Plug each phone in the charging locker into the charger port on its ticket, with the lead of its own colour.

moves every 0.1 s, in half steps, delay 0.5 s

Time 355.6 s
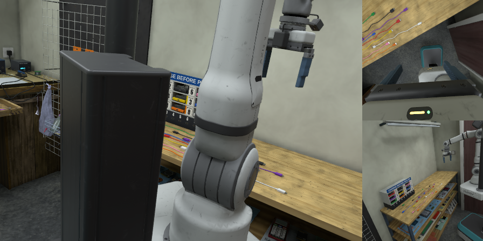C518 R569527439500600499555499416110e523456360

hold
B500500502
B500500506
B500500513
B500500523
B500500533
R498500501 B500500542
B500500550
B501500560
R498500501 B501500568
B501500576
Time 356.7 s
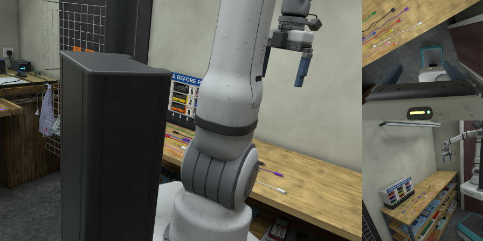C518 R568527440500600499556500417110e523456360

B500501583
B501501591
B501502598
B501501604
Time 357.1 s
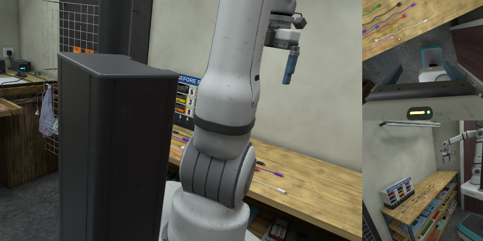C518 R560527444500600499563500422110e522456361

B500501611
R498500500500498500500 B501502614
B500502620
B500502624
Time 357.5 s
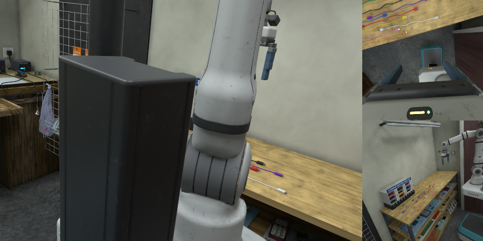C518 R546527451500600500574500433110e521456362

R500498496 B501504626
B502505625
B500502623
B498502625
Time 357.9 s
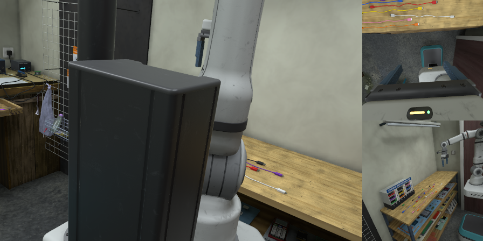C518 R526527456500600499586500450110e520456364

B502507621
B501506617
B497500608
R519490485 B499503610
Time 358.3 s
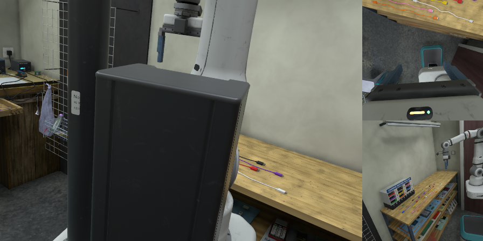C518 R499527457501600499597499474110e517456367

B502508604
B499502597
B498500599
B501505596
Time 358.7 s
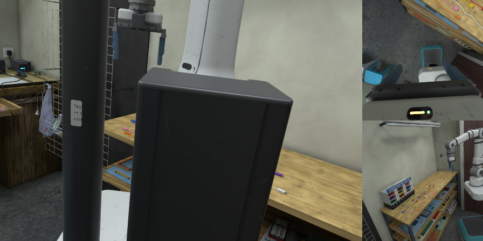C518 R473527451501600499600499499110e514456368

B500504592
B498500586
B500503585
B501506578
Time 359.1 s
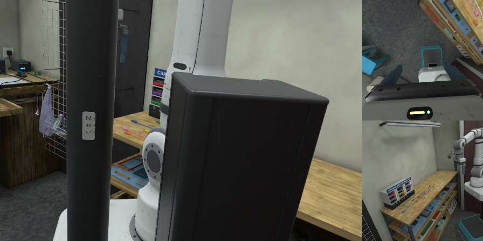C518 R449528436502600499596499527110e511456367

R483508504 B498501569
B498501566
B500504559
R485506501 B499503552
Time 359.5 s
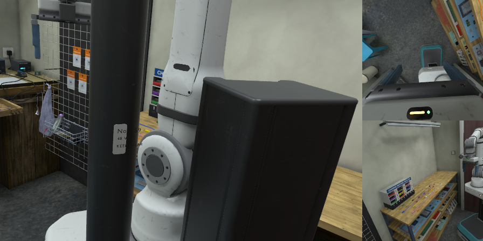C518 R436527420501600500589499546110e509456367

R497502504500502500500 B498502545
B499503539
B499503531
B497503522
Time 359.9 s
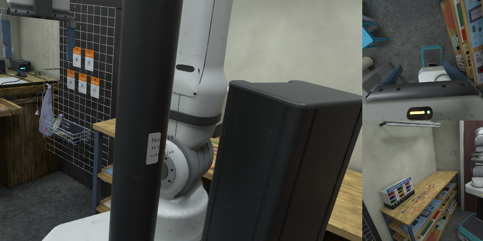C518 R427526407500600500580500560110e507456366

hold
R504498500 B502503510
B509503507
B517503504
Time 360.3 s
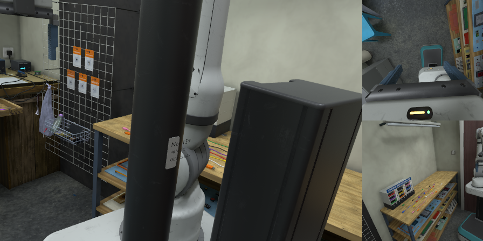C518 R421527399500600500574500567110e505456366

B524502499
B531502495
B537501491
B543501490
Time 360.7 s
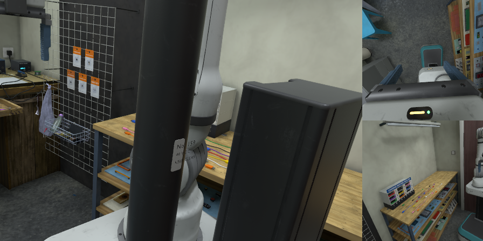C518 R419527395500600500572500570110e505456365

B548500490
B551500490
B554500490
B556499490
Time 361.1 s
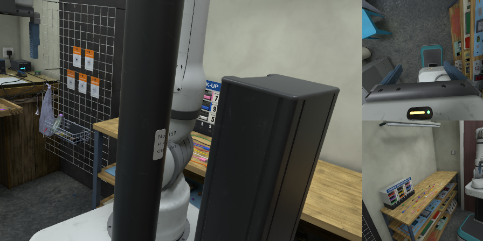C518 R412527398500600500570500571110e498456372

B557499490
B556498490
B555498490
B552498490
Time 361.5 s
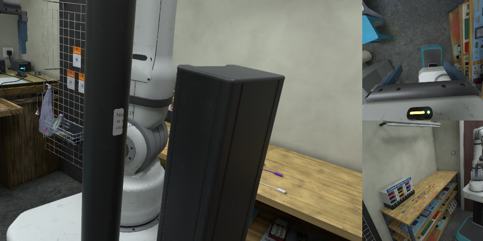C518 R398527413500600500570500571110e485456385

B548497491
B544497491
B538497493
B532497496
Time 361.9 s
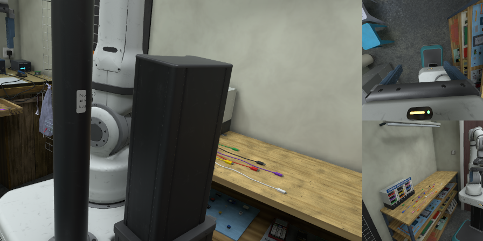C518 R382527429500600500570500571110e469456400

B525496498
B518496500
B509496502
B503496501
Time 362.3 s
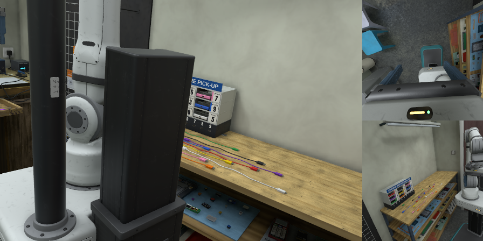C518 R368527444500600500571500571110e455456414

B501496495
B500496485
B500496471
R501500502 B499496456
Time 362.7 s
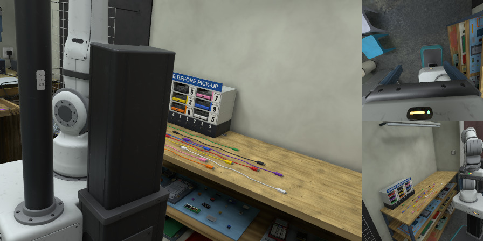C518 R361527452501600500572500570110e447456422

B500496442
B500495430
R501500502 B500496419
R501500502 B500496409
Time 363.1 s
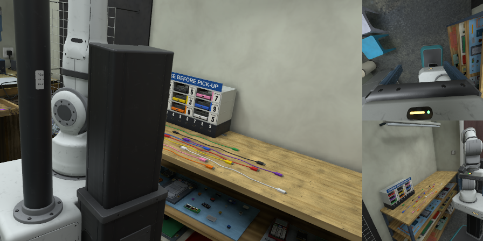C518 R360527453500600500572500570110e447456423

B500496399
R501500502 B500495389
R502500503500502500500 B499496382
B500495376
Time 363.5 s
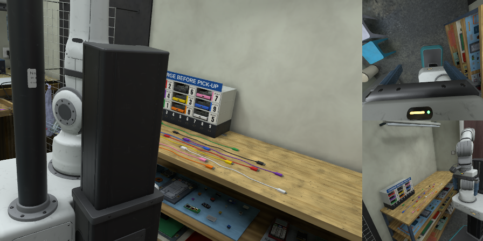C518 R365527462500600500578500562110e448456423

B501493374
R504502507 B500495374
B499497374
B501493379
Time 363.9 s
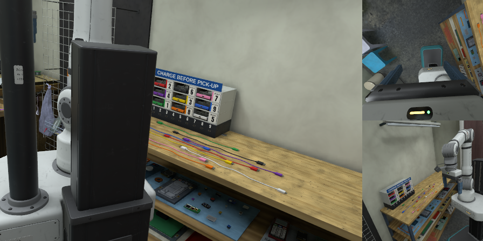C518 R375527478500600500588500547110e450456424

B503491386
B498497398
R483496486 B499494403
B500489416
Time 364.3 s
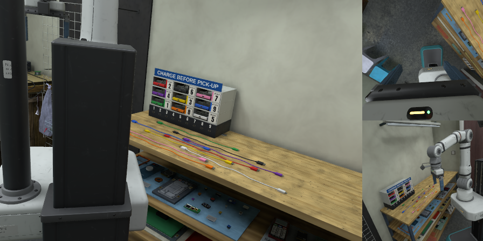C518 R394527496500600500597500523110e452456425

B498493422
B497493426
B498489438
R511502505 B497490447
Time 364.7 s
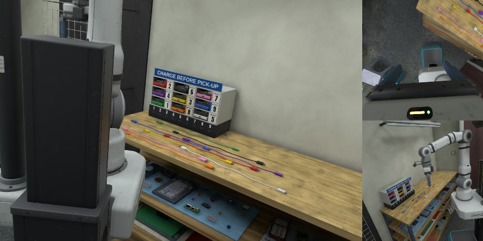C518 R415527509500600499600500500110e454456425

R499500498500498500500 B496491454
B497489466
B496489478
R502502502
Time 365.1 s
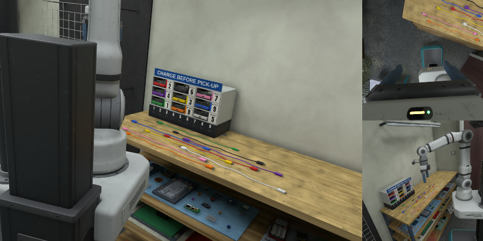C518 R432527514501600500598499479110e457456426

hold
hold
R504500503
hold
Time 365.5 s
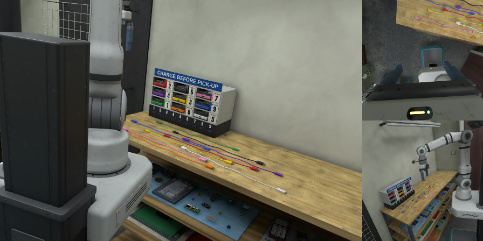C518 R442527516501600500596499472110e458456426

hold
hold
hold
hold
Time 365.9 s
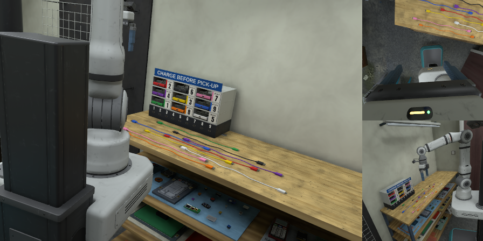C518 R444527516500600500595500470110e458456426

hold
R500502500 B500500500
R500512500e500512500
R502524502e500526500
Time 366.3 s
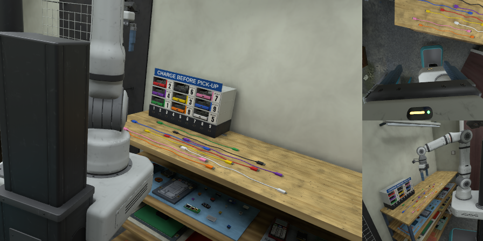C518 R444527516500600500595500470110e458456426

R500538500e500540500
R499544496e500544500
R500558500e500546502
R500554502e500546502
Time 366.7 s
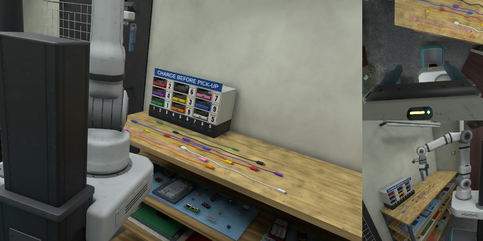C518 R444527516500600500595500470110e458456426

R500550500e500546502
R500542498e500546500
R500544500e500546500
R500546500e500546500
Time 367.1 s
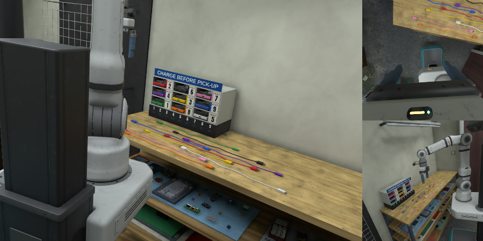C518 R444534516500600500595500470110e458462426

R500544500e500546500
R500546500e500546500
R500544500e500546500
R500546500e500546500
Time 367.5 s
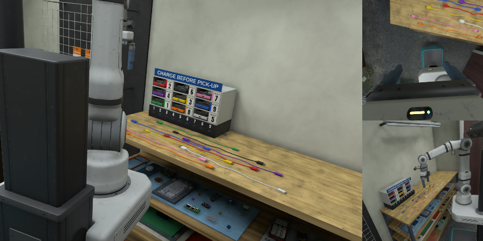C518 R444545516500600500595500470110e458472426

R500544500e500546500
R500544500e500546500
R500542500e500546500
R500536500e500546498
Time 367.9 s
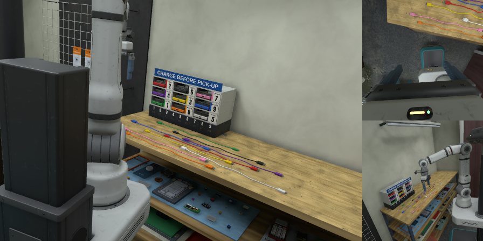C518 R444554516500600500595500470110e458481426

R500526500e500538498
R500512500
hold
hold
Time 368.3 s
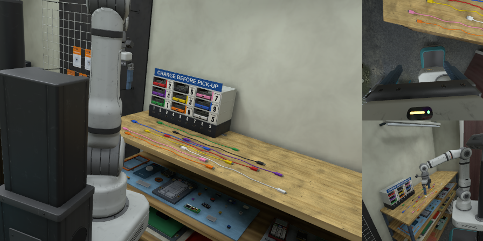C518 R444563516500600500595500470110e458490426

hold
hold
hold
E494499
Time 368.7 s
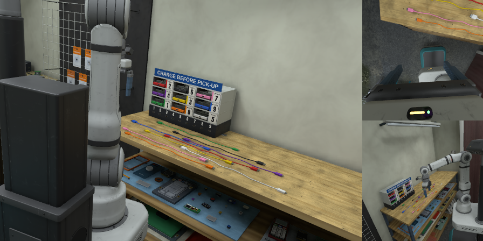C518 R444568517500600500595500470110e458497426

E472495
E439490
E403484
E376480
E363478
E369479
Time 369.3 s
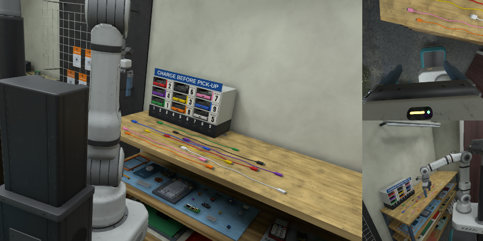C518 R444568516500600500595500470110e458497426

E391482
E428488
hold
hold
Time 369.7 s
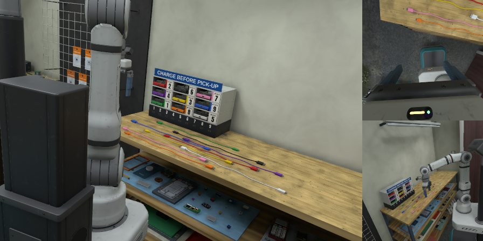C518 R444568516500600500595500470110e458497426

hold
hold
hold
hold
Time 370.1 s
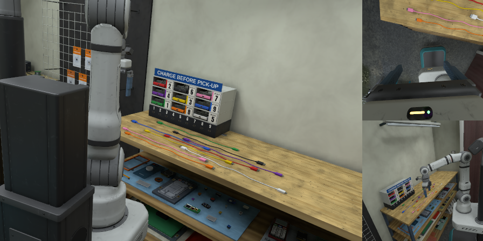C518 R444568516500600500595500470110e458497426

R516516531506492498460
R531532562512482498460
R543546586515476496460
R547546591517474496460
R550548591519472497460
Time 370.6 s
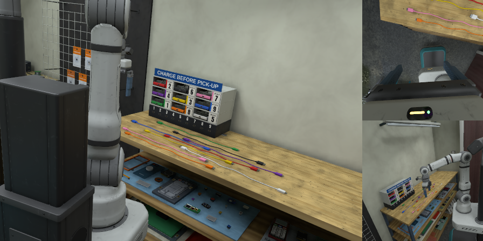C518 R444568516500600500595500470110e458497426

R550548594519472497460
R550548594519474497462
R548548595520474499500
R550548594518472500500
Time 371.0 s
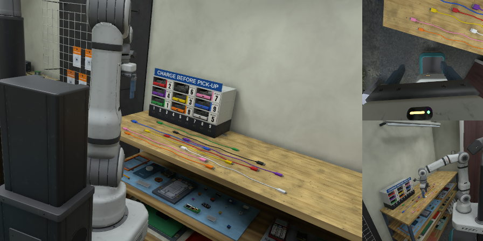C518 R449574527501600506598500479090e457497433

R550548594520472502500
R549548592520474502500
R549548592520474502500
R550548594518472503500
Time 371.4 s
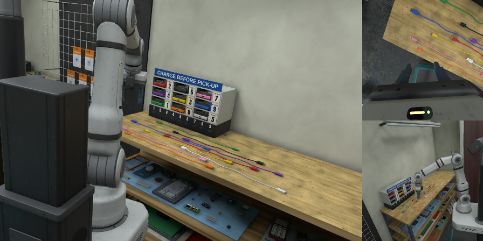C518 R458583545501598518600500498054e457498446

R550548594519472505500
R549548592518474506500
R546548589518474506500
R544548583516476507500
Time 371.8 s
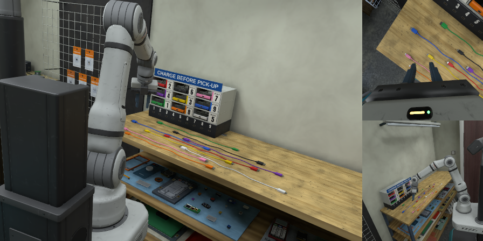C518 R466591561495596528599500514034e461502461

R541546578515476506500
R533544561512478505500
R524542548509482505500
R513526525505490503500
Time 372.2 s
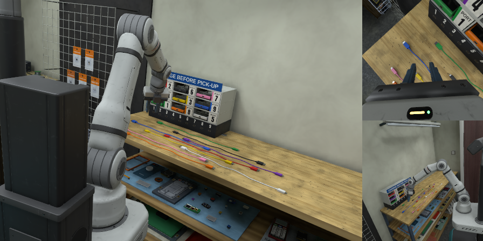C518 R477602582485591539594500535034e468510477

hold
hold
hold
hold
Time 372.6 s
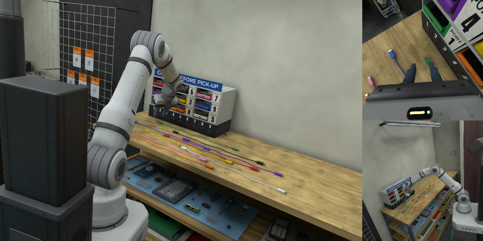C518 R484610596476587543588500548034e476521491

hold
hold
R499500498
R497498500
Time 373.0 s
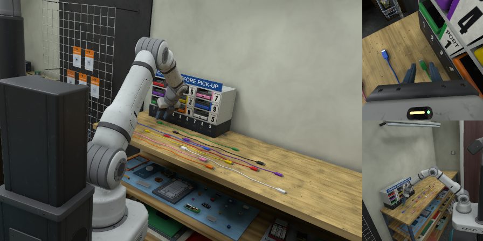C518 R487615600471585544584500554034e478524495

hold
R500498500
hold
hold
R500514503
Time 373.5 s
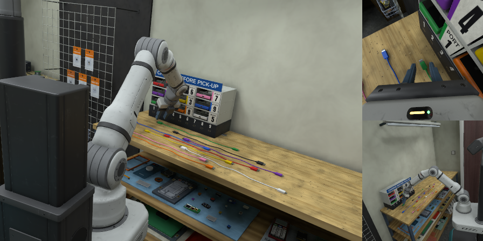C518 R487615600471585544584500554034e478524495

R501528507
R501536507
R500532503
R499518498
hold
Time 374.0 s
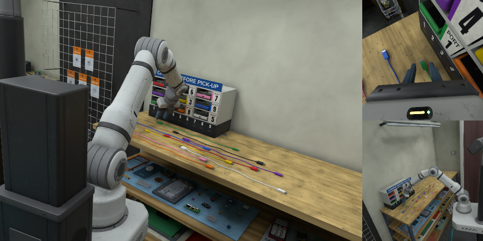C518 R486615600471585544584500554034e478524495

hold
R500500500500500500466
hold
hold
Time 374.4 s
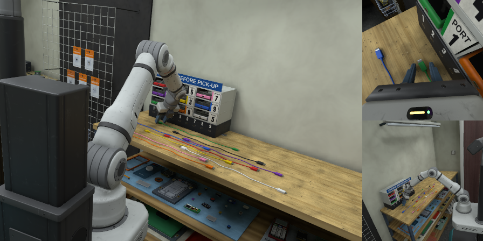C518 R486621601471585544584501554034e479527497

R500500500
hold
hold
hold
hold
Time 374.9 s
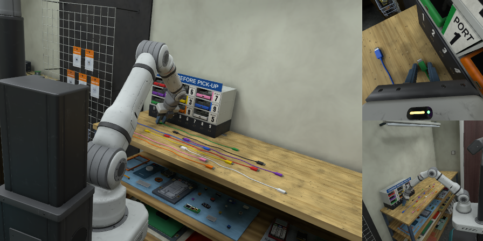C518 R486622601471585544584500554022e479527497

hold
hold
R500502500
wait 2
R495482494500514500500
R486464486500528500500
R475450479500536500500
R466456479500540500500
R459468482500542500500
R451478481500542500500
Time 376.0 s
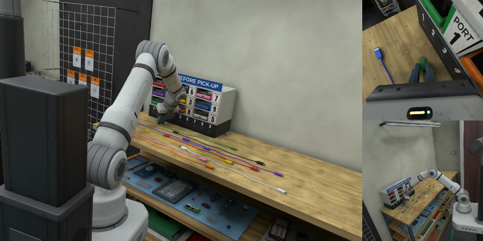C518 R486622601471585545584500554015e479527498

R446488485500540500500
R444498492500542500500
R446502504498542501500
R452504517498542501500
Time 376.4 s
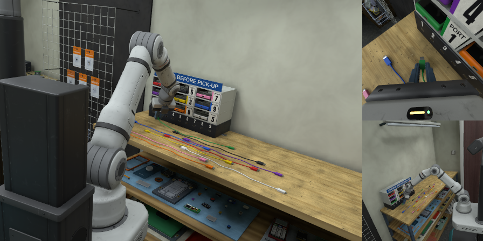C518 R483614598482585550594500534015e473519490

R463508536500542500500
R473512549500542500500
R488512554500544500500
R505510556501544502500
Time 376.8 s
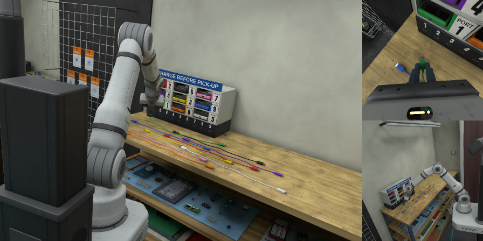C518 R472611595497585553600500506015e464514485

R519510554501542502500
R530510551500538500500
R529508541502528499500
R522504529502516499500
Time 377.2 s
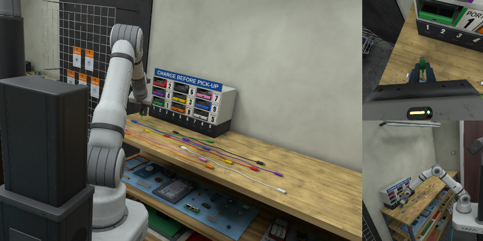C518 R464613601512585551597500477015e457518490

R512500514
hold
hold
hold
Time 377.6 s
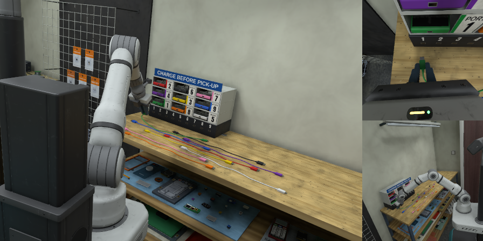C518 R467615612526585545587500450015e455527501

hold
R504498507
R508496516
R511498519498500501500
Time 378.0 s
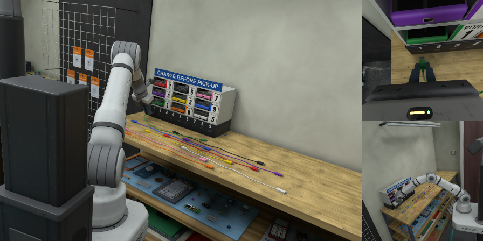C518 R470615616530585544583500444015e455531504

R510500515
R512500514
R513498518
R516500523
R518500524502500499500
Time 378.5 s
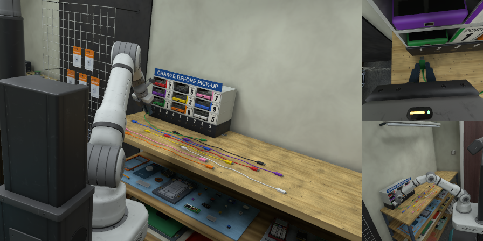C518 R471615618530585544583500445015e456532505

R514500520
hold
hold
R506500508
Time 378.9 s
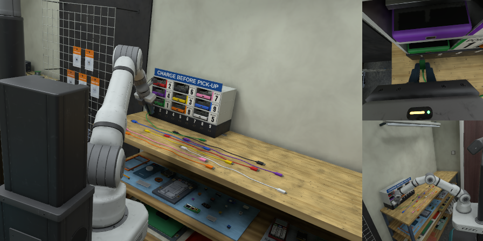C518 R472615620529586543583500444015e457535508

R500500500
R499500498
hold
R499498498
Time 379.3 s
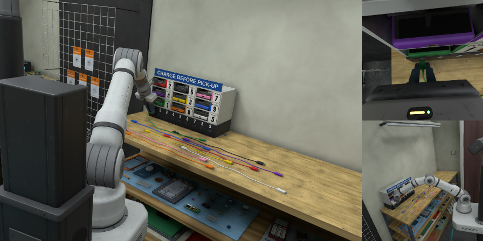C518 R473615622528587541583499444015e457537509

hold
hold
R499498498500500500511
hold
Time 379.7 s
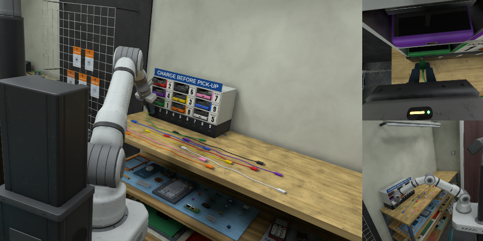C518 R473615622529585543583500444015e457535508

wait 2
R497490490
R489474475500502500500
R496460451500506500500
R515458430500514500500
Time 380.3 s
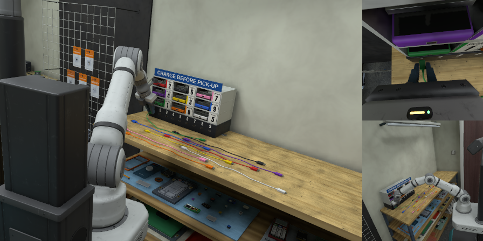C518 R473615621529585543583500444022e457535508

R543470417500522500500
R566484414500528500500
R579498416500532500500
R584504417499532498500
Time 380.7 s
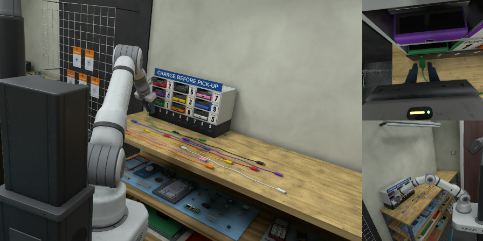C518 R472613619530585543583500444026e456533506

R584504417499532498500
R585504418498532501500
R585502418498532501500
R585504418499532498500
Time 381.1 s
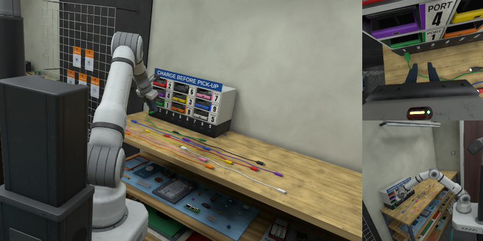C518 R479607604535585540575500434026e458522495

R583504418499532498500
R584504419500532500500
R585504418500532500500
R585504418500532500500
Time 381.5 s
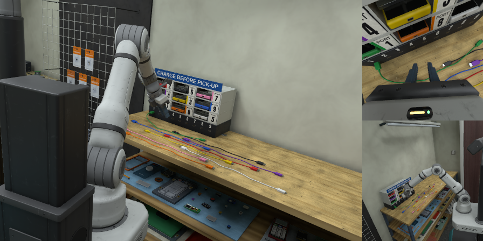C518 R496608588543585531559500419026e463516487

R583504418499532498500
R584502419499532498500
R583504418500532500500
R585504418500532500500
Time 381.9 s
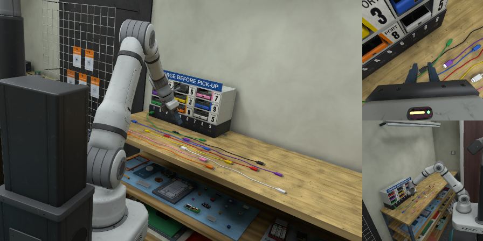C518 R513609572549585521539500408026e468512481

R584504417498532501500
R583502418497532500500
R583502418499532498500
R583504418499532498500
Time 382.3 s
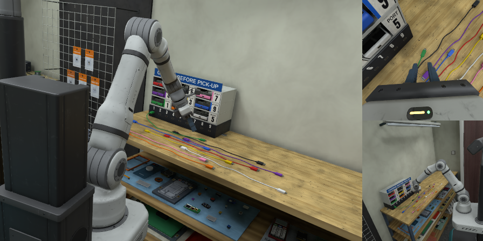C518 R530609555552585510518500402026e473510476

R583504418500532500500
R584504419500532500500
R582504421500532500500
R580504421499530498500
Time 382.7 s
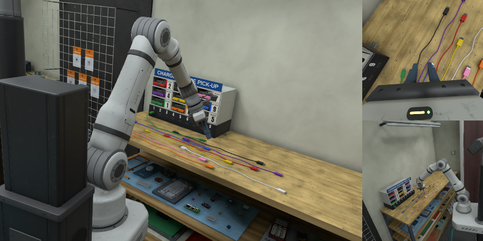C518 R546610539552585498496499400026e480509472

R576506423499530498500
R573506426499530498500
R565512435500528500500
R553518448500524500500
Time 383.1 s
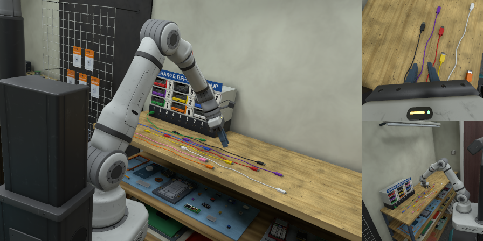C518 R563611523551585486475500403026e487510469

R534518466500518500500
R516510484
hold
hold
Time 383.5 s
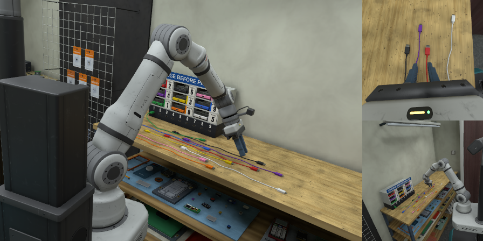C518 R578612507547585475455499411026e496512467

hold
R500514500
R499526498
R500534497
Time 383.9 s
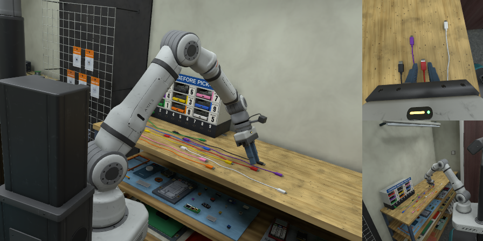C518 R586615500543585470444499417026e502515467

R500528497
R499518498
hold
hold
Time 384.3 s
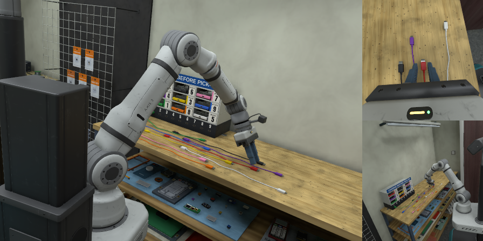C518 R586616500543585470444499417026e502516467

R500502500500500500474
hold
hold
hold
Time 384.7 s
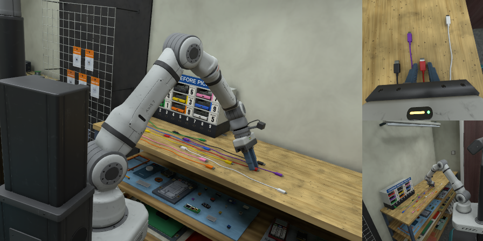C518 R586621499543585470444499417026e504517468

hold
hold
hold
hold
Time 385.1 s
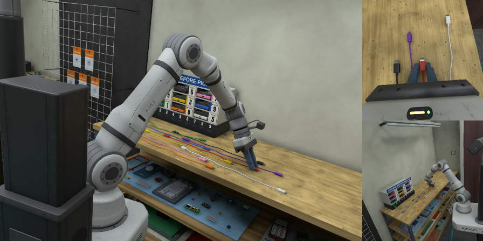C518 R586621499544585470444499417016e504517468

R494478505497492497500
R488450510496484493500
R479420515494476487500
R476406515493472485500
R476396518492468484500
R476390518492468484500
R474388519493468482500
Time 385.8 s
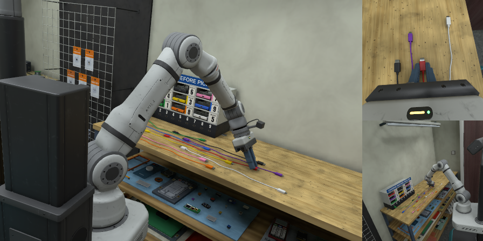C518 R586619500546584470447499415015e503517468

R475388521496466483500
R476388518497466481500
R476388518497466481500
R474390516497466481500
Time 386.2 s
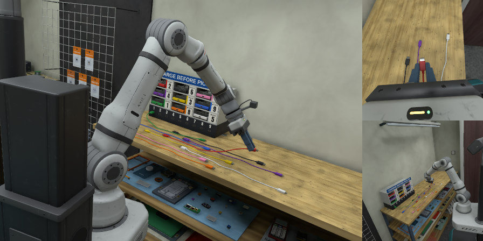C518 R581600503559577477464500407015e491509462

R474390519499466480500
R474388516502466480500
R474388519502466480500
R474388516503466482500
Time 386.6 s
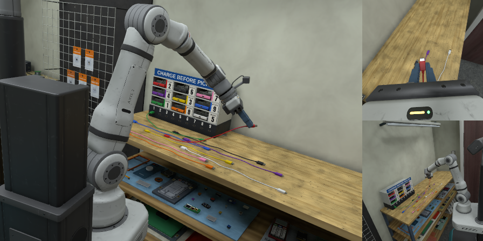C518 R576578507572568490487500401015e478502451

R474390519503466482500
R474388516506466482500
R473390517506466482500
R467396523507466484500
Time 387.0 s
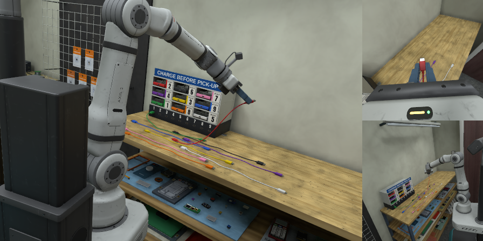C518 R571556510581558508511500401015e466498439

R457408533508464485500
R443450547505468491500
R431496561502472499500
R429540567495480507500
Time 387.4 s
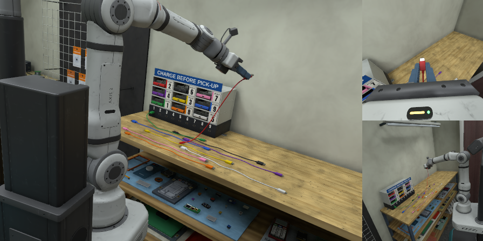C518 R565534514583547529533500406015e457497429

R432562565493488511500
R436574561493492511500
R436576561492492509500
R436576561491490511500
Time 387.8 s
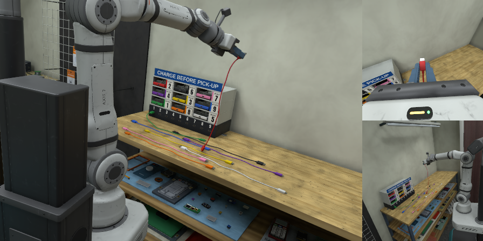C518 R556519521578539549554499416015e451497422

R435576559492492512500
R435574559493492511500
R436574561492492509500
R436574561491492511500
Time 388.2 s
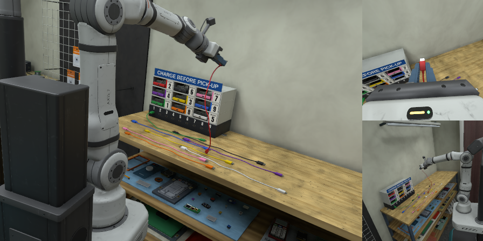C518 R542531534571546554561500421015e453497422

R436576561491492511500
R437574558491492511500
R437574558492490509500
R435574559492490509500
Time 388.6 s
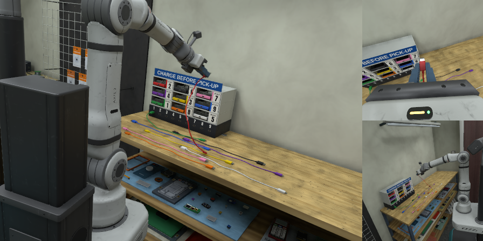C518 R529546546565553555565499424015e457497428

R435574559492492509500
R436574561491492511500
R436574561491492511500
R435574559491492511500
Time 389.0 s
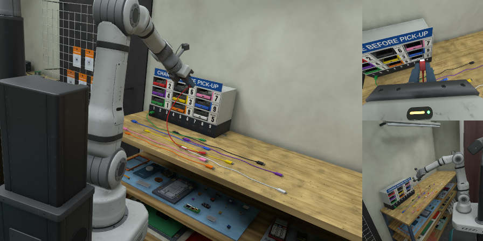C518 R517561558558561554569499427015e460497439

R435574559491492508500
R435574559491492508500
R437574558491492508500
R437572558492492509500
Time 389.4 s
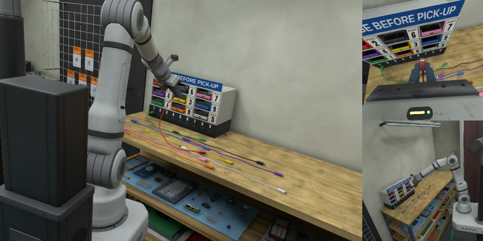C518 R506574568552567553572499431015e461500452

R437572558491492511500
R438572560489492509500
R442570562491492508500
R460562562491492508500
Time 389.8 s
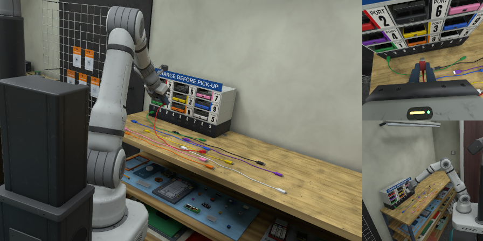C518 R491591582544574551576499435015e460505468

R482548562491492508500
R509532560492494506500
R524518553495494504500
R526508541497496503500
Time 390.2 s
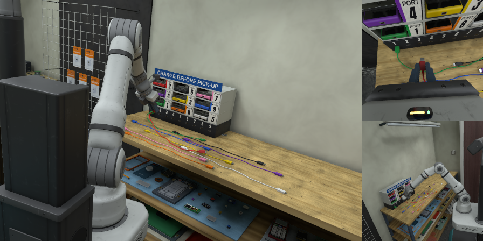C518 R479605594537580547579499439015e458512483

R520502527
R510500515
hold
hold
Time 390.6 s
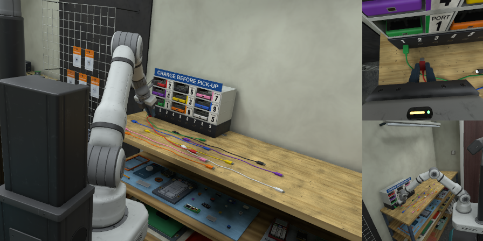C518 R476615606531584544582499443015e457522496

hold
R505498506
R509498514498500501500
R511500517
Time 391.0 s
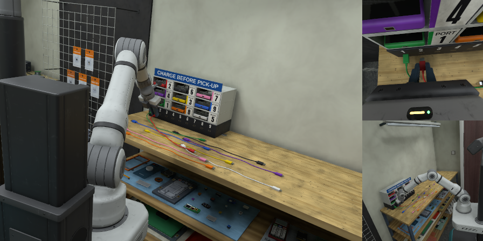C518 R479615611530585543583499444015e460527501

R510500515
R512498514
R514498517
R515500521
R518500524
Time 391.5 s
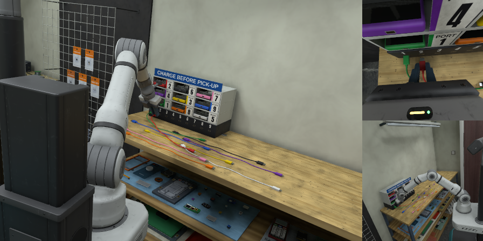C518 R480615612530585543583499444015e460528502

R515500521
hold
R513500518506500498500
hold
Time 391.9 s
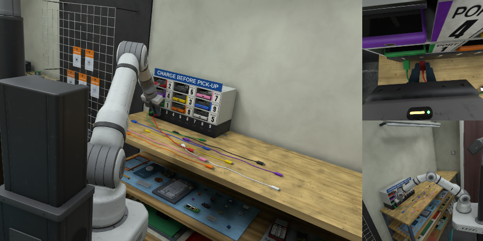C518 R482615615529586542583499444015e461531504

hold
R506500508
R500500500
R499500498
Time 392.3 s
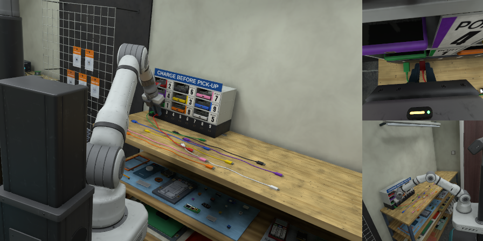C518 R483615616529587541583499444015e462532506

hold
R499498498
hold
hold
R499498498500500500511
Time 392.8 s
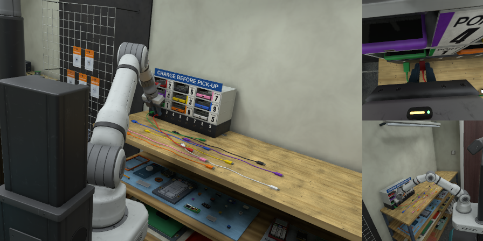C518 R483615616529586543583499444015e461531505

hold
hold
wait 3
R495492491500506500500
R487476475500514500500
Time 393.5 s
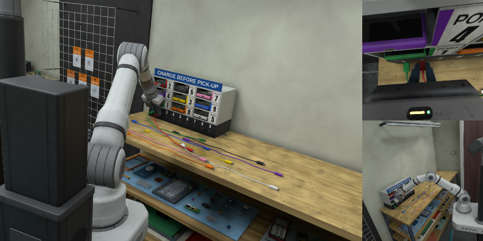C518 R483615616530585543583499444015e461531504

R480460457500524500500
R483452442502532499500
R496458436502538499497
R517468433500540500500
R543482436498540501500
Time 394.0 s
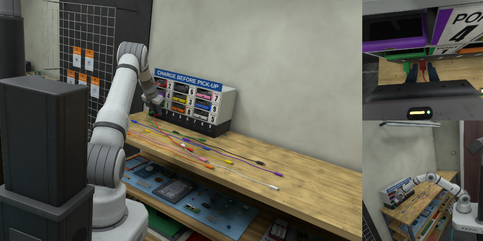C518 R482615615530585543582499443026e461530504

R567496436498540501500
R582506436500540500500
R589512438499542498500
R591512437499542498500
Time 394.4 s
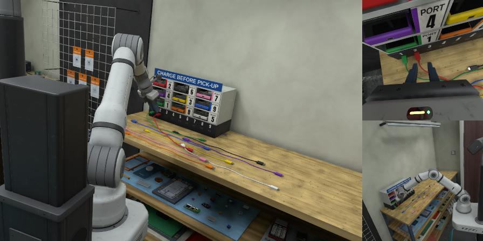C518 R479606605539585537569500428026e457523497

R592514439500540500500
R594512437500540500500
R592512439500540500500
R591514440499540498500
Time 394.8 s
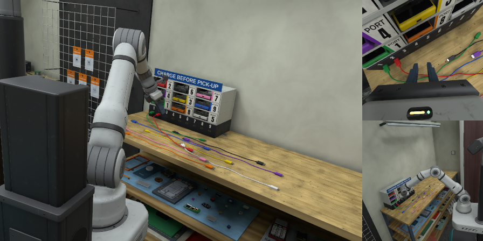C518 R491605592547585525547500412023e460519492

R589514438499540498500
R586514441500540500500
R582516445500538500500
R573520450500536500500
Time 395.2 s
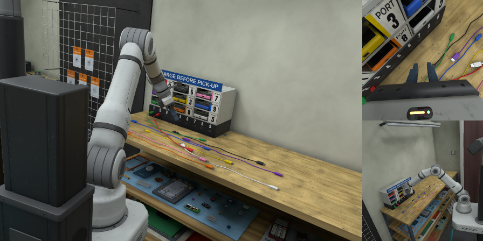C518 R509607580552585511521500402023e467518490

R558524460500532500500
R537520472500522500500
R517512489499510498500
R503502497
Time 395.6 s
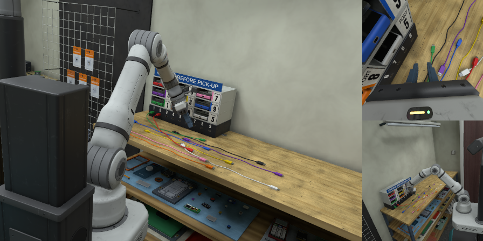C518 R527610568553585496493500400023e474519490

hold
hold
R500512497500496500500
R499528496500494500500
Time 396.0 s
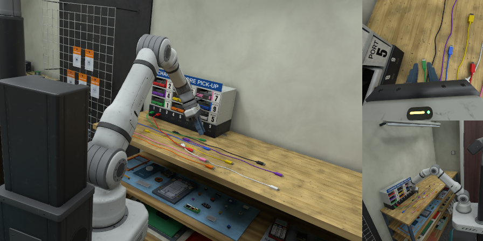C518 R539615560550585485471500404023e481522491

R500534497
R500530500500498500500
R500518500
hold
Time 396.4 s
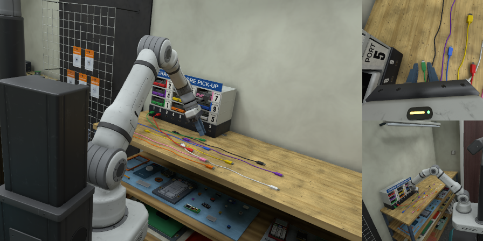C518 R540615559551584484470500404023e481523492

R499504498501500502477
hold
hold
R500500500500500500500
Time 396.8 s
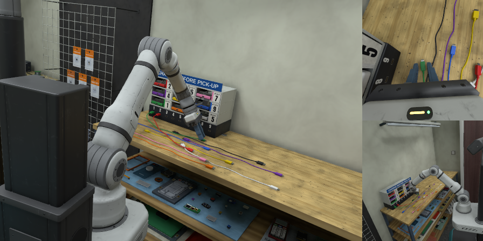C518 R540621559551584485473499404023e482524493

R501500502
hold
hold
hold
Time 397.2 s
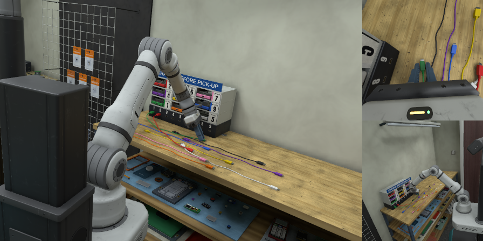C518 R539621559551585485473500404013e482524493

R493480495500492500500
R484458490500484500500
R467438491500474500500
R453436503500468500500
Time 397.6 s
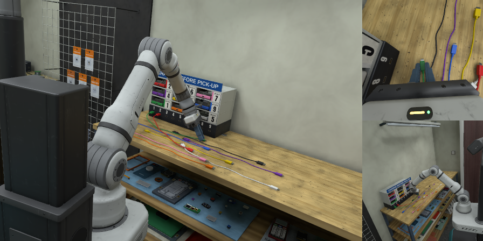C518 R539621559551585485473499404012e482524493

R435450525500466500500
R421468545500464500500
R414482559500464500500
R412486563500464500500
R412486563500464500500
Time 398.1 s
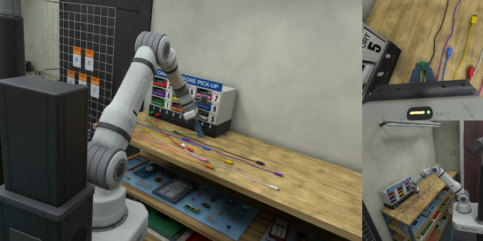C518 R537615558552585491483500401012e479519488

R409488563500464500500
R409488563500464500500
R409488563501464502500
R412488563501464502500
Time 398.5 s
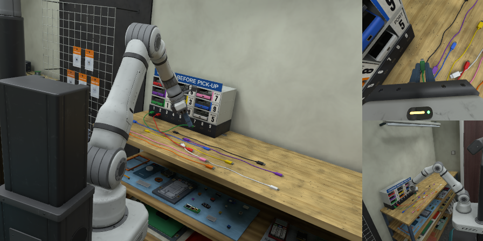C518 R522607565553585503507499400012e471514484

R412488563500464500500
R412488563500466500500
R409488563500466500500
R414488562501464502500
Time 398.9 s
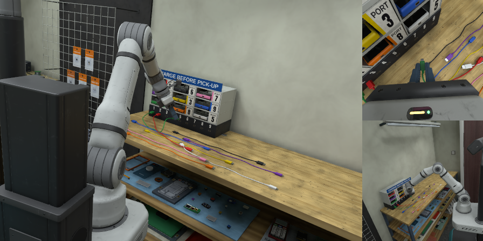C518 R504605578551584516532499405012e464514485

R420490564501464502500
R446494566500466500500
R470500567500468500500
R502506561500472500500
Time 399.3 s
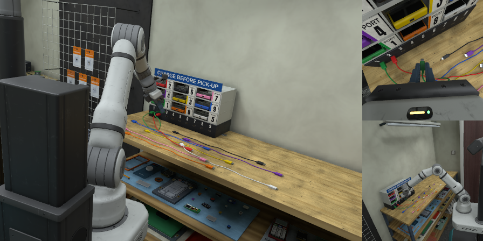C518 R486602590546585528554499416012e458516489

R520506551501478502500
R525506539501486502500
R517502527
R510500512502498499500
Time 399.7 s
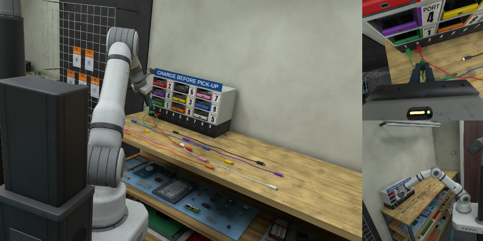C518 R471600603537585538572499431012e454520493

hold
hold
hold
hold
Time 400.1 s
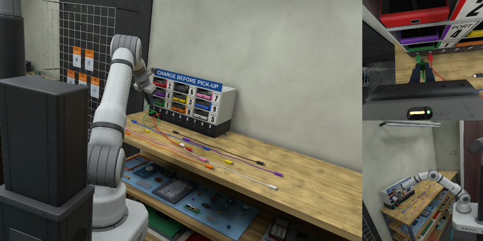C518 R473601614530585543582500443012e456526499

R504500507
R507500512502500499500
R510500515
R507500512502500499500
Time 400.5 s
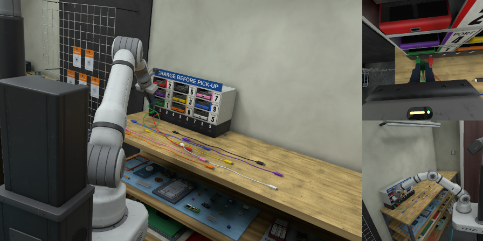C518 R474602616530585544583500444012e457527500

R509498514
R511500517
R514500520
R516500523
R515500521
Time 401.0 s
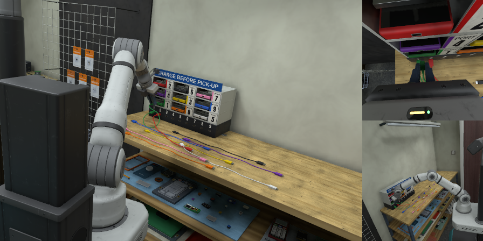C518 R475602618531584544583499444012e457528502

hold
hold
R505500509
R500500500
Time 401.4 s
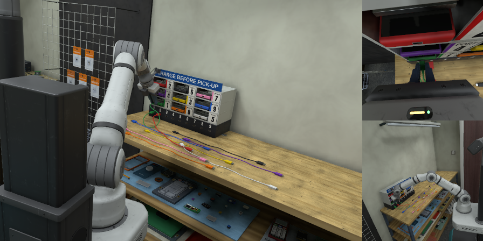C518 R476602619531585544583499444012e458530504

R499500498
hold
hold
R499498498500500500511
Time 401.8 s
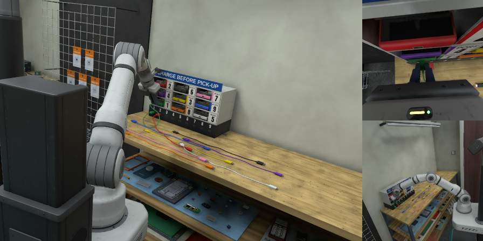C518 R477602620530585543583499444012e458532505

hold
hold
hold
hold
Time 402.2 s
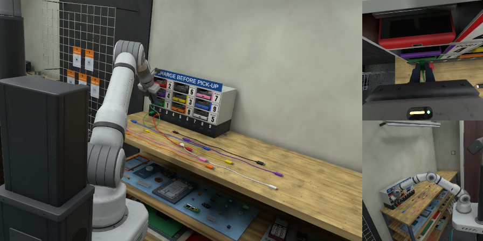C518 R477602620531584545583499444012e458530504

hold
R497498497500498500500
R490486485500488500500
R480470470498478501500
R477458454498470501500
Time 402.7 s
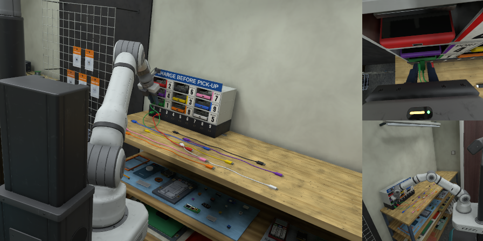C518 R476602620531584545583499444023e458530503

R479458447498464501503
R492468444498462501500
R505478444498460501500
R522494442498460501500
R535504442498460501500
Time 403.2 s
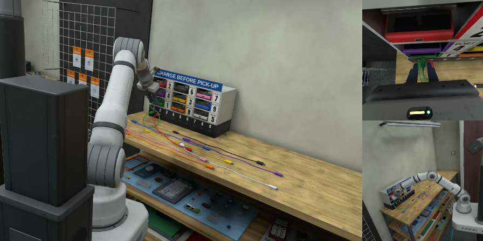C518 R475599617527584547587499450023e458526500

R547514440500460500500
R553522442499460498500
R558526441499460498500
R561526442500460500500
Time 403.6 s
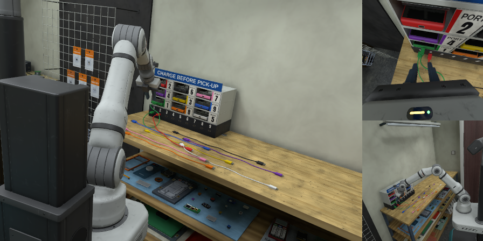C518 R472593606514585551597500474026e460516488

R559526440500460500500
R559524440500460500500
R559524440499460498500
R561524439500460500500
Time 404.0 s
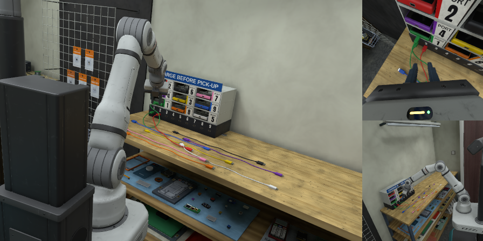C518 R481595594499585553600500501026e466510479

R559526440500460500500
R559526440500460500500
R559528440499460498500
R559528440499460498500
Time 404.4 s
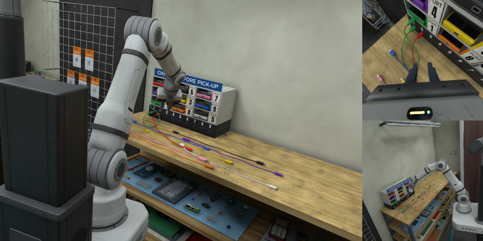C518 R493600583485585551596500528026e474509474

R558528441499460498500
R555530444500462500500
R547532453500464500500
R536532462500470500500
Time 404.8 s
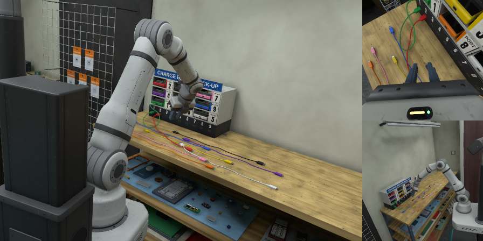C518 R505605571471585545585501553026e482511473

R519522479500480500500
R506508492
hold
hold
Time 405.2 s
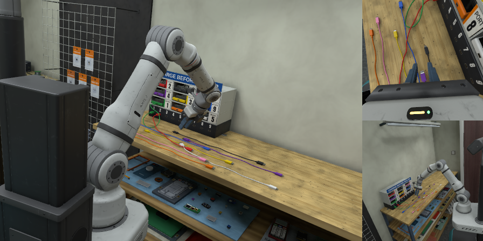C518 R516611559461585536568500574026e491514474

hold
R497514500499502498497
R494526502
R497528505
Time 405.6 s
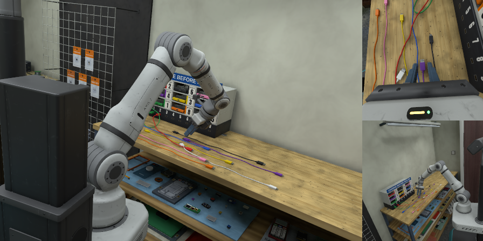C518 R521615554455584530556500583026e496517476

R501520507
R508510509
R509506511
R508506504
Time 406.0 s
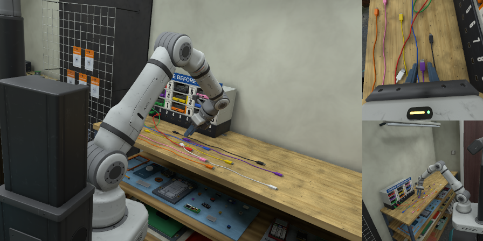C518 R521617554456585529556500583023e496517476

R505508496
R502506493
hold
hold
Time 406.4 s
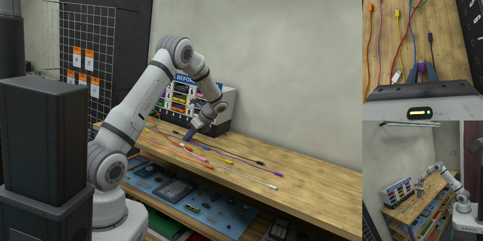C518 R521620556456585529556501583023e498519478

R500500500500500500477
hold
hold
hold
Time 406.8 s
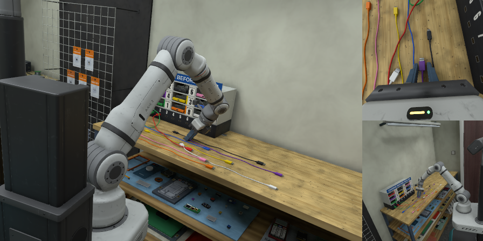C518 R522621555456585530556500583023e499520479

hold
hold
R497480503500514500500
R494458508500528500500
R489442512500536500500
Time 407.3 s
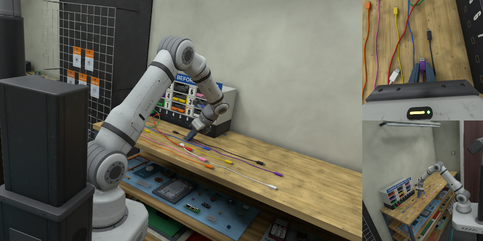C518 R522621555456585530556500583015e499520479

R486446514500538500500
R481456521500540500500
R475466526500540500500
R467482533500540500500
R464494538500542500500
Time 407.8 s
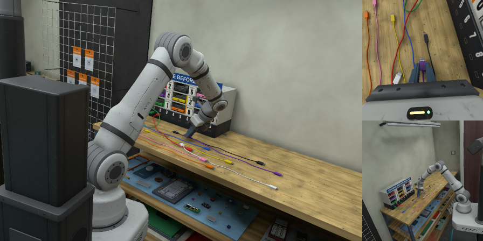C518 R521616556460585535566500575015e496518476

R457502542500542500500
R455506543500540500500
R455510546500540500500
R455510543500540500500
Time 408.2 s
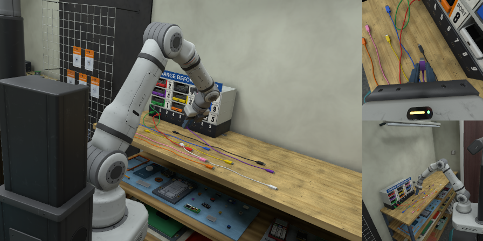C518 R517608561471585544584500554015e488511471

R453508544500540500500
R455508543500540500500
R456510544500542500500
R458510543500542500500
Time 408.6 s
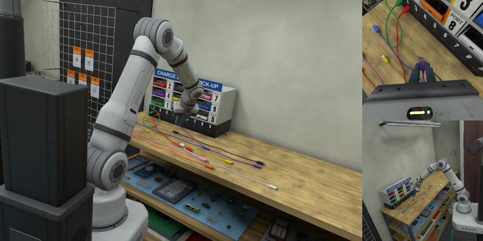C518 R509609569485585550596500529015e481509471

R462508545503542500500
R469508544503542500500
R482510547501542502500
R496510548500542500500
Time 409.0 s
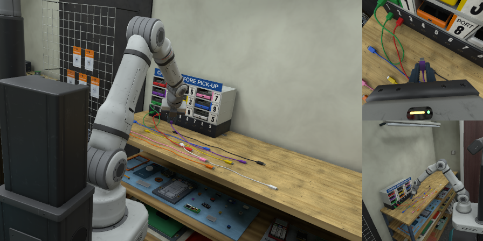C518 R500611578499586552600500501015e475509474

R516510547500542500500
R527508545500540500500
R529506538500528500500
R522504529500516500500
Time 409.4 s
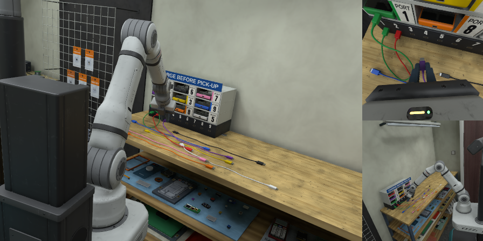C518 R493613587515585551596500473015e469512480

R510502515
hold
hold
hold
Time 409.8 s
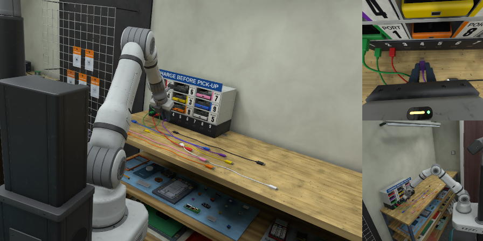C518 R496615596528585544585499448015e467518490

R505498506
R510498512
R512498514
R510500512
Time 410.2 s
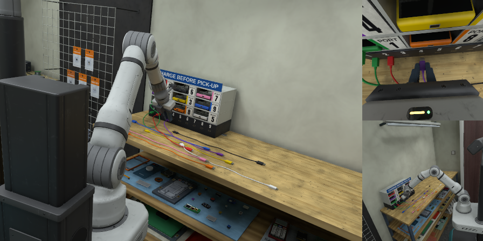C518 R498615599530585543583499444015e468521493

R509498514
R513500518
R515500521
R518500524
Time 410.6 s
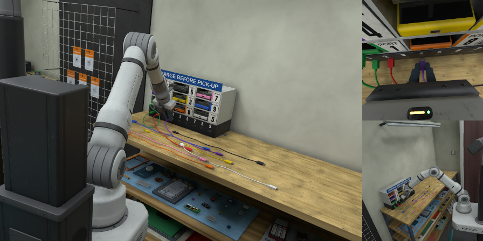C518 R499615601529585543583499444015e468522494

hold
R514500520
hold
hold
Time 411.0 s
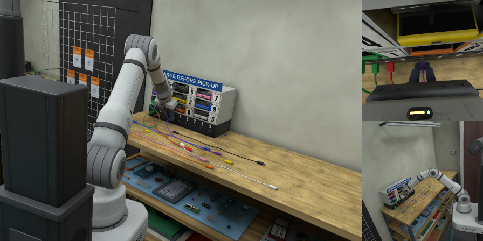C518 R501615603529586543583499444015e469523496

R508500509
R500500500
R499500498
R499498498
hold
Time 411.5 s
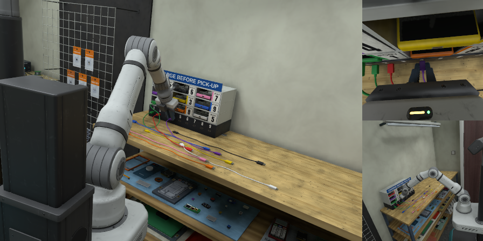C518 R501615604529587541583499444015e470525498

hold
hold
R499498498500500500511
hold
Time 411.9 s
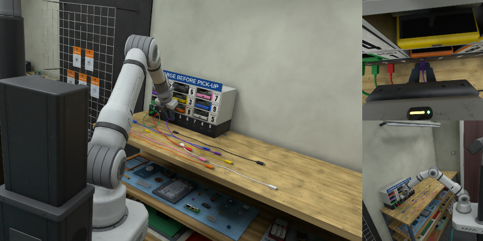C518 R501615604530585543583499444015e469524496

hold
hold
R500498497
R493482482
R490466464500504500500
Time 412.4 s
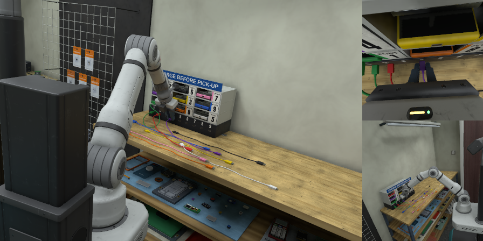C518 R501615603530585543583499444021e469524496

R507458440502514499500
R534464425502524499500
R561480420500532500500
R578492422498538501500
R588502424498540501500
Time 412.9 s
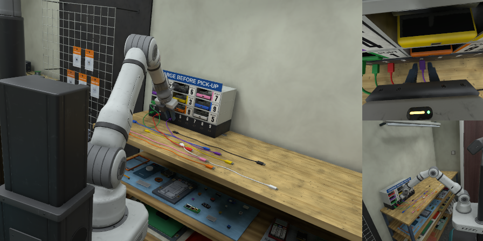C518 R500614602530585543583499444026e469523495

R592504426500540500500
R593506425499540498500
R592506426499540498500
R592504426500542500500
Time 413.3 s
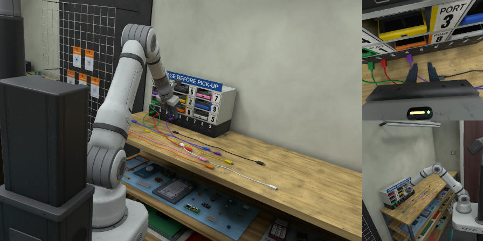C518 R506607589536585539574500433026e469515485

R592502426500542500500
R592504426500540500500
R590506427499540498500
R589506426499540498500
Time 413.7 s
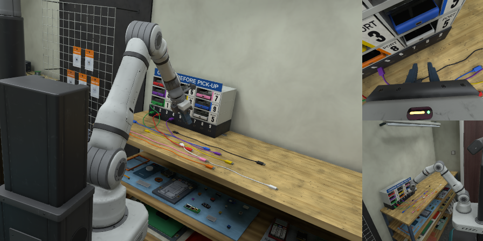C518 R523608574545585528553500415026e473513480

R589504426499540498500
R589504426500540500500
R590504427500540500500
R590506427500540500500
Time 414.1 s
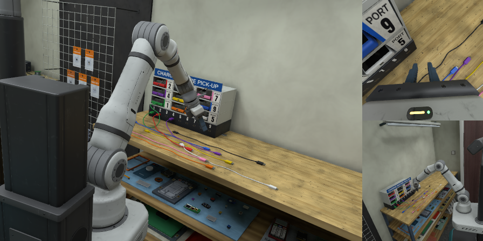C518 R542609559551585514528500404026e479512478

R589504426499540498500
R586504425499540498500
R586506428500540500500
R581508432500538500500
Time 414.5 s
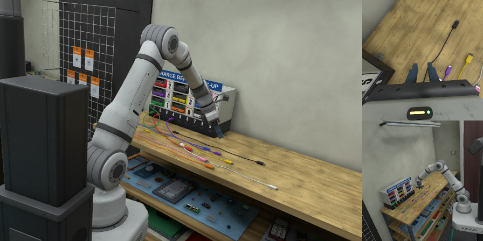C518 R560610544553585500500500400026e487514476

R577510436500536500500
R561514449499532498500
R548520460499528498500
R526514478499518498500
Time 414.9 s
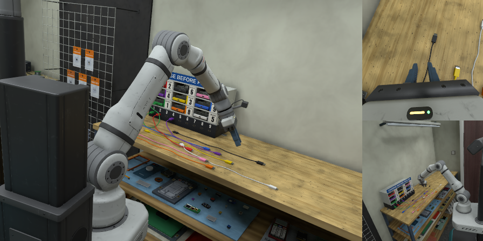C518 R578611530551585485473499404026e496517476

hold
hold
R499500498
hold
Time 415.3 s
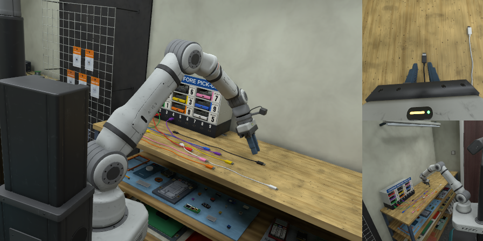C518 R593613517545585473449499414026e506523475

R500508500500498500500
R500522500
R499532498500498500500
R500532497
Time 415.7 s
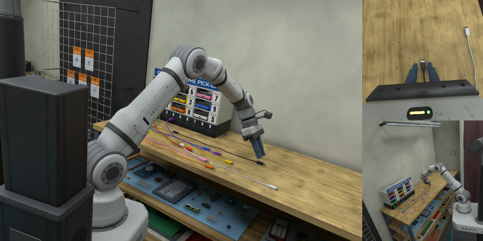C518 R596615514543585469443499418026e509525476

R502522499
R500512500
hold
hold
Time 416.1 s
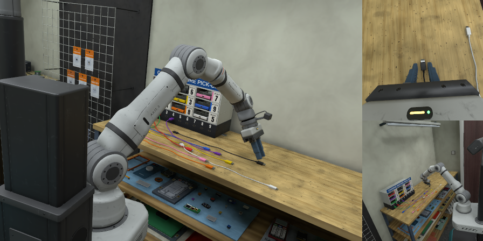C518 R596617514544585469443499418026e509526476

R500502500501500502474
hold
hold
hold
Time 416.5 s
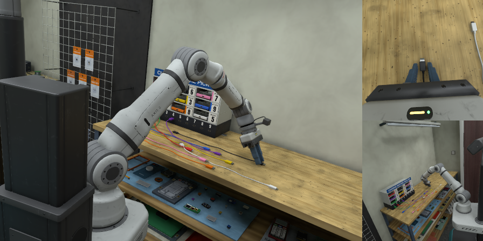C518 R596621514544584469444499417026e510527477

hold
hold
hold
hold
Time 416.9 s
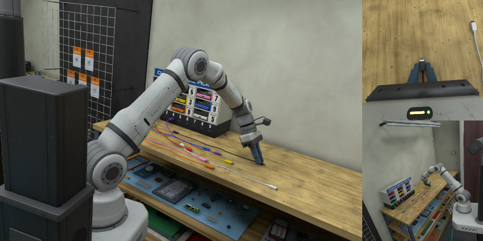C518 R596621514543585470444499417016e510527477

R508478506497492497500
R513450513495484491500
R521420519494476487500
R525406521493472485500
R530398524493470485500
R529394525492468484500
R529390525495466481500
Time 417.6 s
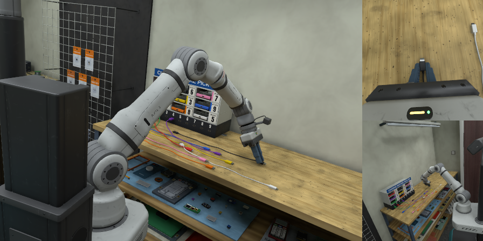C518 R597619515545584470446499416015e510527477

R530390527495466481500
R532390526497468481500
R532390526497468481500
R529390525497466481500
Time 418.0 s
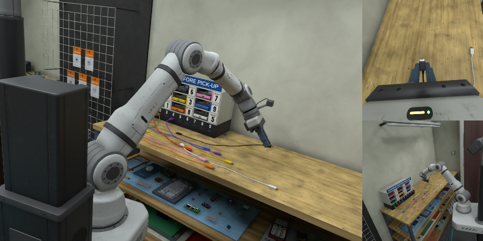C518 R602601519558578477463499407015e506522474

R529390525499466480500
R530392527502466480500
R532392526502466480500
R530390524503466482500
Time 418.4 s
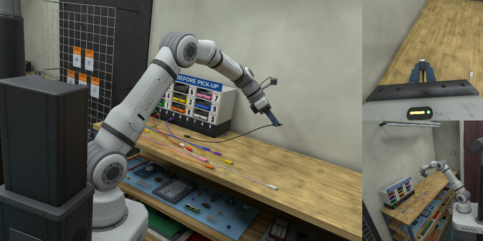C518 R608579524572569489486500401015e501516470

R529390525505468481500
R530390524506468482500
R529392525506466482500
R525394526506464482500
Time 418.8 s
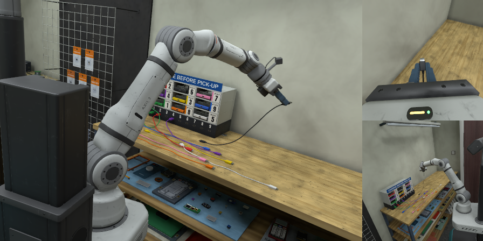C518 R614557530580559507509500400015e498513465

R514404530507464484500
R483440535505466491500
R450484539502470496500
R421528537497478503500
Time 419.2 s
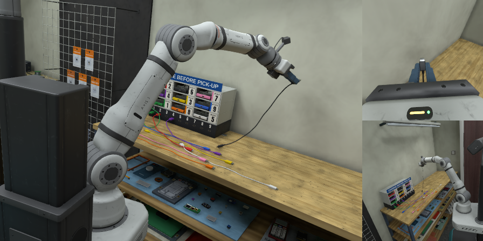C518 R620535535583548527531500405015e498512462

R413558531494484508500
R414574528492490512500
R415574526492492512500
R414574525492492512500
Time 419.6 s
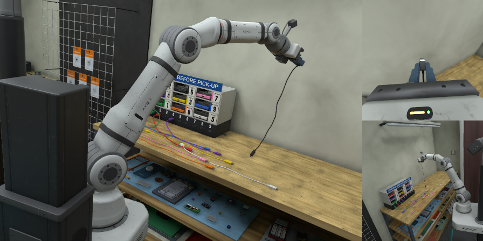C518 R620520541578540548553500415015e501512460

R414574525491492511500
R414574525491492511500
R415574526491492511500
R417574525491492511500
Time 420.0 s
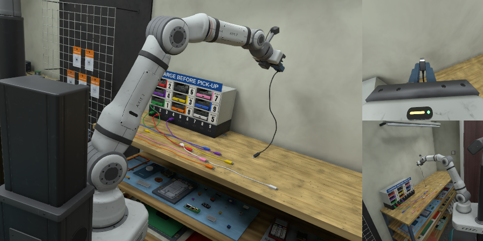C518 R603531547571545554561500421015e492507457

R414574525492492509500
R414574525492492509500
R414574525491492511500
R415572526491492511500
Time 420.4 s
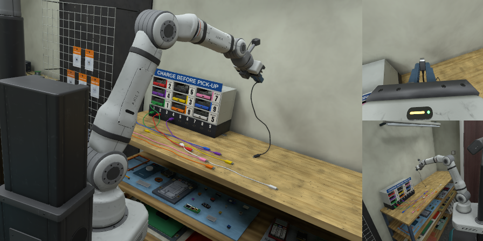C518 R586546552564553555565499424015e484504455

R415572526491492511500
R414574525491492511500
R414574525491492511500
R414574525492492509500
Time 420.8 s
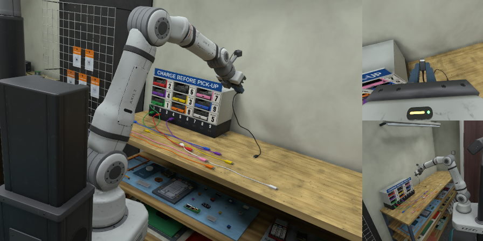C518 R571559557559559555569499427015e479503455

R415572526491492508500
R414574525489492509500
R412574526489492509500
R414574525491492511500
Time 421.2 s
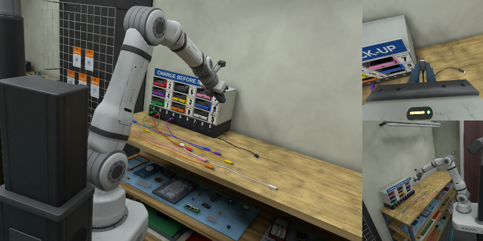C518 R552575562551568553573499432015e476503457

R414574525489492509500
R415574526489492509500
R419572528491492508500
R439566536491492508500
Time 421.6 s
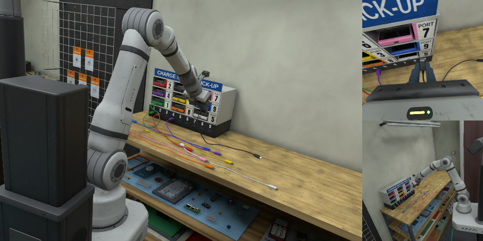C518 R535590567544574551576499435015e474504462

R462556545491492508500
R494538552491494508500
R517522551492496506500
R525508542
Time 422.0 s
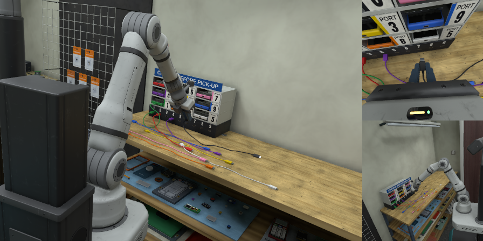C518 R518605573537580548580499440015e472507470

R520504530498498501500
R512500514
hold
hold
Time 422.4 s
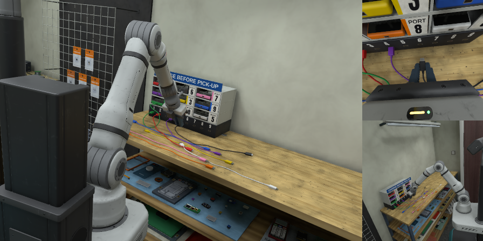C518 R512615582531584544582499443015e472512480

hold
hold
hold
R500498500
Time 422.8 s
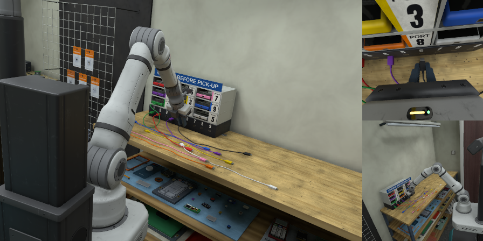C518 R516616587529585543583499444015e475517486

hold
R502498499
hold
hold
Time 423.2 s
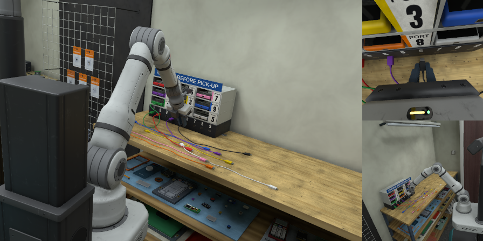C518 R516615587530585543583499444015e475517486

hold
R504500507
R507498515
R511500517
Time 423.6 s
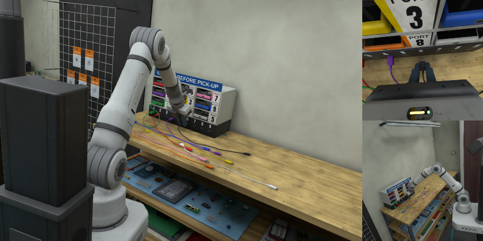C518 R516615587530585543583499444015e475517486

R509500514
R510500515
R511500517
R516500523
R519500526
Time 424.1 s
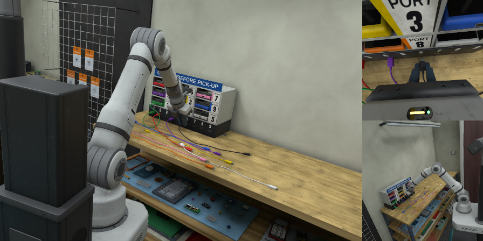C518 R517615588530585543583499444015e476517487

R518500524
hold
hold
R506500508
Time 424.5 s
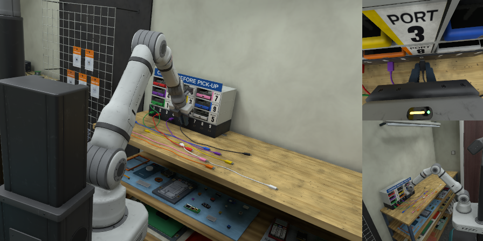C518 R518615590529586542583499444015e477519489

R500500500
R499500498
hold
R499498498
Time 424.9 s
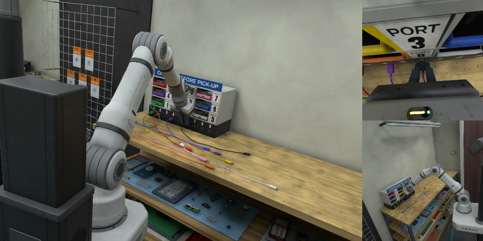C518 R519615591528587541583499444015e478520490

hold
hold
R499498498500500500511
hold
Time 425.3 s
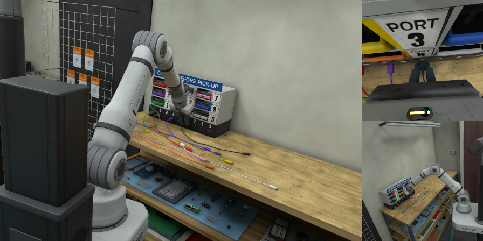C518 R519615591530585543583499444015e477519489

hold
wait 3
R495492491500494500500
R485478479500482500500
R473464468500472500500
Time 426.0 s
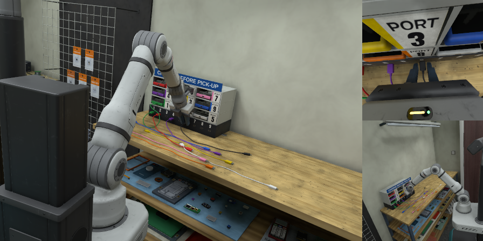C518 R519615591530585543583499444026e477519489

R464458463500464500500
R455462465500462500500
R450466469500460500500
R444472476500460500500
R439480483501460502500
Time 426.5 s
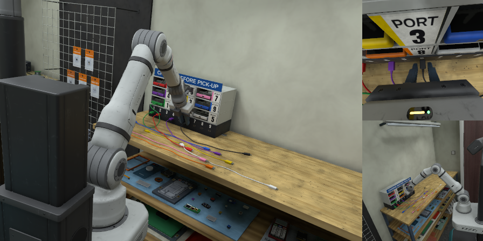C518 R518614590527585544586499448026e477517487

R433486488501460502500
R428490495500460500500
R423496502500460500500
R421500506500460500500
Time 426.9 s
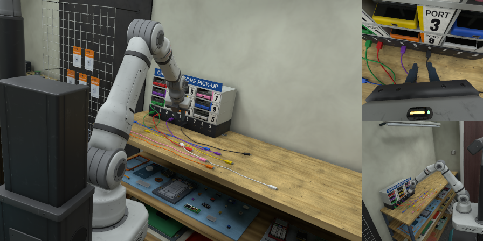C518 R509606583515585550596499471026e474511477

R423500507500460500500
R422500510500460500500
R423500514500460500500
R426502520500460500500
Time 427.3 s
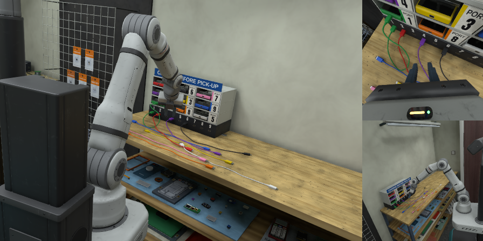C518 R496603580501585553600500498026e471508472

R430502525500460500500
R433502532500460500500
R439506536500460500500
R444512539498462501500
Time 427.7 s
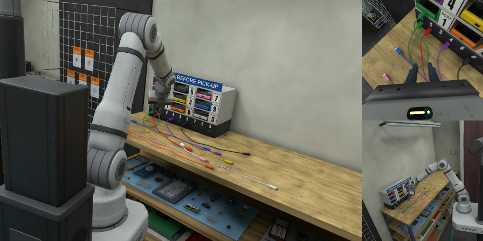C518 R481603581487585551597500526026e469508473

R454522536500462503500
R463532528501460502500
R476544518501462502500
R485550510500466500500
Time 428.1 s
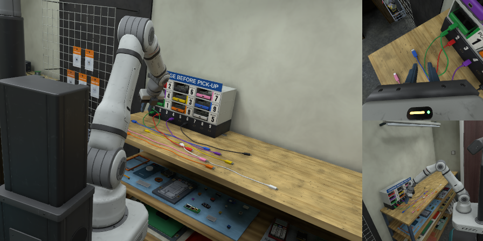C518 R466603586473585545586500551026e467510479

R494542502500476500500
R497522500
hold
R500500500500500500500
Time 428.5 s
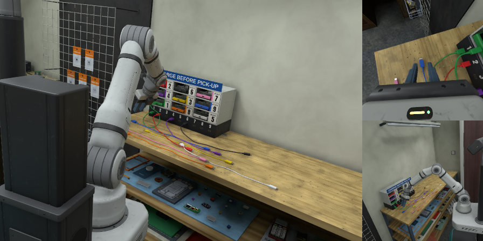C518 R457607593462585536569500572026e467517489

hold
R502502499
R500512497500508500500
R499526496500514500500
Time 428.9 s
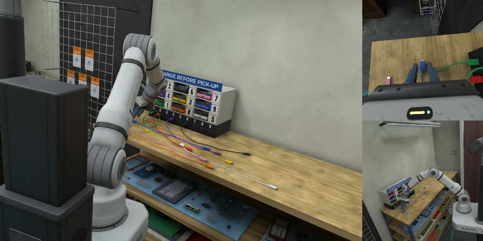C518 R455615594456585529555500583026e468523496

R497532497500514500500
R500530500
R500520500
hold
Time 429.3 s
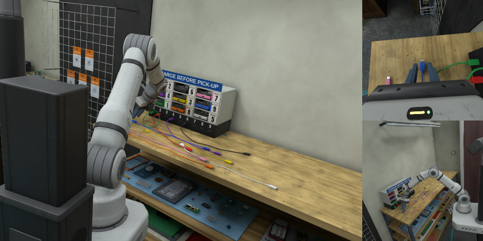C518 R455615594456585529555500584026e468523496

R500500500500500500474
hold
hold
hold
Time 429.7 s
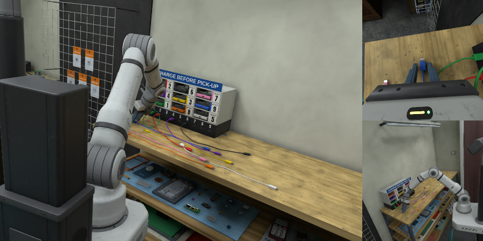C518 R455621594458585532561500579026e467523496

hold
hold
hold
hold
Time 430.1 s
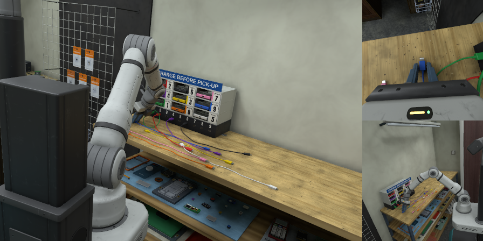C518 R455622594458585532561500579017e468524497

R509478495500504500500
R519456489500510500500
R545442476500516500500
R563452463500520500500
R585470452500520500500
R594488447500520500500
R600498445500520500500
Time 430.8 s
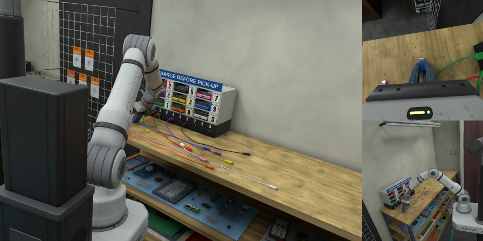C518 R455621594458585532561500579015e468523496

R600502445499520498500
R599500444499520498500
R600500445499522498500
R600500445500522500500
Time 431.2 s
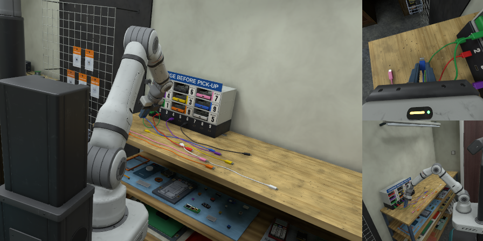C518 R467611587463585538571500570015e471516486

R600500445500520500500
R599500444500520500500
R599500444499520498500
R600500445499520498500
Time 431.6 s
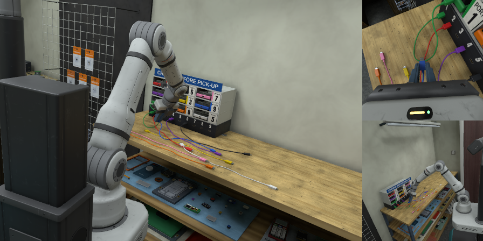C518 R486611576468585542580500560015e477512478

R600500445500520500500
R600500445500520500500
R599500444500522500500
R600500445499522498500
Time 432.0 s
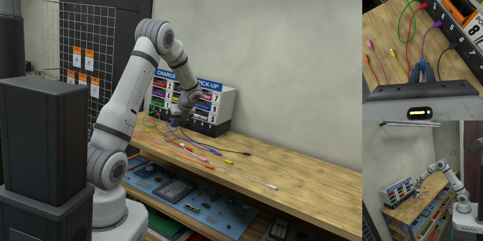C518 R506611565474585547588500547015e482510471

R600500445499520498500
R600500445499520498500
R599500444500520500500
R599500444500522500500
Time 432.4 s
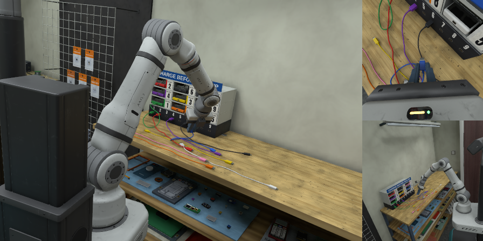C518 R526611554481585550594501535015e488509466

R600500445500522500500
R600500445499524498500
R595502449499526498500
R570500468499532498500
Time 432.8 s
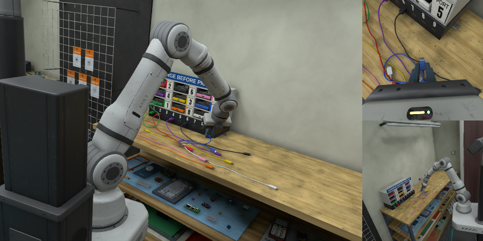C518 R546611543489585552598500521015e495510462

R532502492500536500500
R479504525500536500500
R439504548500532500500
R415502563499528498500
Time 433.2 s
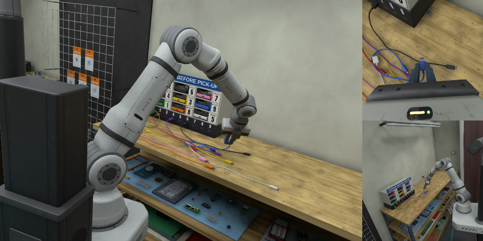C518 R566611532496585553600501506015e502513458

R408502564500524500500
R406502565500520500500
R408502564501520502500
R410504564500520500500
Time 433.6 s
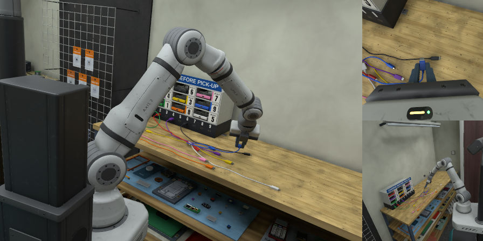C518 R574612530508585552599501483015e503512458

R416504565500520500500
R436506567500520500500
R463506568501520502500
R497510562501516502500
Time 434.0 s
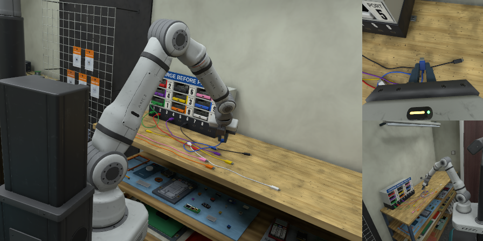C518 R556612542518585549594500466015e491509461

R519510554501514502500
R526506541
R522502529500504500500
R512500514500502500500
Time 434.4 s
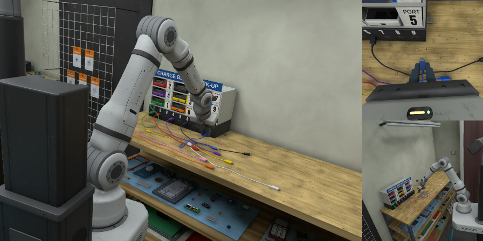C518 R540613555525585546588499453015e483508467

hold
R500500500
hold
hold
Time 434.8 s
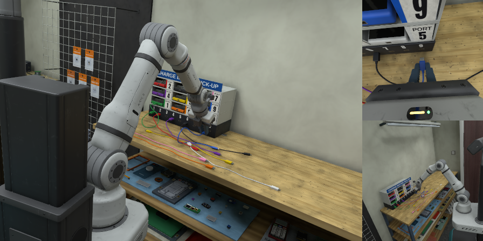C518 R542615566529585544584500445015e485513475

hold
R504500505
R507500512
R510500515
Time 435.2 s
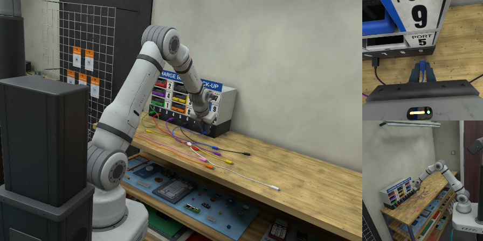C518 R543615568529585543583500444015e486514477

R509498514
R510498515
R513500518
R516500523
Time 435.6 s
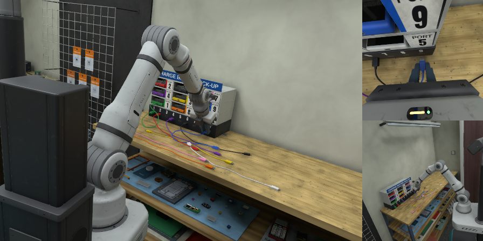C518 R543615569529585543583500444015e486514477

R518500524
R515500521
hold
hold
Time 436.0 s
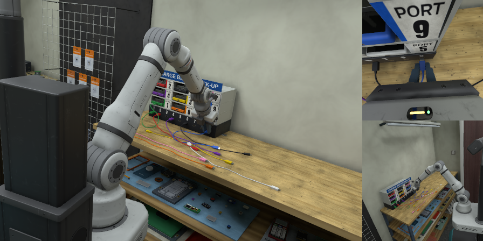C518 R545615571529585543583500444015e488516479

R506500508
R500500500
R499500498
hold
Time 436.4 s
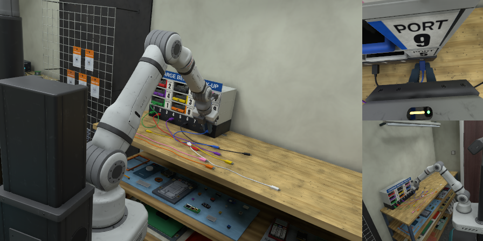C518 R546615573528587541583500444015e489517481

R499498498
hold
hold
hold
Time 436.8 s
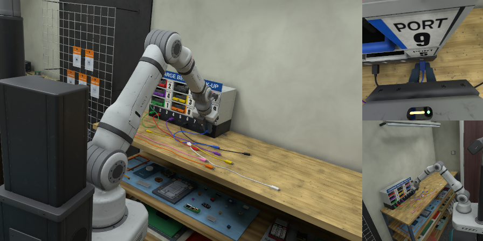C518 R546615573528586543583500444015e488517480

R495498491
R490498485
R486498477
R484498474
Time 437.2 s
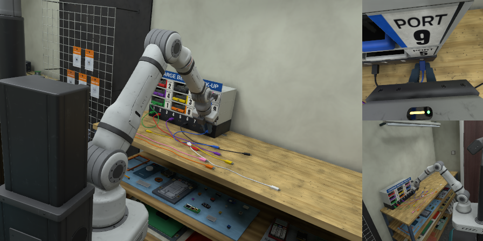C518 R546615573529585543583500444015e488516480

R486498477
R489500483
hold
hold
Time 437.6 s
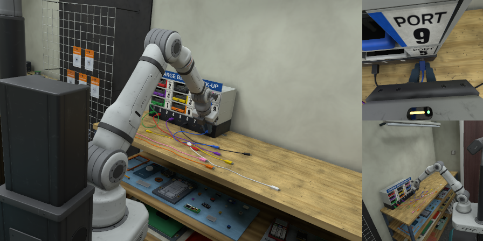C518 R546615572529585544583500444015e488516479

R500500500
hold
hold
R486484486503500497500
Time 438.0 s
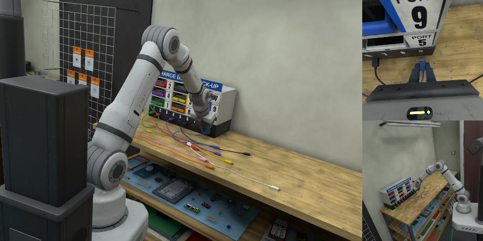C518 R543615568529585543583500444015e486514476

R471466472506502495500
R457444458509504492500
R454436455512504493500
R456428456514502491500
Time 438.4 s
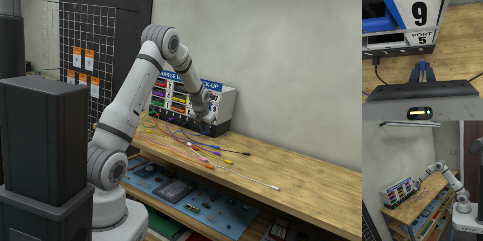C518 R543615567529585543583500444015e486513476

R459418461514502491500
R466410469512504490500
R474406478512504490500
R482402484514504488500
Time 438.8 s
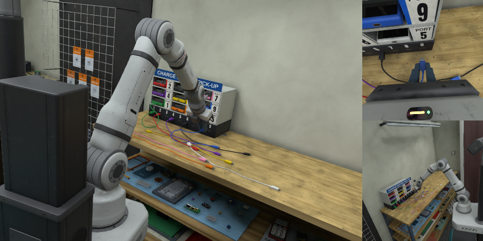C518 R538609563532583546582499443015e481508469

R488398489515504490500
R492396494514504491500
R495394494512504490500
R495394497512504490500
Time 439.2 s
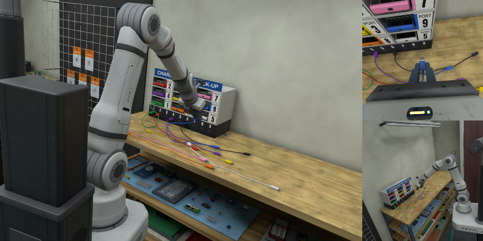C518 R531596556537577552581500442015e470501454

R493396495514502488500
R493396495514502488500
R495396494514504488500
R493394495512504490500
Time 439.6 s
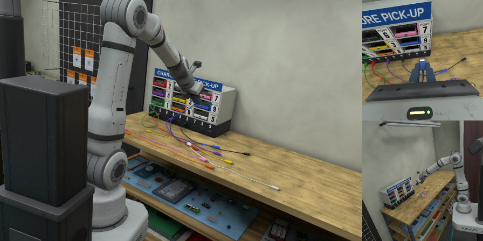C518 R527574552545567559579500439015e463498441

R493396495512504490500
R493396495512504490500
R493396495514504488500
R493396495514504488500
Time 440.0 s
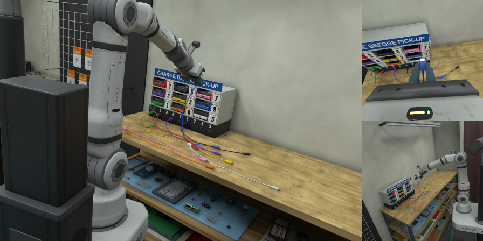C518 R526553551551558563578499438015e459497432

R493398495514502488500
R493402495512502490500
R496412495511502491500
R497442497508502494500
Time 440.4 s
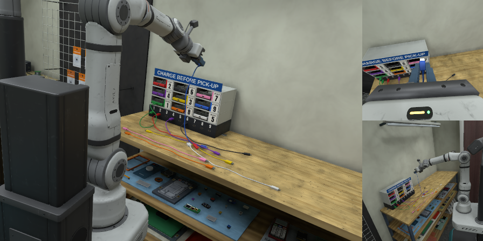C518 R525534550556550566577499436015e456497426

hold
hold
hold
hold
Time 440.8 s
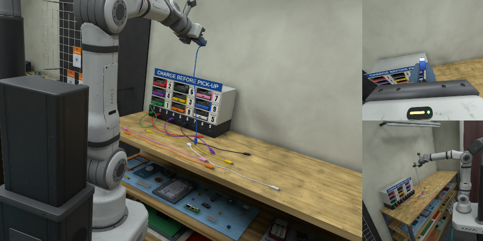C518 R523512549561538569575499434015e455497422

hold
hold
hold
hold
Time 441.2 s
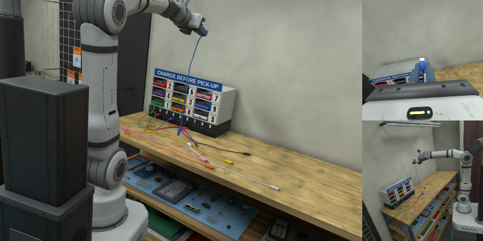C518 R523504549563534570574500433015e455497422

hold
hold
hold
hold
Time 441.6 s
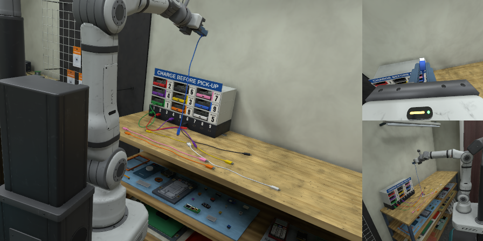C518 R523504549563534570574500433015e455497422

hold
R500500500
hold
R512500495
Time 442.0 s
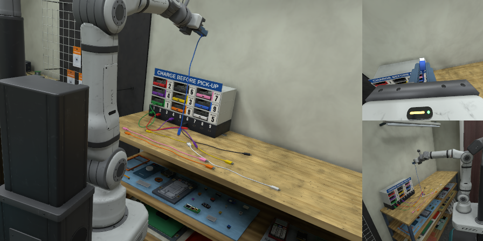C518 R523505549563534570574500433015e455497422

R536502483500502500500
R567502470500504500500
R590502458500506500500
R604502453500508500500
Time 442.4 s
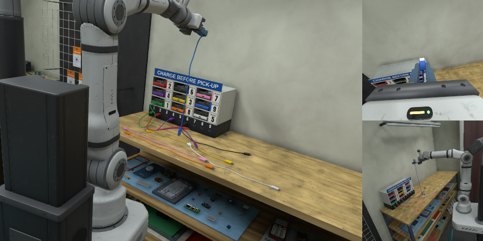C518 R523505549563534570574500433015e455497422

R608504451500508500500
R609504453500508500500
R611502455500508500500
R610504457
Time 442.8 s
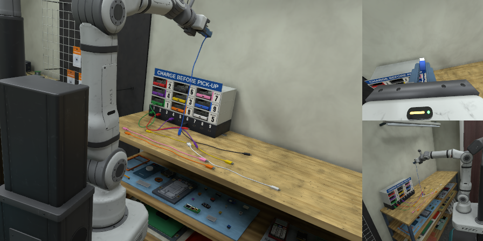C518 R529505546563534569574500432015e454497422

R612504459499506498500
R611506462499508498500
R611506465500508500500
R612506466500508500500
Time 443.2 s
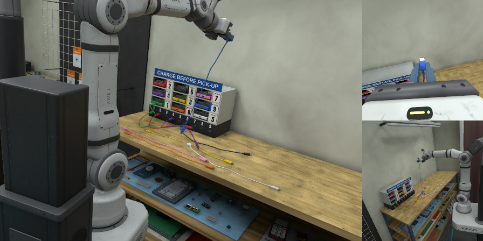C518 R550506537566535566571500429015e455497426

R614506468502506499500
R613506470500506497500
R613506470500506500500
R613506470500508500500
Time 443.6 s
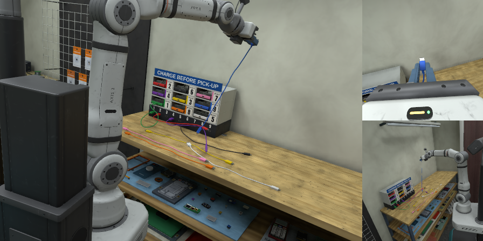C518 R569507530569535564568500427015e461497433

R613508470500508500500
R613508470502508499500
R613506470502506499500
R609516474500506500500
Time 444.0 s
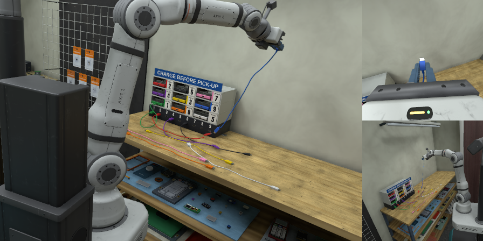C518 R595508523572535560565500424015e474499439

R598532480497506503500
R562554493494502505500
R502570512492498509500
R447576526493494511500
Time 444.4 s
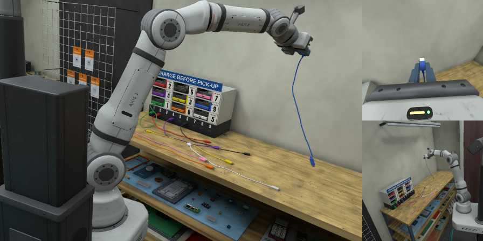C518 R617509517574535557561500421015e491504445

R419576537492492512500
R417580535490492513500
R417578535489492512500
R415576535491492511500
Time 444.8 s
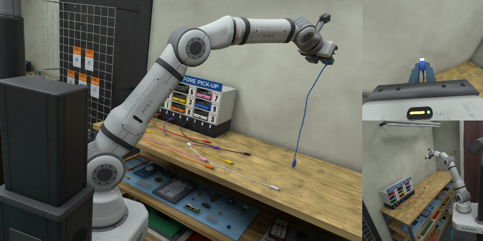C518 R637516513575538554558500419015e508513449

R416576536491492511500
R419578537490492513500
R419576534490492513500
R418576532491492511500
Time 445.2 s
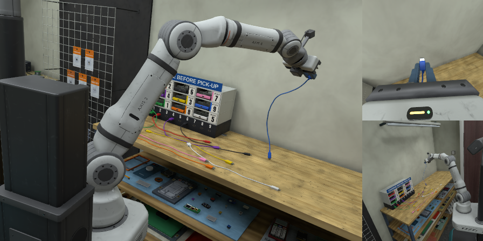C518 R624531519570546555562500422015e499508448

R417576535491492511500
R417576538491492511500
R417576535489492512500
R419574534491492511500
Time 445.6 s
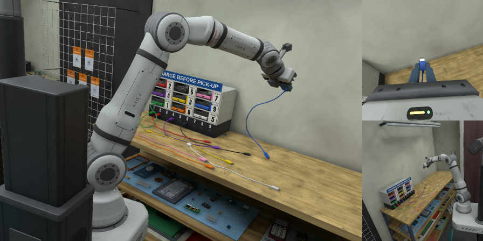C518 R607547527563555555566499425015e490504448

R417574535491492511500
R417576535491492511500
R417576535489492512500
R417578535488492510500
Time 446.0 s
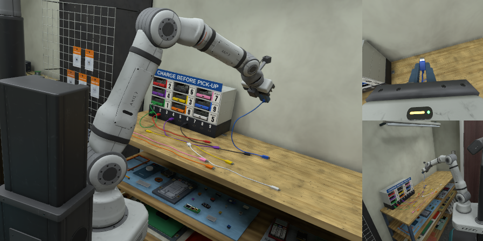C518 R591562533556563554570499428015e485503449

R417576535489492509500
R416576536489492509500
R416576534491492511500
R417578535489492509500
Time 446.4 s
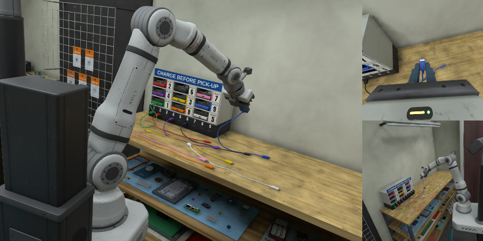C518 R574577540549570553574500432015e482502451

R419576537489492509500
R427570540489492509500
R448564546489492509500
R474550553489492509500
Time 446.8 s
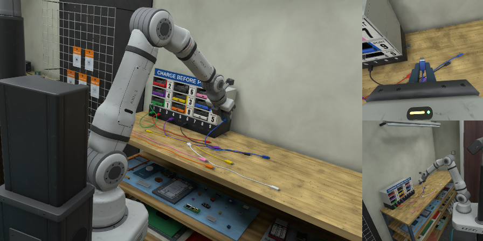C518 R558592547542576549577499436015e480503456

R505532556491494508500
R523516549494496505500
R524508538
R516502526500498500500
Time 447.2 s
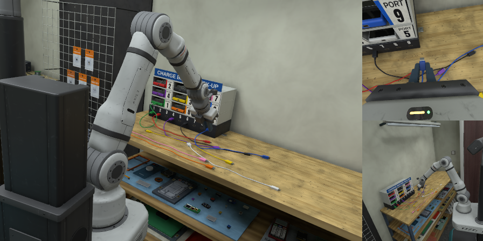C518 R542607554534582545580499440015e480506464

hold
R504498502
hold
hold
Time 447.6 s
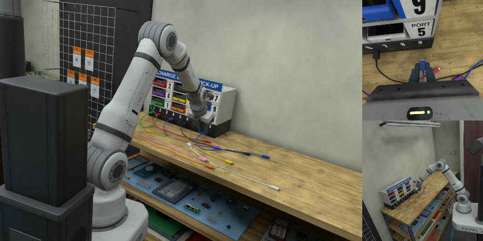C518 R541615565528587541583500444015e485512475

hold
hold
hold
R500498500
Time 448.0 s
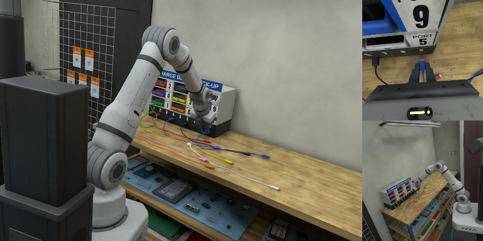C518 R543615568528587541583500445015e486514477

hold
hold
hold
hold
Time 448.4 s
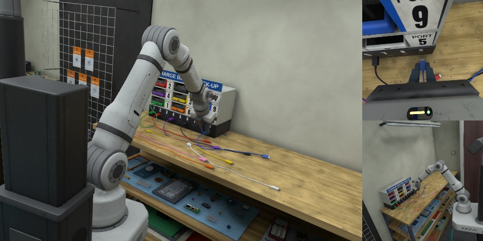C518 R543615568528587541583500444015e486514477

R505498506497500503500
R507498512
R510500515497500503500
R509500514
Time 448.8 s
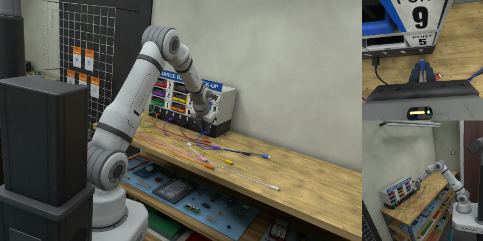C518 R543615568528587541583500444015e486514477

R510500515
R513500518
R514498520
R518500524
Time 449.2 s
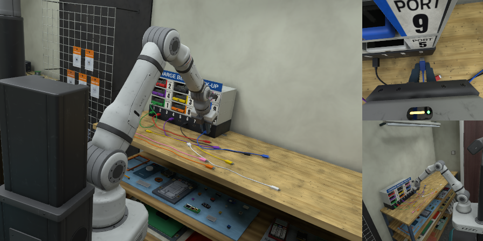C518 R544615569527588540583500444015e487515478

R515500521
hold
hold
R505498506
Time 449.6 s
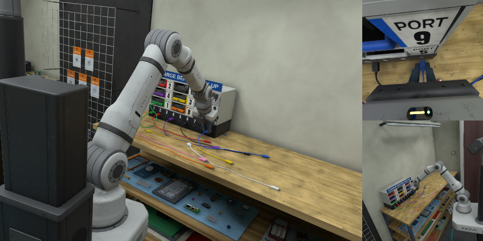C518 R545615572526588539583500444015e489517480

R500498500
R497498497
hold
hold
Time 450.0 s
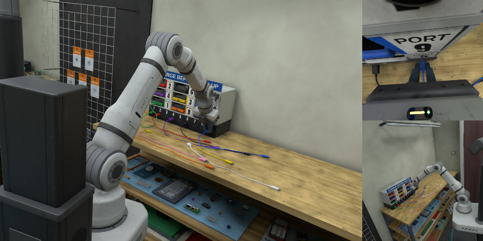C518 R546615573525589537583500445015e490518482

R499498498500500500511
hold
hold
hold
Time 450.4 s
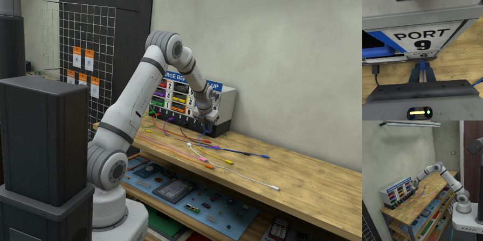C518 R546615573526588539583500444015e489517481

R497498497
R490484485500502500500
R480468470500506500500
R471462462502516499500
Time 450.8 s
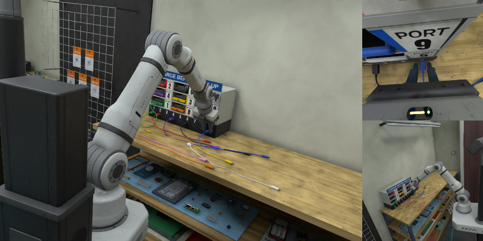C518 R546615573526588539583500444026e489517481

R466470463502528499488
R469484469502536499500
R474494475502540499500
R479502481500540497500
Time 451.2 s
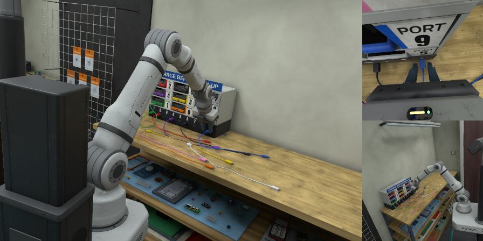C518 R545613571527588539583500444026e488516480

R481506487502540496500
R483508488502540496500
R481510487503540497500
R481514487503540497500
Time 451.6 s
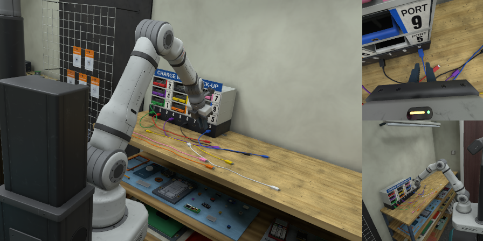C518 R539608565534587535573500431015e482511473

R483522488502538499500
R487536490500530497500
R491548495500520500500
R495548497
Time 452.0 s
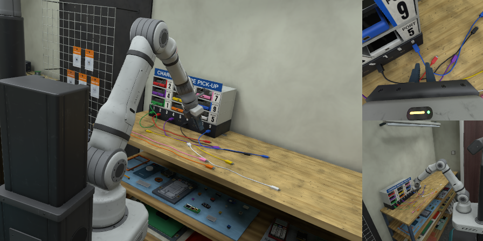C518 R535609561545586524548499412014e477510474

R500538500500502500500
R500522500
hold
hold
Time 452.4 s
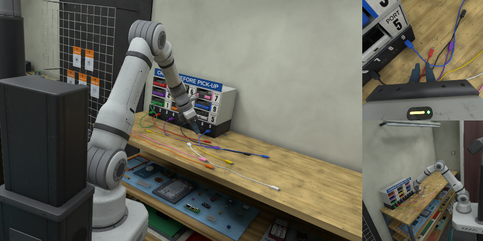C518 R532615559551585514527499404014e476512478

R499498498500500500486
hold
hold
R500500500
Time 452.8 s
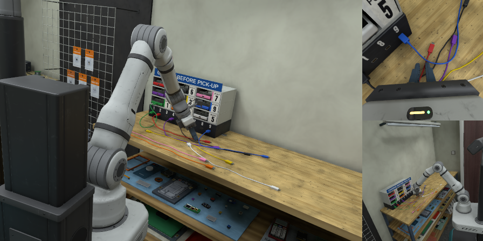C518 R532621559552585512525499403014e477515483

hold
hold
hold
hold
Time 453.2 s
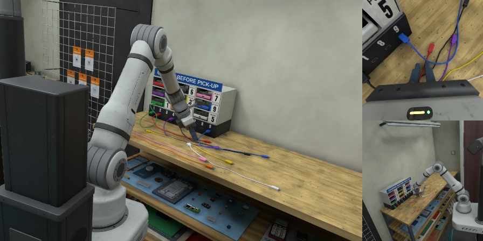C518 R532621559552585512525499403009e477515482

R477492504500512500500
R452486508500524500500
R429486512500532500500
R424492512500536500500
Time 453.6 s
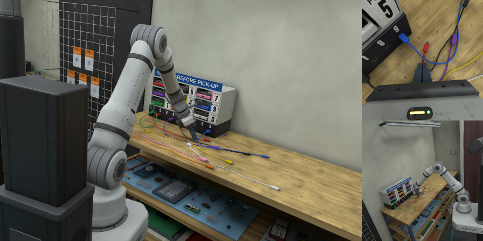C518 R532621559552585512525499403002e477515483

R421488506500540500500
R423478499500542500500
R432466487500542500500
R440460478500542500500
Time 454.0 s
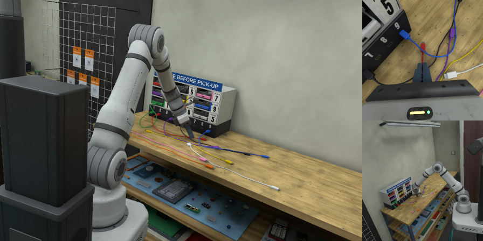C518 R526619560553585507515499401002e474515484

R445464468500542500500
R448472463500542500500
R450492456500540500500
R456510453498540501500
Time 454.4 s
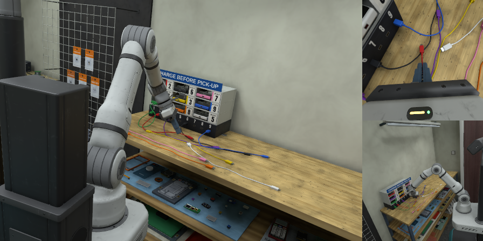C518 R510616560553584493487500401002e468516488

R461530462498532501500
R468542477500522500500
R476550494500510500500
R484546503
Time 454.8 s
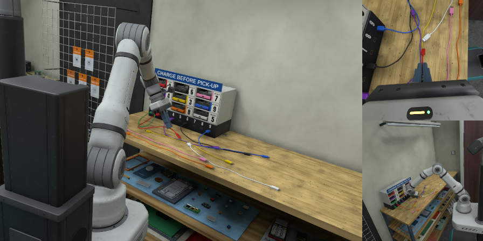C518 R499610554549584478459500409002e463515486

R491528505
hold
R498500501
hold
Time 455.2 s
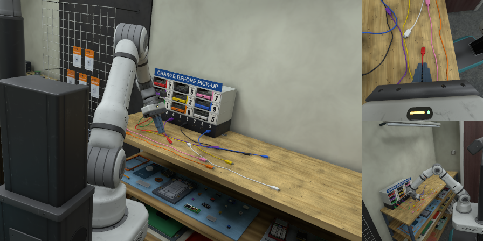C518 R492616548544584469442500418002e461516487

hold
hold
R502498499500502500516
hold
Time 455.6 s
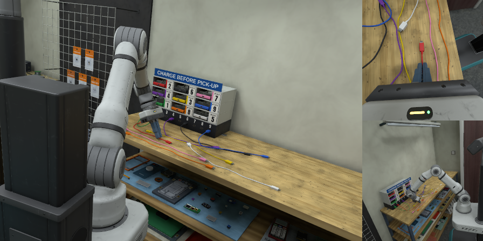C518 R490621548543584469442500419002e461518491

R500500500500500500500
hold
R500496500
R505476496
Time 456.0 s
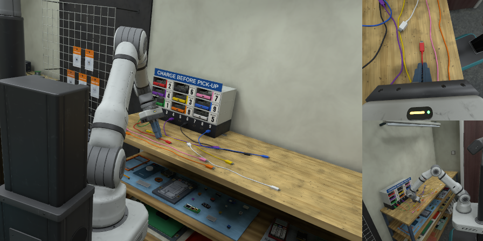C518 R490621548543584469442500419002e461518491

R515454490
R541444471
R570450452
R589462441
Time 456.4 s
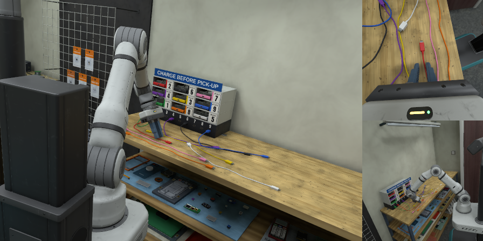C518 R490621548543584468442500419018e461518491

R593474440500498500500
R596484443
R599492444500498500508
R600500445
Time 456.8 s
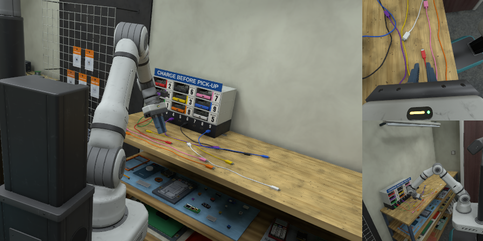C518 R496613545543584469442500419018e462515486

R600504445
R600506448
R599508446
R599510446499498498500
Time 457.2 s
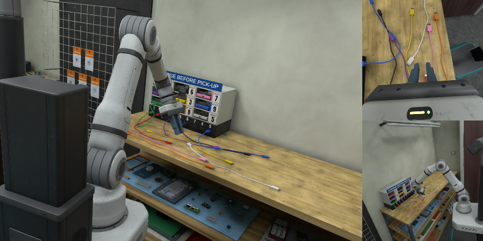C518 R514608533543585469442500418018e468509476

R597510448
R592512452
R585514455
R570520462
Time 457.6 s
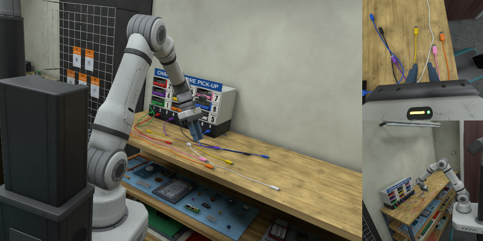C518 R534609522543585469443499418026e476508471

R552522472
R530514486
hold
R500500500
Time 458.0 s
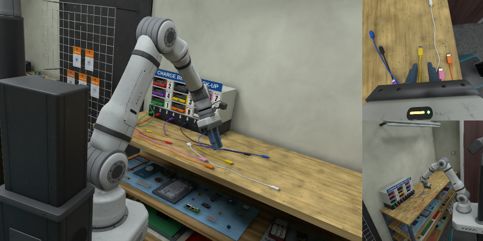C518 R553611512543585469443499418026e483508468

hold
hold
hold
R500514500500510500500
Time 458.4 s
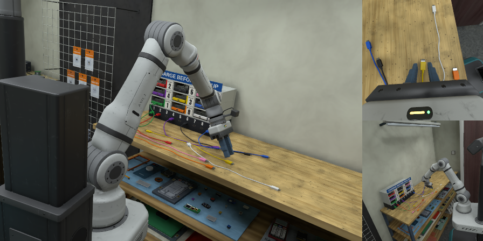C518 R563615507543585469443499418026e489510468

R502526499500518500500
R502534499500516500500
R502530499500508500500
R499518498
hold
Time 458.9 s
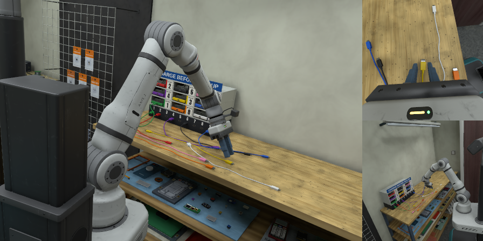C518 R562615507544585469443499418026e489510468

hold
R500500500500500500474
hold
hold
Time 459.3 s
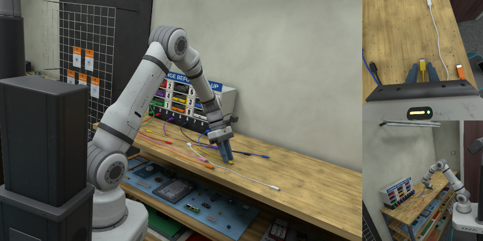C518 R563620507541584465436499423026e492513471

hold
hold
hold
R507476502497492497500
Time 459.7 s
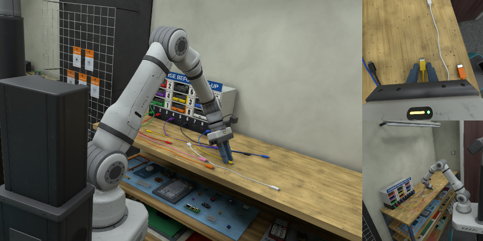C518 R563621507541584465436499423022e493514472

R515450508495484494500
R523422515494476490500
R527408519491472486500
R526398525492468484500
R527394529492466484500
R527392532493464482500
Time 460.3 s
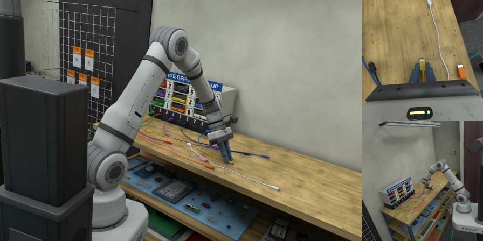C518 R563620507542584465437499422015e492513472

R526392531493464482500
R520390527495464481500
R516390523495464481500
R513390515496464480500
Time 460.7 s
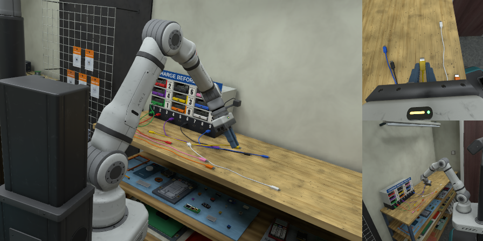C518 R568603511554578470452499412015e487509466

R508390509499464480500
R501388502500464482500
R496388495500464482500
R491388489502464480500
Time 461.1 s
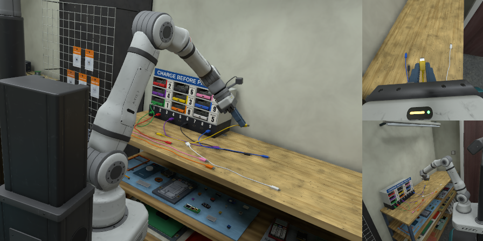C518 R573582517569570482475499403015e480505460

R487388485503464479500
R483388480505464481500
R481388480506464482500
R476394481506464485500
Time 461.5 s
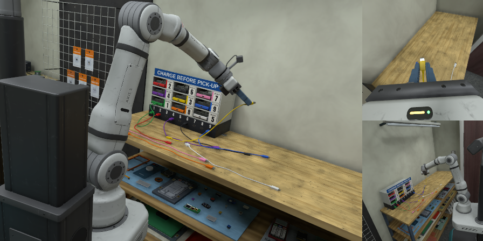C518 R574560520580560500500500400015e473500449

R470406489506464485500
R452444511504464492500
R434488534500468497500
R430532553497476505500
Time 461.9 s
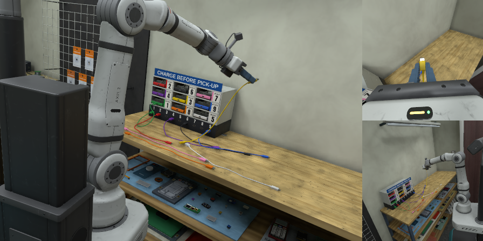C518 R572537517585548522525499403015e462497435

R432560559494486508500
R438574563493490511500
R438576563493490511500
R436576561492490512500
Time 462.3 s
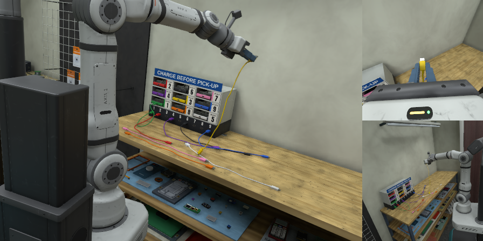C518 R565520515581540544548500412015e452497424

R436576561491492511500
R436574561491492511500
R438576560493492511500
R438576560493490511500
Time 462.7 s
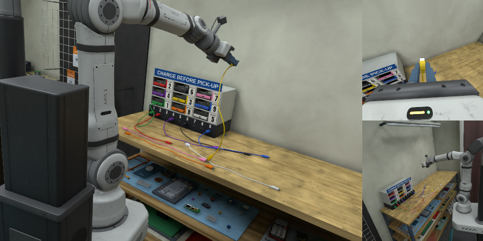C518 R552529526573544552558499419015e452497423

R436574561492490509500
R436574561491492511500
R436576561491492511500
R436576561491492511500
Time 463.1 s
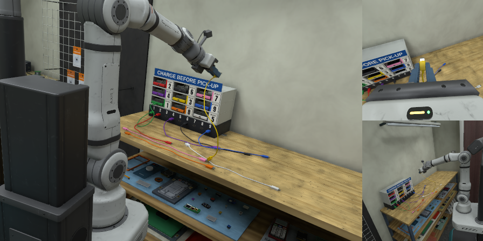C518 R541542537567551553562499422015e456497427

R436574561492490509500
R438574560492490509500
R438574560492490509500
R436574561491492511500
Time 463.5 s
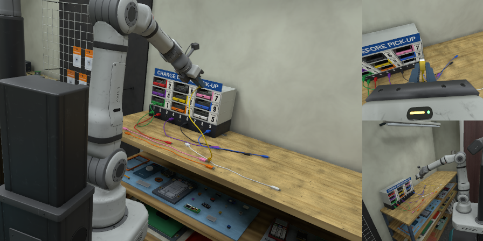C518 R527559550560560554567499426015e460497436

R436574561491492511500
R438574560489492509500
R437574558491490508500
R435574559491490508500
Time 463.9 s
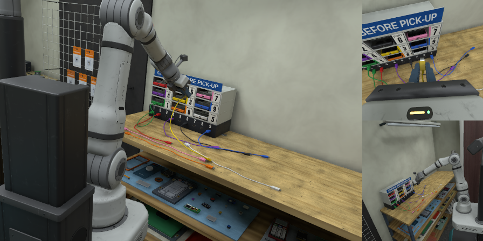C518 R514574562553566553572499430015e462499448

R438574560492492509500
R441574560489492509500
R443570560491492508500
R460560562491492508500
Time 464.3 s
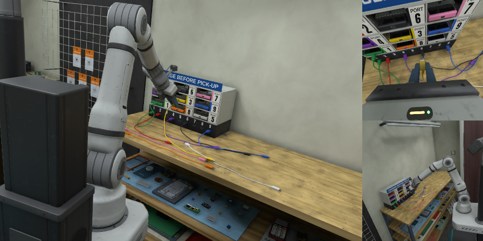C518 R502589574545573551575499434015e463503463

R482548562492492506500
R509532560492492506500
R524518553494494505500
R526506541
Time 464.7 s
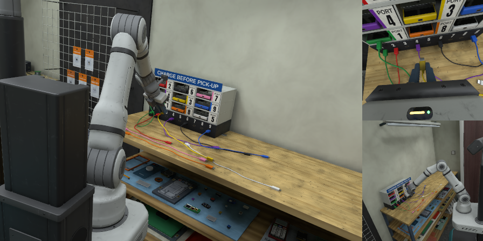C518 R489604586538579548579499439015e461510479

R520502527498498501500
R510500515
hold
hold
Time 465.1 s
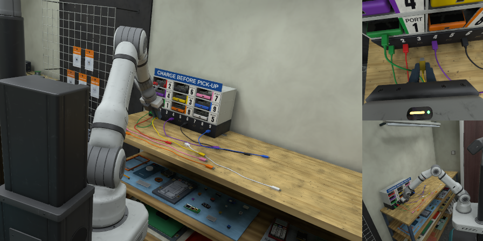C518 R484614599532584545582499443015e461519492

hold
hold
hold
R505498506498500501500
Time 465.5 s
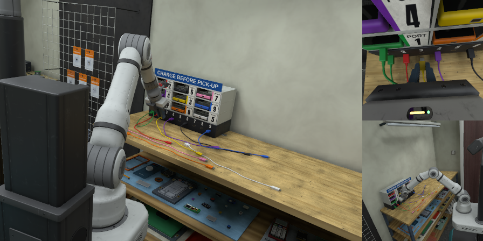C518 R489615605530585543583499444015e464524497

R510498512497500503500
R512500514497500503500
R509500514
R510498515
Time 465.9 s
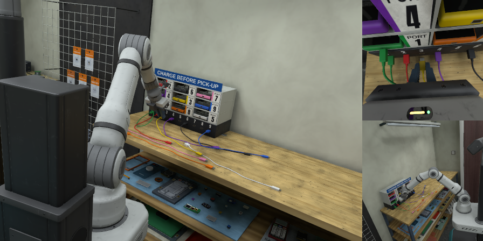C518 R489615605530585543583499444015e464524497

R513500518
R516498523
R520500527
R519500526
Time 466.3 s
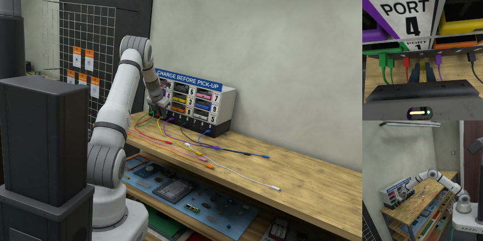C518 R490615607529586542583499444015e465525499

hold
hold
R506498508
R500498500
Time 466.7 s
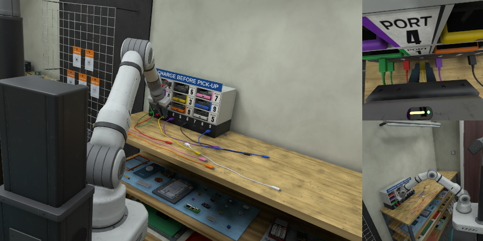C518 R491615609528587540583499444015e465528501

R499498498
hold
R499498498
hold
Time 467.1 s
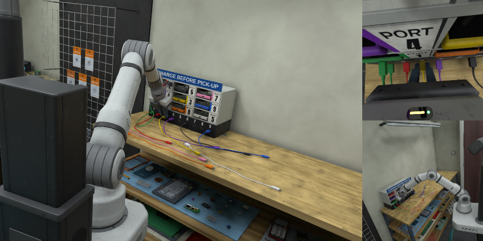C518 R492615610528587540583499444015e466529502

hold
R499498498500500500511
hold
hold
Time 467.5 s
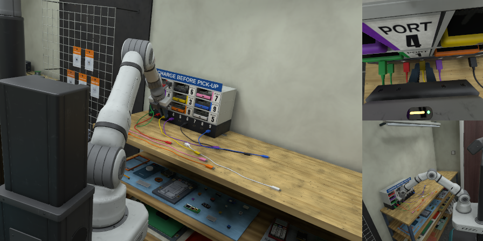C518 R492615610529586542583499444015e466527501

hold
R497492490500506500500
R488478476502514499500
R479462460502524499500
R478456448502532499500
R486460439502538499492
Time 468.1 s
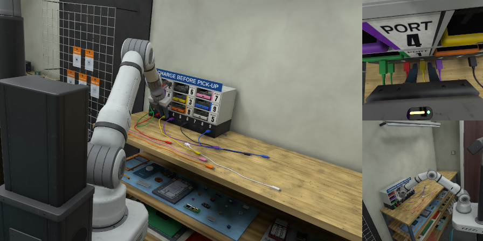C518 R492615610529586542583499444026e465527501

R500468435502540499500
R515478433502538499500
R529490432500538500500
R540500430499538498500
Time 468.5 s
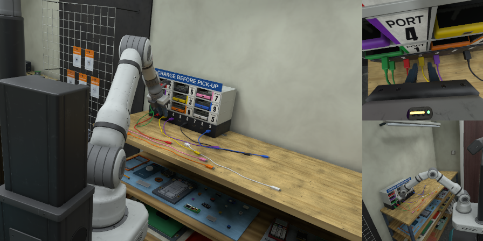C518 R490611606533586540578499437026e463524497

R550506429499540498500
R555510428500540500500
R558512428500538500500
R558512428500538500500
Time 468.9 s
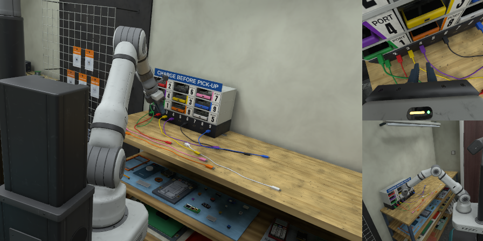C518 R489605593543585531559500419018e460517490

R558512428498538501500
R558512428498538501500
R556512427500538500500
R553514430499540498500
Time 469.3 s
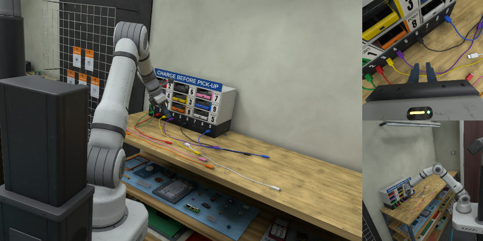C518 R498605579550585519535500406018e462514485

R553516430499540498500
R548520439500536500500
R539524450500532500500
R524520467500524500500
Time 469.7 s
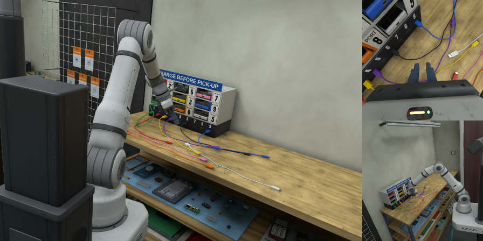C518 R508608567552585507513500401018e466512482

R511512485
R505502496500504500500
R500498500
hold
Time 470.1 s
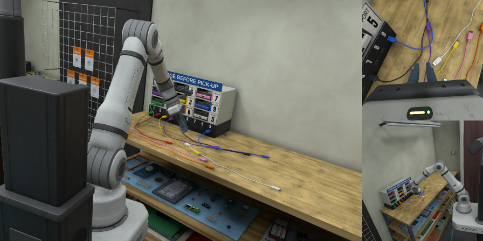C518 R520611551553585491483500401018e470512480

hold
hold
R512508495500504500497
R522516489500508500500
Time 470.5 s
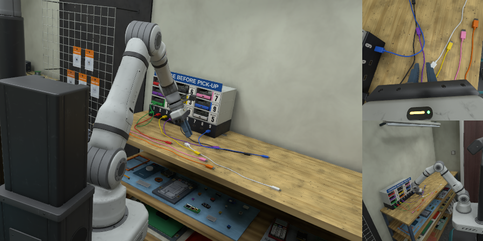C518 R524614547551585485473500404018e472513481

R528524484500510500500
R525526487500508500500
R516528492500506500500
R506526498
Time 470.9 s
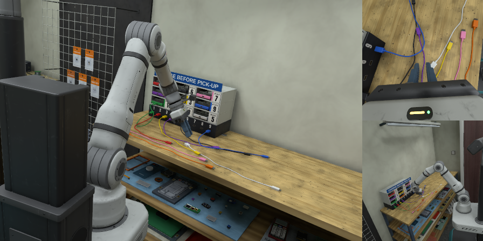C518 R524614547551585485473500404018e472513481

R499516498
hold
hold
R500500500500500500485
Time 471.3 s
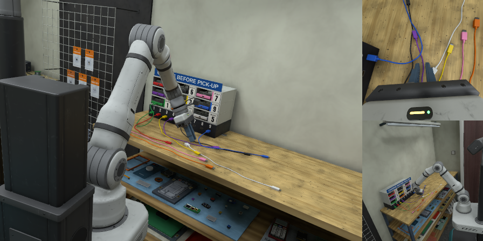C518 R529619544550585482467500406015e475514483

hold
hold
hold
hold
hold
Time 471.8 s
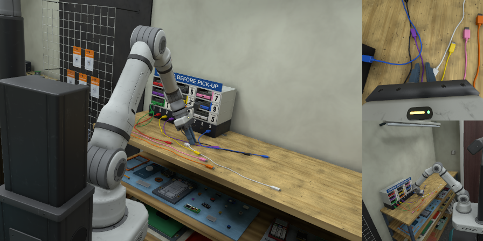C518 R529621544550585482466500406015e476516485

R481492508500504500500
R460486521500510500500
R440488534500514500500
R437494543500514500500
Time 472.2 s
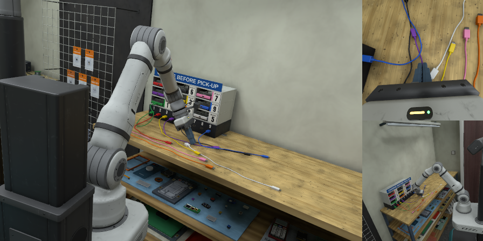C518 R529621544550585482466500406001e476516485

R436498551500516500500
R440500556500516500500
R442500559500516500500
R447502558500516500500
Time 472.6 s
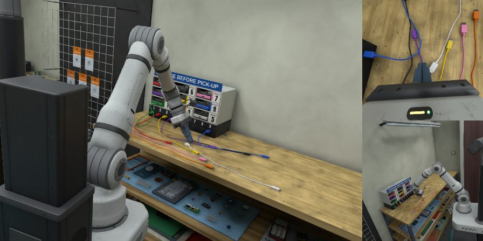C518 R524620547549585480462500407001e475516485

R451506551500514500500
R462512542500510500500
R478510524500506500500
hold
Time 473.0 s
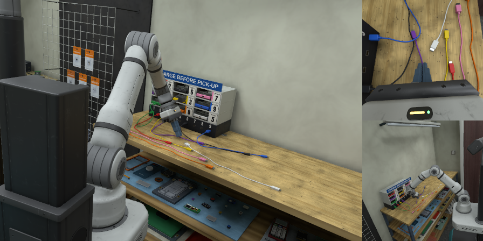C518 R511619557547585474452500412001e470521493

hold
hold
hold
hold
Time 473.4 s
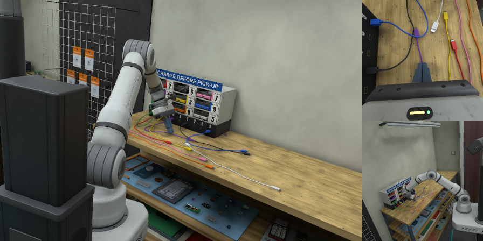C518 R502621566545584470445500417001e467528501

R500500500500500500520
hold
hold
hold
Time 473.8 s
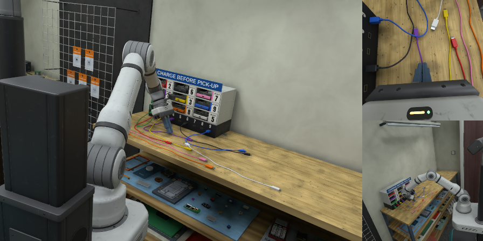C518 R502621567545584470444500417001e466529502

hold
hold
R503488497
R509468492
R524456482
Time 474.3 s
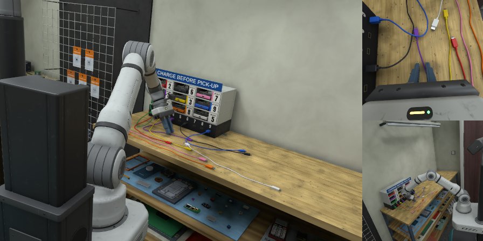C518 R502621567545584470444500417020e466529502

R544462468
R555478459
R556484458
R541488468
R521494485
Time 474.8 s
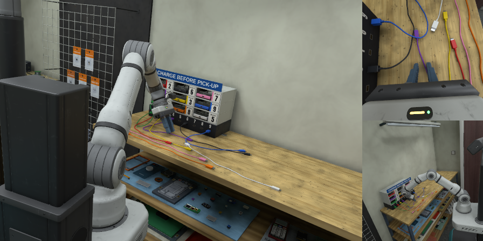C518 R503619566545584470444500417021e467528501

hold
R500500500
hold
R500502500
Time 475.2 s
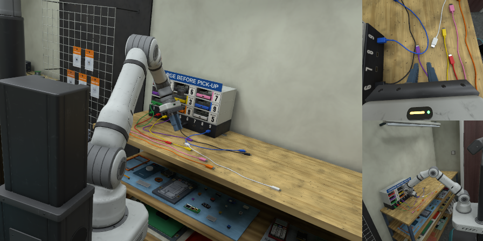C518 R512613559544584470444500417021e470523495

R504516507500496500500
R506532513500494500500
R507540512500492500500
R504538505500494500500
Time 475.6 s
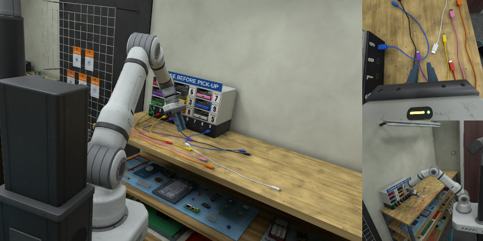C518 R515612557544584470444500417021e472522494

R509524492500492500500
R513514481500490500500
R509504474501488502500
R498500473501488502500
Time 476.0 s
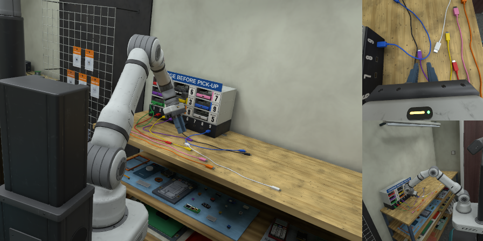C518 R516616559545584471446500416021e472523495

R498498486500488500500
R503500500500488500500
hold
hold
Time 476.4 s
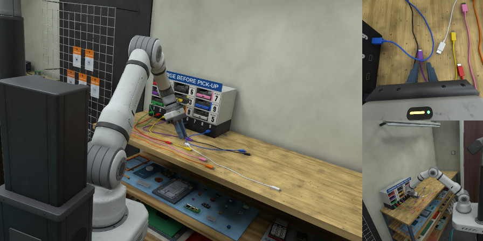C518 R518621558547584473451499413021e473524496

hold
R510500497500488500500
R520500493500478500500
R526498491500478500500
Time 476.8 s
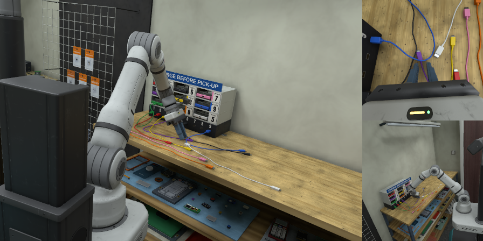C518 R518621555548585478459500409021e472521492

R528498493500484500500
R527500495
R528500493
R519500495
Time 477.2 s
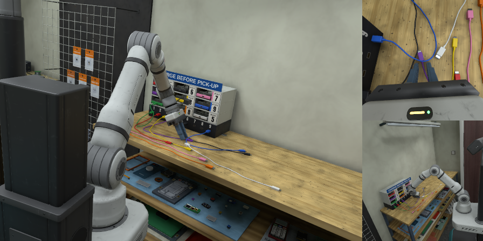C518 R519621555549585480464499407021e472520492

hold
hold
hold
R504490499500496500500
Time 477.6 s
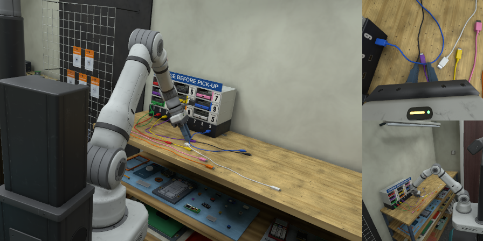C518 R525621553551585485473499404021e474518489

R509484498500490500500
R518484493500482500500
R522496489500476500500
R519508492500480500500
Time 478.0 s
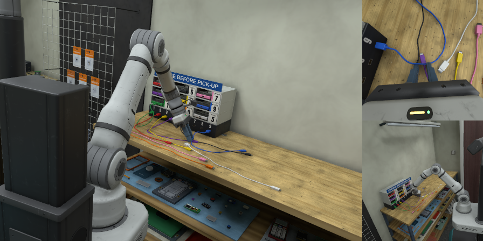C518 R526621553551585485473499404021e475518489

R510516497
R503514500
R502508499
R502504499500500500490
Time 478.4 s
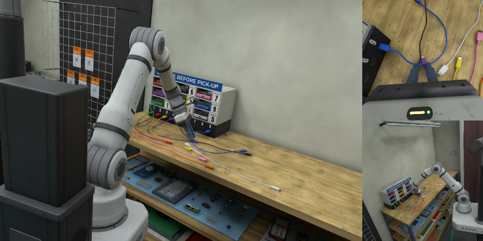C518 R529619552552585489481499402021e475517486

R502504499500500500490
R502504499500500500490
R500504497500500500493
R500504497498500501494
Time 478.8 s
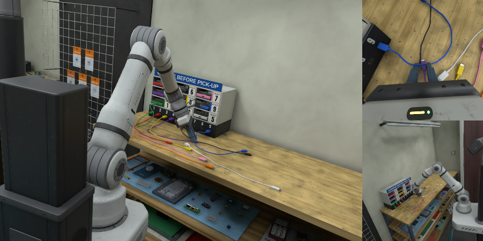C518 R530621551553585493488499401021e476516485

R500504497498500501494
hold
hold
hold
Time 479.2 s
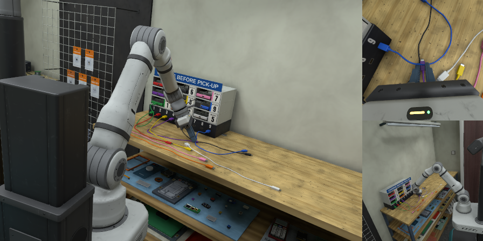C518 R531621552553585494488500401013e476516485

hold
R483502504
R463498512
R446496519500496500500
R437492521500492500500
R429486521500484500500
R423478523500478500500
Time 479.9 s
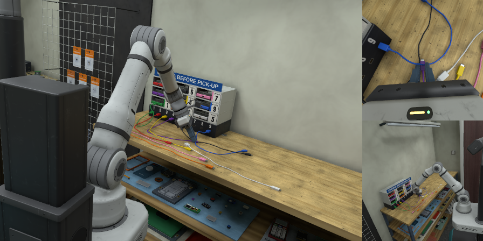C518 R531621551553585494489500401012e476516484

R423460523498472501500
R428436523498468501500
R431424526500466500500
R430422532501466502500
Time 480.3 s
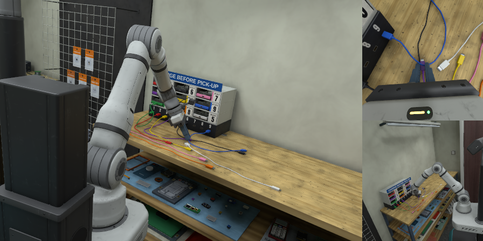C518 R522620554553585495491500400012e472515485

R428428545501466502500
R427434550500468500500
R425444557500468500500
R423448561500466500500
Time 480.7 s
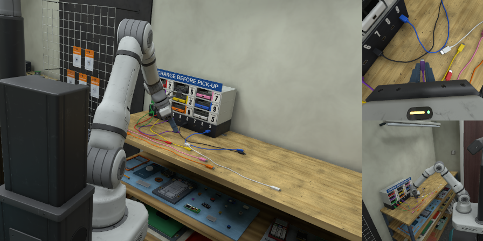C518 R507613559553585504509499400012e465511480

R426454567500466500500
R427458572500466500500
R432466580500466500500
R441474588501466502500
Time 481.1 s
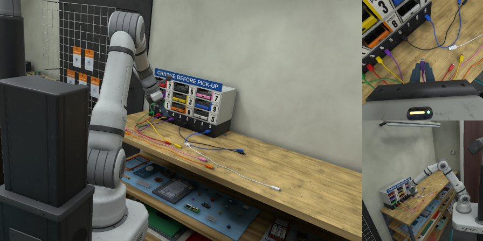C518 R492598567550585517532499405012e459508474

R457490596501466502500
R477502597501468502500
R498510591500470500500
R513510578500474500500
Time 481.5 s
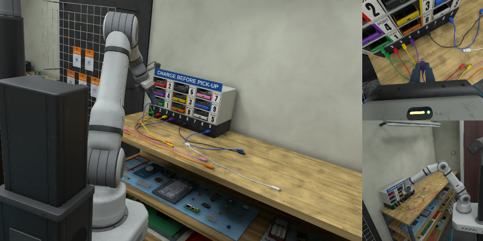C518 R477588580545585527553499415012e455509476

R524510563502478499500
R528510552503482500500
R525508539501488502500
R517502527
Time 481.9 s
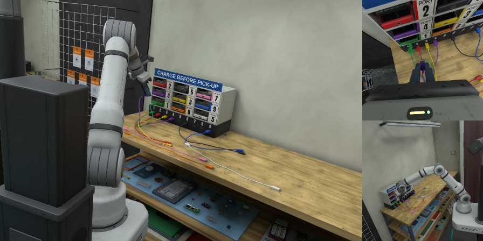C518 R468586598537585537571499430012e453515487

R510500512500498500500
R504498505
hold
hold
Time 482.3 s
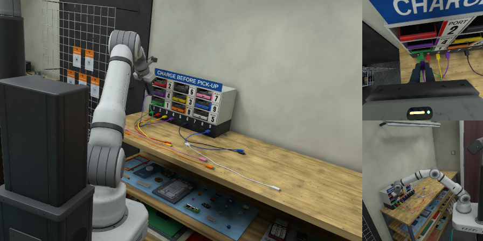C518 R472588612531585542581499442012e456522496

hold
hold
R505500506
R507500512
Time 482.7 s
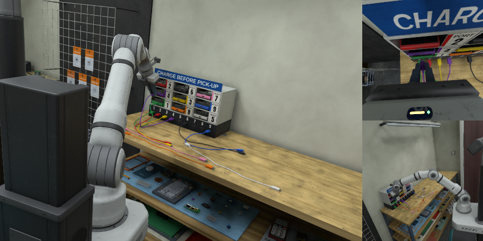C518 R474588616529585543583499444012e457525499

R510500515
R509498514
R510498512
R513498515
R512500514
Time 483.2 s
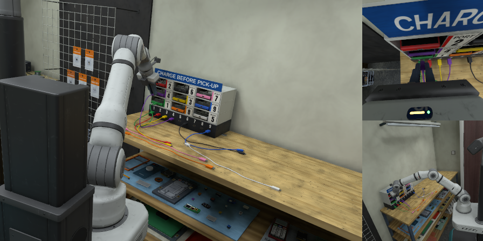C518 R475588617530585543583499444012e457525499

hold
hold
hold
R503500503
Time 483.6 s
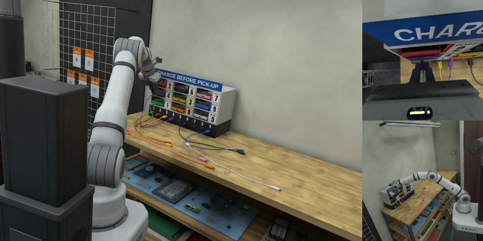C518 R476588619529586543583499444012e458528502

R500500500503500497510
R500500500502500499505
R500500500502500499500
hold
hold
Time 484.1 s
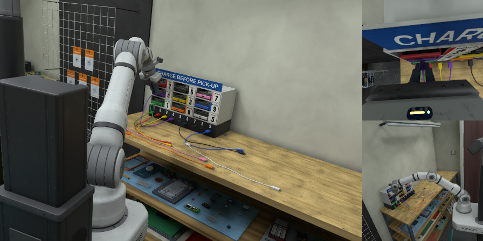C518 R477588620529586542583499444012e459529503

R499500498
R500502500500500500483
R500502500
hold
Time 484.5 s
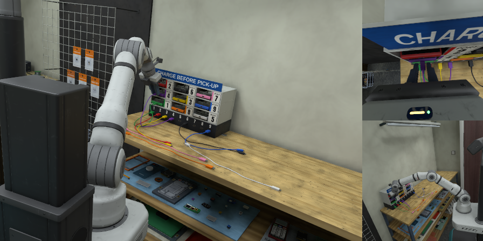C518 R477588620530585543583499444017e458529502

hold
hold
hold
R504500505
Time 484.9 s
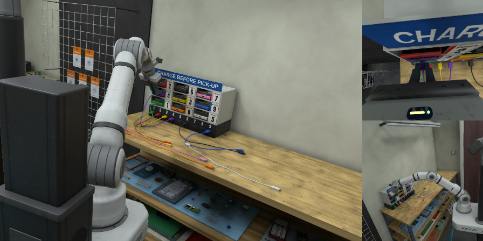C518 R477589620530585543583499444012e458528502

R508500509498500501500
R510500515
R513500518500500500500
R514500520
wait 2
R505500509
R500500500
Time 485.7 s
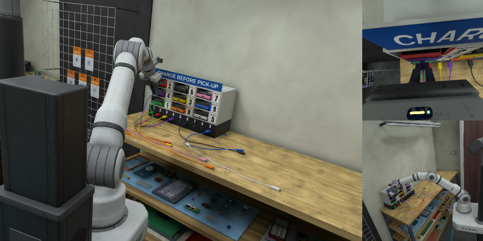C518 R477588620529587541583499444012e459530504

R499500498
hold
hold
R499500498500500500511
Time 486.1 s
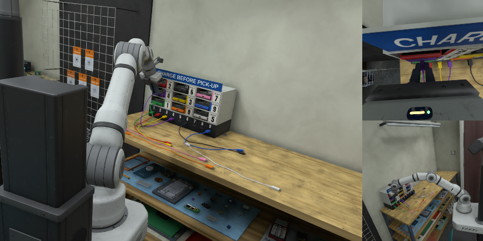C518 R477588620528587540583499444012e459531505

hold
hold
hold
R499496496
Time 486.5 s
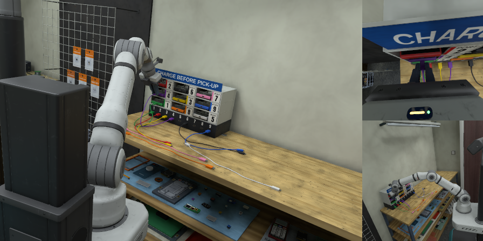C518 R477589620529586542583499444012e458529503

R490482482500510500500
R482468466500520500500
R475458448502530499500
R477462435502536499500
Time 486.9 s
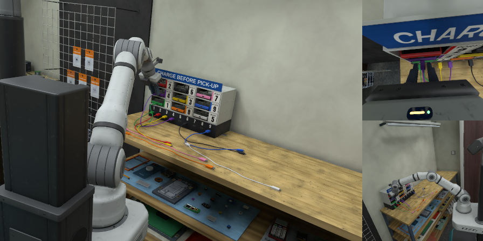C518 R476589620529586542583499444023e458529503

R488474429502540499500
R500490425502540499500
R517510423499540498500
R527524420499540498500
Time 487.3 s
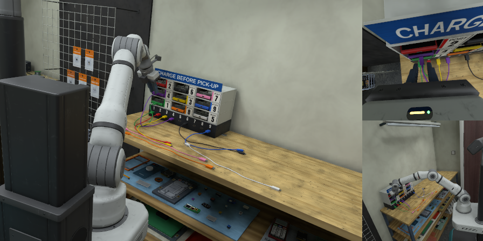C518 R474585615533586540578499437023e457527500

R536536418500542500500
R539542415500542500500
R540542414500540500500
R540544417498540501500
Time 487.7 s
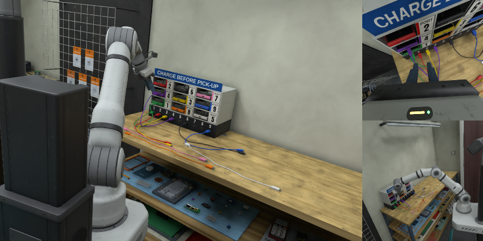C518 R473581601543585531558500419023e453519492

R540544417498540501500
R540544417500540500500
R539544415499540498500
R542544416500542500500
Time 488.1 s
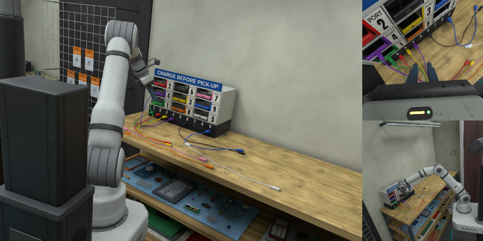C518 R480588585551584517533500406023e454514486

R540544417498542501500
R539544418498540501500
R536546421500538500500
R534546425500538500500
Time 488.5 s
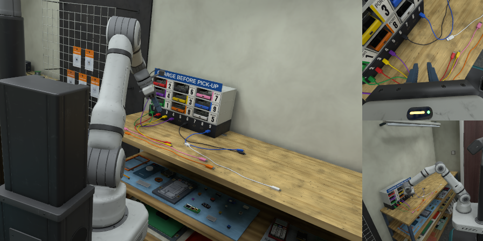C518 R488597568553585503506500400023e457511481

R528544437500536500500
R521540454497530500500
R511526475499518498500
R504512489
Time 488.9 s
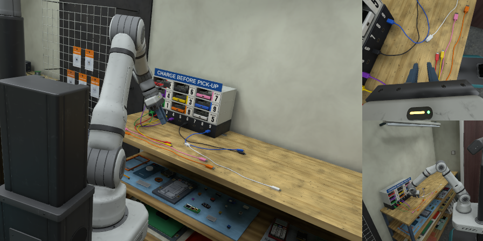C518 R496606551552585488478500402023e460510478

R500500497500500500500
hold
hold
R501514494500496500494
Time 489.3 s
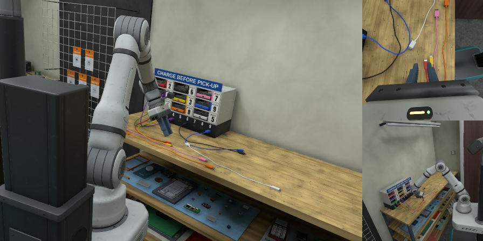C518 R501614540548584476457499410023e463510479

R502528490500492500500
R505530496
R505520506
R501514510
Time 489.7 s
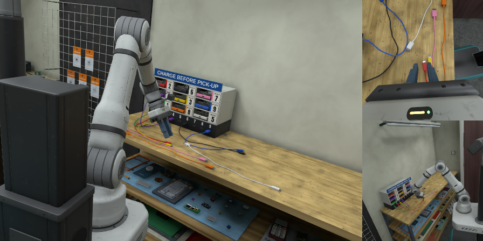C518 R501615539548584476456499410023e464511479

R495516507501500502483
hold
hold
R498516504
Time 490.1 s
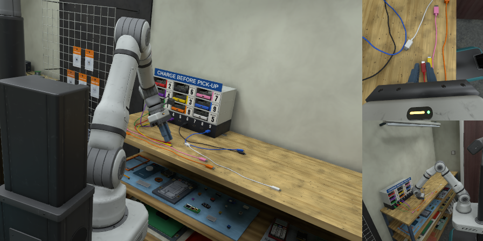C518 R502619538549584477459499409017e464511480

hold
hold
R498516504501500502523
hold
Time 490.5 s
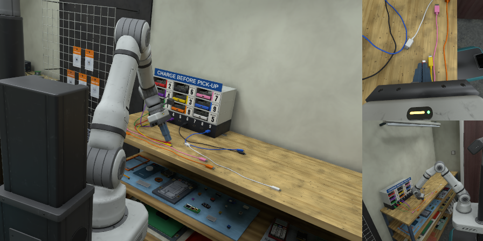C518 R501619539549584477459499409000e464512481

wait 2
R496516493
hold
R498510491
R498496491
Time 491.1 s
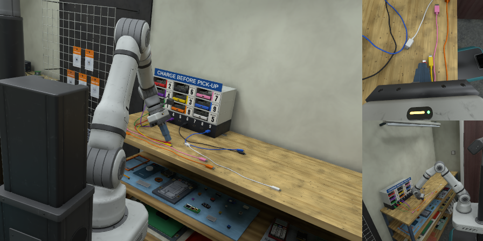C518 R501619540549584478459500409004e464512481

R498484491
R499472496
R500472500
hold
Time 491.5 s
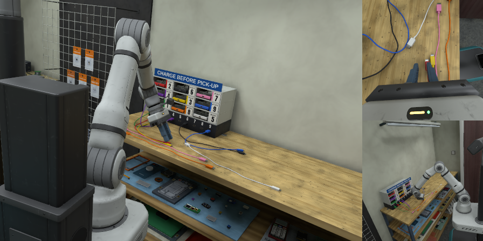C518 R501619541550584479459501409022e464512481

hold
hold
hold
R497512490500500500497
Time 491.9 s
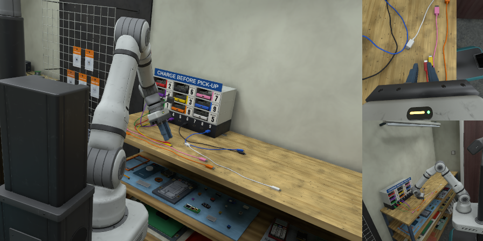C518 R501617539549585478459500409023e464511479

R497524481
R500528487
R504522502
R506514513
R506506516
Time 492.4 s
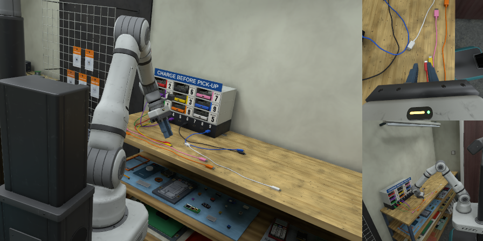C518 R501615539549585478459500409023e464510478

R501506510
R495510504
R493510501
R493510501500500500480
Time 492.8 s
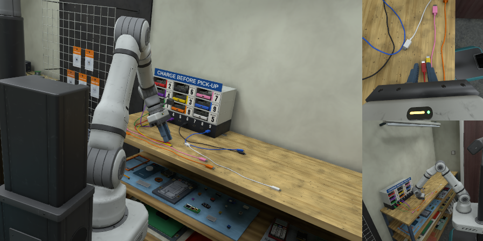C518 R501619538549585478459500409020e464511480

hold
R497510500501500502500
hold
hold
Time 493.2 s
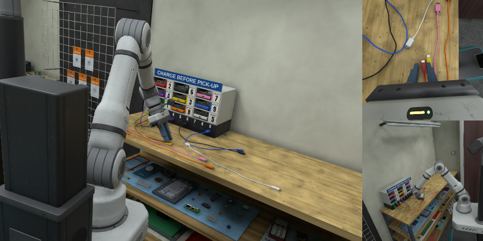C518 R502620540549584478459500409020e464512482

hold
hold
hold
R496484508501490502500
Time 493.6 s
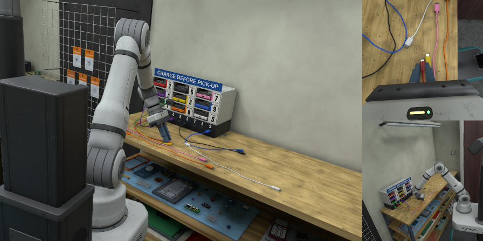C518 R501620539549584477459499409012e464512482

R489458515501480502500
R477430522500472500500
R466418531500468500500
R452418545500462500500
R441422554500460500500
R432426559500460500500
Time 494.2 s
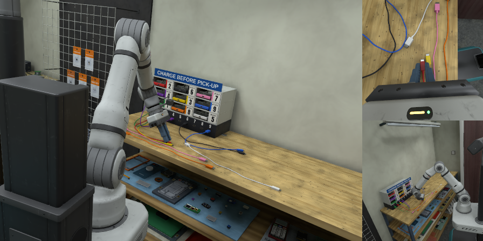C518 R501620539549584477459499409012e463512481

R430428563500460500500
R430430563500458500500
R432430565500458500500
R436432567500458500500
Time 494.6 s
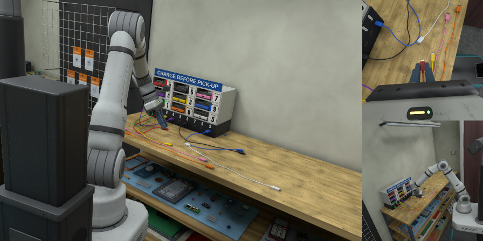C518 R494605546552585490482500402012e460507473

R442436572500458500500
R450444578500458500500
R458454584501458502500
R473466593503458500500
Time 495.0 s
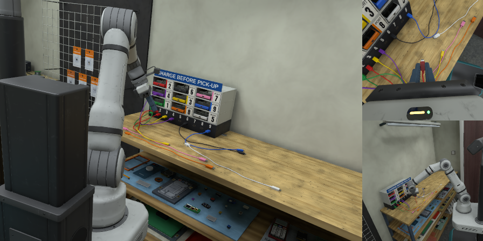C518 R480590558553584505510499401012e455506470

R487476600502458499500
R503488607502460499500
R513500606500462500500
R523504596501466502500
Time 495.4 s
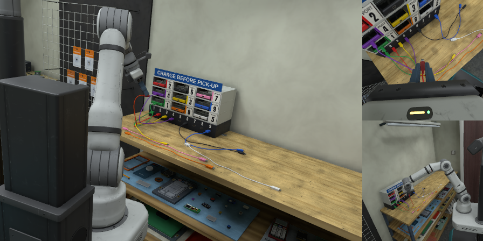C518 R469577572550585519538499408012e452507472

R528506583503468500500
R531508568503472500500
R532510557502476499500
R527508542500484500500
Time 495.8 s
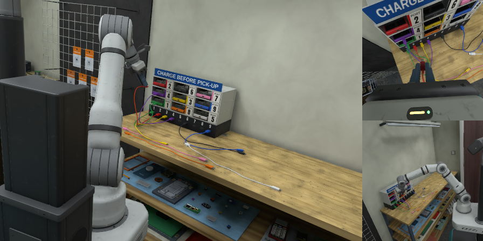C518 R465572592542585533563499422012e451512481

R520504530500492500500
R510500515
hold
R500498500
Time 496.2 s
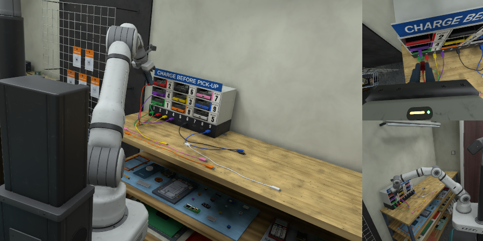C518 R470573609533585541578499438012e455519492

hold
hold
R505500506
R509498511498498501500
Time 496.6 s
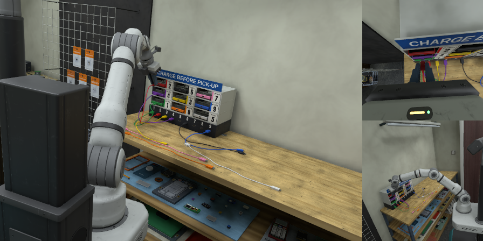C518 R474575616530585544583499444012e457524497

R510500515
R509500514
R509500514
R511498517
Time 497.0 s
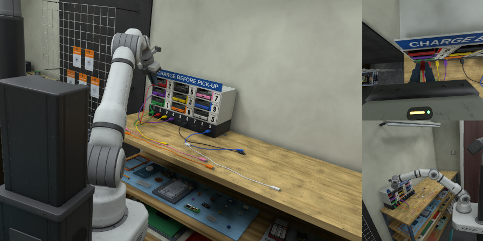C518 R474575616530585544583499444012e457524498

R512500514
R510500512
hold
hold
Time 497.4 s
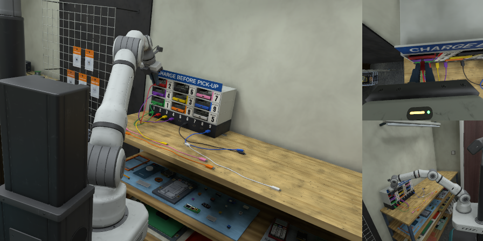C518 R476575619530585543583499445012e458526500

hold
R505502506
R501502502504500499510
R500502500503500497505
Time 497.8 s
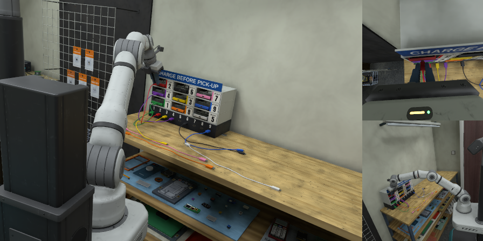C518 R476574619529586542583499445012e458529502

hold
hold
hold
R500504497
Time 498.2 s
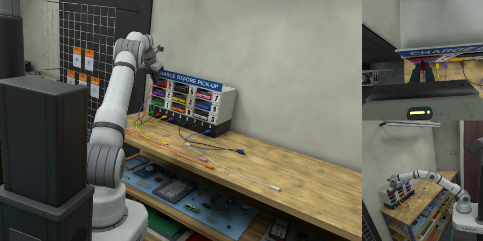C518 R476574619529586542583499445012e458529502

R499508498501500502483
R500508500
hold
hold
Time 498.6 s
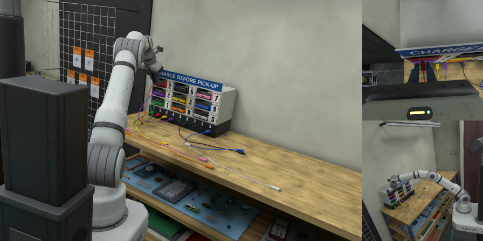C518 R476574620530585543583499445017e458528501

hold
hold
R505504506
R507502512499500498500
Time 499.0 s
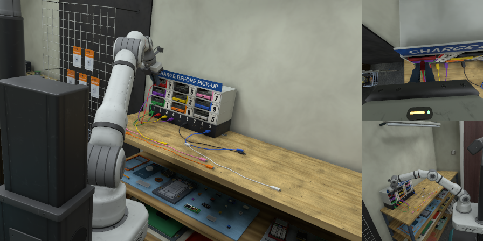C518 R476575619529585544583500445012e458527501

R513500518
R516500523
R516500523504500499500
R513500518506500498500
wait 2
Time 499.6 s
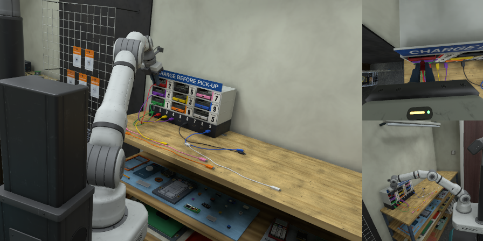C518 R476575619529585543583499444012e458528502

R505500506
R499500498
R499500496
hold
hold
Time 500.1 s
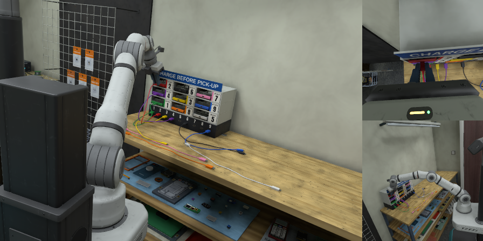C518 R477575620529586542583499444012e459530504

R499498498498500501511
hold
hold
hold
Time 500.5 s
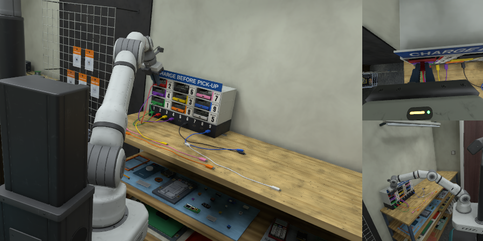C518 R477575620530584544583499444012e458528501

hold
hold
R500500497
hold
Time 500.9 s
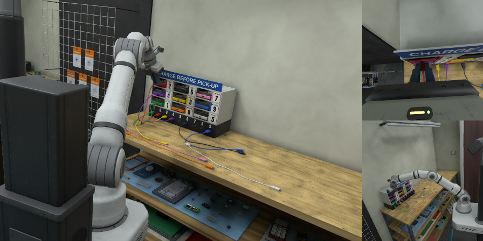C518 R477575620530585544583500444012e458528502

R499496496
R492482481500502500500
R486468462500504500500
R496470433500514500500
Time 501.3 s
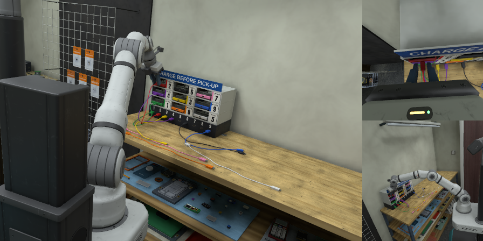C518 R477575620530585544583500444023e458528501

R514484410500524500503
R536510400498532501500
R550526401498538501500
R558538404497540500500
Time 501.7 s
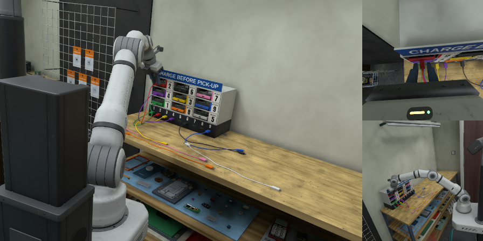C518 R476573618530585544583500444023e458526500

R560540403499540498500
R560540403500540500500
R560540403500540500500
R560542406500540500500
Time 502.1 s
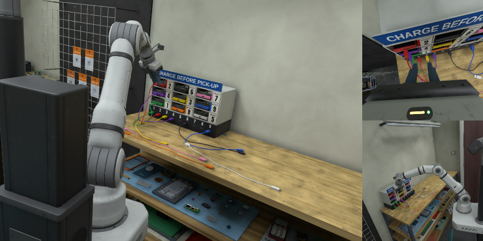C518 R480572600537585538572500431026e457515487

R560540403497540500500
R559540402497540500500
R557540403500540500500
R557542403500540500500
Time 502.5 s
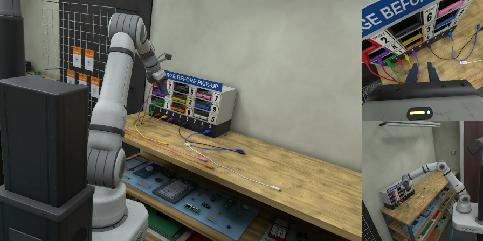C518 R492580581546585527550500414026e460509477

R558540404500540500500
R558540404497540500500
R558540404500540500500
R557540403500540500500
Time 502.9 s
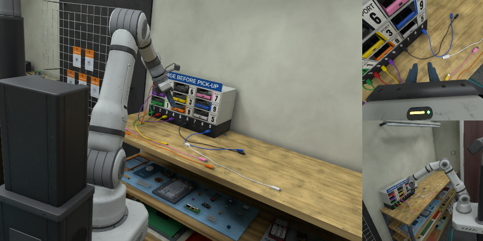C518 R504588562552585513525499403026e462505469

R557542403500540500500
R555540404497540500500
R555540407497540500500
R552540412500538500500
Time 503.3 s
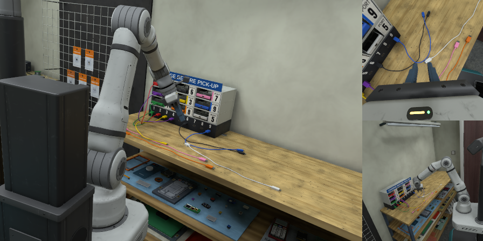C518 R515596543553585498497500400026e465504464

R547540419500536500500
R539540434500532500500
R527538451499526498500
R515524474499516498500
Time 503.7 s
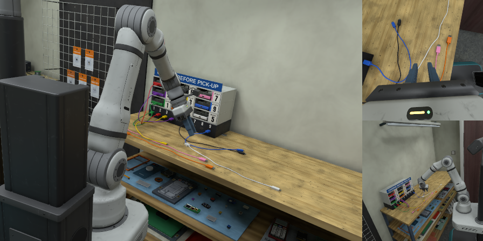C518 R527605524551585484470500405026e469503461

hold
hold
R500500500
hold
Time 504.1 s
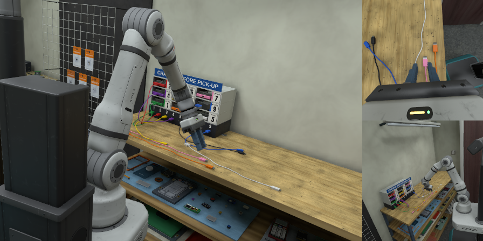C518 R535613509545585472448500414026e474504461

R500508500500496500500
R497522500500492500500
R497532500500492500500
R500532500
R500522500501498502500
hold
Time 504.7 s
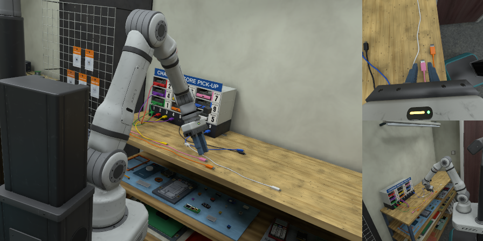C518 R537615506544584470444500417026e476505463

R499502498
hold
R500500500500500500474
hold
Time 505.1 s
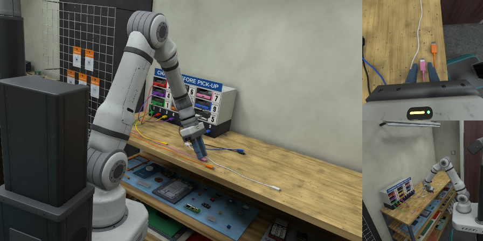C518 R536620506546584472448500415026e477506465

hold
hold
hold
hold
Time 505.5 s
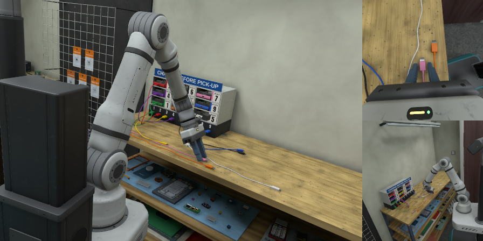C518 R536621506545585472448500414026e478506465

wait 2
R499480508500488500500
R495460519500474500500
R491450533500464500500
R489456543500462500500
R486472556500460500500
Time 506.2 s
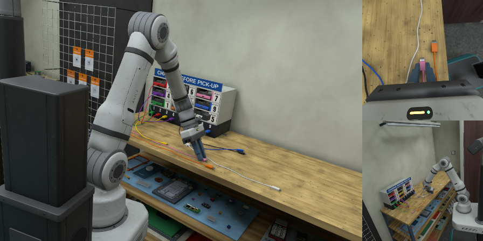C518 R536621506545585472448500414015e478506465

R482484562500460500500
R479496572500458500500
R479500575500458500500
R478502576500460500500
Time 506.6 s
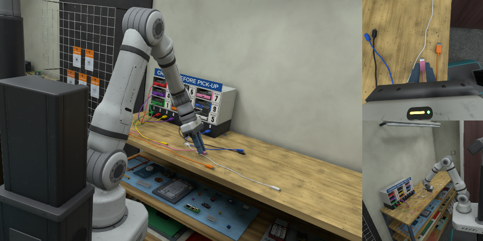C518 R535614511549585481464500407015e474504461

R478502576501460502500
R478504576501460502500
R478502576501458502500
R476502577500458500500
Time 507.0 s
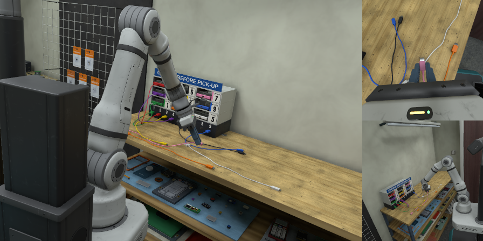C518 R532612524553585495492499400015e472503461

R478502576502460499500
R478504576502460499500
R478502576500458500500
R479502575500458500500
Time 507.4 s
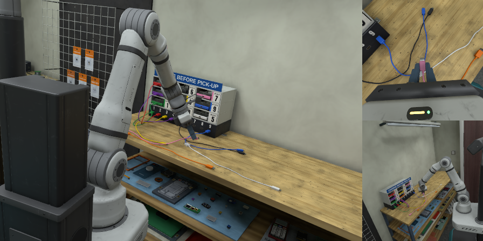C518 R527612539552585509520499402015e471504465

R483504574501460502500
R492506572501460502500
R504506570501460502500
R517508564500462500500
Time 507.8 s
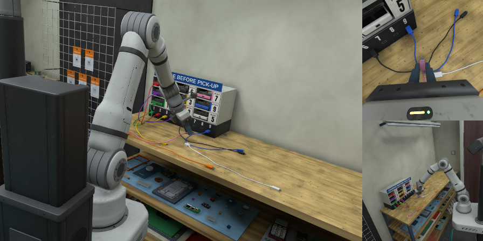C518 R522613554547585524546499411015e471507470

R526508553500466500500
R526506541500476500500
R520502530502486499500
R510500515
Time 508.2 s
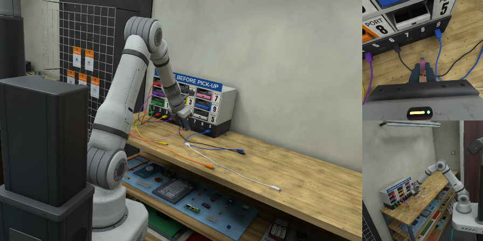C518 R520614569538585536569499428015e473510476

R502500506500498500500
hold
R499500498
hold
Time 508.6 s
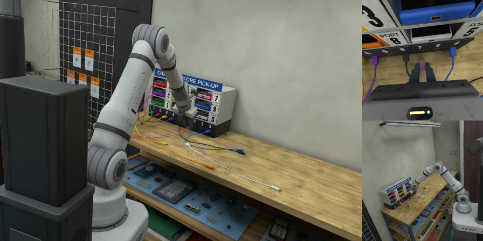C518 R524615579530586542582500443015e478514481

R503500503
R508498509498500501500
R510500512
R510500512498500501500
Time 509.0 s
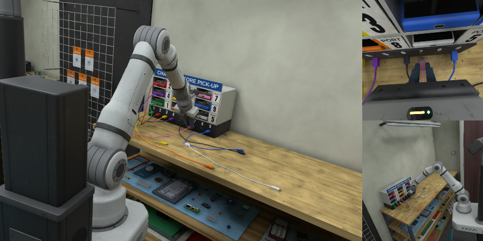C518 R525615581529585543583500445015e479515483

R509498514
R511498517
R514500520
R516500523
R516502523
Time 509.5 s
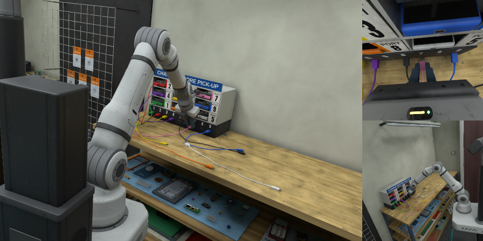C518 R526615582529586542583500445015e480516484

R514500520
hold
hold
R506500508
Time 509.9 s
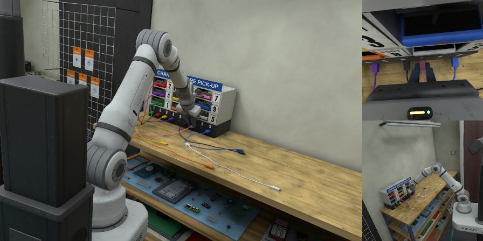C518 R528615584528587541583500444015e481518486

R500500500
R497500497
hold
hold
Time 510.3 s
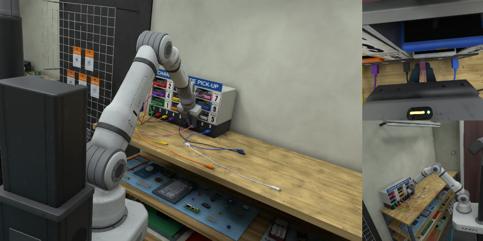C518 R528615585527587540583499444015e482519487

R497500497500500500511
hold
R499498498
hold
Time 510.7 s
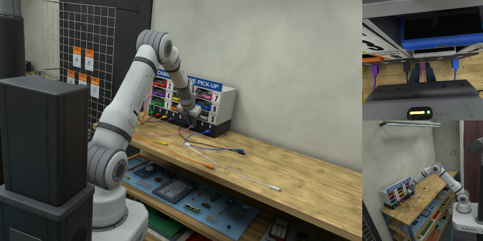C518 R528615585529586542583500444015e481518486

R500496497500502500500
R492484484500510500500
R480470467500522500500
R475458451502532499500
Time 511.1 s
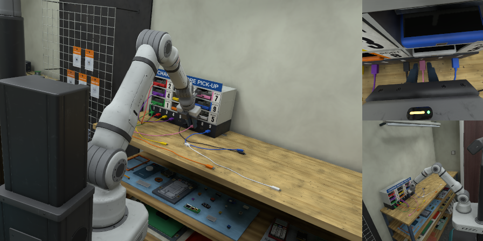C518 R528615585529586542583500444026e481518486

R476458440502536499500
R485464432502538499500
R491472427502540499500
R501484423500540500500
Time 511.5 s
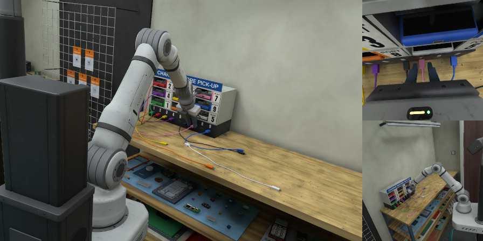C518 R527614583531586541581500441026e480517485

R510492419500540500500
R518502415500540500500
R522506414499540498500
R523510413497540500500
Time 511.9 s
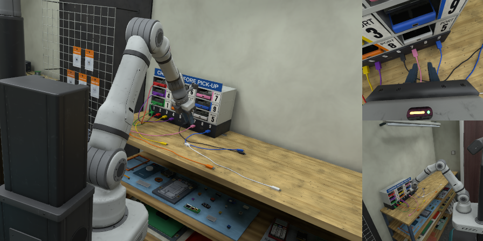C518 R523606571541585533564500423026e474510476

R525510411498540501500
R525510411500540500500
R525510411500540500500
R523510413500540500500
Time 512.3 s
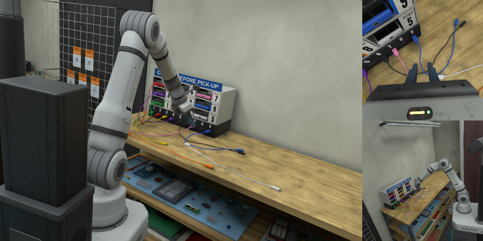C518 R525605554549585522540500408026e471506468

R524510410498540501500
R525510411498540501500
R523510413499540498500
R523512413499540498500
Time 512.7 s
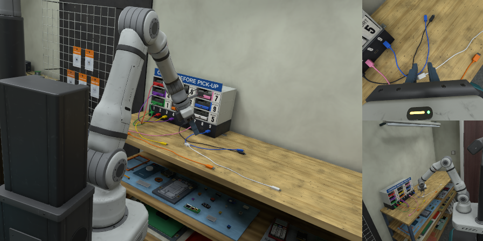C518 R530607537553585507514500401026e471504463

R522512414500538500500
R522512414500540500500
R520514418500540500500
R518520431498536501500
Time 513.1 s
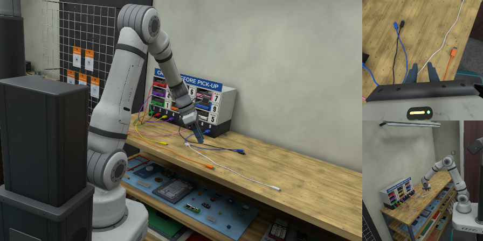C518 R535609519552585492486500401026e471502458

R515524446498530501500
R507518471499520498500
R501506489
hold
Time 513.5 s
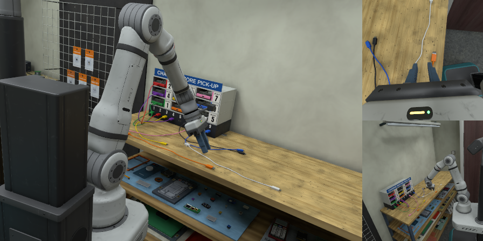C518 R539611502549585479460500408026e473502455

hold
hold
R502514499
R502528499
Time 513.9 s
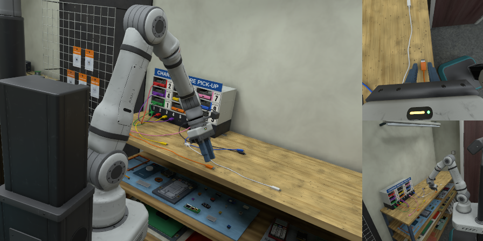C518 R542615493544585470444500417026e476502455

R502536499
R500530500
R499518498
hold
hold
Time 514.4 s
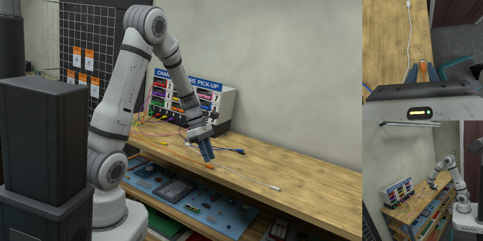C518 R542616492544584470444500417026e476502456

R498500501501500502474
hold
hold
R501500502500500500500
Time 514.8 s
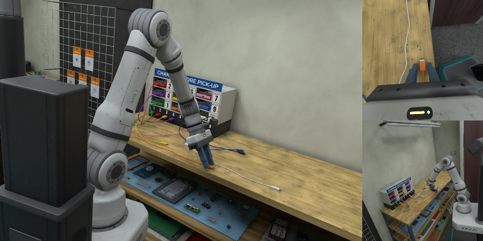C518 R542621492544584470444500417026e479504459

hold
hold
hold
R498480507500488500500
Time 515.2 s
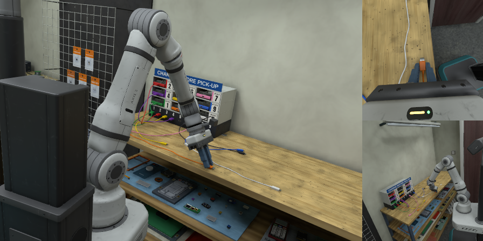C518 R542621492544585470444500417016e479504459

R496460517500476500500
R492450530500466500500
R488456541500464500500
R484470555500462500500
R480482564500460500500
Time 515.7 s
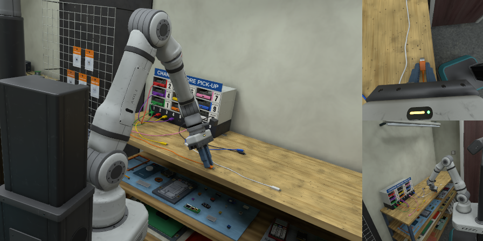C518 R542621493544585470444499417015e479504459

R479492572500460500500
R479498575500462500500
R479500578500462500500
R480502576501460502500
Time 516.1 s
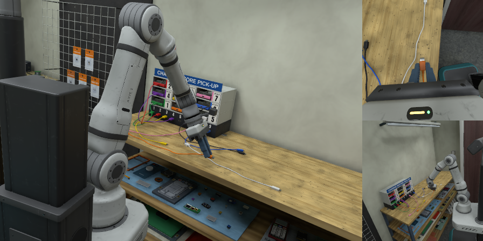C518 R540612499550585481464499407015e473501453

R483502577501460502500
R484502578501460502500
R486502580500462500500
R487504578500462500500
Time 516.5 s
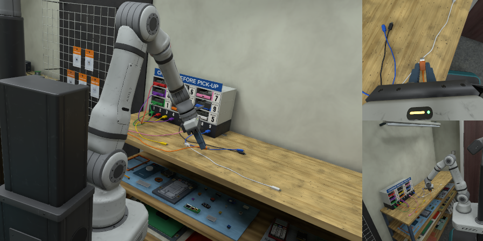C518 R536611513553585494491499400015e471501454

R487504578502460499500
R489504577502460499500
R487504578501460502500
R487504578501462502500
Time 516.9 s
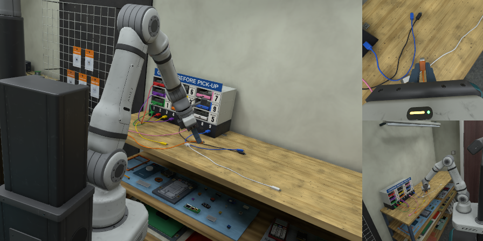C518 R532611529552585509518499402015e471502458

R492504577500462500500
R496504576500460500500
R506506573500460500500
R514506567501462502500
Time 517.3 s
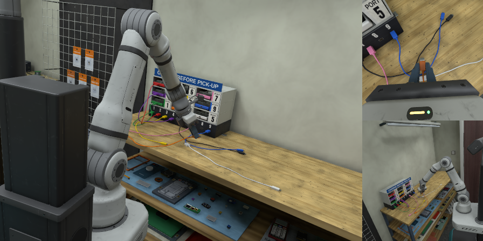C518 R530612545548585522544499410015e473504464

R522508560502466499500
R526508553502470499500
R523506540500478500500
R517502527500488500500
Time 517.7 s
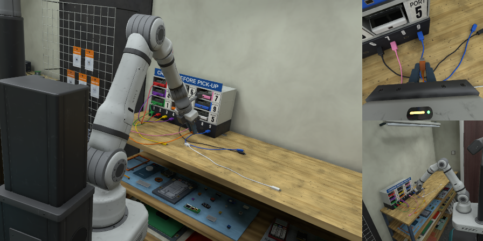C518 R528613560540585534566499425015e475508471

hold
R503500503
hold
hold
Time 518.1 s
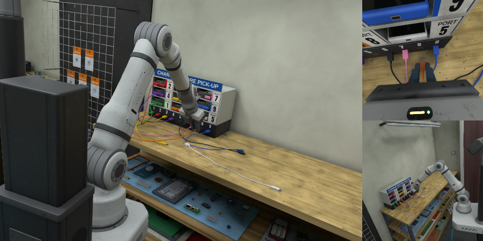C518 R532615572531585542581500442015e480512477

hold
R505500506
R510498512
R510500515
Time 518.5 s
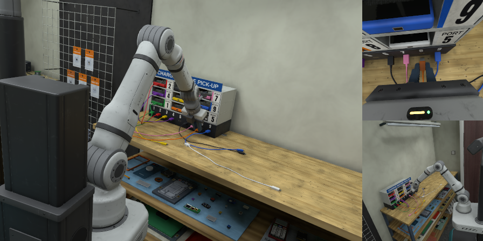C518 R534615574530585543583499444015e482514480

R507500512
R509500514
R513498518
R516500523
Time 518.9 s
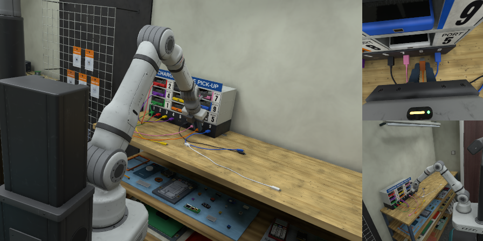C518 R534615575530585543583499444015e483514480

R519500526
R518500524
hold
hold
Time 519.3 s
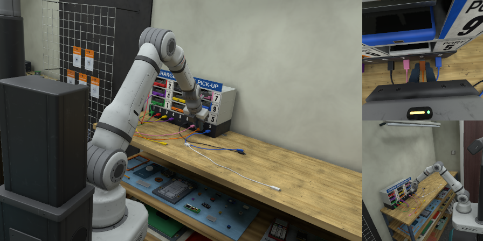C518 R536615578529585543583499444015e484516482

R505500509
R500500500
R497500497
hold
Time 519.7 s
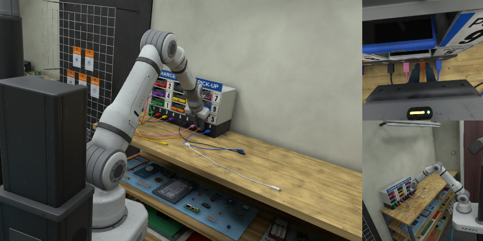C518 R537615579528587541583499444015e485518484

hold
R499498498498500501511
hold
hold
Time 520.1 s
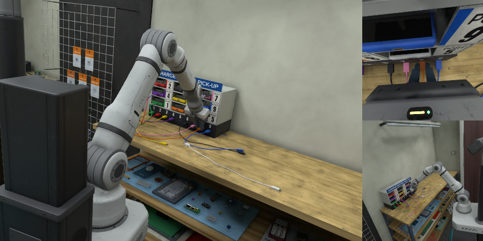C518 R537615579530585543583499444015e484517483

R499500498
R497498497
R492482484
R487464469
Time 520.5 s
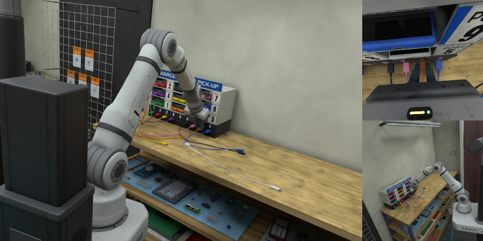C518 R537615579529585543583499444019e484517483

R506452454502500499500
R530458449502500499497
R546488464
R542518485
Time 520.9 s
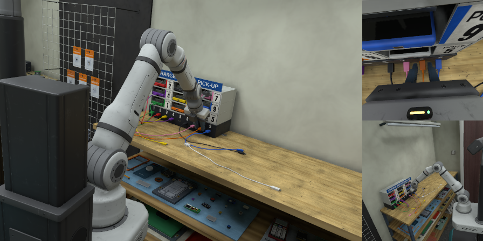C518 R537615578529586543583499444026e484517483

R530534508
R520532515
R511526517500500500500
R511524517
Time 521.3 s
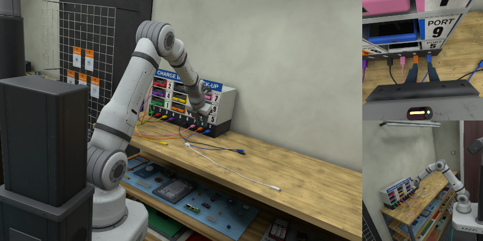C518 R539607570530585544583500444026e482511475

R507514512
hold
R500498500
R500498500500500500477
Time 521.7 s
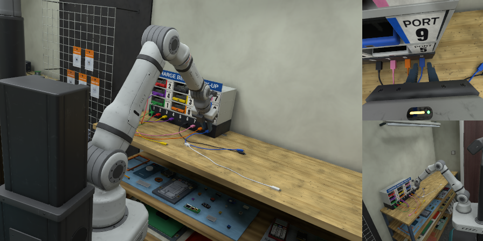C518 R545613571530585543583499444023e486514477

R500500500
hold
hold
hold
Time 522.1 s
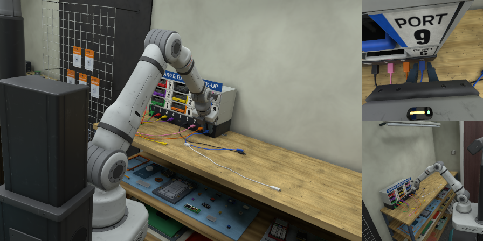C518 R546615573529585543583500444023e488516480

hold
R504500505
R508500509498500501500
R510500515
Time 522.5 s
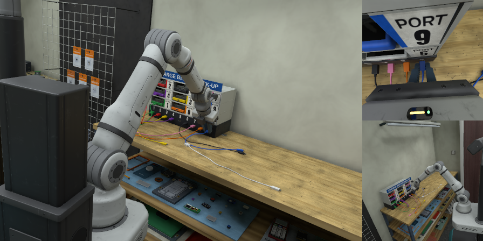C518 R546615573529585543583500444015e488516480

R513500518500500500500
R513500518
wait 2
R505500509
R500500500
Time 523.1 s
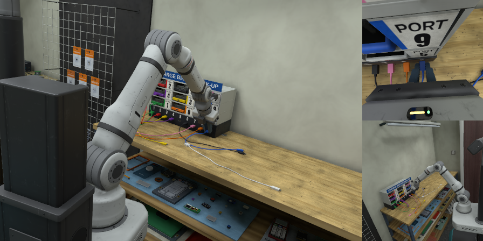C518 R546615573528586542583500444015e489517481

R497500497
hold
hold
R497498497498500501511
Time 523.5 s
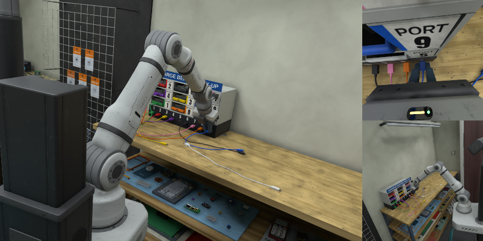C518 R546615573528587541583499444015e489517481

hold
R499498498
hold
R499498498500498500500
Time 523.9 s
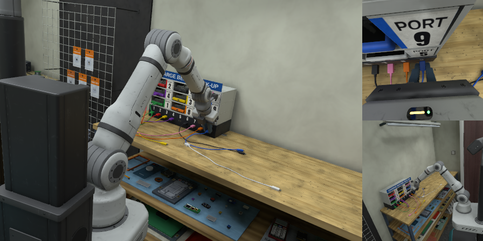C518 R546615573529586543583500444015e488516480

R491488489502488499500
R484476477502476499500
R477468467500466500500
R472470463500462500500
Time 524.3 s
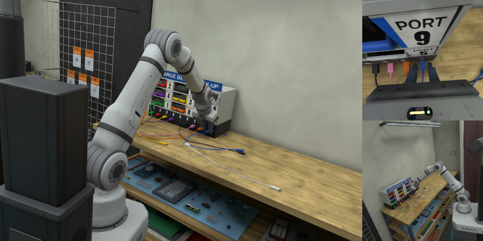C518 R546615573529586542583500444026e488516480

R471474465501462502500
R472476463501462502500
R472482463500462500500
R471488462502462499500
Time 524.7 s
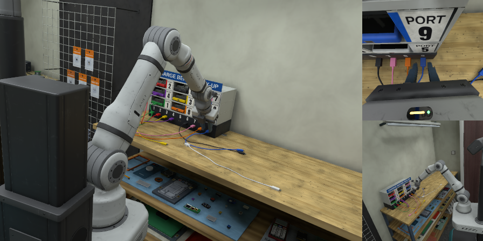C518 R544612570524586546589499453026e487514477

R469494460502462499500
R471500459500462500500
R470506458500460500500
R470510458500460500500
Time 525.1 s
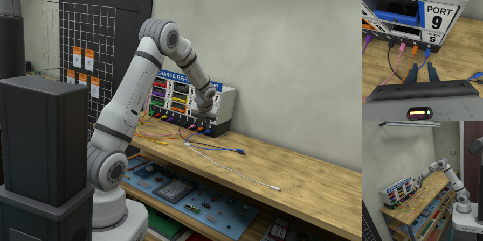C518 R538607562511585551598501478026e485510469

R468516456500462500500
R470520458500462500500
R471524459498462501500
R472524461498462501500
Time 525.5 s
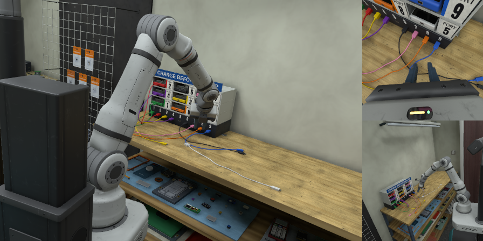C518 R532606555498585553600500504026e484507463

R475528466500464500500
R481528474500468500500
R490520485500480500500
hold
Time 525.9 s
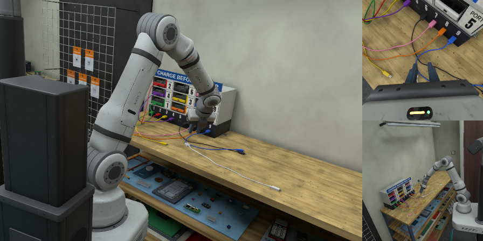C518 R526609546484585551595500530026e485506460

R499500498
hold
hold
R497514503500502500494
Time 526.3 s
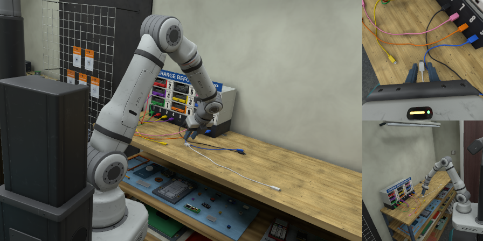C518 R522615540472585545586500552026e487507460

R494526505500504500500
R491528502
R490518498
R488510492
R488506492
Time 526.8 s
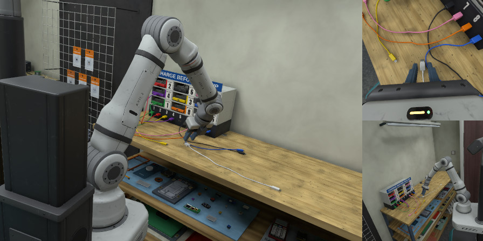C518 R521615539472585545585500553026e488507461

R494504492
R502508493
hold
hold
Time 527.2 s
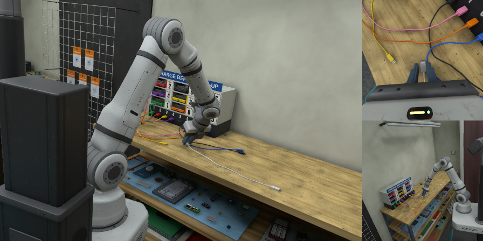C518 R520620540473585546586500551020e489508462

R500500500500500500480
hold
hold
hold
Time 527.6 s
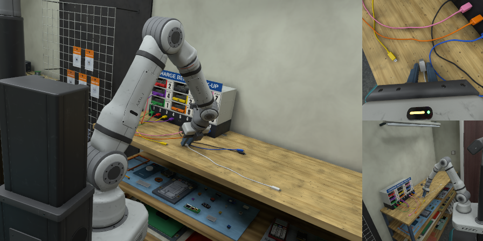C518 R519621538473585546586500551020e489508462

hold
hold
R494478505500510500500
R485456513500522500500
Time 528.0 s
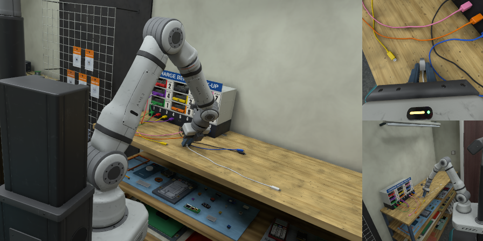C518 R519621538473585546586500551015e489508462

R468444524500532500500
R454452536500536500500
R442470549500538500500
R431486555500540500500
R429496559500540500500
R432500559500540500500
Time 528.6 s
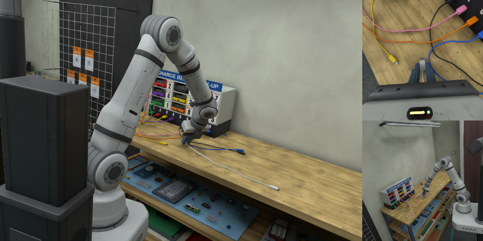C518 R518619539474585547588500547015e486506460

R445502562500538500500
R459502563501538502500
R477504569501536502500
R492502572501536502500
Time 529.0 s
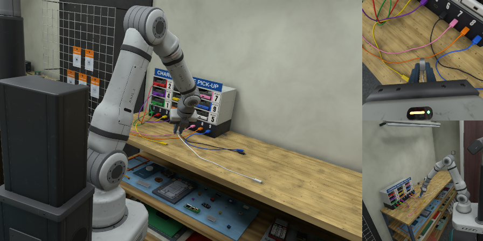C518 R507611548489585552598500521015e475502457

R509506579500538500500
R525508583500540500500
R534510581500538500500
R537510573501534502500
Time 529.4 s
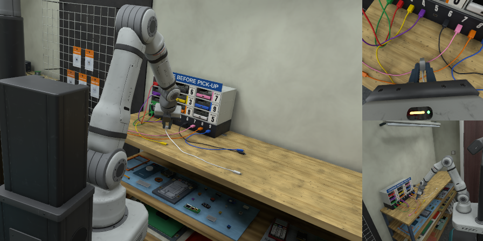C518 R496612560503585552600499494015e469503462

R537508560503530500500
R536508553502528499500
R530506542500522500500
R523504533500512500500
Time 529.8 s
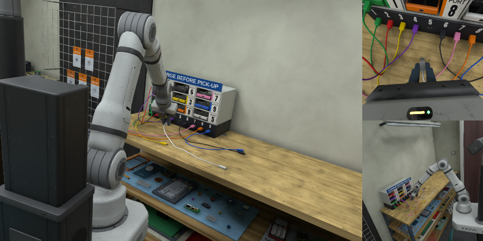C518 R497613575517585550595499469015e469508474

R514500517
R506500508502502499500
hold
hold
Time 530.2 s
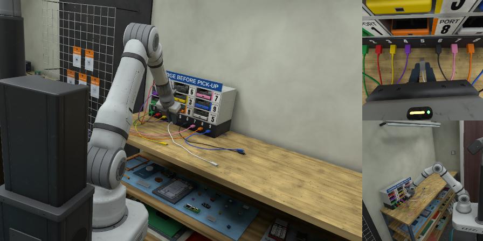C518 R504615588527585545586500449015e470515485

hold
R504498505498500501500
R509498511497500503500
R510500515
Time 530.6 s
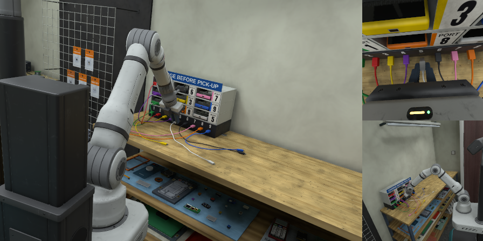C518 R507615593530585544583500445015e472518490

R510500512
R510498515
R513498518
R515498521502500499500
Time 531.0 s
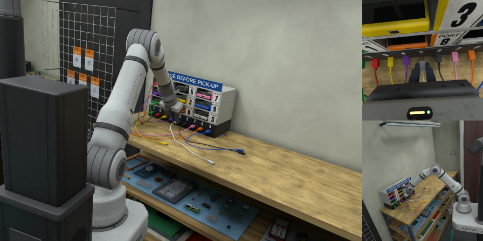C518 R507615594529585543583500444015e472519490

R519500526
R516500523
hold
hold
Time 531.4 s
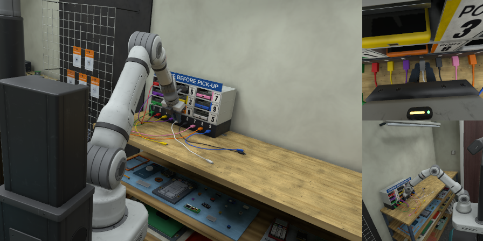C518 R509615596529586542583500444015e473521492

R506498508
R500498500
R499498498
hold
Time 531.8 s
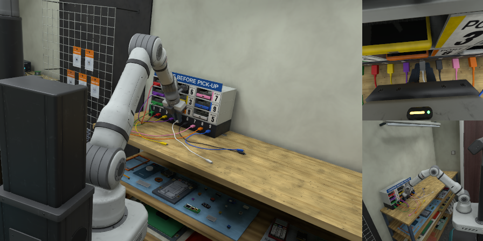C518 R510615597528587541583499444015e474523494

R499498498
hold
hold
R499498498500500500511
hold
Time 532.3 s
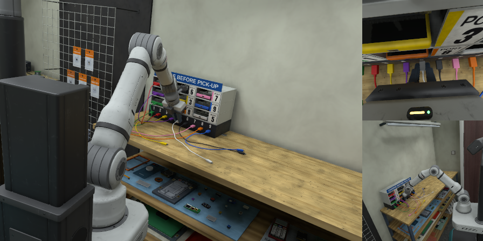C518 R510615597529586542583500444015e473521493

hold
hold
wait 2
R495492491500506500500
R488478476500516500500
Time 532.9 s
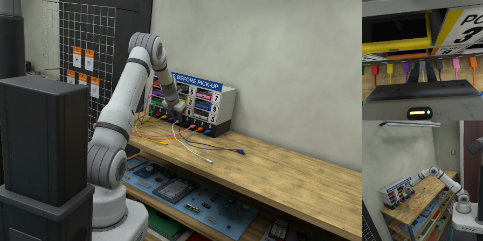C518 R510615597529586542583499444023e473521493

R479464460502528499500
R479458450502536499500
R484462443502538499497
R491468440500538500500
R501476436500540500500
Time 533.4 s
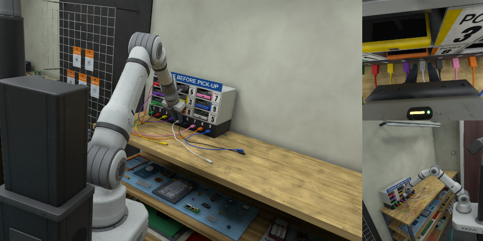C518 R510615597529586542582500443026e473521492

R510484434499540498500
R522494432499540498500
R529500429500540500500
R535506426500540500500
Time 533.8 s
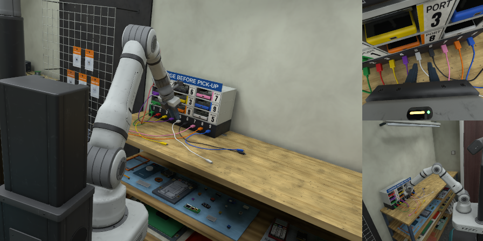C518 R506608588539585536568500427026e468515486

R537506425500540500500
R538508427498538501500
R539508425498538501500
R539508425500540500500
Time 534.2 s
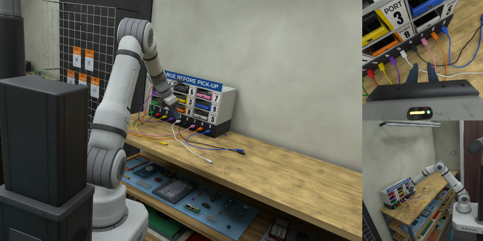C518 R508604575548585524546499411023e466511480

R538508427499540498500
R537508425499540498500
R537508425500538500500
R537508425500540500500
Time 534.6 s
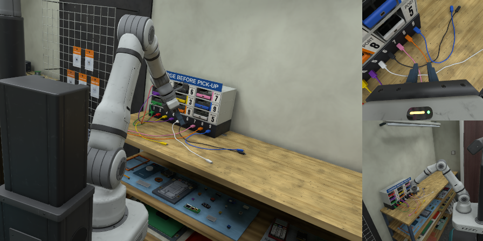C518 R515605560552585511520500402023e467509475

R538508427500540500500
R538510427498540501500
R537508425498538501500
R535508426500538500500
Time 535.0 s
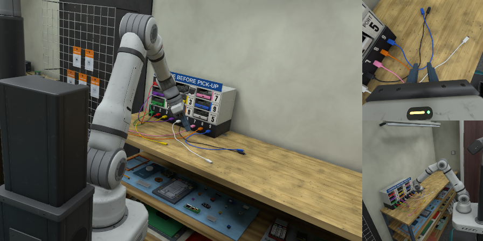C518 R522607545553585496493500400023e470508472

R535510426499540498500
R535510429499540498500
R533512431500540500500
R528516437500538500500
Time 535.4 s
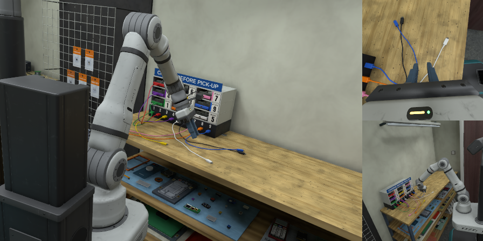C518 R530609530550585482466500406023e473507469

R525520445500534500500
R517520465497526500500
hold
R500502497500504500500
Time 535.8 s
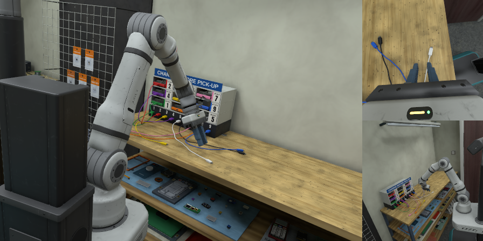C518 R537611516543585469442500418023e477507467

hold
hold
R503514500
R503528497
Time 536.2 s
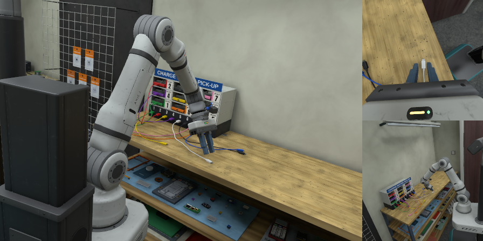C518 R542614505535585460425499434023e482508467

R503536497500502500500
R500530500
R498518501
hold
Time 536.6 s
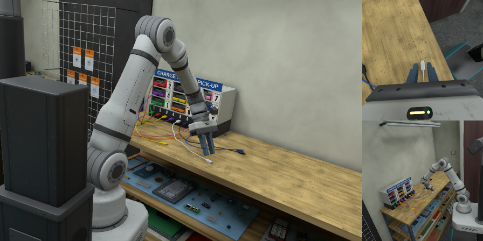C518 R542615505534585459423499436023e482508467

hold
R500500500500500500477
hold
hold
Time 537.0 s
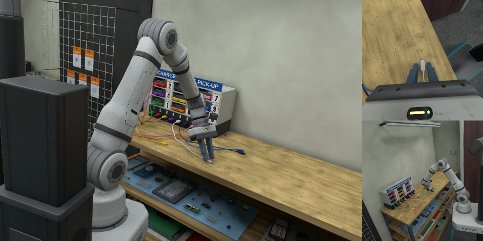C518 R543620504534585459423499436023e484510470

hold
hold
hold
hold
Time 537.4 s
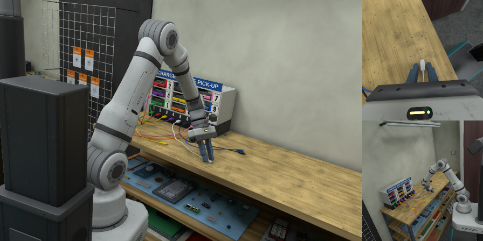C518 R542621504534585459423500436022e485510471

hold
R499480506500486500500
R497460513500472500500
R495446519500462500500
R493450526500460500500
R492458538500460500500
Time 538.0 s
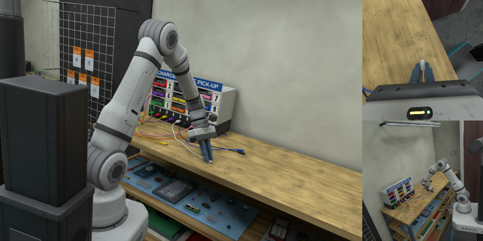C518 R542621504534585459423500436012e485510471

R487464544500460500500
R485474554500458500500
R483482558500458500500
R483488561500458500500
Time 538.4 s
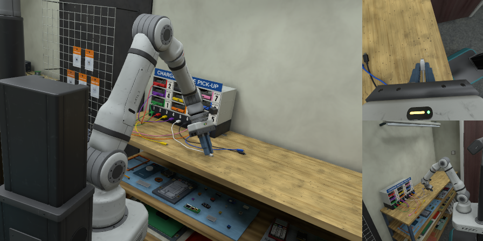C518 R542614507541585466436499423012e481507466

R482490562500460500500
R480490564501460502500
R480490564501460502500
R480490564500458500500
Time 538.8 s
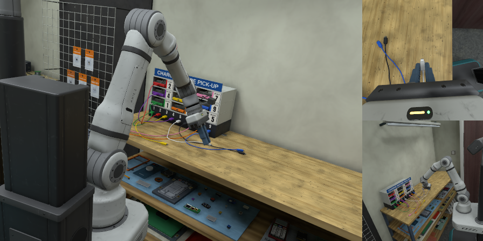C518 R539607516549585478461499408012e476504462

R480490564500458500500
R480490564500458500500
R480490564501460502500
R480490564503460500500
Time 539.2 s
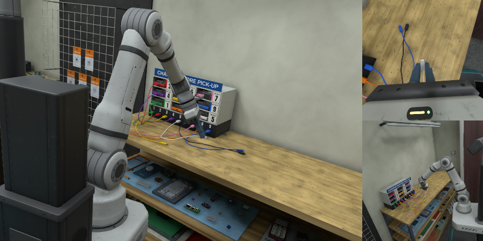C518 R536606529552585493488499401012e473504463

R479490565503460500500
R480490564500458500500
R480490564500458500500
R484492562500458500500
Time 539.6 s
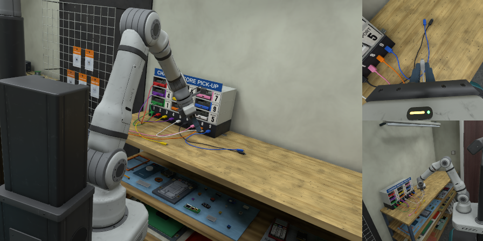C518 R532604542552585508517499401012e472504464

R489492561500460500500
R496496561500460500500
R505500559501458502500
R516504557501458502500
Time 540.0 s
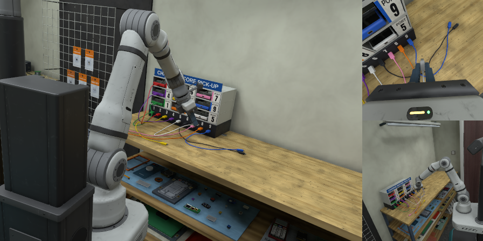C518 R528602553548585521540499408012e471505466

R525506552500462500500
R525506542500472500500
R519504529502484499500
R510500515
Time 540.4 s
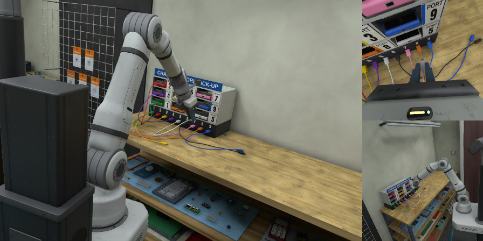C518 R525601566541585533564499423012e473507470

R504498505500498500500
R500500500
hold
hold
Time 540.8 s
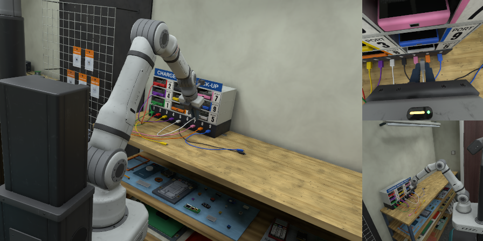C518 R530602577530586542582500443012e478510475

hold
R504498505
R509498511
R509500514
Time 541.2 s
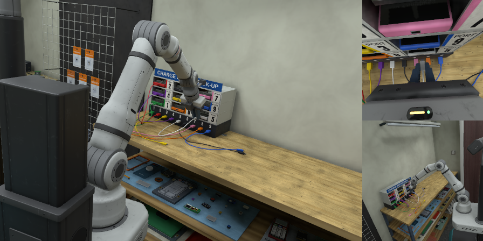C518 R531602578529585543583500444012e479511476

R507500512
R507498512
R511498517
R515500521
R518500524
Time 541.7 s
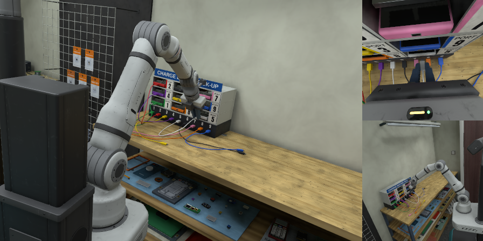C518 R531602579529585543583500444012e480512477

R516500523
hold
hold
R506500508
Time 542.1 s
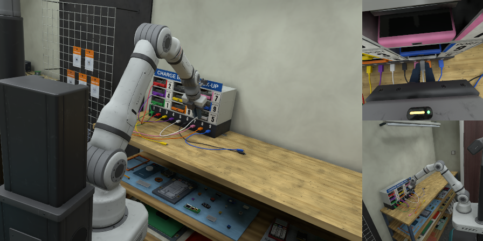C518 R532602581529586542583500444012e481514479

R500500500
R497500497
R497498497503500497500
hold
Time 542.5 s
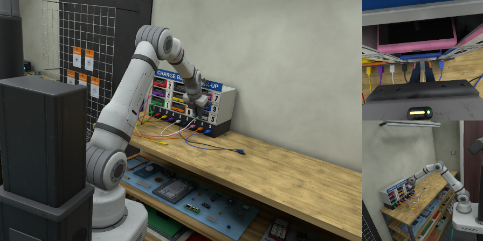C518 R533602582528587541583500444012e482515481

R499498498
hold
R499498498500500500511
hold
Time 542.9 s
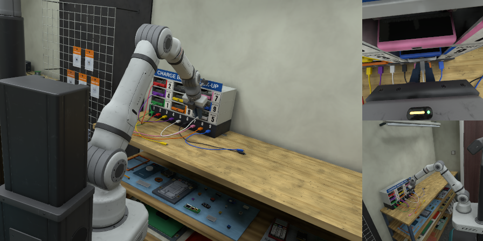C518 R533602582529586543583500444012e481514480

hold
hold
R497492490
R489476475500502500500
R497468456500508500500
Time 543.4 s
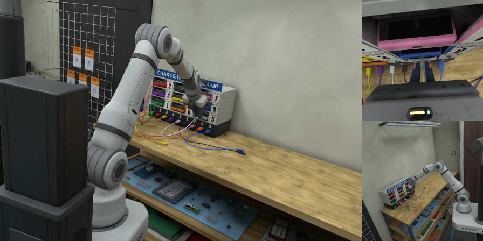C518 R533602582529585543583500444015e481514479

R520472439500520500500
R550490432500530500500
R571510435500536500500
R582524442500538500500
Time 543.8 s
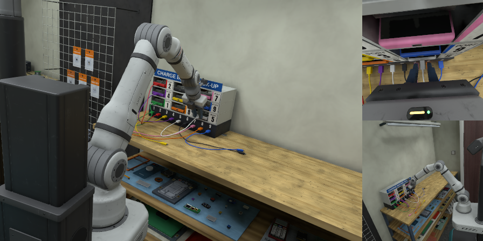C518 R533601580529585543583500444023e480513479

R586532447500538500500
R584530448500538500500
R584528448500540500500
R584530448499540498500
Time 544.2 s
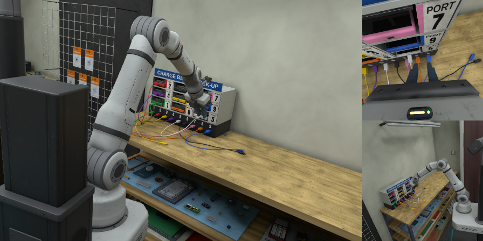C518 R538597569536585539574500433023e478509471

R584532448499538498500
R581532450499536498500
R577530452500536500500
R566532458500534500500
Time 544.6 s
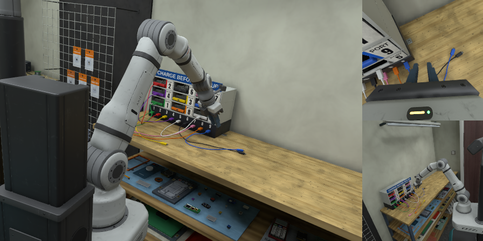C518 R555603558544585528554500416023e484510471

R553534466500530500500
R535528479499522498500
R515516490
hold
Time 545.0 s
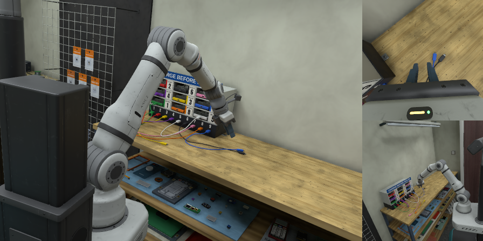C518 R571609548550585515530499405023e491514474

hold
hold
R503514500500500500494
R504528499
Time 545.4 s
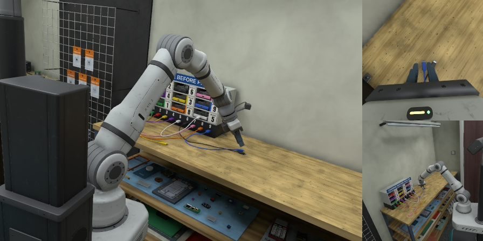C518 R581615542552585505512499401023e498519477

R504530505
R499518511
R495512509
R493512504
R494508499
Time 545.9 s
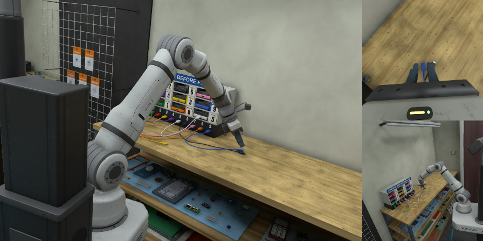C518 R581616542553585505512499401023e498519477

hold
hold
R499502498500500500483
hold
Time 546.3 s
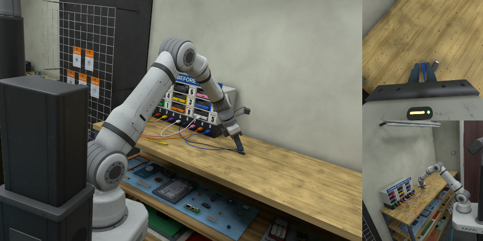C518 R581621543553585505512499401017e500522480

hold
hold
hold
hold
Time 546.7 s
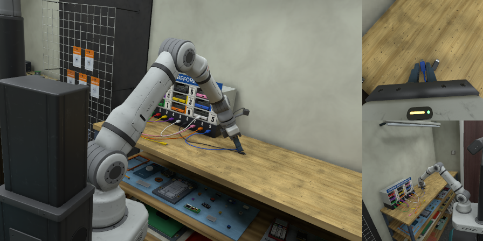C518 R581621543553585505511499401017e500522480

R494480502500494500500
R485456504500488500500
R471434512500480500500
R457430517500474500500
R439438527500470497500
R422446531500470497500
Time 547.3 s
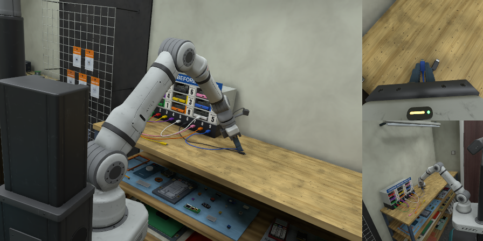C518 R580621543553585506512499401012e500522480

R410456536502470499500
R407458539502470499500
R407462539502468499500
R406462540500468500500
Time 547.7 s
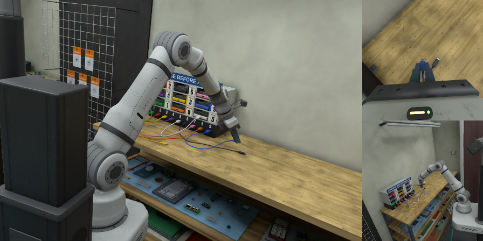C518 R575611545552585512524499403012e494516475

R407462539500468500500
R407462539502470499500
R407462539502470499500
R414464541502470499500
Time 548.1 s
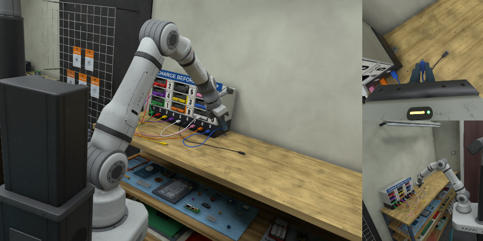C518 R559601552550583523543499410012e484509470

R438472547502468499500
R465484555503470500500
R496496558501474502500
R518504553503480500500
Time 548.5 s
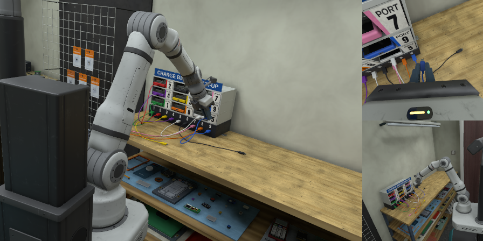C518 R540594560545583534562499421012e476505465

R525506539502488499500
R518504524502494499500
R507500512
hold
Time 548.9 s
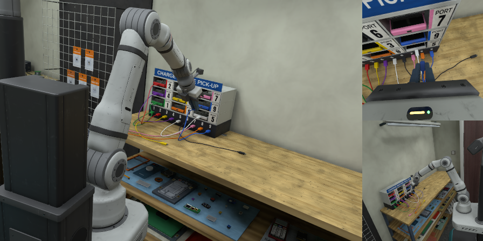C518 R527588569537582543577499436012e472504464

hold
hold
R505498506
R510498512
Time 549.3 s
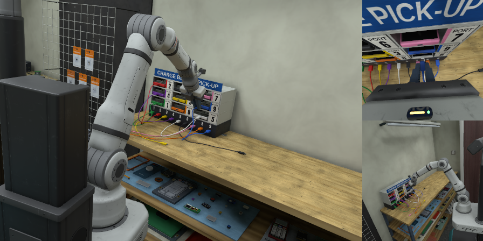C518 R530589577532582547583499444012e476508470

R512500514
R507500512
R507498512
R510498515
R514498520
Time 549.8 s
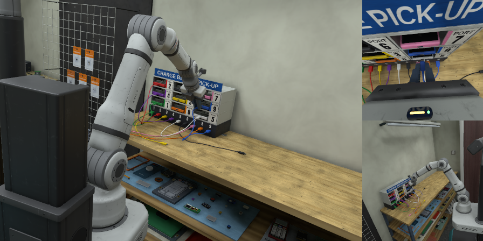C518 R531589578532582548583500444012e476508471

R518500524
R516500523
hold
hold
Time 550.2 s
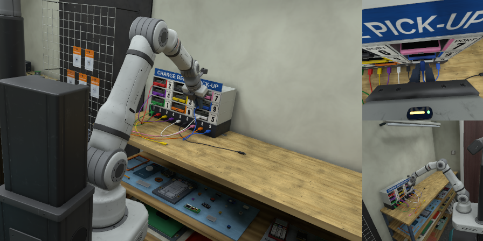C518 R532589581532582547583499444012e478510473

R506498508
R500498500
R499498498
R497498497
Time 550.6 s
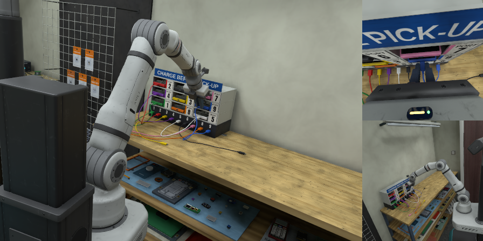C518 R533589582531583546583499444012e479511476

hold
hold
R499498498500500500511
hold
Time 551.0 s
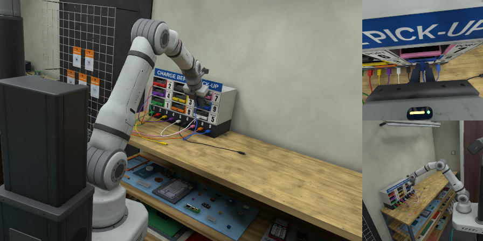C518 R533589582532582547583500444012e478510475

hold
hold
R497498497498498501500
R487486482498492501500
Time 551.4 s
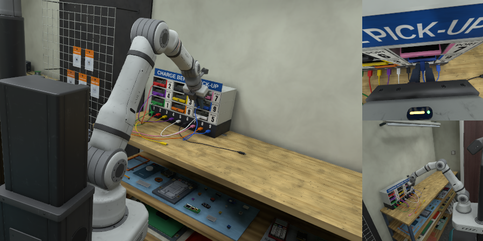C518 R533589582533582548583499444012e478510474

R475472464497482503500
R464462447497476503500
R457458442497472503500
R450462443496468501500
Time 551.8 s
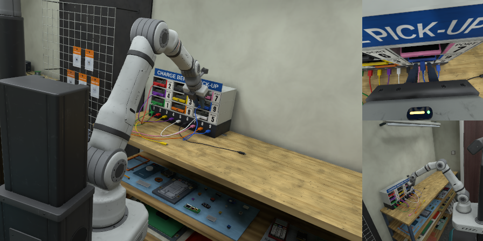C518 R533589582533582548583499444023e478510474

R441466445494464502500
R429480455494462502500
R418496467496460501500
R408518486498460501500
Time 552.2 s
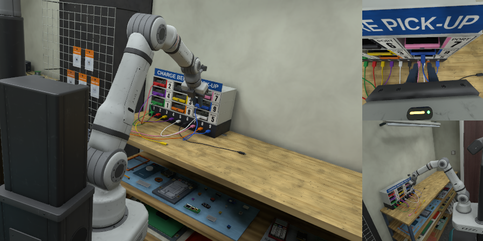C518 R529584576526583549588500453023e476506467

R402534498498460501500
R398544509498460501500
R397546511500460500500
R397546511500462500500
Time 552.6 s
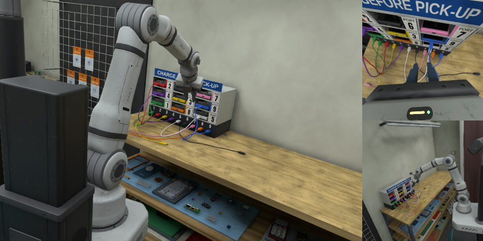C518 R517578565514585552597500475023e470501455

R397548511500462500500
R398548512498462501500
R398548512500462503500
R398546512501460502500
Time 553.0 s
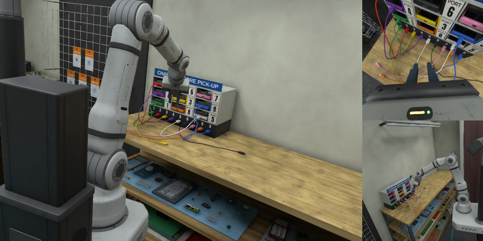C518 R498583564499585552600500503023e467500452

R397548511501460502500
R400546511500462500500
R404546510500464500500
R408544512500466500500
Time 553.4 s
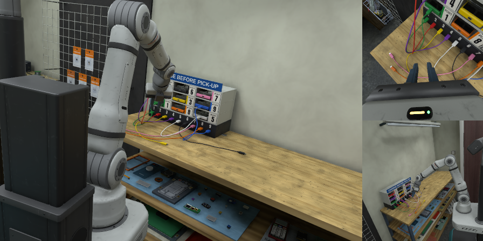C518 R478593566485585550596500529023e465501457

R418546514501468502500
R440544519501474502500
R463540521500480500500
R483524514
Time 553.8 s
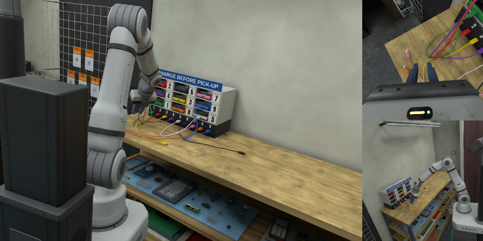C518 R457603568472585544585500553023e462503464

R494510505498496501500
hold
hold
hold
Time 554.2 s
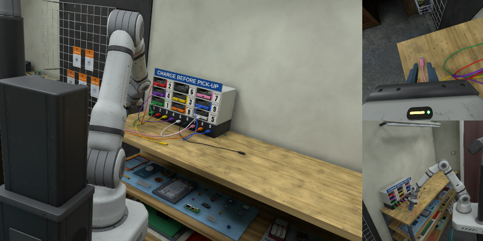C518 R441612571463585538571500570023e460507474

R500514500500498500500
R500528500500496500500
R500536500
R499530498
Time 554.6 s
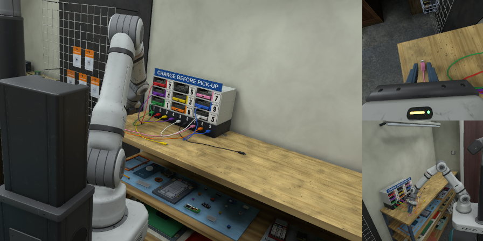C518 R439615573461585535568501574023e459509478

R500516497
hold
hold
R500500500502500499477
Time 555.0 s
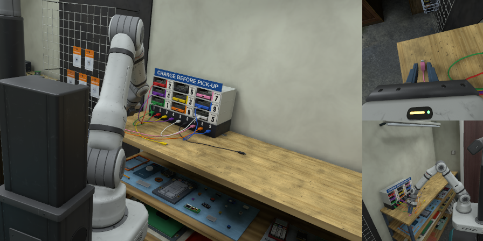C518 R439616573461585535567501574023e459510479

hold
R500500500500500500500
hold
hold
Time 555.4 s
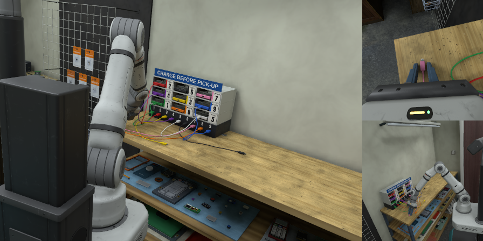C518 R439621573460585534566501575023e460512481

hold
hold
hold
R506476498500508500500
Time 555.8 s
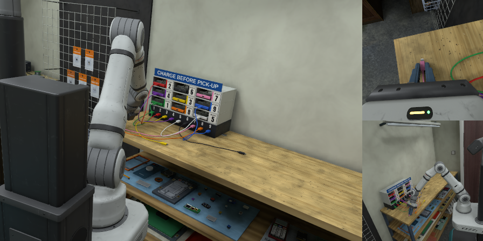C518 R439621573460585535566500575012e459512481

R515452496500518500500
R529430488500526500500
R544426484500530500500
R563426479500534500500
R578430472500538500500
R587436467500538500500
R590438467499538498500
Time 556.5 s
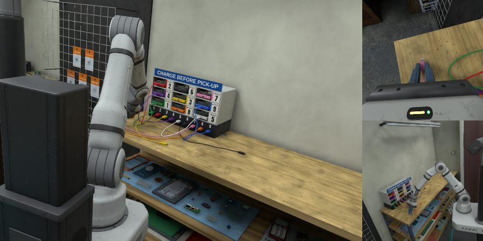C518 R440617572462585537570500571012e459510478

R590440467499538498500
R590440467499538498500
R591442466500538500500
R594442469500538500500
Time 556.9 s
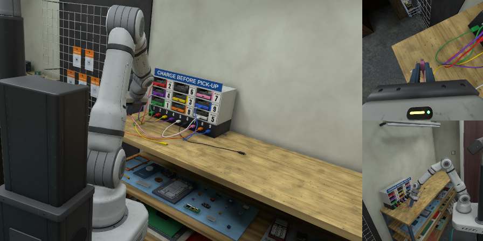C518 R452603568472585545585501553012e461503464

R596444475499540498500
R597448482499540498500
R599456490499540498500
R599462500500540500500
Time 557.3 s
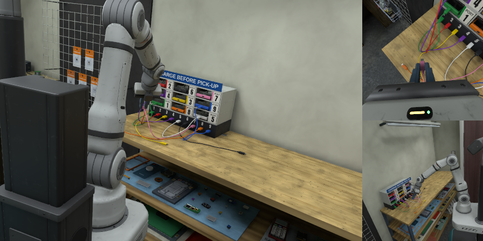C518 R469591561484585550596500529012e462499451

R601474518500540500500
R601484533499540498500
R595494545499538498500
R586500553502536499500
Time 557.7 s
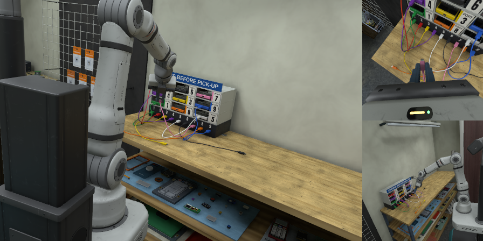C518 R488580556498585552600500502012e462498443

R573504553502532499500
R562508552502528499500
R549508550500524500500
R540508548500522500500
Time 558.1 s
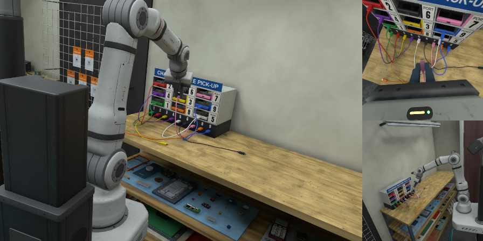C518 R508574559513586550597500475012e465499447

R528506539500514500500
R519504529502508499500
R510500515
hold
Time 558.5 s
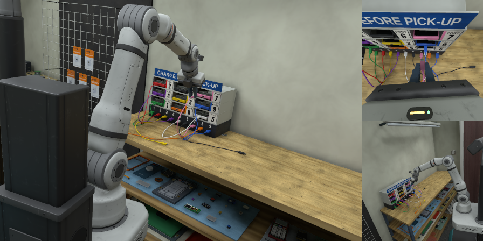C518 R524574569524585546589500454012e472503460

hold
hold
R504498505
R509500511
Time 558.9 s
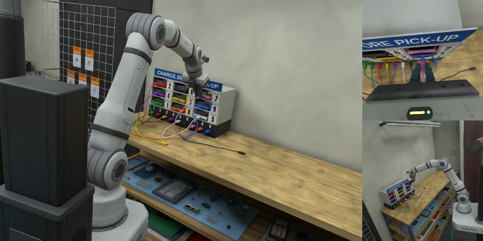C518 R530576577529586543583500445012e476507469

R509500514
R507500512
R509498514
R511500517
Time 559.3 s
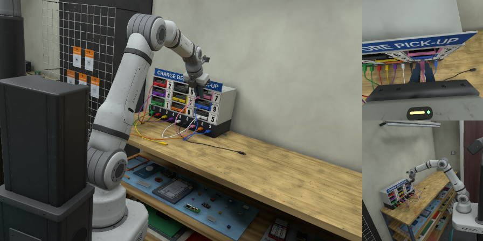C518 R531576578529585543583500444012e476507470

R515500521
R518500524502500499500
R516500523
R514500520
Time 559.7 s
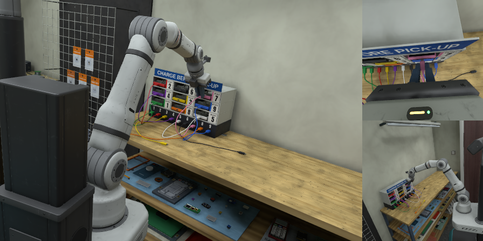C518 R532576580529585543583500444012e477509472

hold
hold
R508500509
R500500500
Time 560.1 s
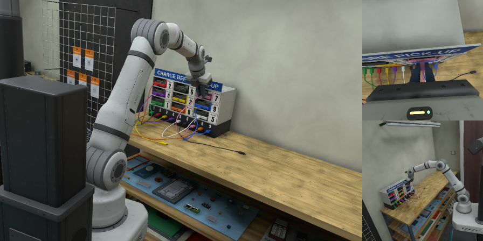C518 R533576582528587541583500444012e479511475

R499500498
hold
R499498498
hold
hold
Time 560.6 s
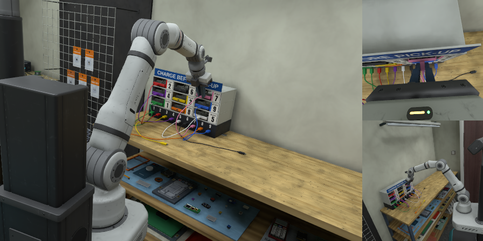C518 R533576582528586542583500444012e479511475

hold
R499498498500500500511
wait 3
R497498497500498500500
R489484483500488500500
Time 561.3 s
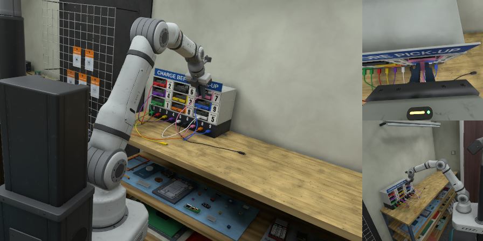C518 R533576582529585543583500444012e478510473

R475468466500478500500
R460458455500468500500
R447464453500462500500
R441480458500458500500
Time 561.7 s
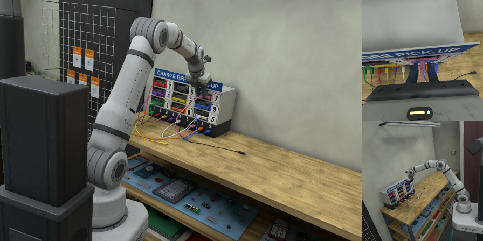C518 R533576582529585543583500444023e478509473

R435496463500458500500
R427516472500458500500
R421532480500456500500
R416546487500456500500
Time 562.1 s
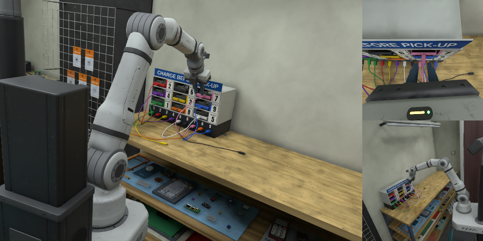C518 R530572577525585546588500453023e475506466

R414552488500458500500
R413552489500458500500
R413552487498458501500
R414552488500458503500
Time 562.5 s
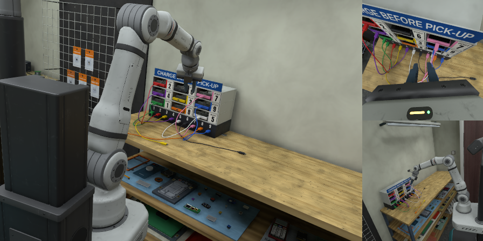C518 R516569569509585552599500483023e471502457

R414554488500458503500
R414552488500458500500
R413552487500458500500
R413552487500456500500
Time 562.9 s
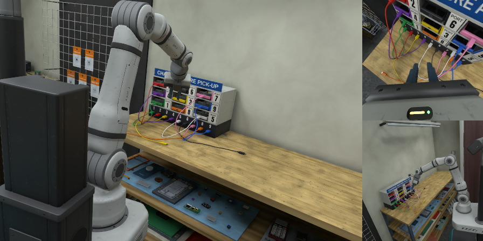C518 R499579566494585552599499512023e468501454

R415554485500456500500
R416554487500458500500
R416554487500458500500
R418554485498458501500
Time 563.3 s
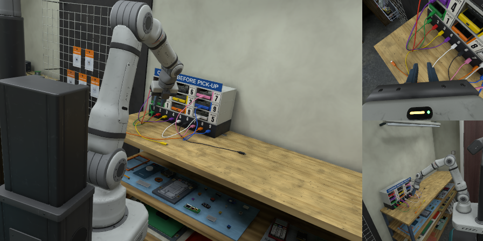C518 R482590564479585548592500540023e467501456

R422554487498458501500
R434552490501464502500
R451546491501468502500
R474530493
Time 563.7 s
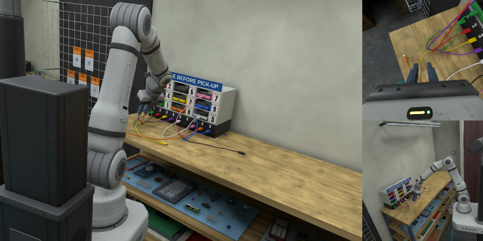C518 R464600561466585540576500565023e465502460

R490512498500492500500
hold
hold
hold
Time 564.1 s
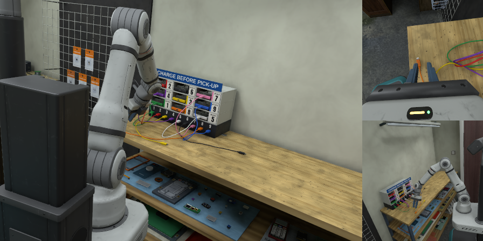C518 R449611558456585529555500584023e464505468

R502512499
R500526497
R499536498
R500532500
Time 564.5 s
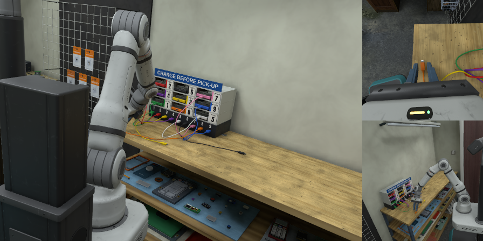C518 R445615558453585525547500588023e463507472

R500518500
R502506499500498500500
hold
R500500500500500500477
hold
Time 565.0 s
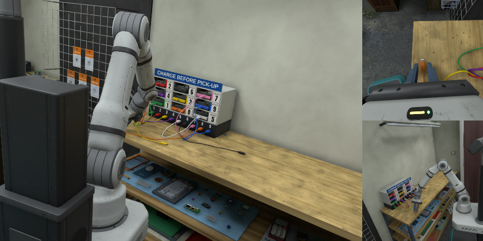C518 R445619557453585525547500588023e464508474

hold
hold
hold
hold
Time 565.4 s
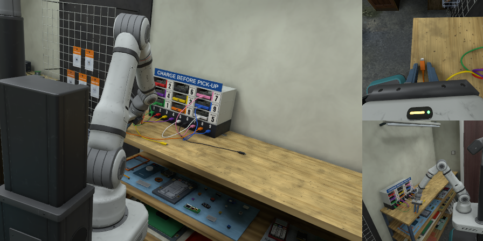C518 R446622557453585524546500589023e464509476

hold
hold
R505478503500512500500
R512458508500526500500
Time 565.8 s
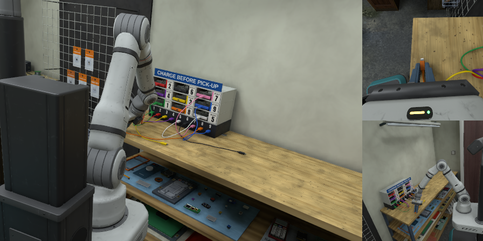C518 R445622557453585525547500588012e464509476

R520442512500536500500
R524442514500540500500
R531444518500540500500
R537448519500540500500
R543454524500540500500
R547458526500540500500
R551462527500540500500
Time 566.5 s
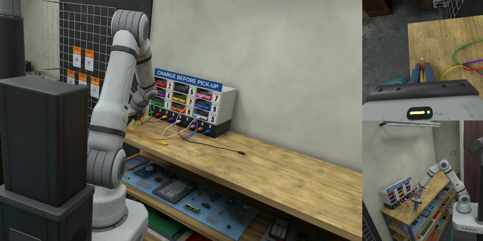C518 R448615559457585531559500581012e463506470

R551466527500540500500
R554474530500542500500
R554480530499542498500
R555488532499542498500
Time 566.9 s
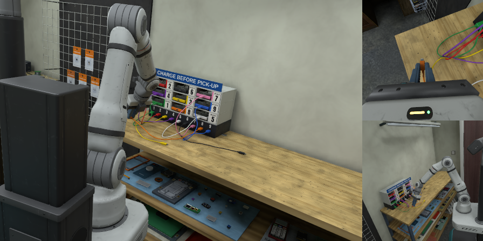C518 R455605563467585542579501561012e462503462

R555494532500540500500
R557500533502540499500
R558504535502540499500
R558508535500542500500
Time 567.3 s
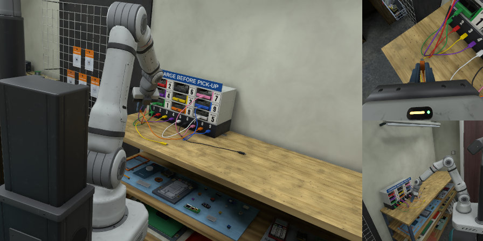C518 R465598568480585549593501537012e463502460

R559512537500542500500
R558512538500540500500
R556512539502540499500
R552512540500542500500
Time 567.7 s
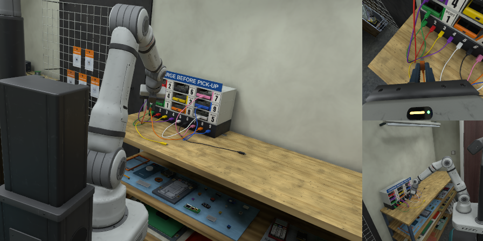C518 R475596574493585552599501513012e464503463

R549512543500542500500
R544512547500540500500
R538510546502536499500
R529506538502526499500
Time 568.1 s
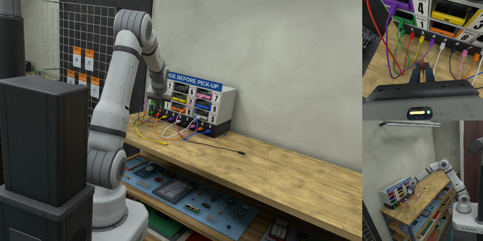C518 R488598582510585551598500482012e466506471

R520502527502514499500
R510500512500506500500
R504500505
hold
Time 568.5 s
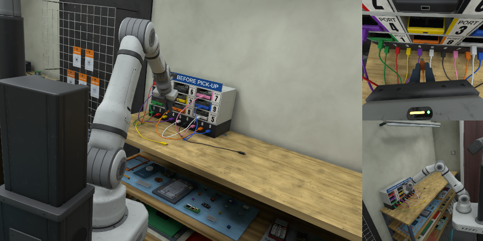C518 R498601591524585546589500455012e468512481

hold
hold
R504498505
R507498512
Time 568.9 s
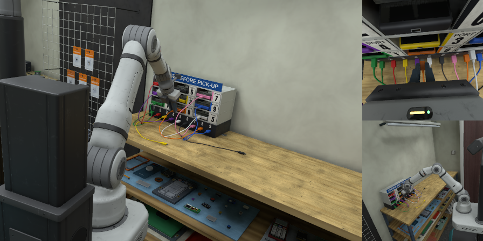C518 R502602597530585543583499444012e469516487

R509500514
R507502512
R509498514
R511498517
R515500521
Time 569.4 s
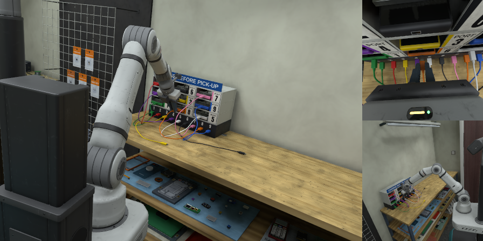C518 R503602598530585543583499444012e469516488

R519500526
R518500524
hold
hold
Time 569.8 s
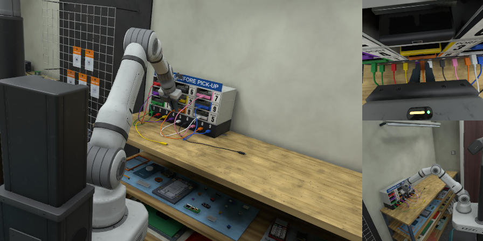C518 R504602600530586543583499444012e470518490

R506498508
R500498500
R499498498
R499498498
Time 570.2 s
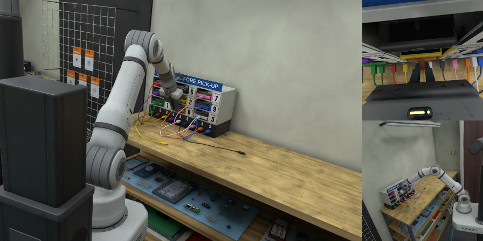C518 R505602601529586541583499444012e471520492

hold
R499498498
hold
R499498498502500499511
hold
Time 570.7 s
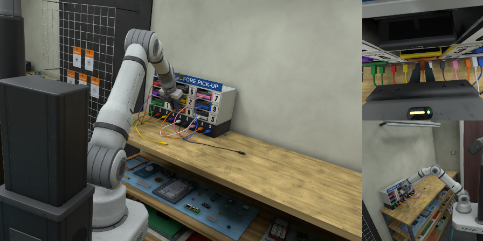C518 R505602601530585543583499444012e470519490

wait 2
R495492491500506500500
R485476473500518500500
R477462457500530500500
R472458445500536500500
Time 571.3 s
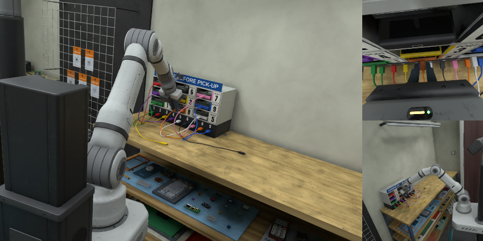C518 R505602601530585544583499444021e470519490

R474464438498540501500
R476474431498542501500
R483486426500542500500
R486498423500542500500
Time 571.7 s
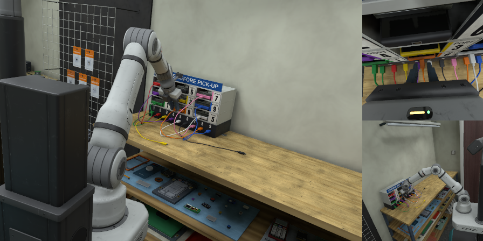C518 R504600599532585542580499440023e469517488

R492508418500542500500
R493518417498542501500
R496522414498542501500
R499524415500542500500
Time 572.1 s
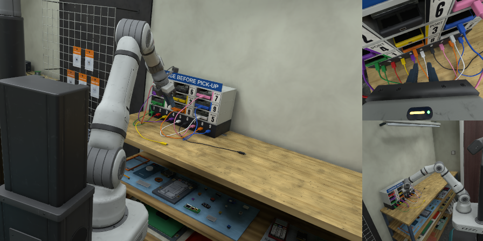C518 R499593586542585532561499421023e464512481

R498524416499542498500
R496526417499540498500
R496530420498540501500
R497534424498542501500
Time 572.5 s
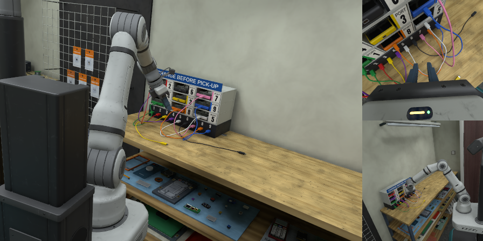C518 R496594571550585519536500407023e461508474

R498538432500542500500
R497544440500542500500
R497550453500540500500
R497554471498536501500
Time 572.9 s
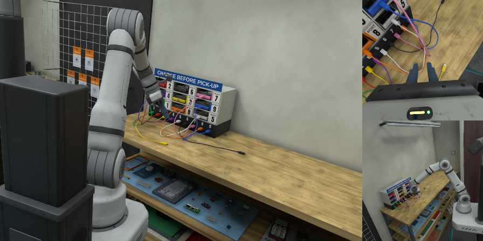C518 R496599554554584504509500400023e460505470

R498546486498526501500
R499524496500514500500
hold
hold
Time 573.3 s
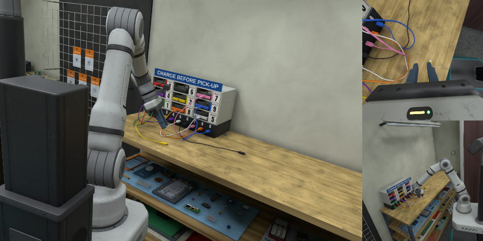C518 R495606540552584489480500402023e460505469

hold
R505514496500498500500
R508526494
R508534494500498500500
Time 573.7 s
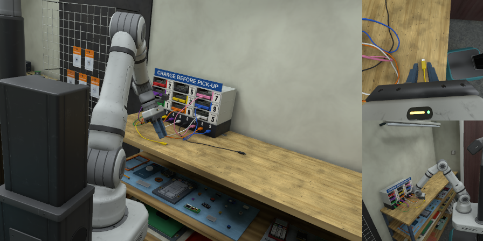C518 R495615536549584479462500408023e461508475

R503530497
R500518500
R500506500
R500500500
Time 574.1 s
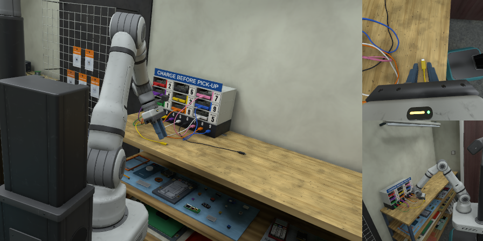C518 R495616535550584480462500407023e461508475

R500500500500500500477
R500500500
hold
hold
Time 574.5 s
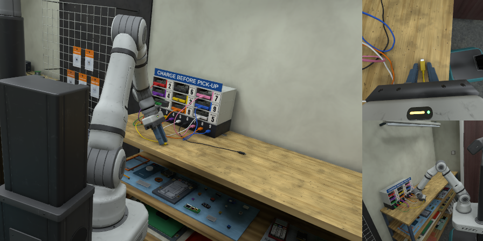C518 R496621535550584480463500407023e461510478

hold
hold
hold
hold
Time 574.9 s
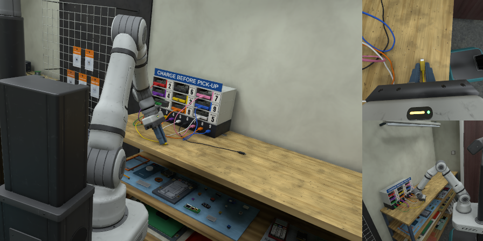C518 R496621535550584480463500407013e461510478

R498476507500488500500
R497450515500476500500
R494428524500466500500
R492424530500462500500
R489424540500458500500
R487424544500458500500
R489428549500458500500
R490432553500460500500
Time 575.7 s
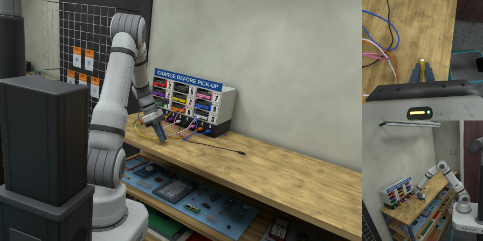C518 R496617536551584484470500405012e461508475

R492442559500460500500
R494452565500460500500
R498464569500458500500
R503474573500458500500
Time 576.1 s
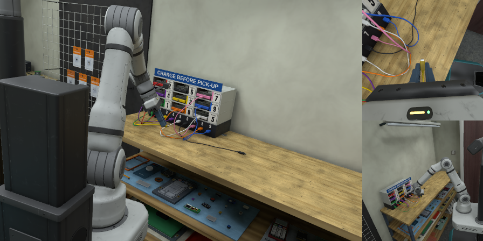C518 R494602544553585498497500400012e459504466

R509484579500458500500
R511494585500460500500
R512498586503460500500
R515502587503458500500
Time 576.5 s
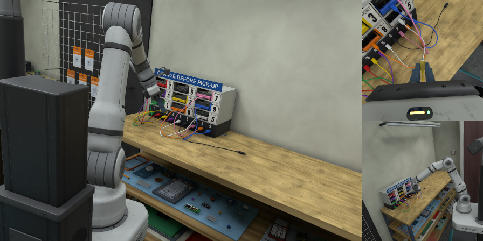C518 R492591553552585511522499402012e459503463

R521504581502460499500
R524506576500462500500
R528508565500466500500
R531508555503468500500
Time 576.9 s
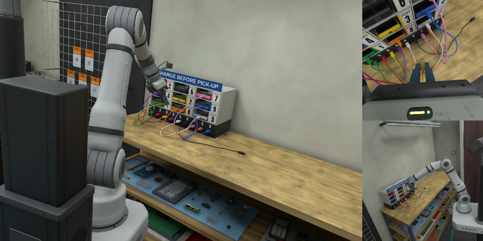C518 R493586571546585526551499414012e460505468

R527506542502478499500
R519504529500488500500
R508500516
hold
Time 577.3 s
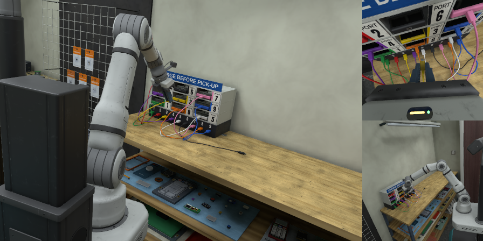C518 R497587587537585538573499431012e464509477

hold
hold
R504498505
R508498509
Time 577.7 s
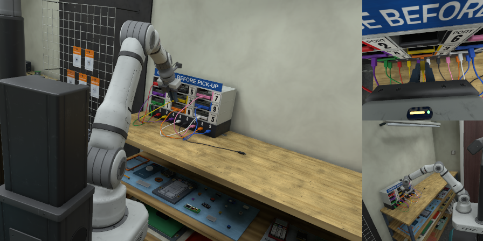C518 R502589596530585543583499444012e468513483

R510500512
R507500512
R509500514
R511498517
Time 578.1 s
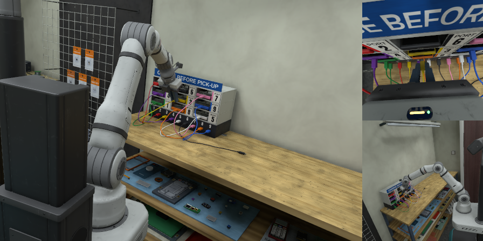C518 R502589597530585543583499444012e468514484

R515500521
R518500524
R516500523
hold
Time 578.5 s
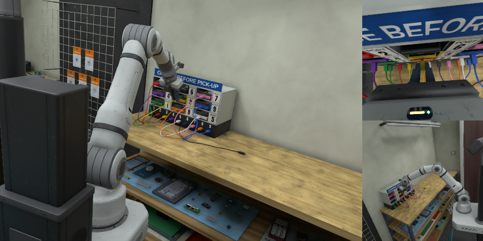C518 R504589599530585543583499444012e469515486

R513500518
hold
hold
R506500508
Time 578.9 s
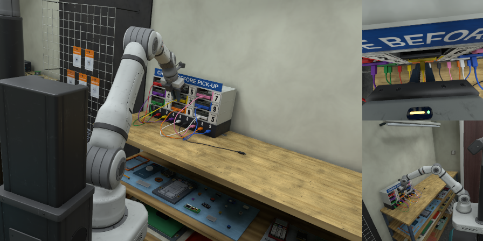C518 R505589601529586541583499444012e470517488

R500498500
R497498497
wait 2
R497498497500500500511
hold
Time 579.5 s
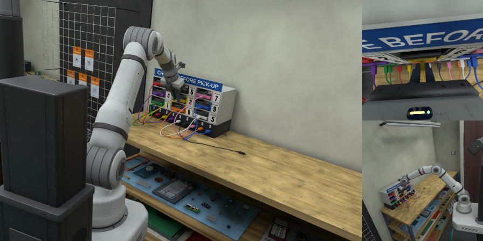C518 R505589601529586542583499444012e470517488

hold
hold
hold
hold
R499498496
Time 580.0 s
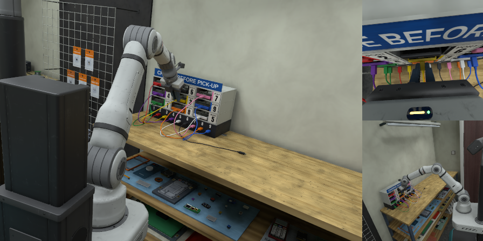C518 R505589601530585544583499444012e469516487

R489486481500506500500
R478472464500514500500
R465460449500520500500
R463458440500522500500
R469456432500526500500
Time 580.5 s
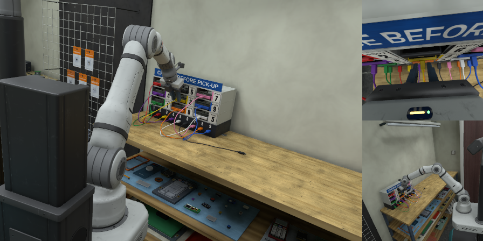C518 R505589600530585543583499444023e469516487

R478456424500530500500
R505462418500534500500
R533470415498536501500
R564482418498536501500
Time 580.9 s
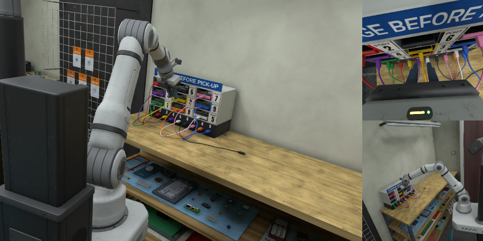C518 R500583593534585540577499436023e466512481

R581492425498534501500
R590500430499532498500
R591502432499530498500
R591506434500530500500
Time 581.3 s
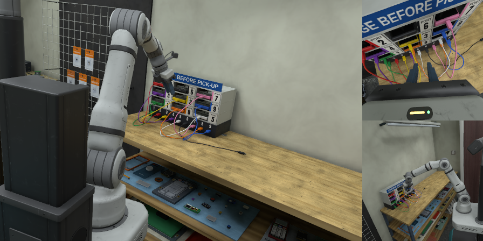C518 R498575578542584533562500422023e462506470

R592510436500532500500
R593520440500534500500
R594526445499534498500
R595536452499534498500
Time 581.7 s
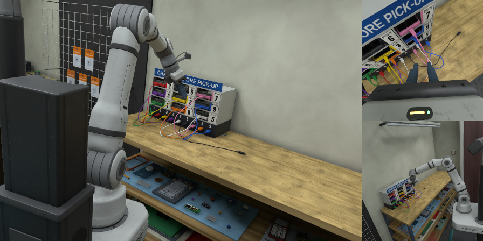C518 R514574563548585522542499409023e465503462

R593544456500534500500
R591552463500532500500
R588556468500532500500
R586566475499532498500
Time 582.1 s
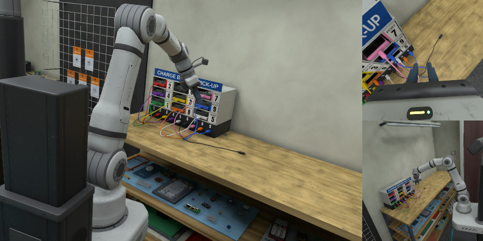C518 R532576550552585511521500402023e469502460

R584570479499532498500
R581572482500530500500
R575570484500528500500
R571568485500528500500
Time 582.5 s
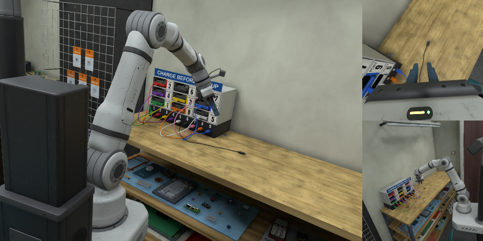C518 R551585542553585499499500400023e476505464

R565566487500526497500
R554560489500522497500
R536552490500518500500
R519530495500512500500
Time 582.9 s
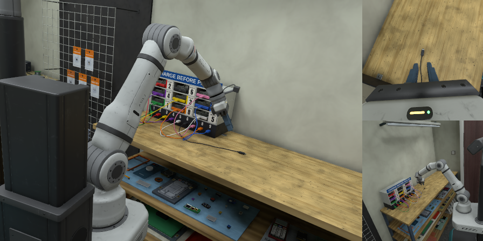C518 R567599538551585487477499403023e487513474

hold
hold
hold
hold
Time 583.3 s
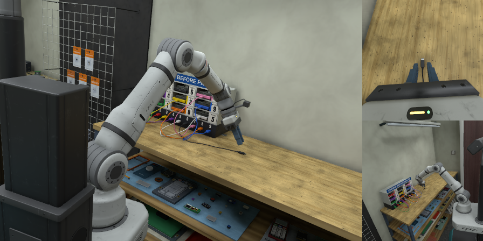C518 R580612535549585478461499408023e498522481

R500514500
R500528500500502500500
R500536500
R500530500
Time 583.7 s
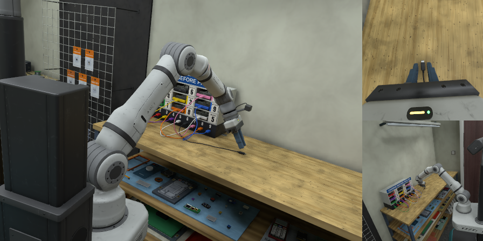C518 R581615535548585477457499410023e501525483

R500516500
R500506500
hold
R500502500500502500477
hold
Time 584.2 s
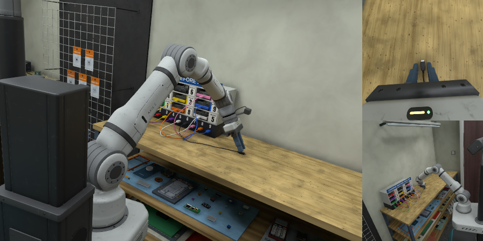C518 R581619535548585476457499410023e502527485

hold
hold
hold
hold
hold
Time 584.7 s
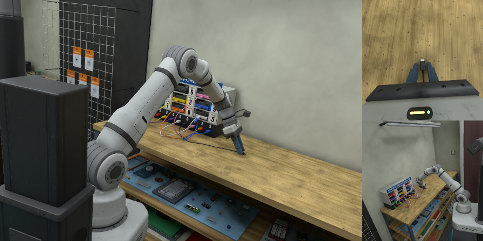C518 R581621535548584476456499410023e502527485

hold
R495476494500494500500
R487452487500488500500
R470434473500482500500
R451440457501480502500
R433460441500478500500
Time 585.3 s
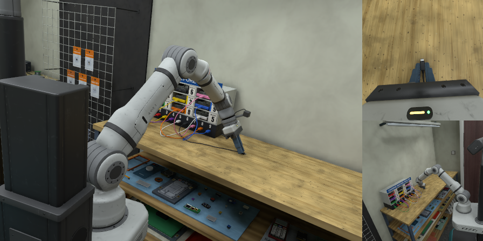C518 R581621535548584476456499410012e502527485

R420480429500476500500
R413496427498476501500
R408500431498476501500
R403500440498478501500
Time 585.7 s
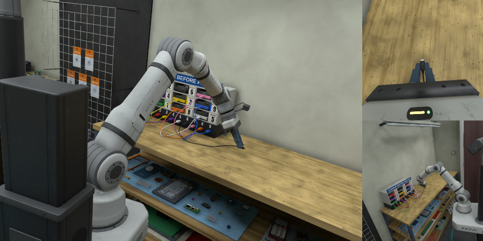C518 R577613532550584480464499407012e498521480

R396498451500476500500
R391496466501476502500
R385496481500474503500
R385496497498476501500
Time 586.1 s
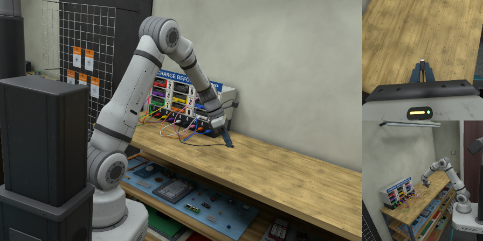C518 R561609518552585489480500402012e486508465

R384494508498476501500
R385492518500476500500
R387490527501476502500
R390486537498476501500
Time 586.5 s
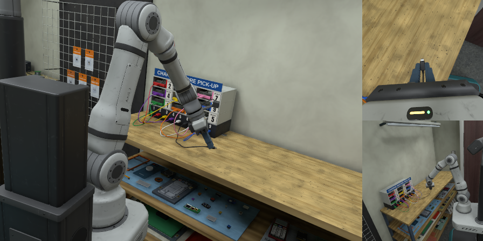C518 R543609509554584497495500400012e472500451

R394478547498476501500
R401466556498474501500
R410456564501472502500
R427444574501472502500
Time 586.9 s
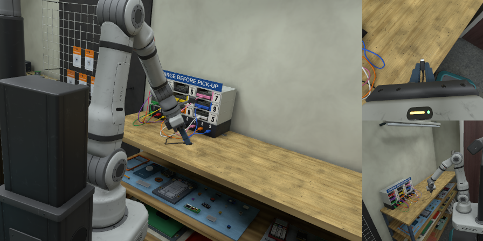C518 R517607510554584507514499401012e462498441

R440434581501474502500
R457428586500476500500
R469426588500476500500
R480428592500474500500
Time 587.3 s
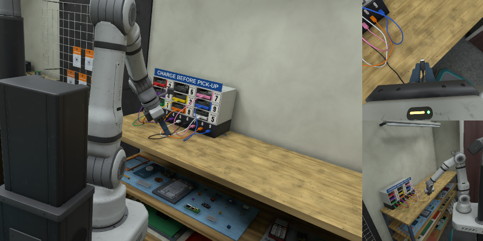C518 R499603518552584514528499404012e458497437

R490432597501474502500
R499442602501474502500
R510452606500476500500
R523470609502476499500
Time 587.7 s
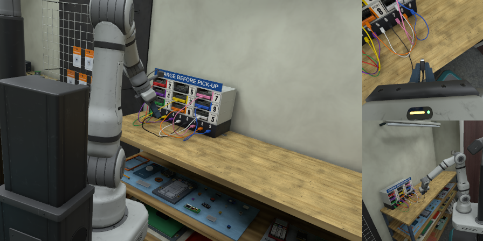C518 R486589535548584524547499412012e457497438

R534484610502476499500
R542496606502476499500
R543500602502478499500
R542504588502480499500
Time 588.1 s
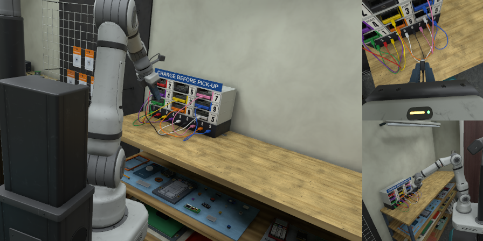C518 R484576555542585532562499421012e458498446

R540506576501482502500
R538508564501484502500
R535510557500488500500
R527508542502492499500
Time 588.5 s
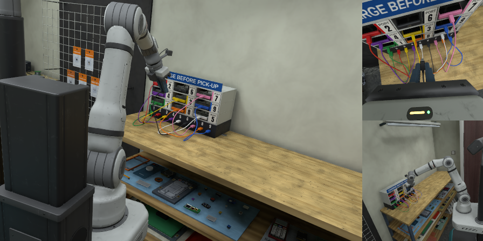C518 R491574576536585538574499432012e460502462

R519504529502496499500
R512498514
hold
R500500500
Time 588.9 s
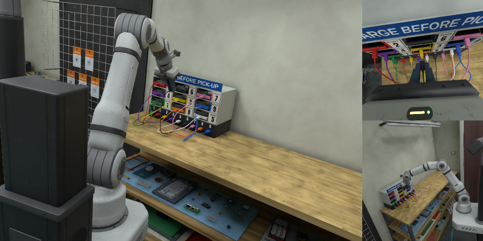C518 R499575591531585542581500442012e465508475

hold
hold
R504500507
R507500512
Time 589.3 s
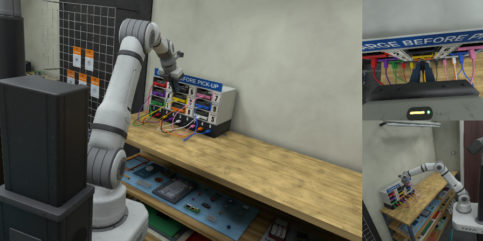C518 R502576597530585544583499444012e467512481

R510500515498500501500
R509498514
R509498514
R511500517
R514500520
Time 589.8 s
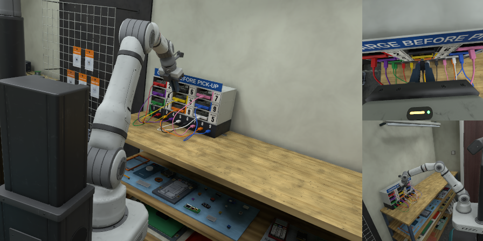C518 R502576596530585544583499444012e467512481

R518500524
hold
R513500518
hold
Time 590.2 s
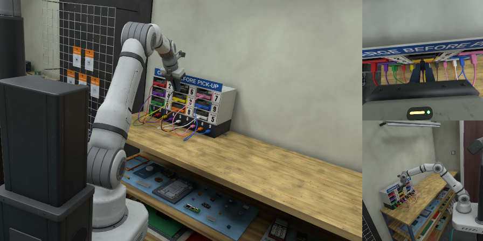C518 R504576600530585543583499444012e469514484

hold
R506500508
R500500500
R497500497
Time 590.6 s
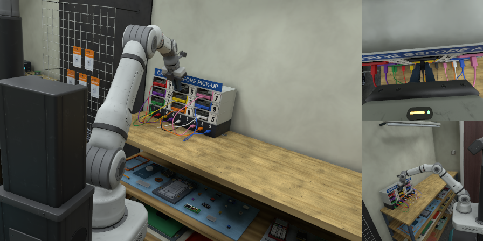C518 R505576601529587541583499444012e470516487

hold
hold
R499498498500500500511
hold
hold
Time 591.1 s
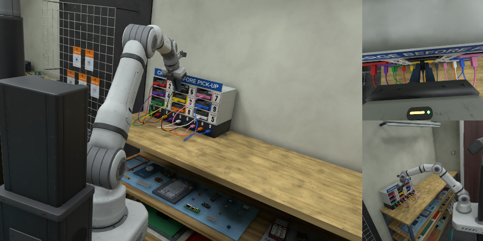C518 R505576601529586542583499444012e469515486

R499500498
R497498497
R489482483
R479462468
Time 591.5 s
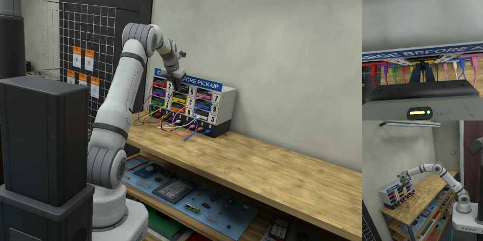C518 R505576601530585543583499444015e469515485

R466444450
R460436440500498500540
R454432432500498500540
R453432428500500500540
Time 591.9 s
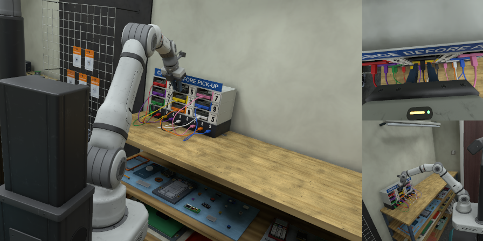C518 R505576600530585543583499444023e469514485

R456442435498500501540
R464454447498500501540
R480474470498500501538
hold
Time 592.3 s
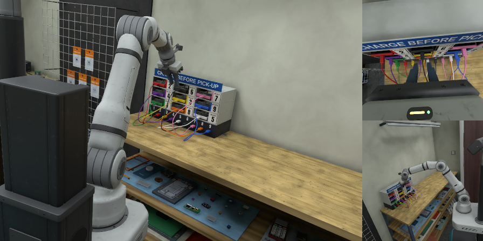C518 R499566592530585544583499444023e465508475

R500500500
hold
hold
hold
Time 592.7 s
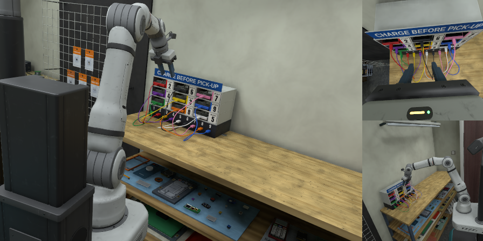C518 R490554579530585544583500445051e461502461

hold
hold
hold
hold
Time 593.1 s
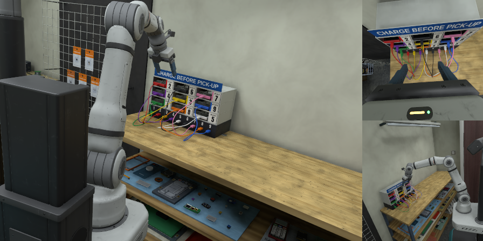C518 R489553578529585543583500444080e461502460

hold
hold
hold
hold
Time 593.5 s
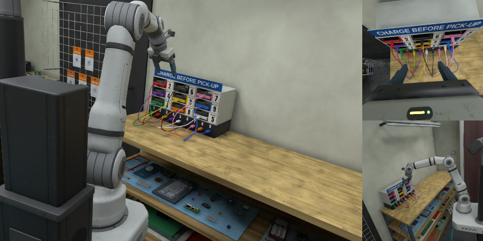C518 R489553578529585543583500444080e461502460

hold
hold
hold
hold
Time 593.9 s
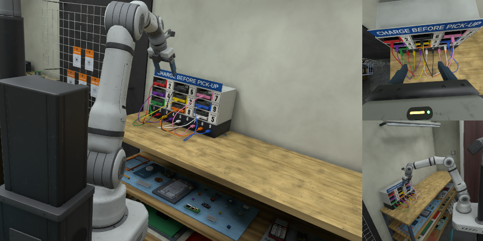C518 R489553578529585543583500444080e461502460

done
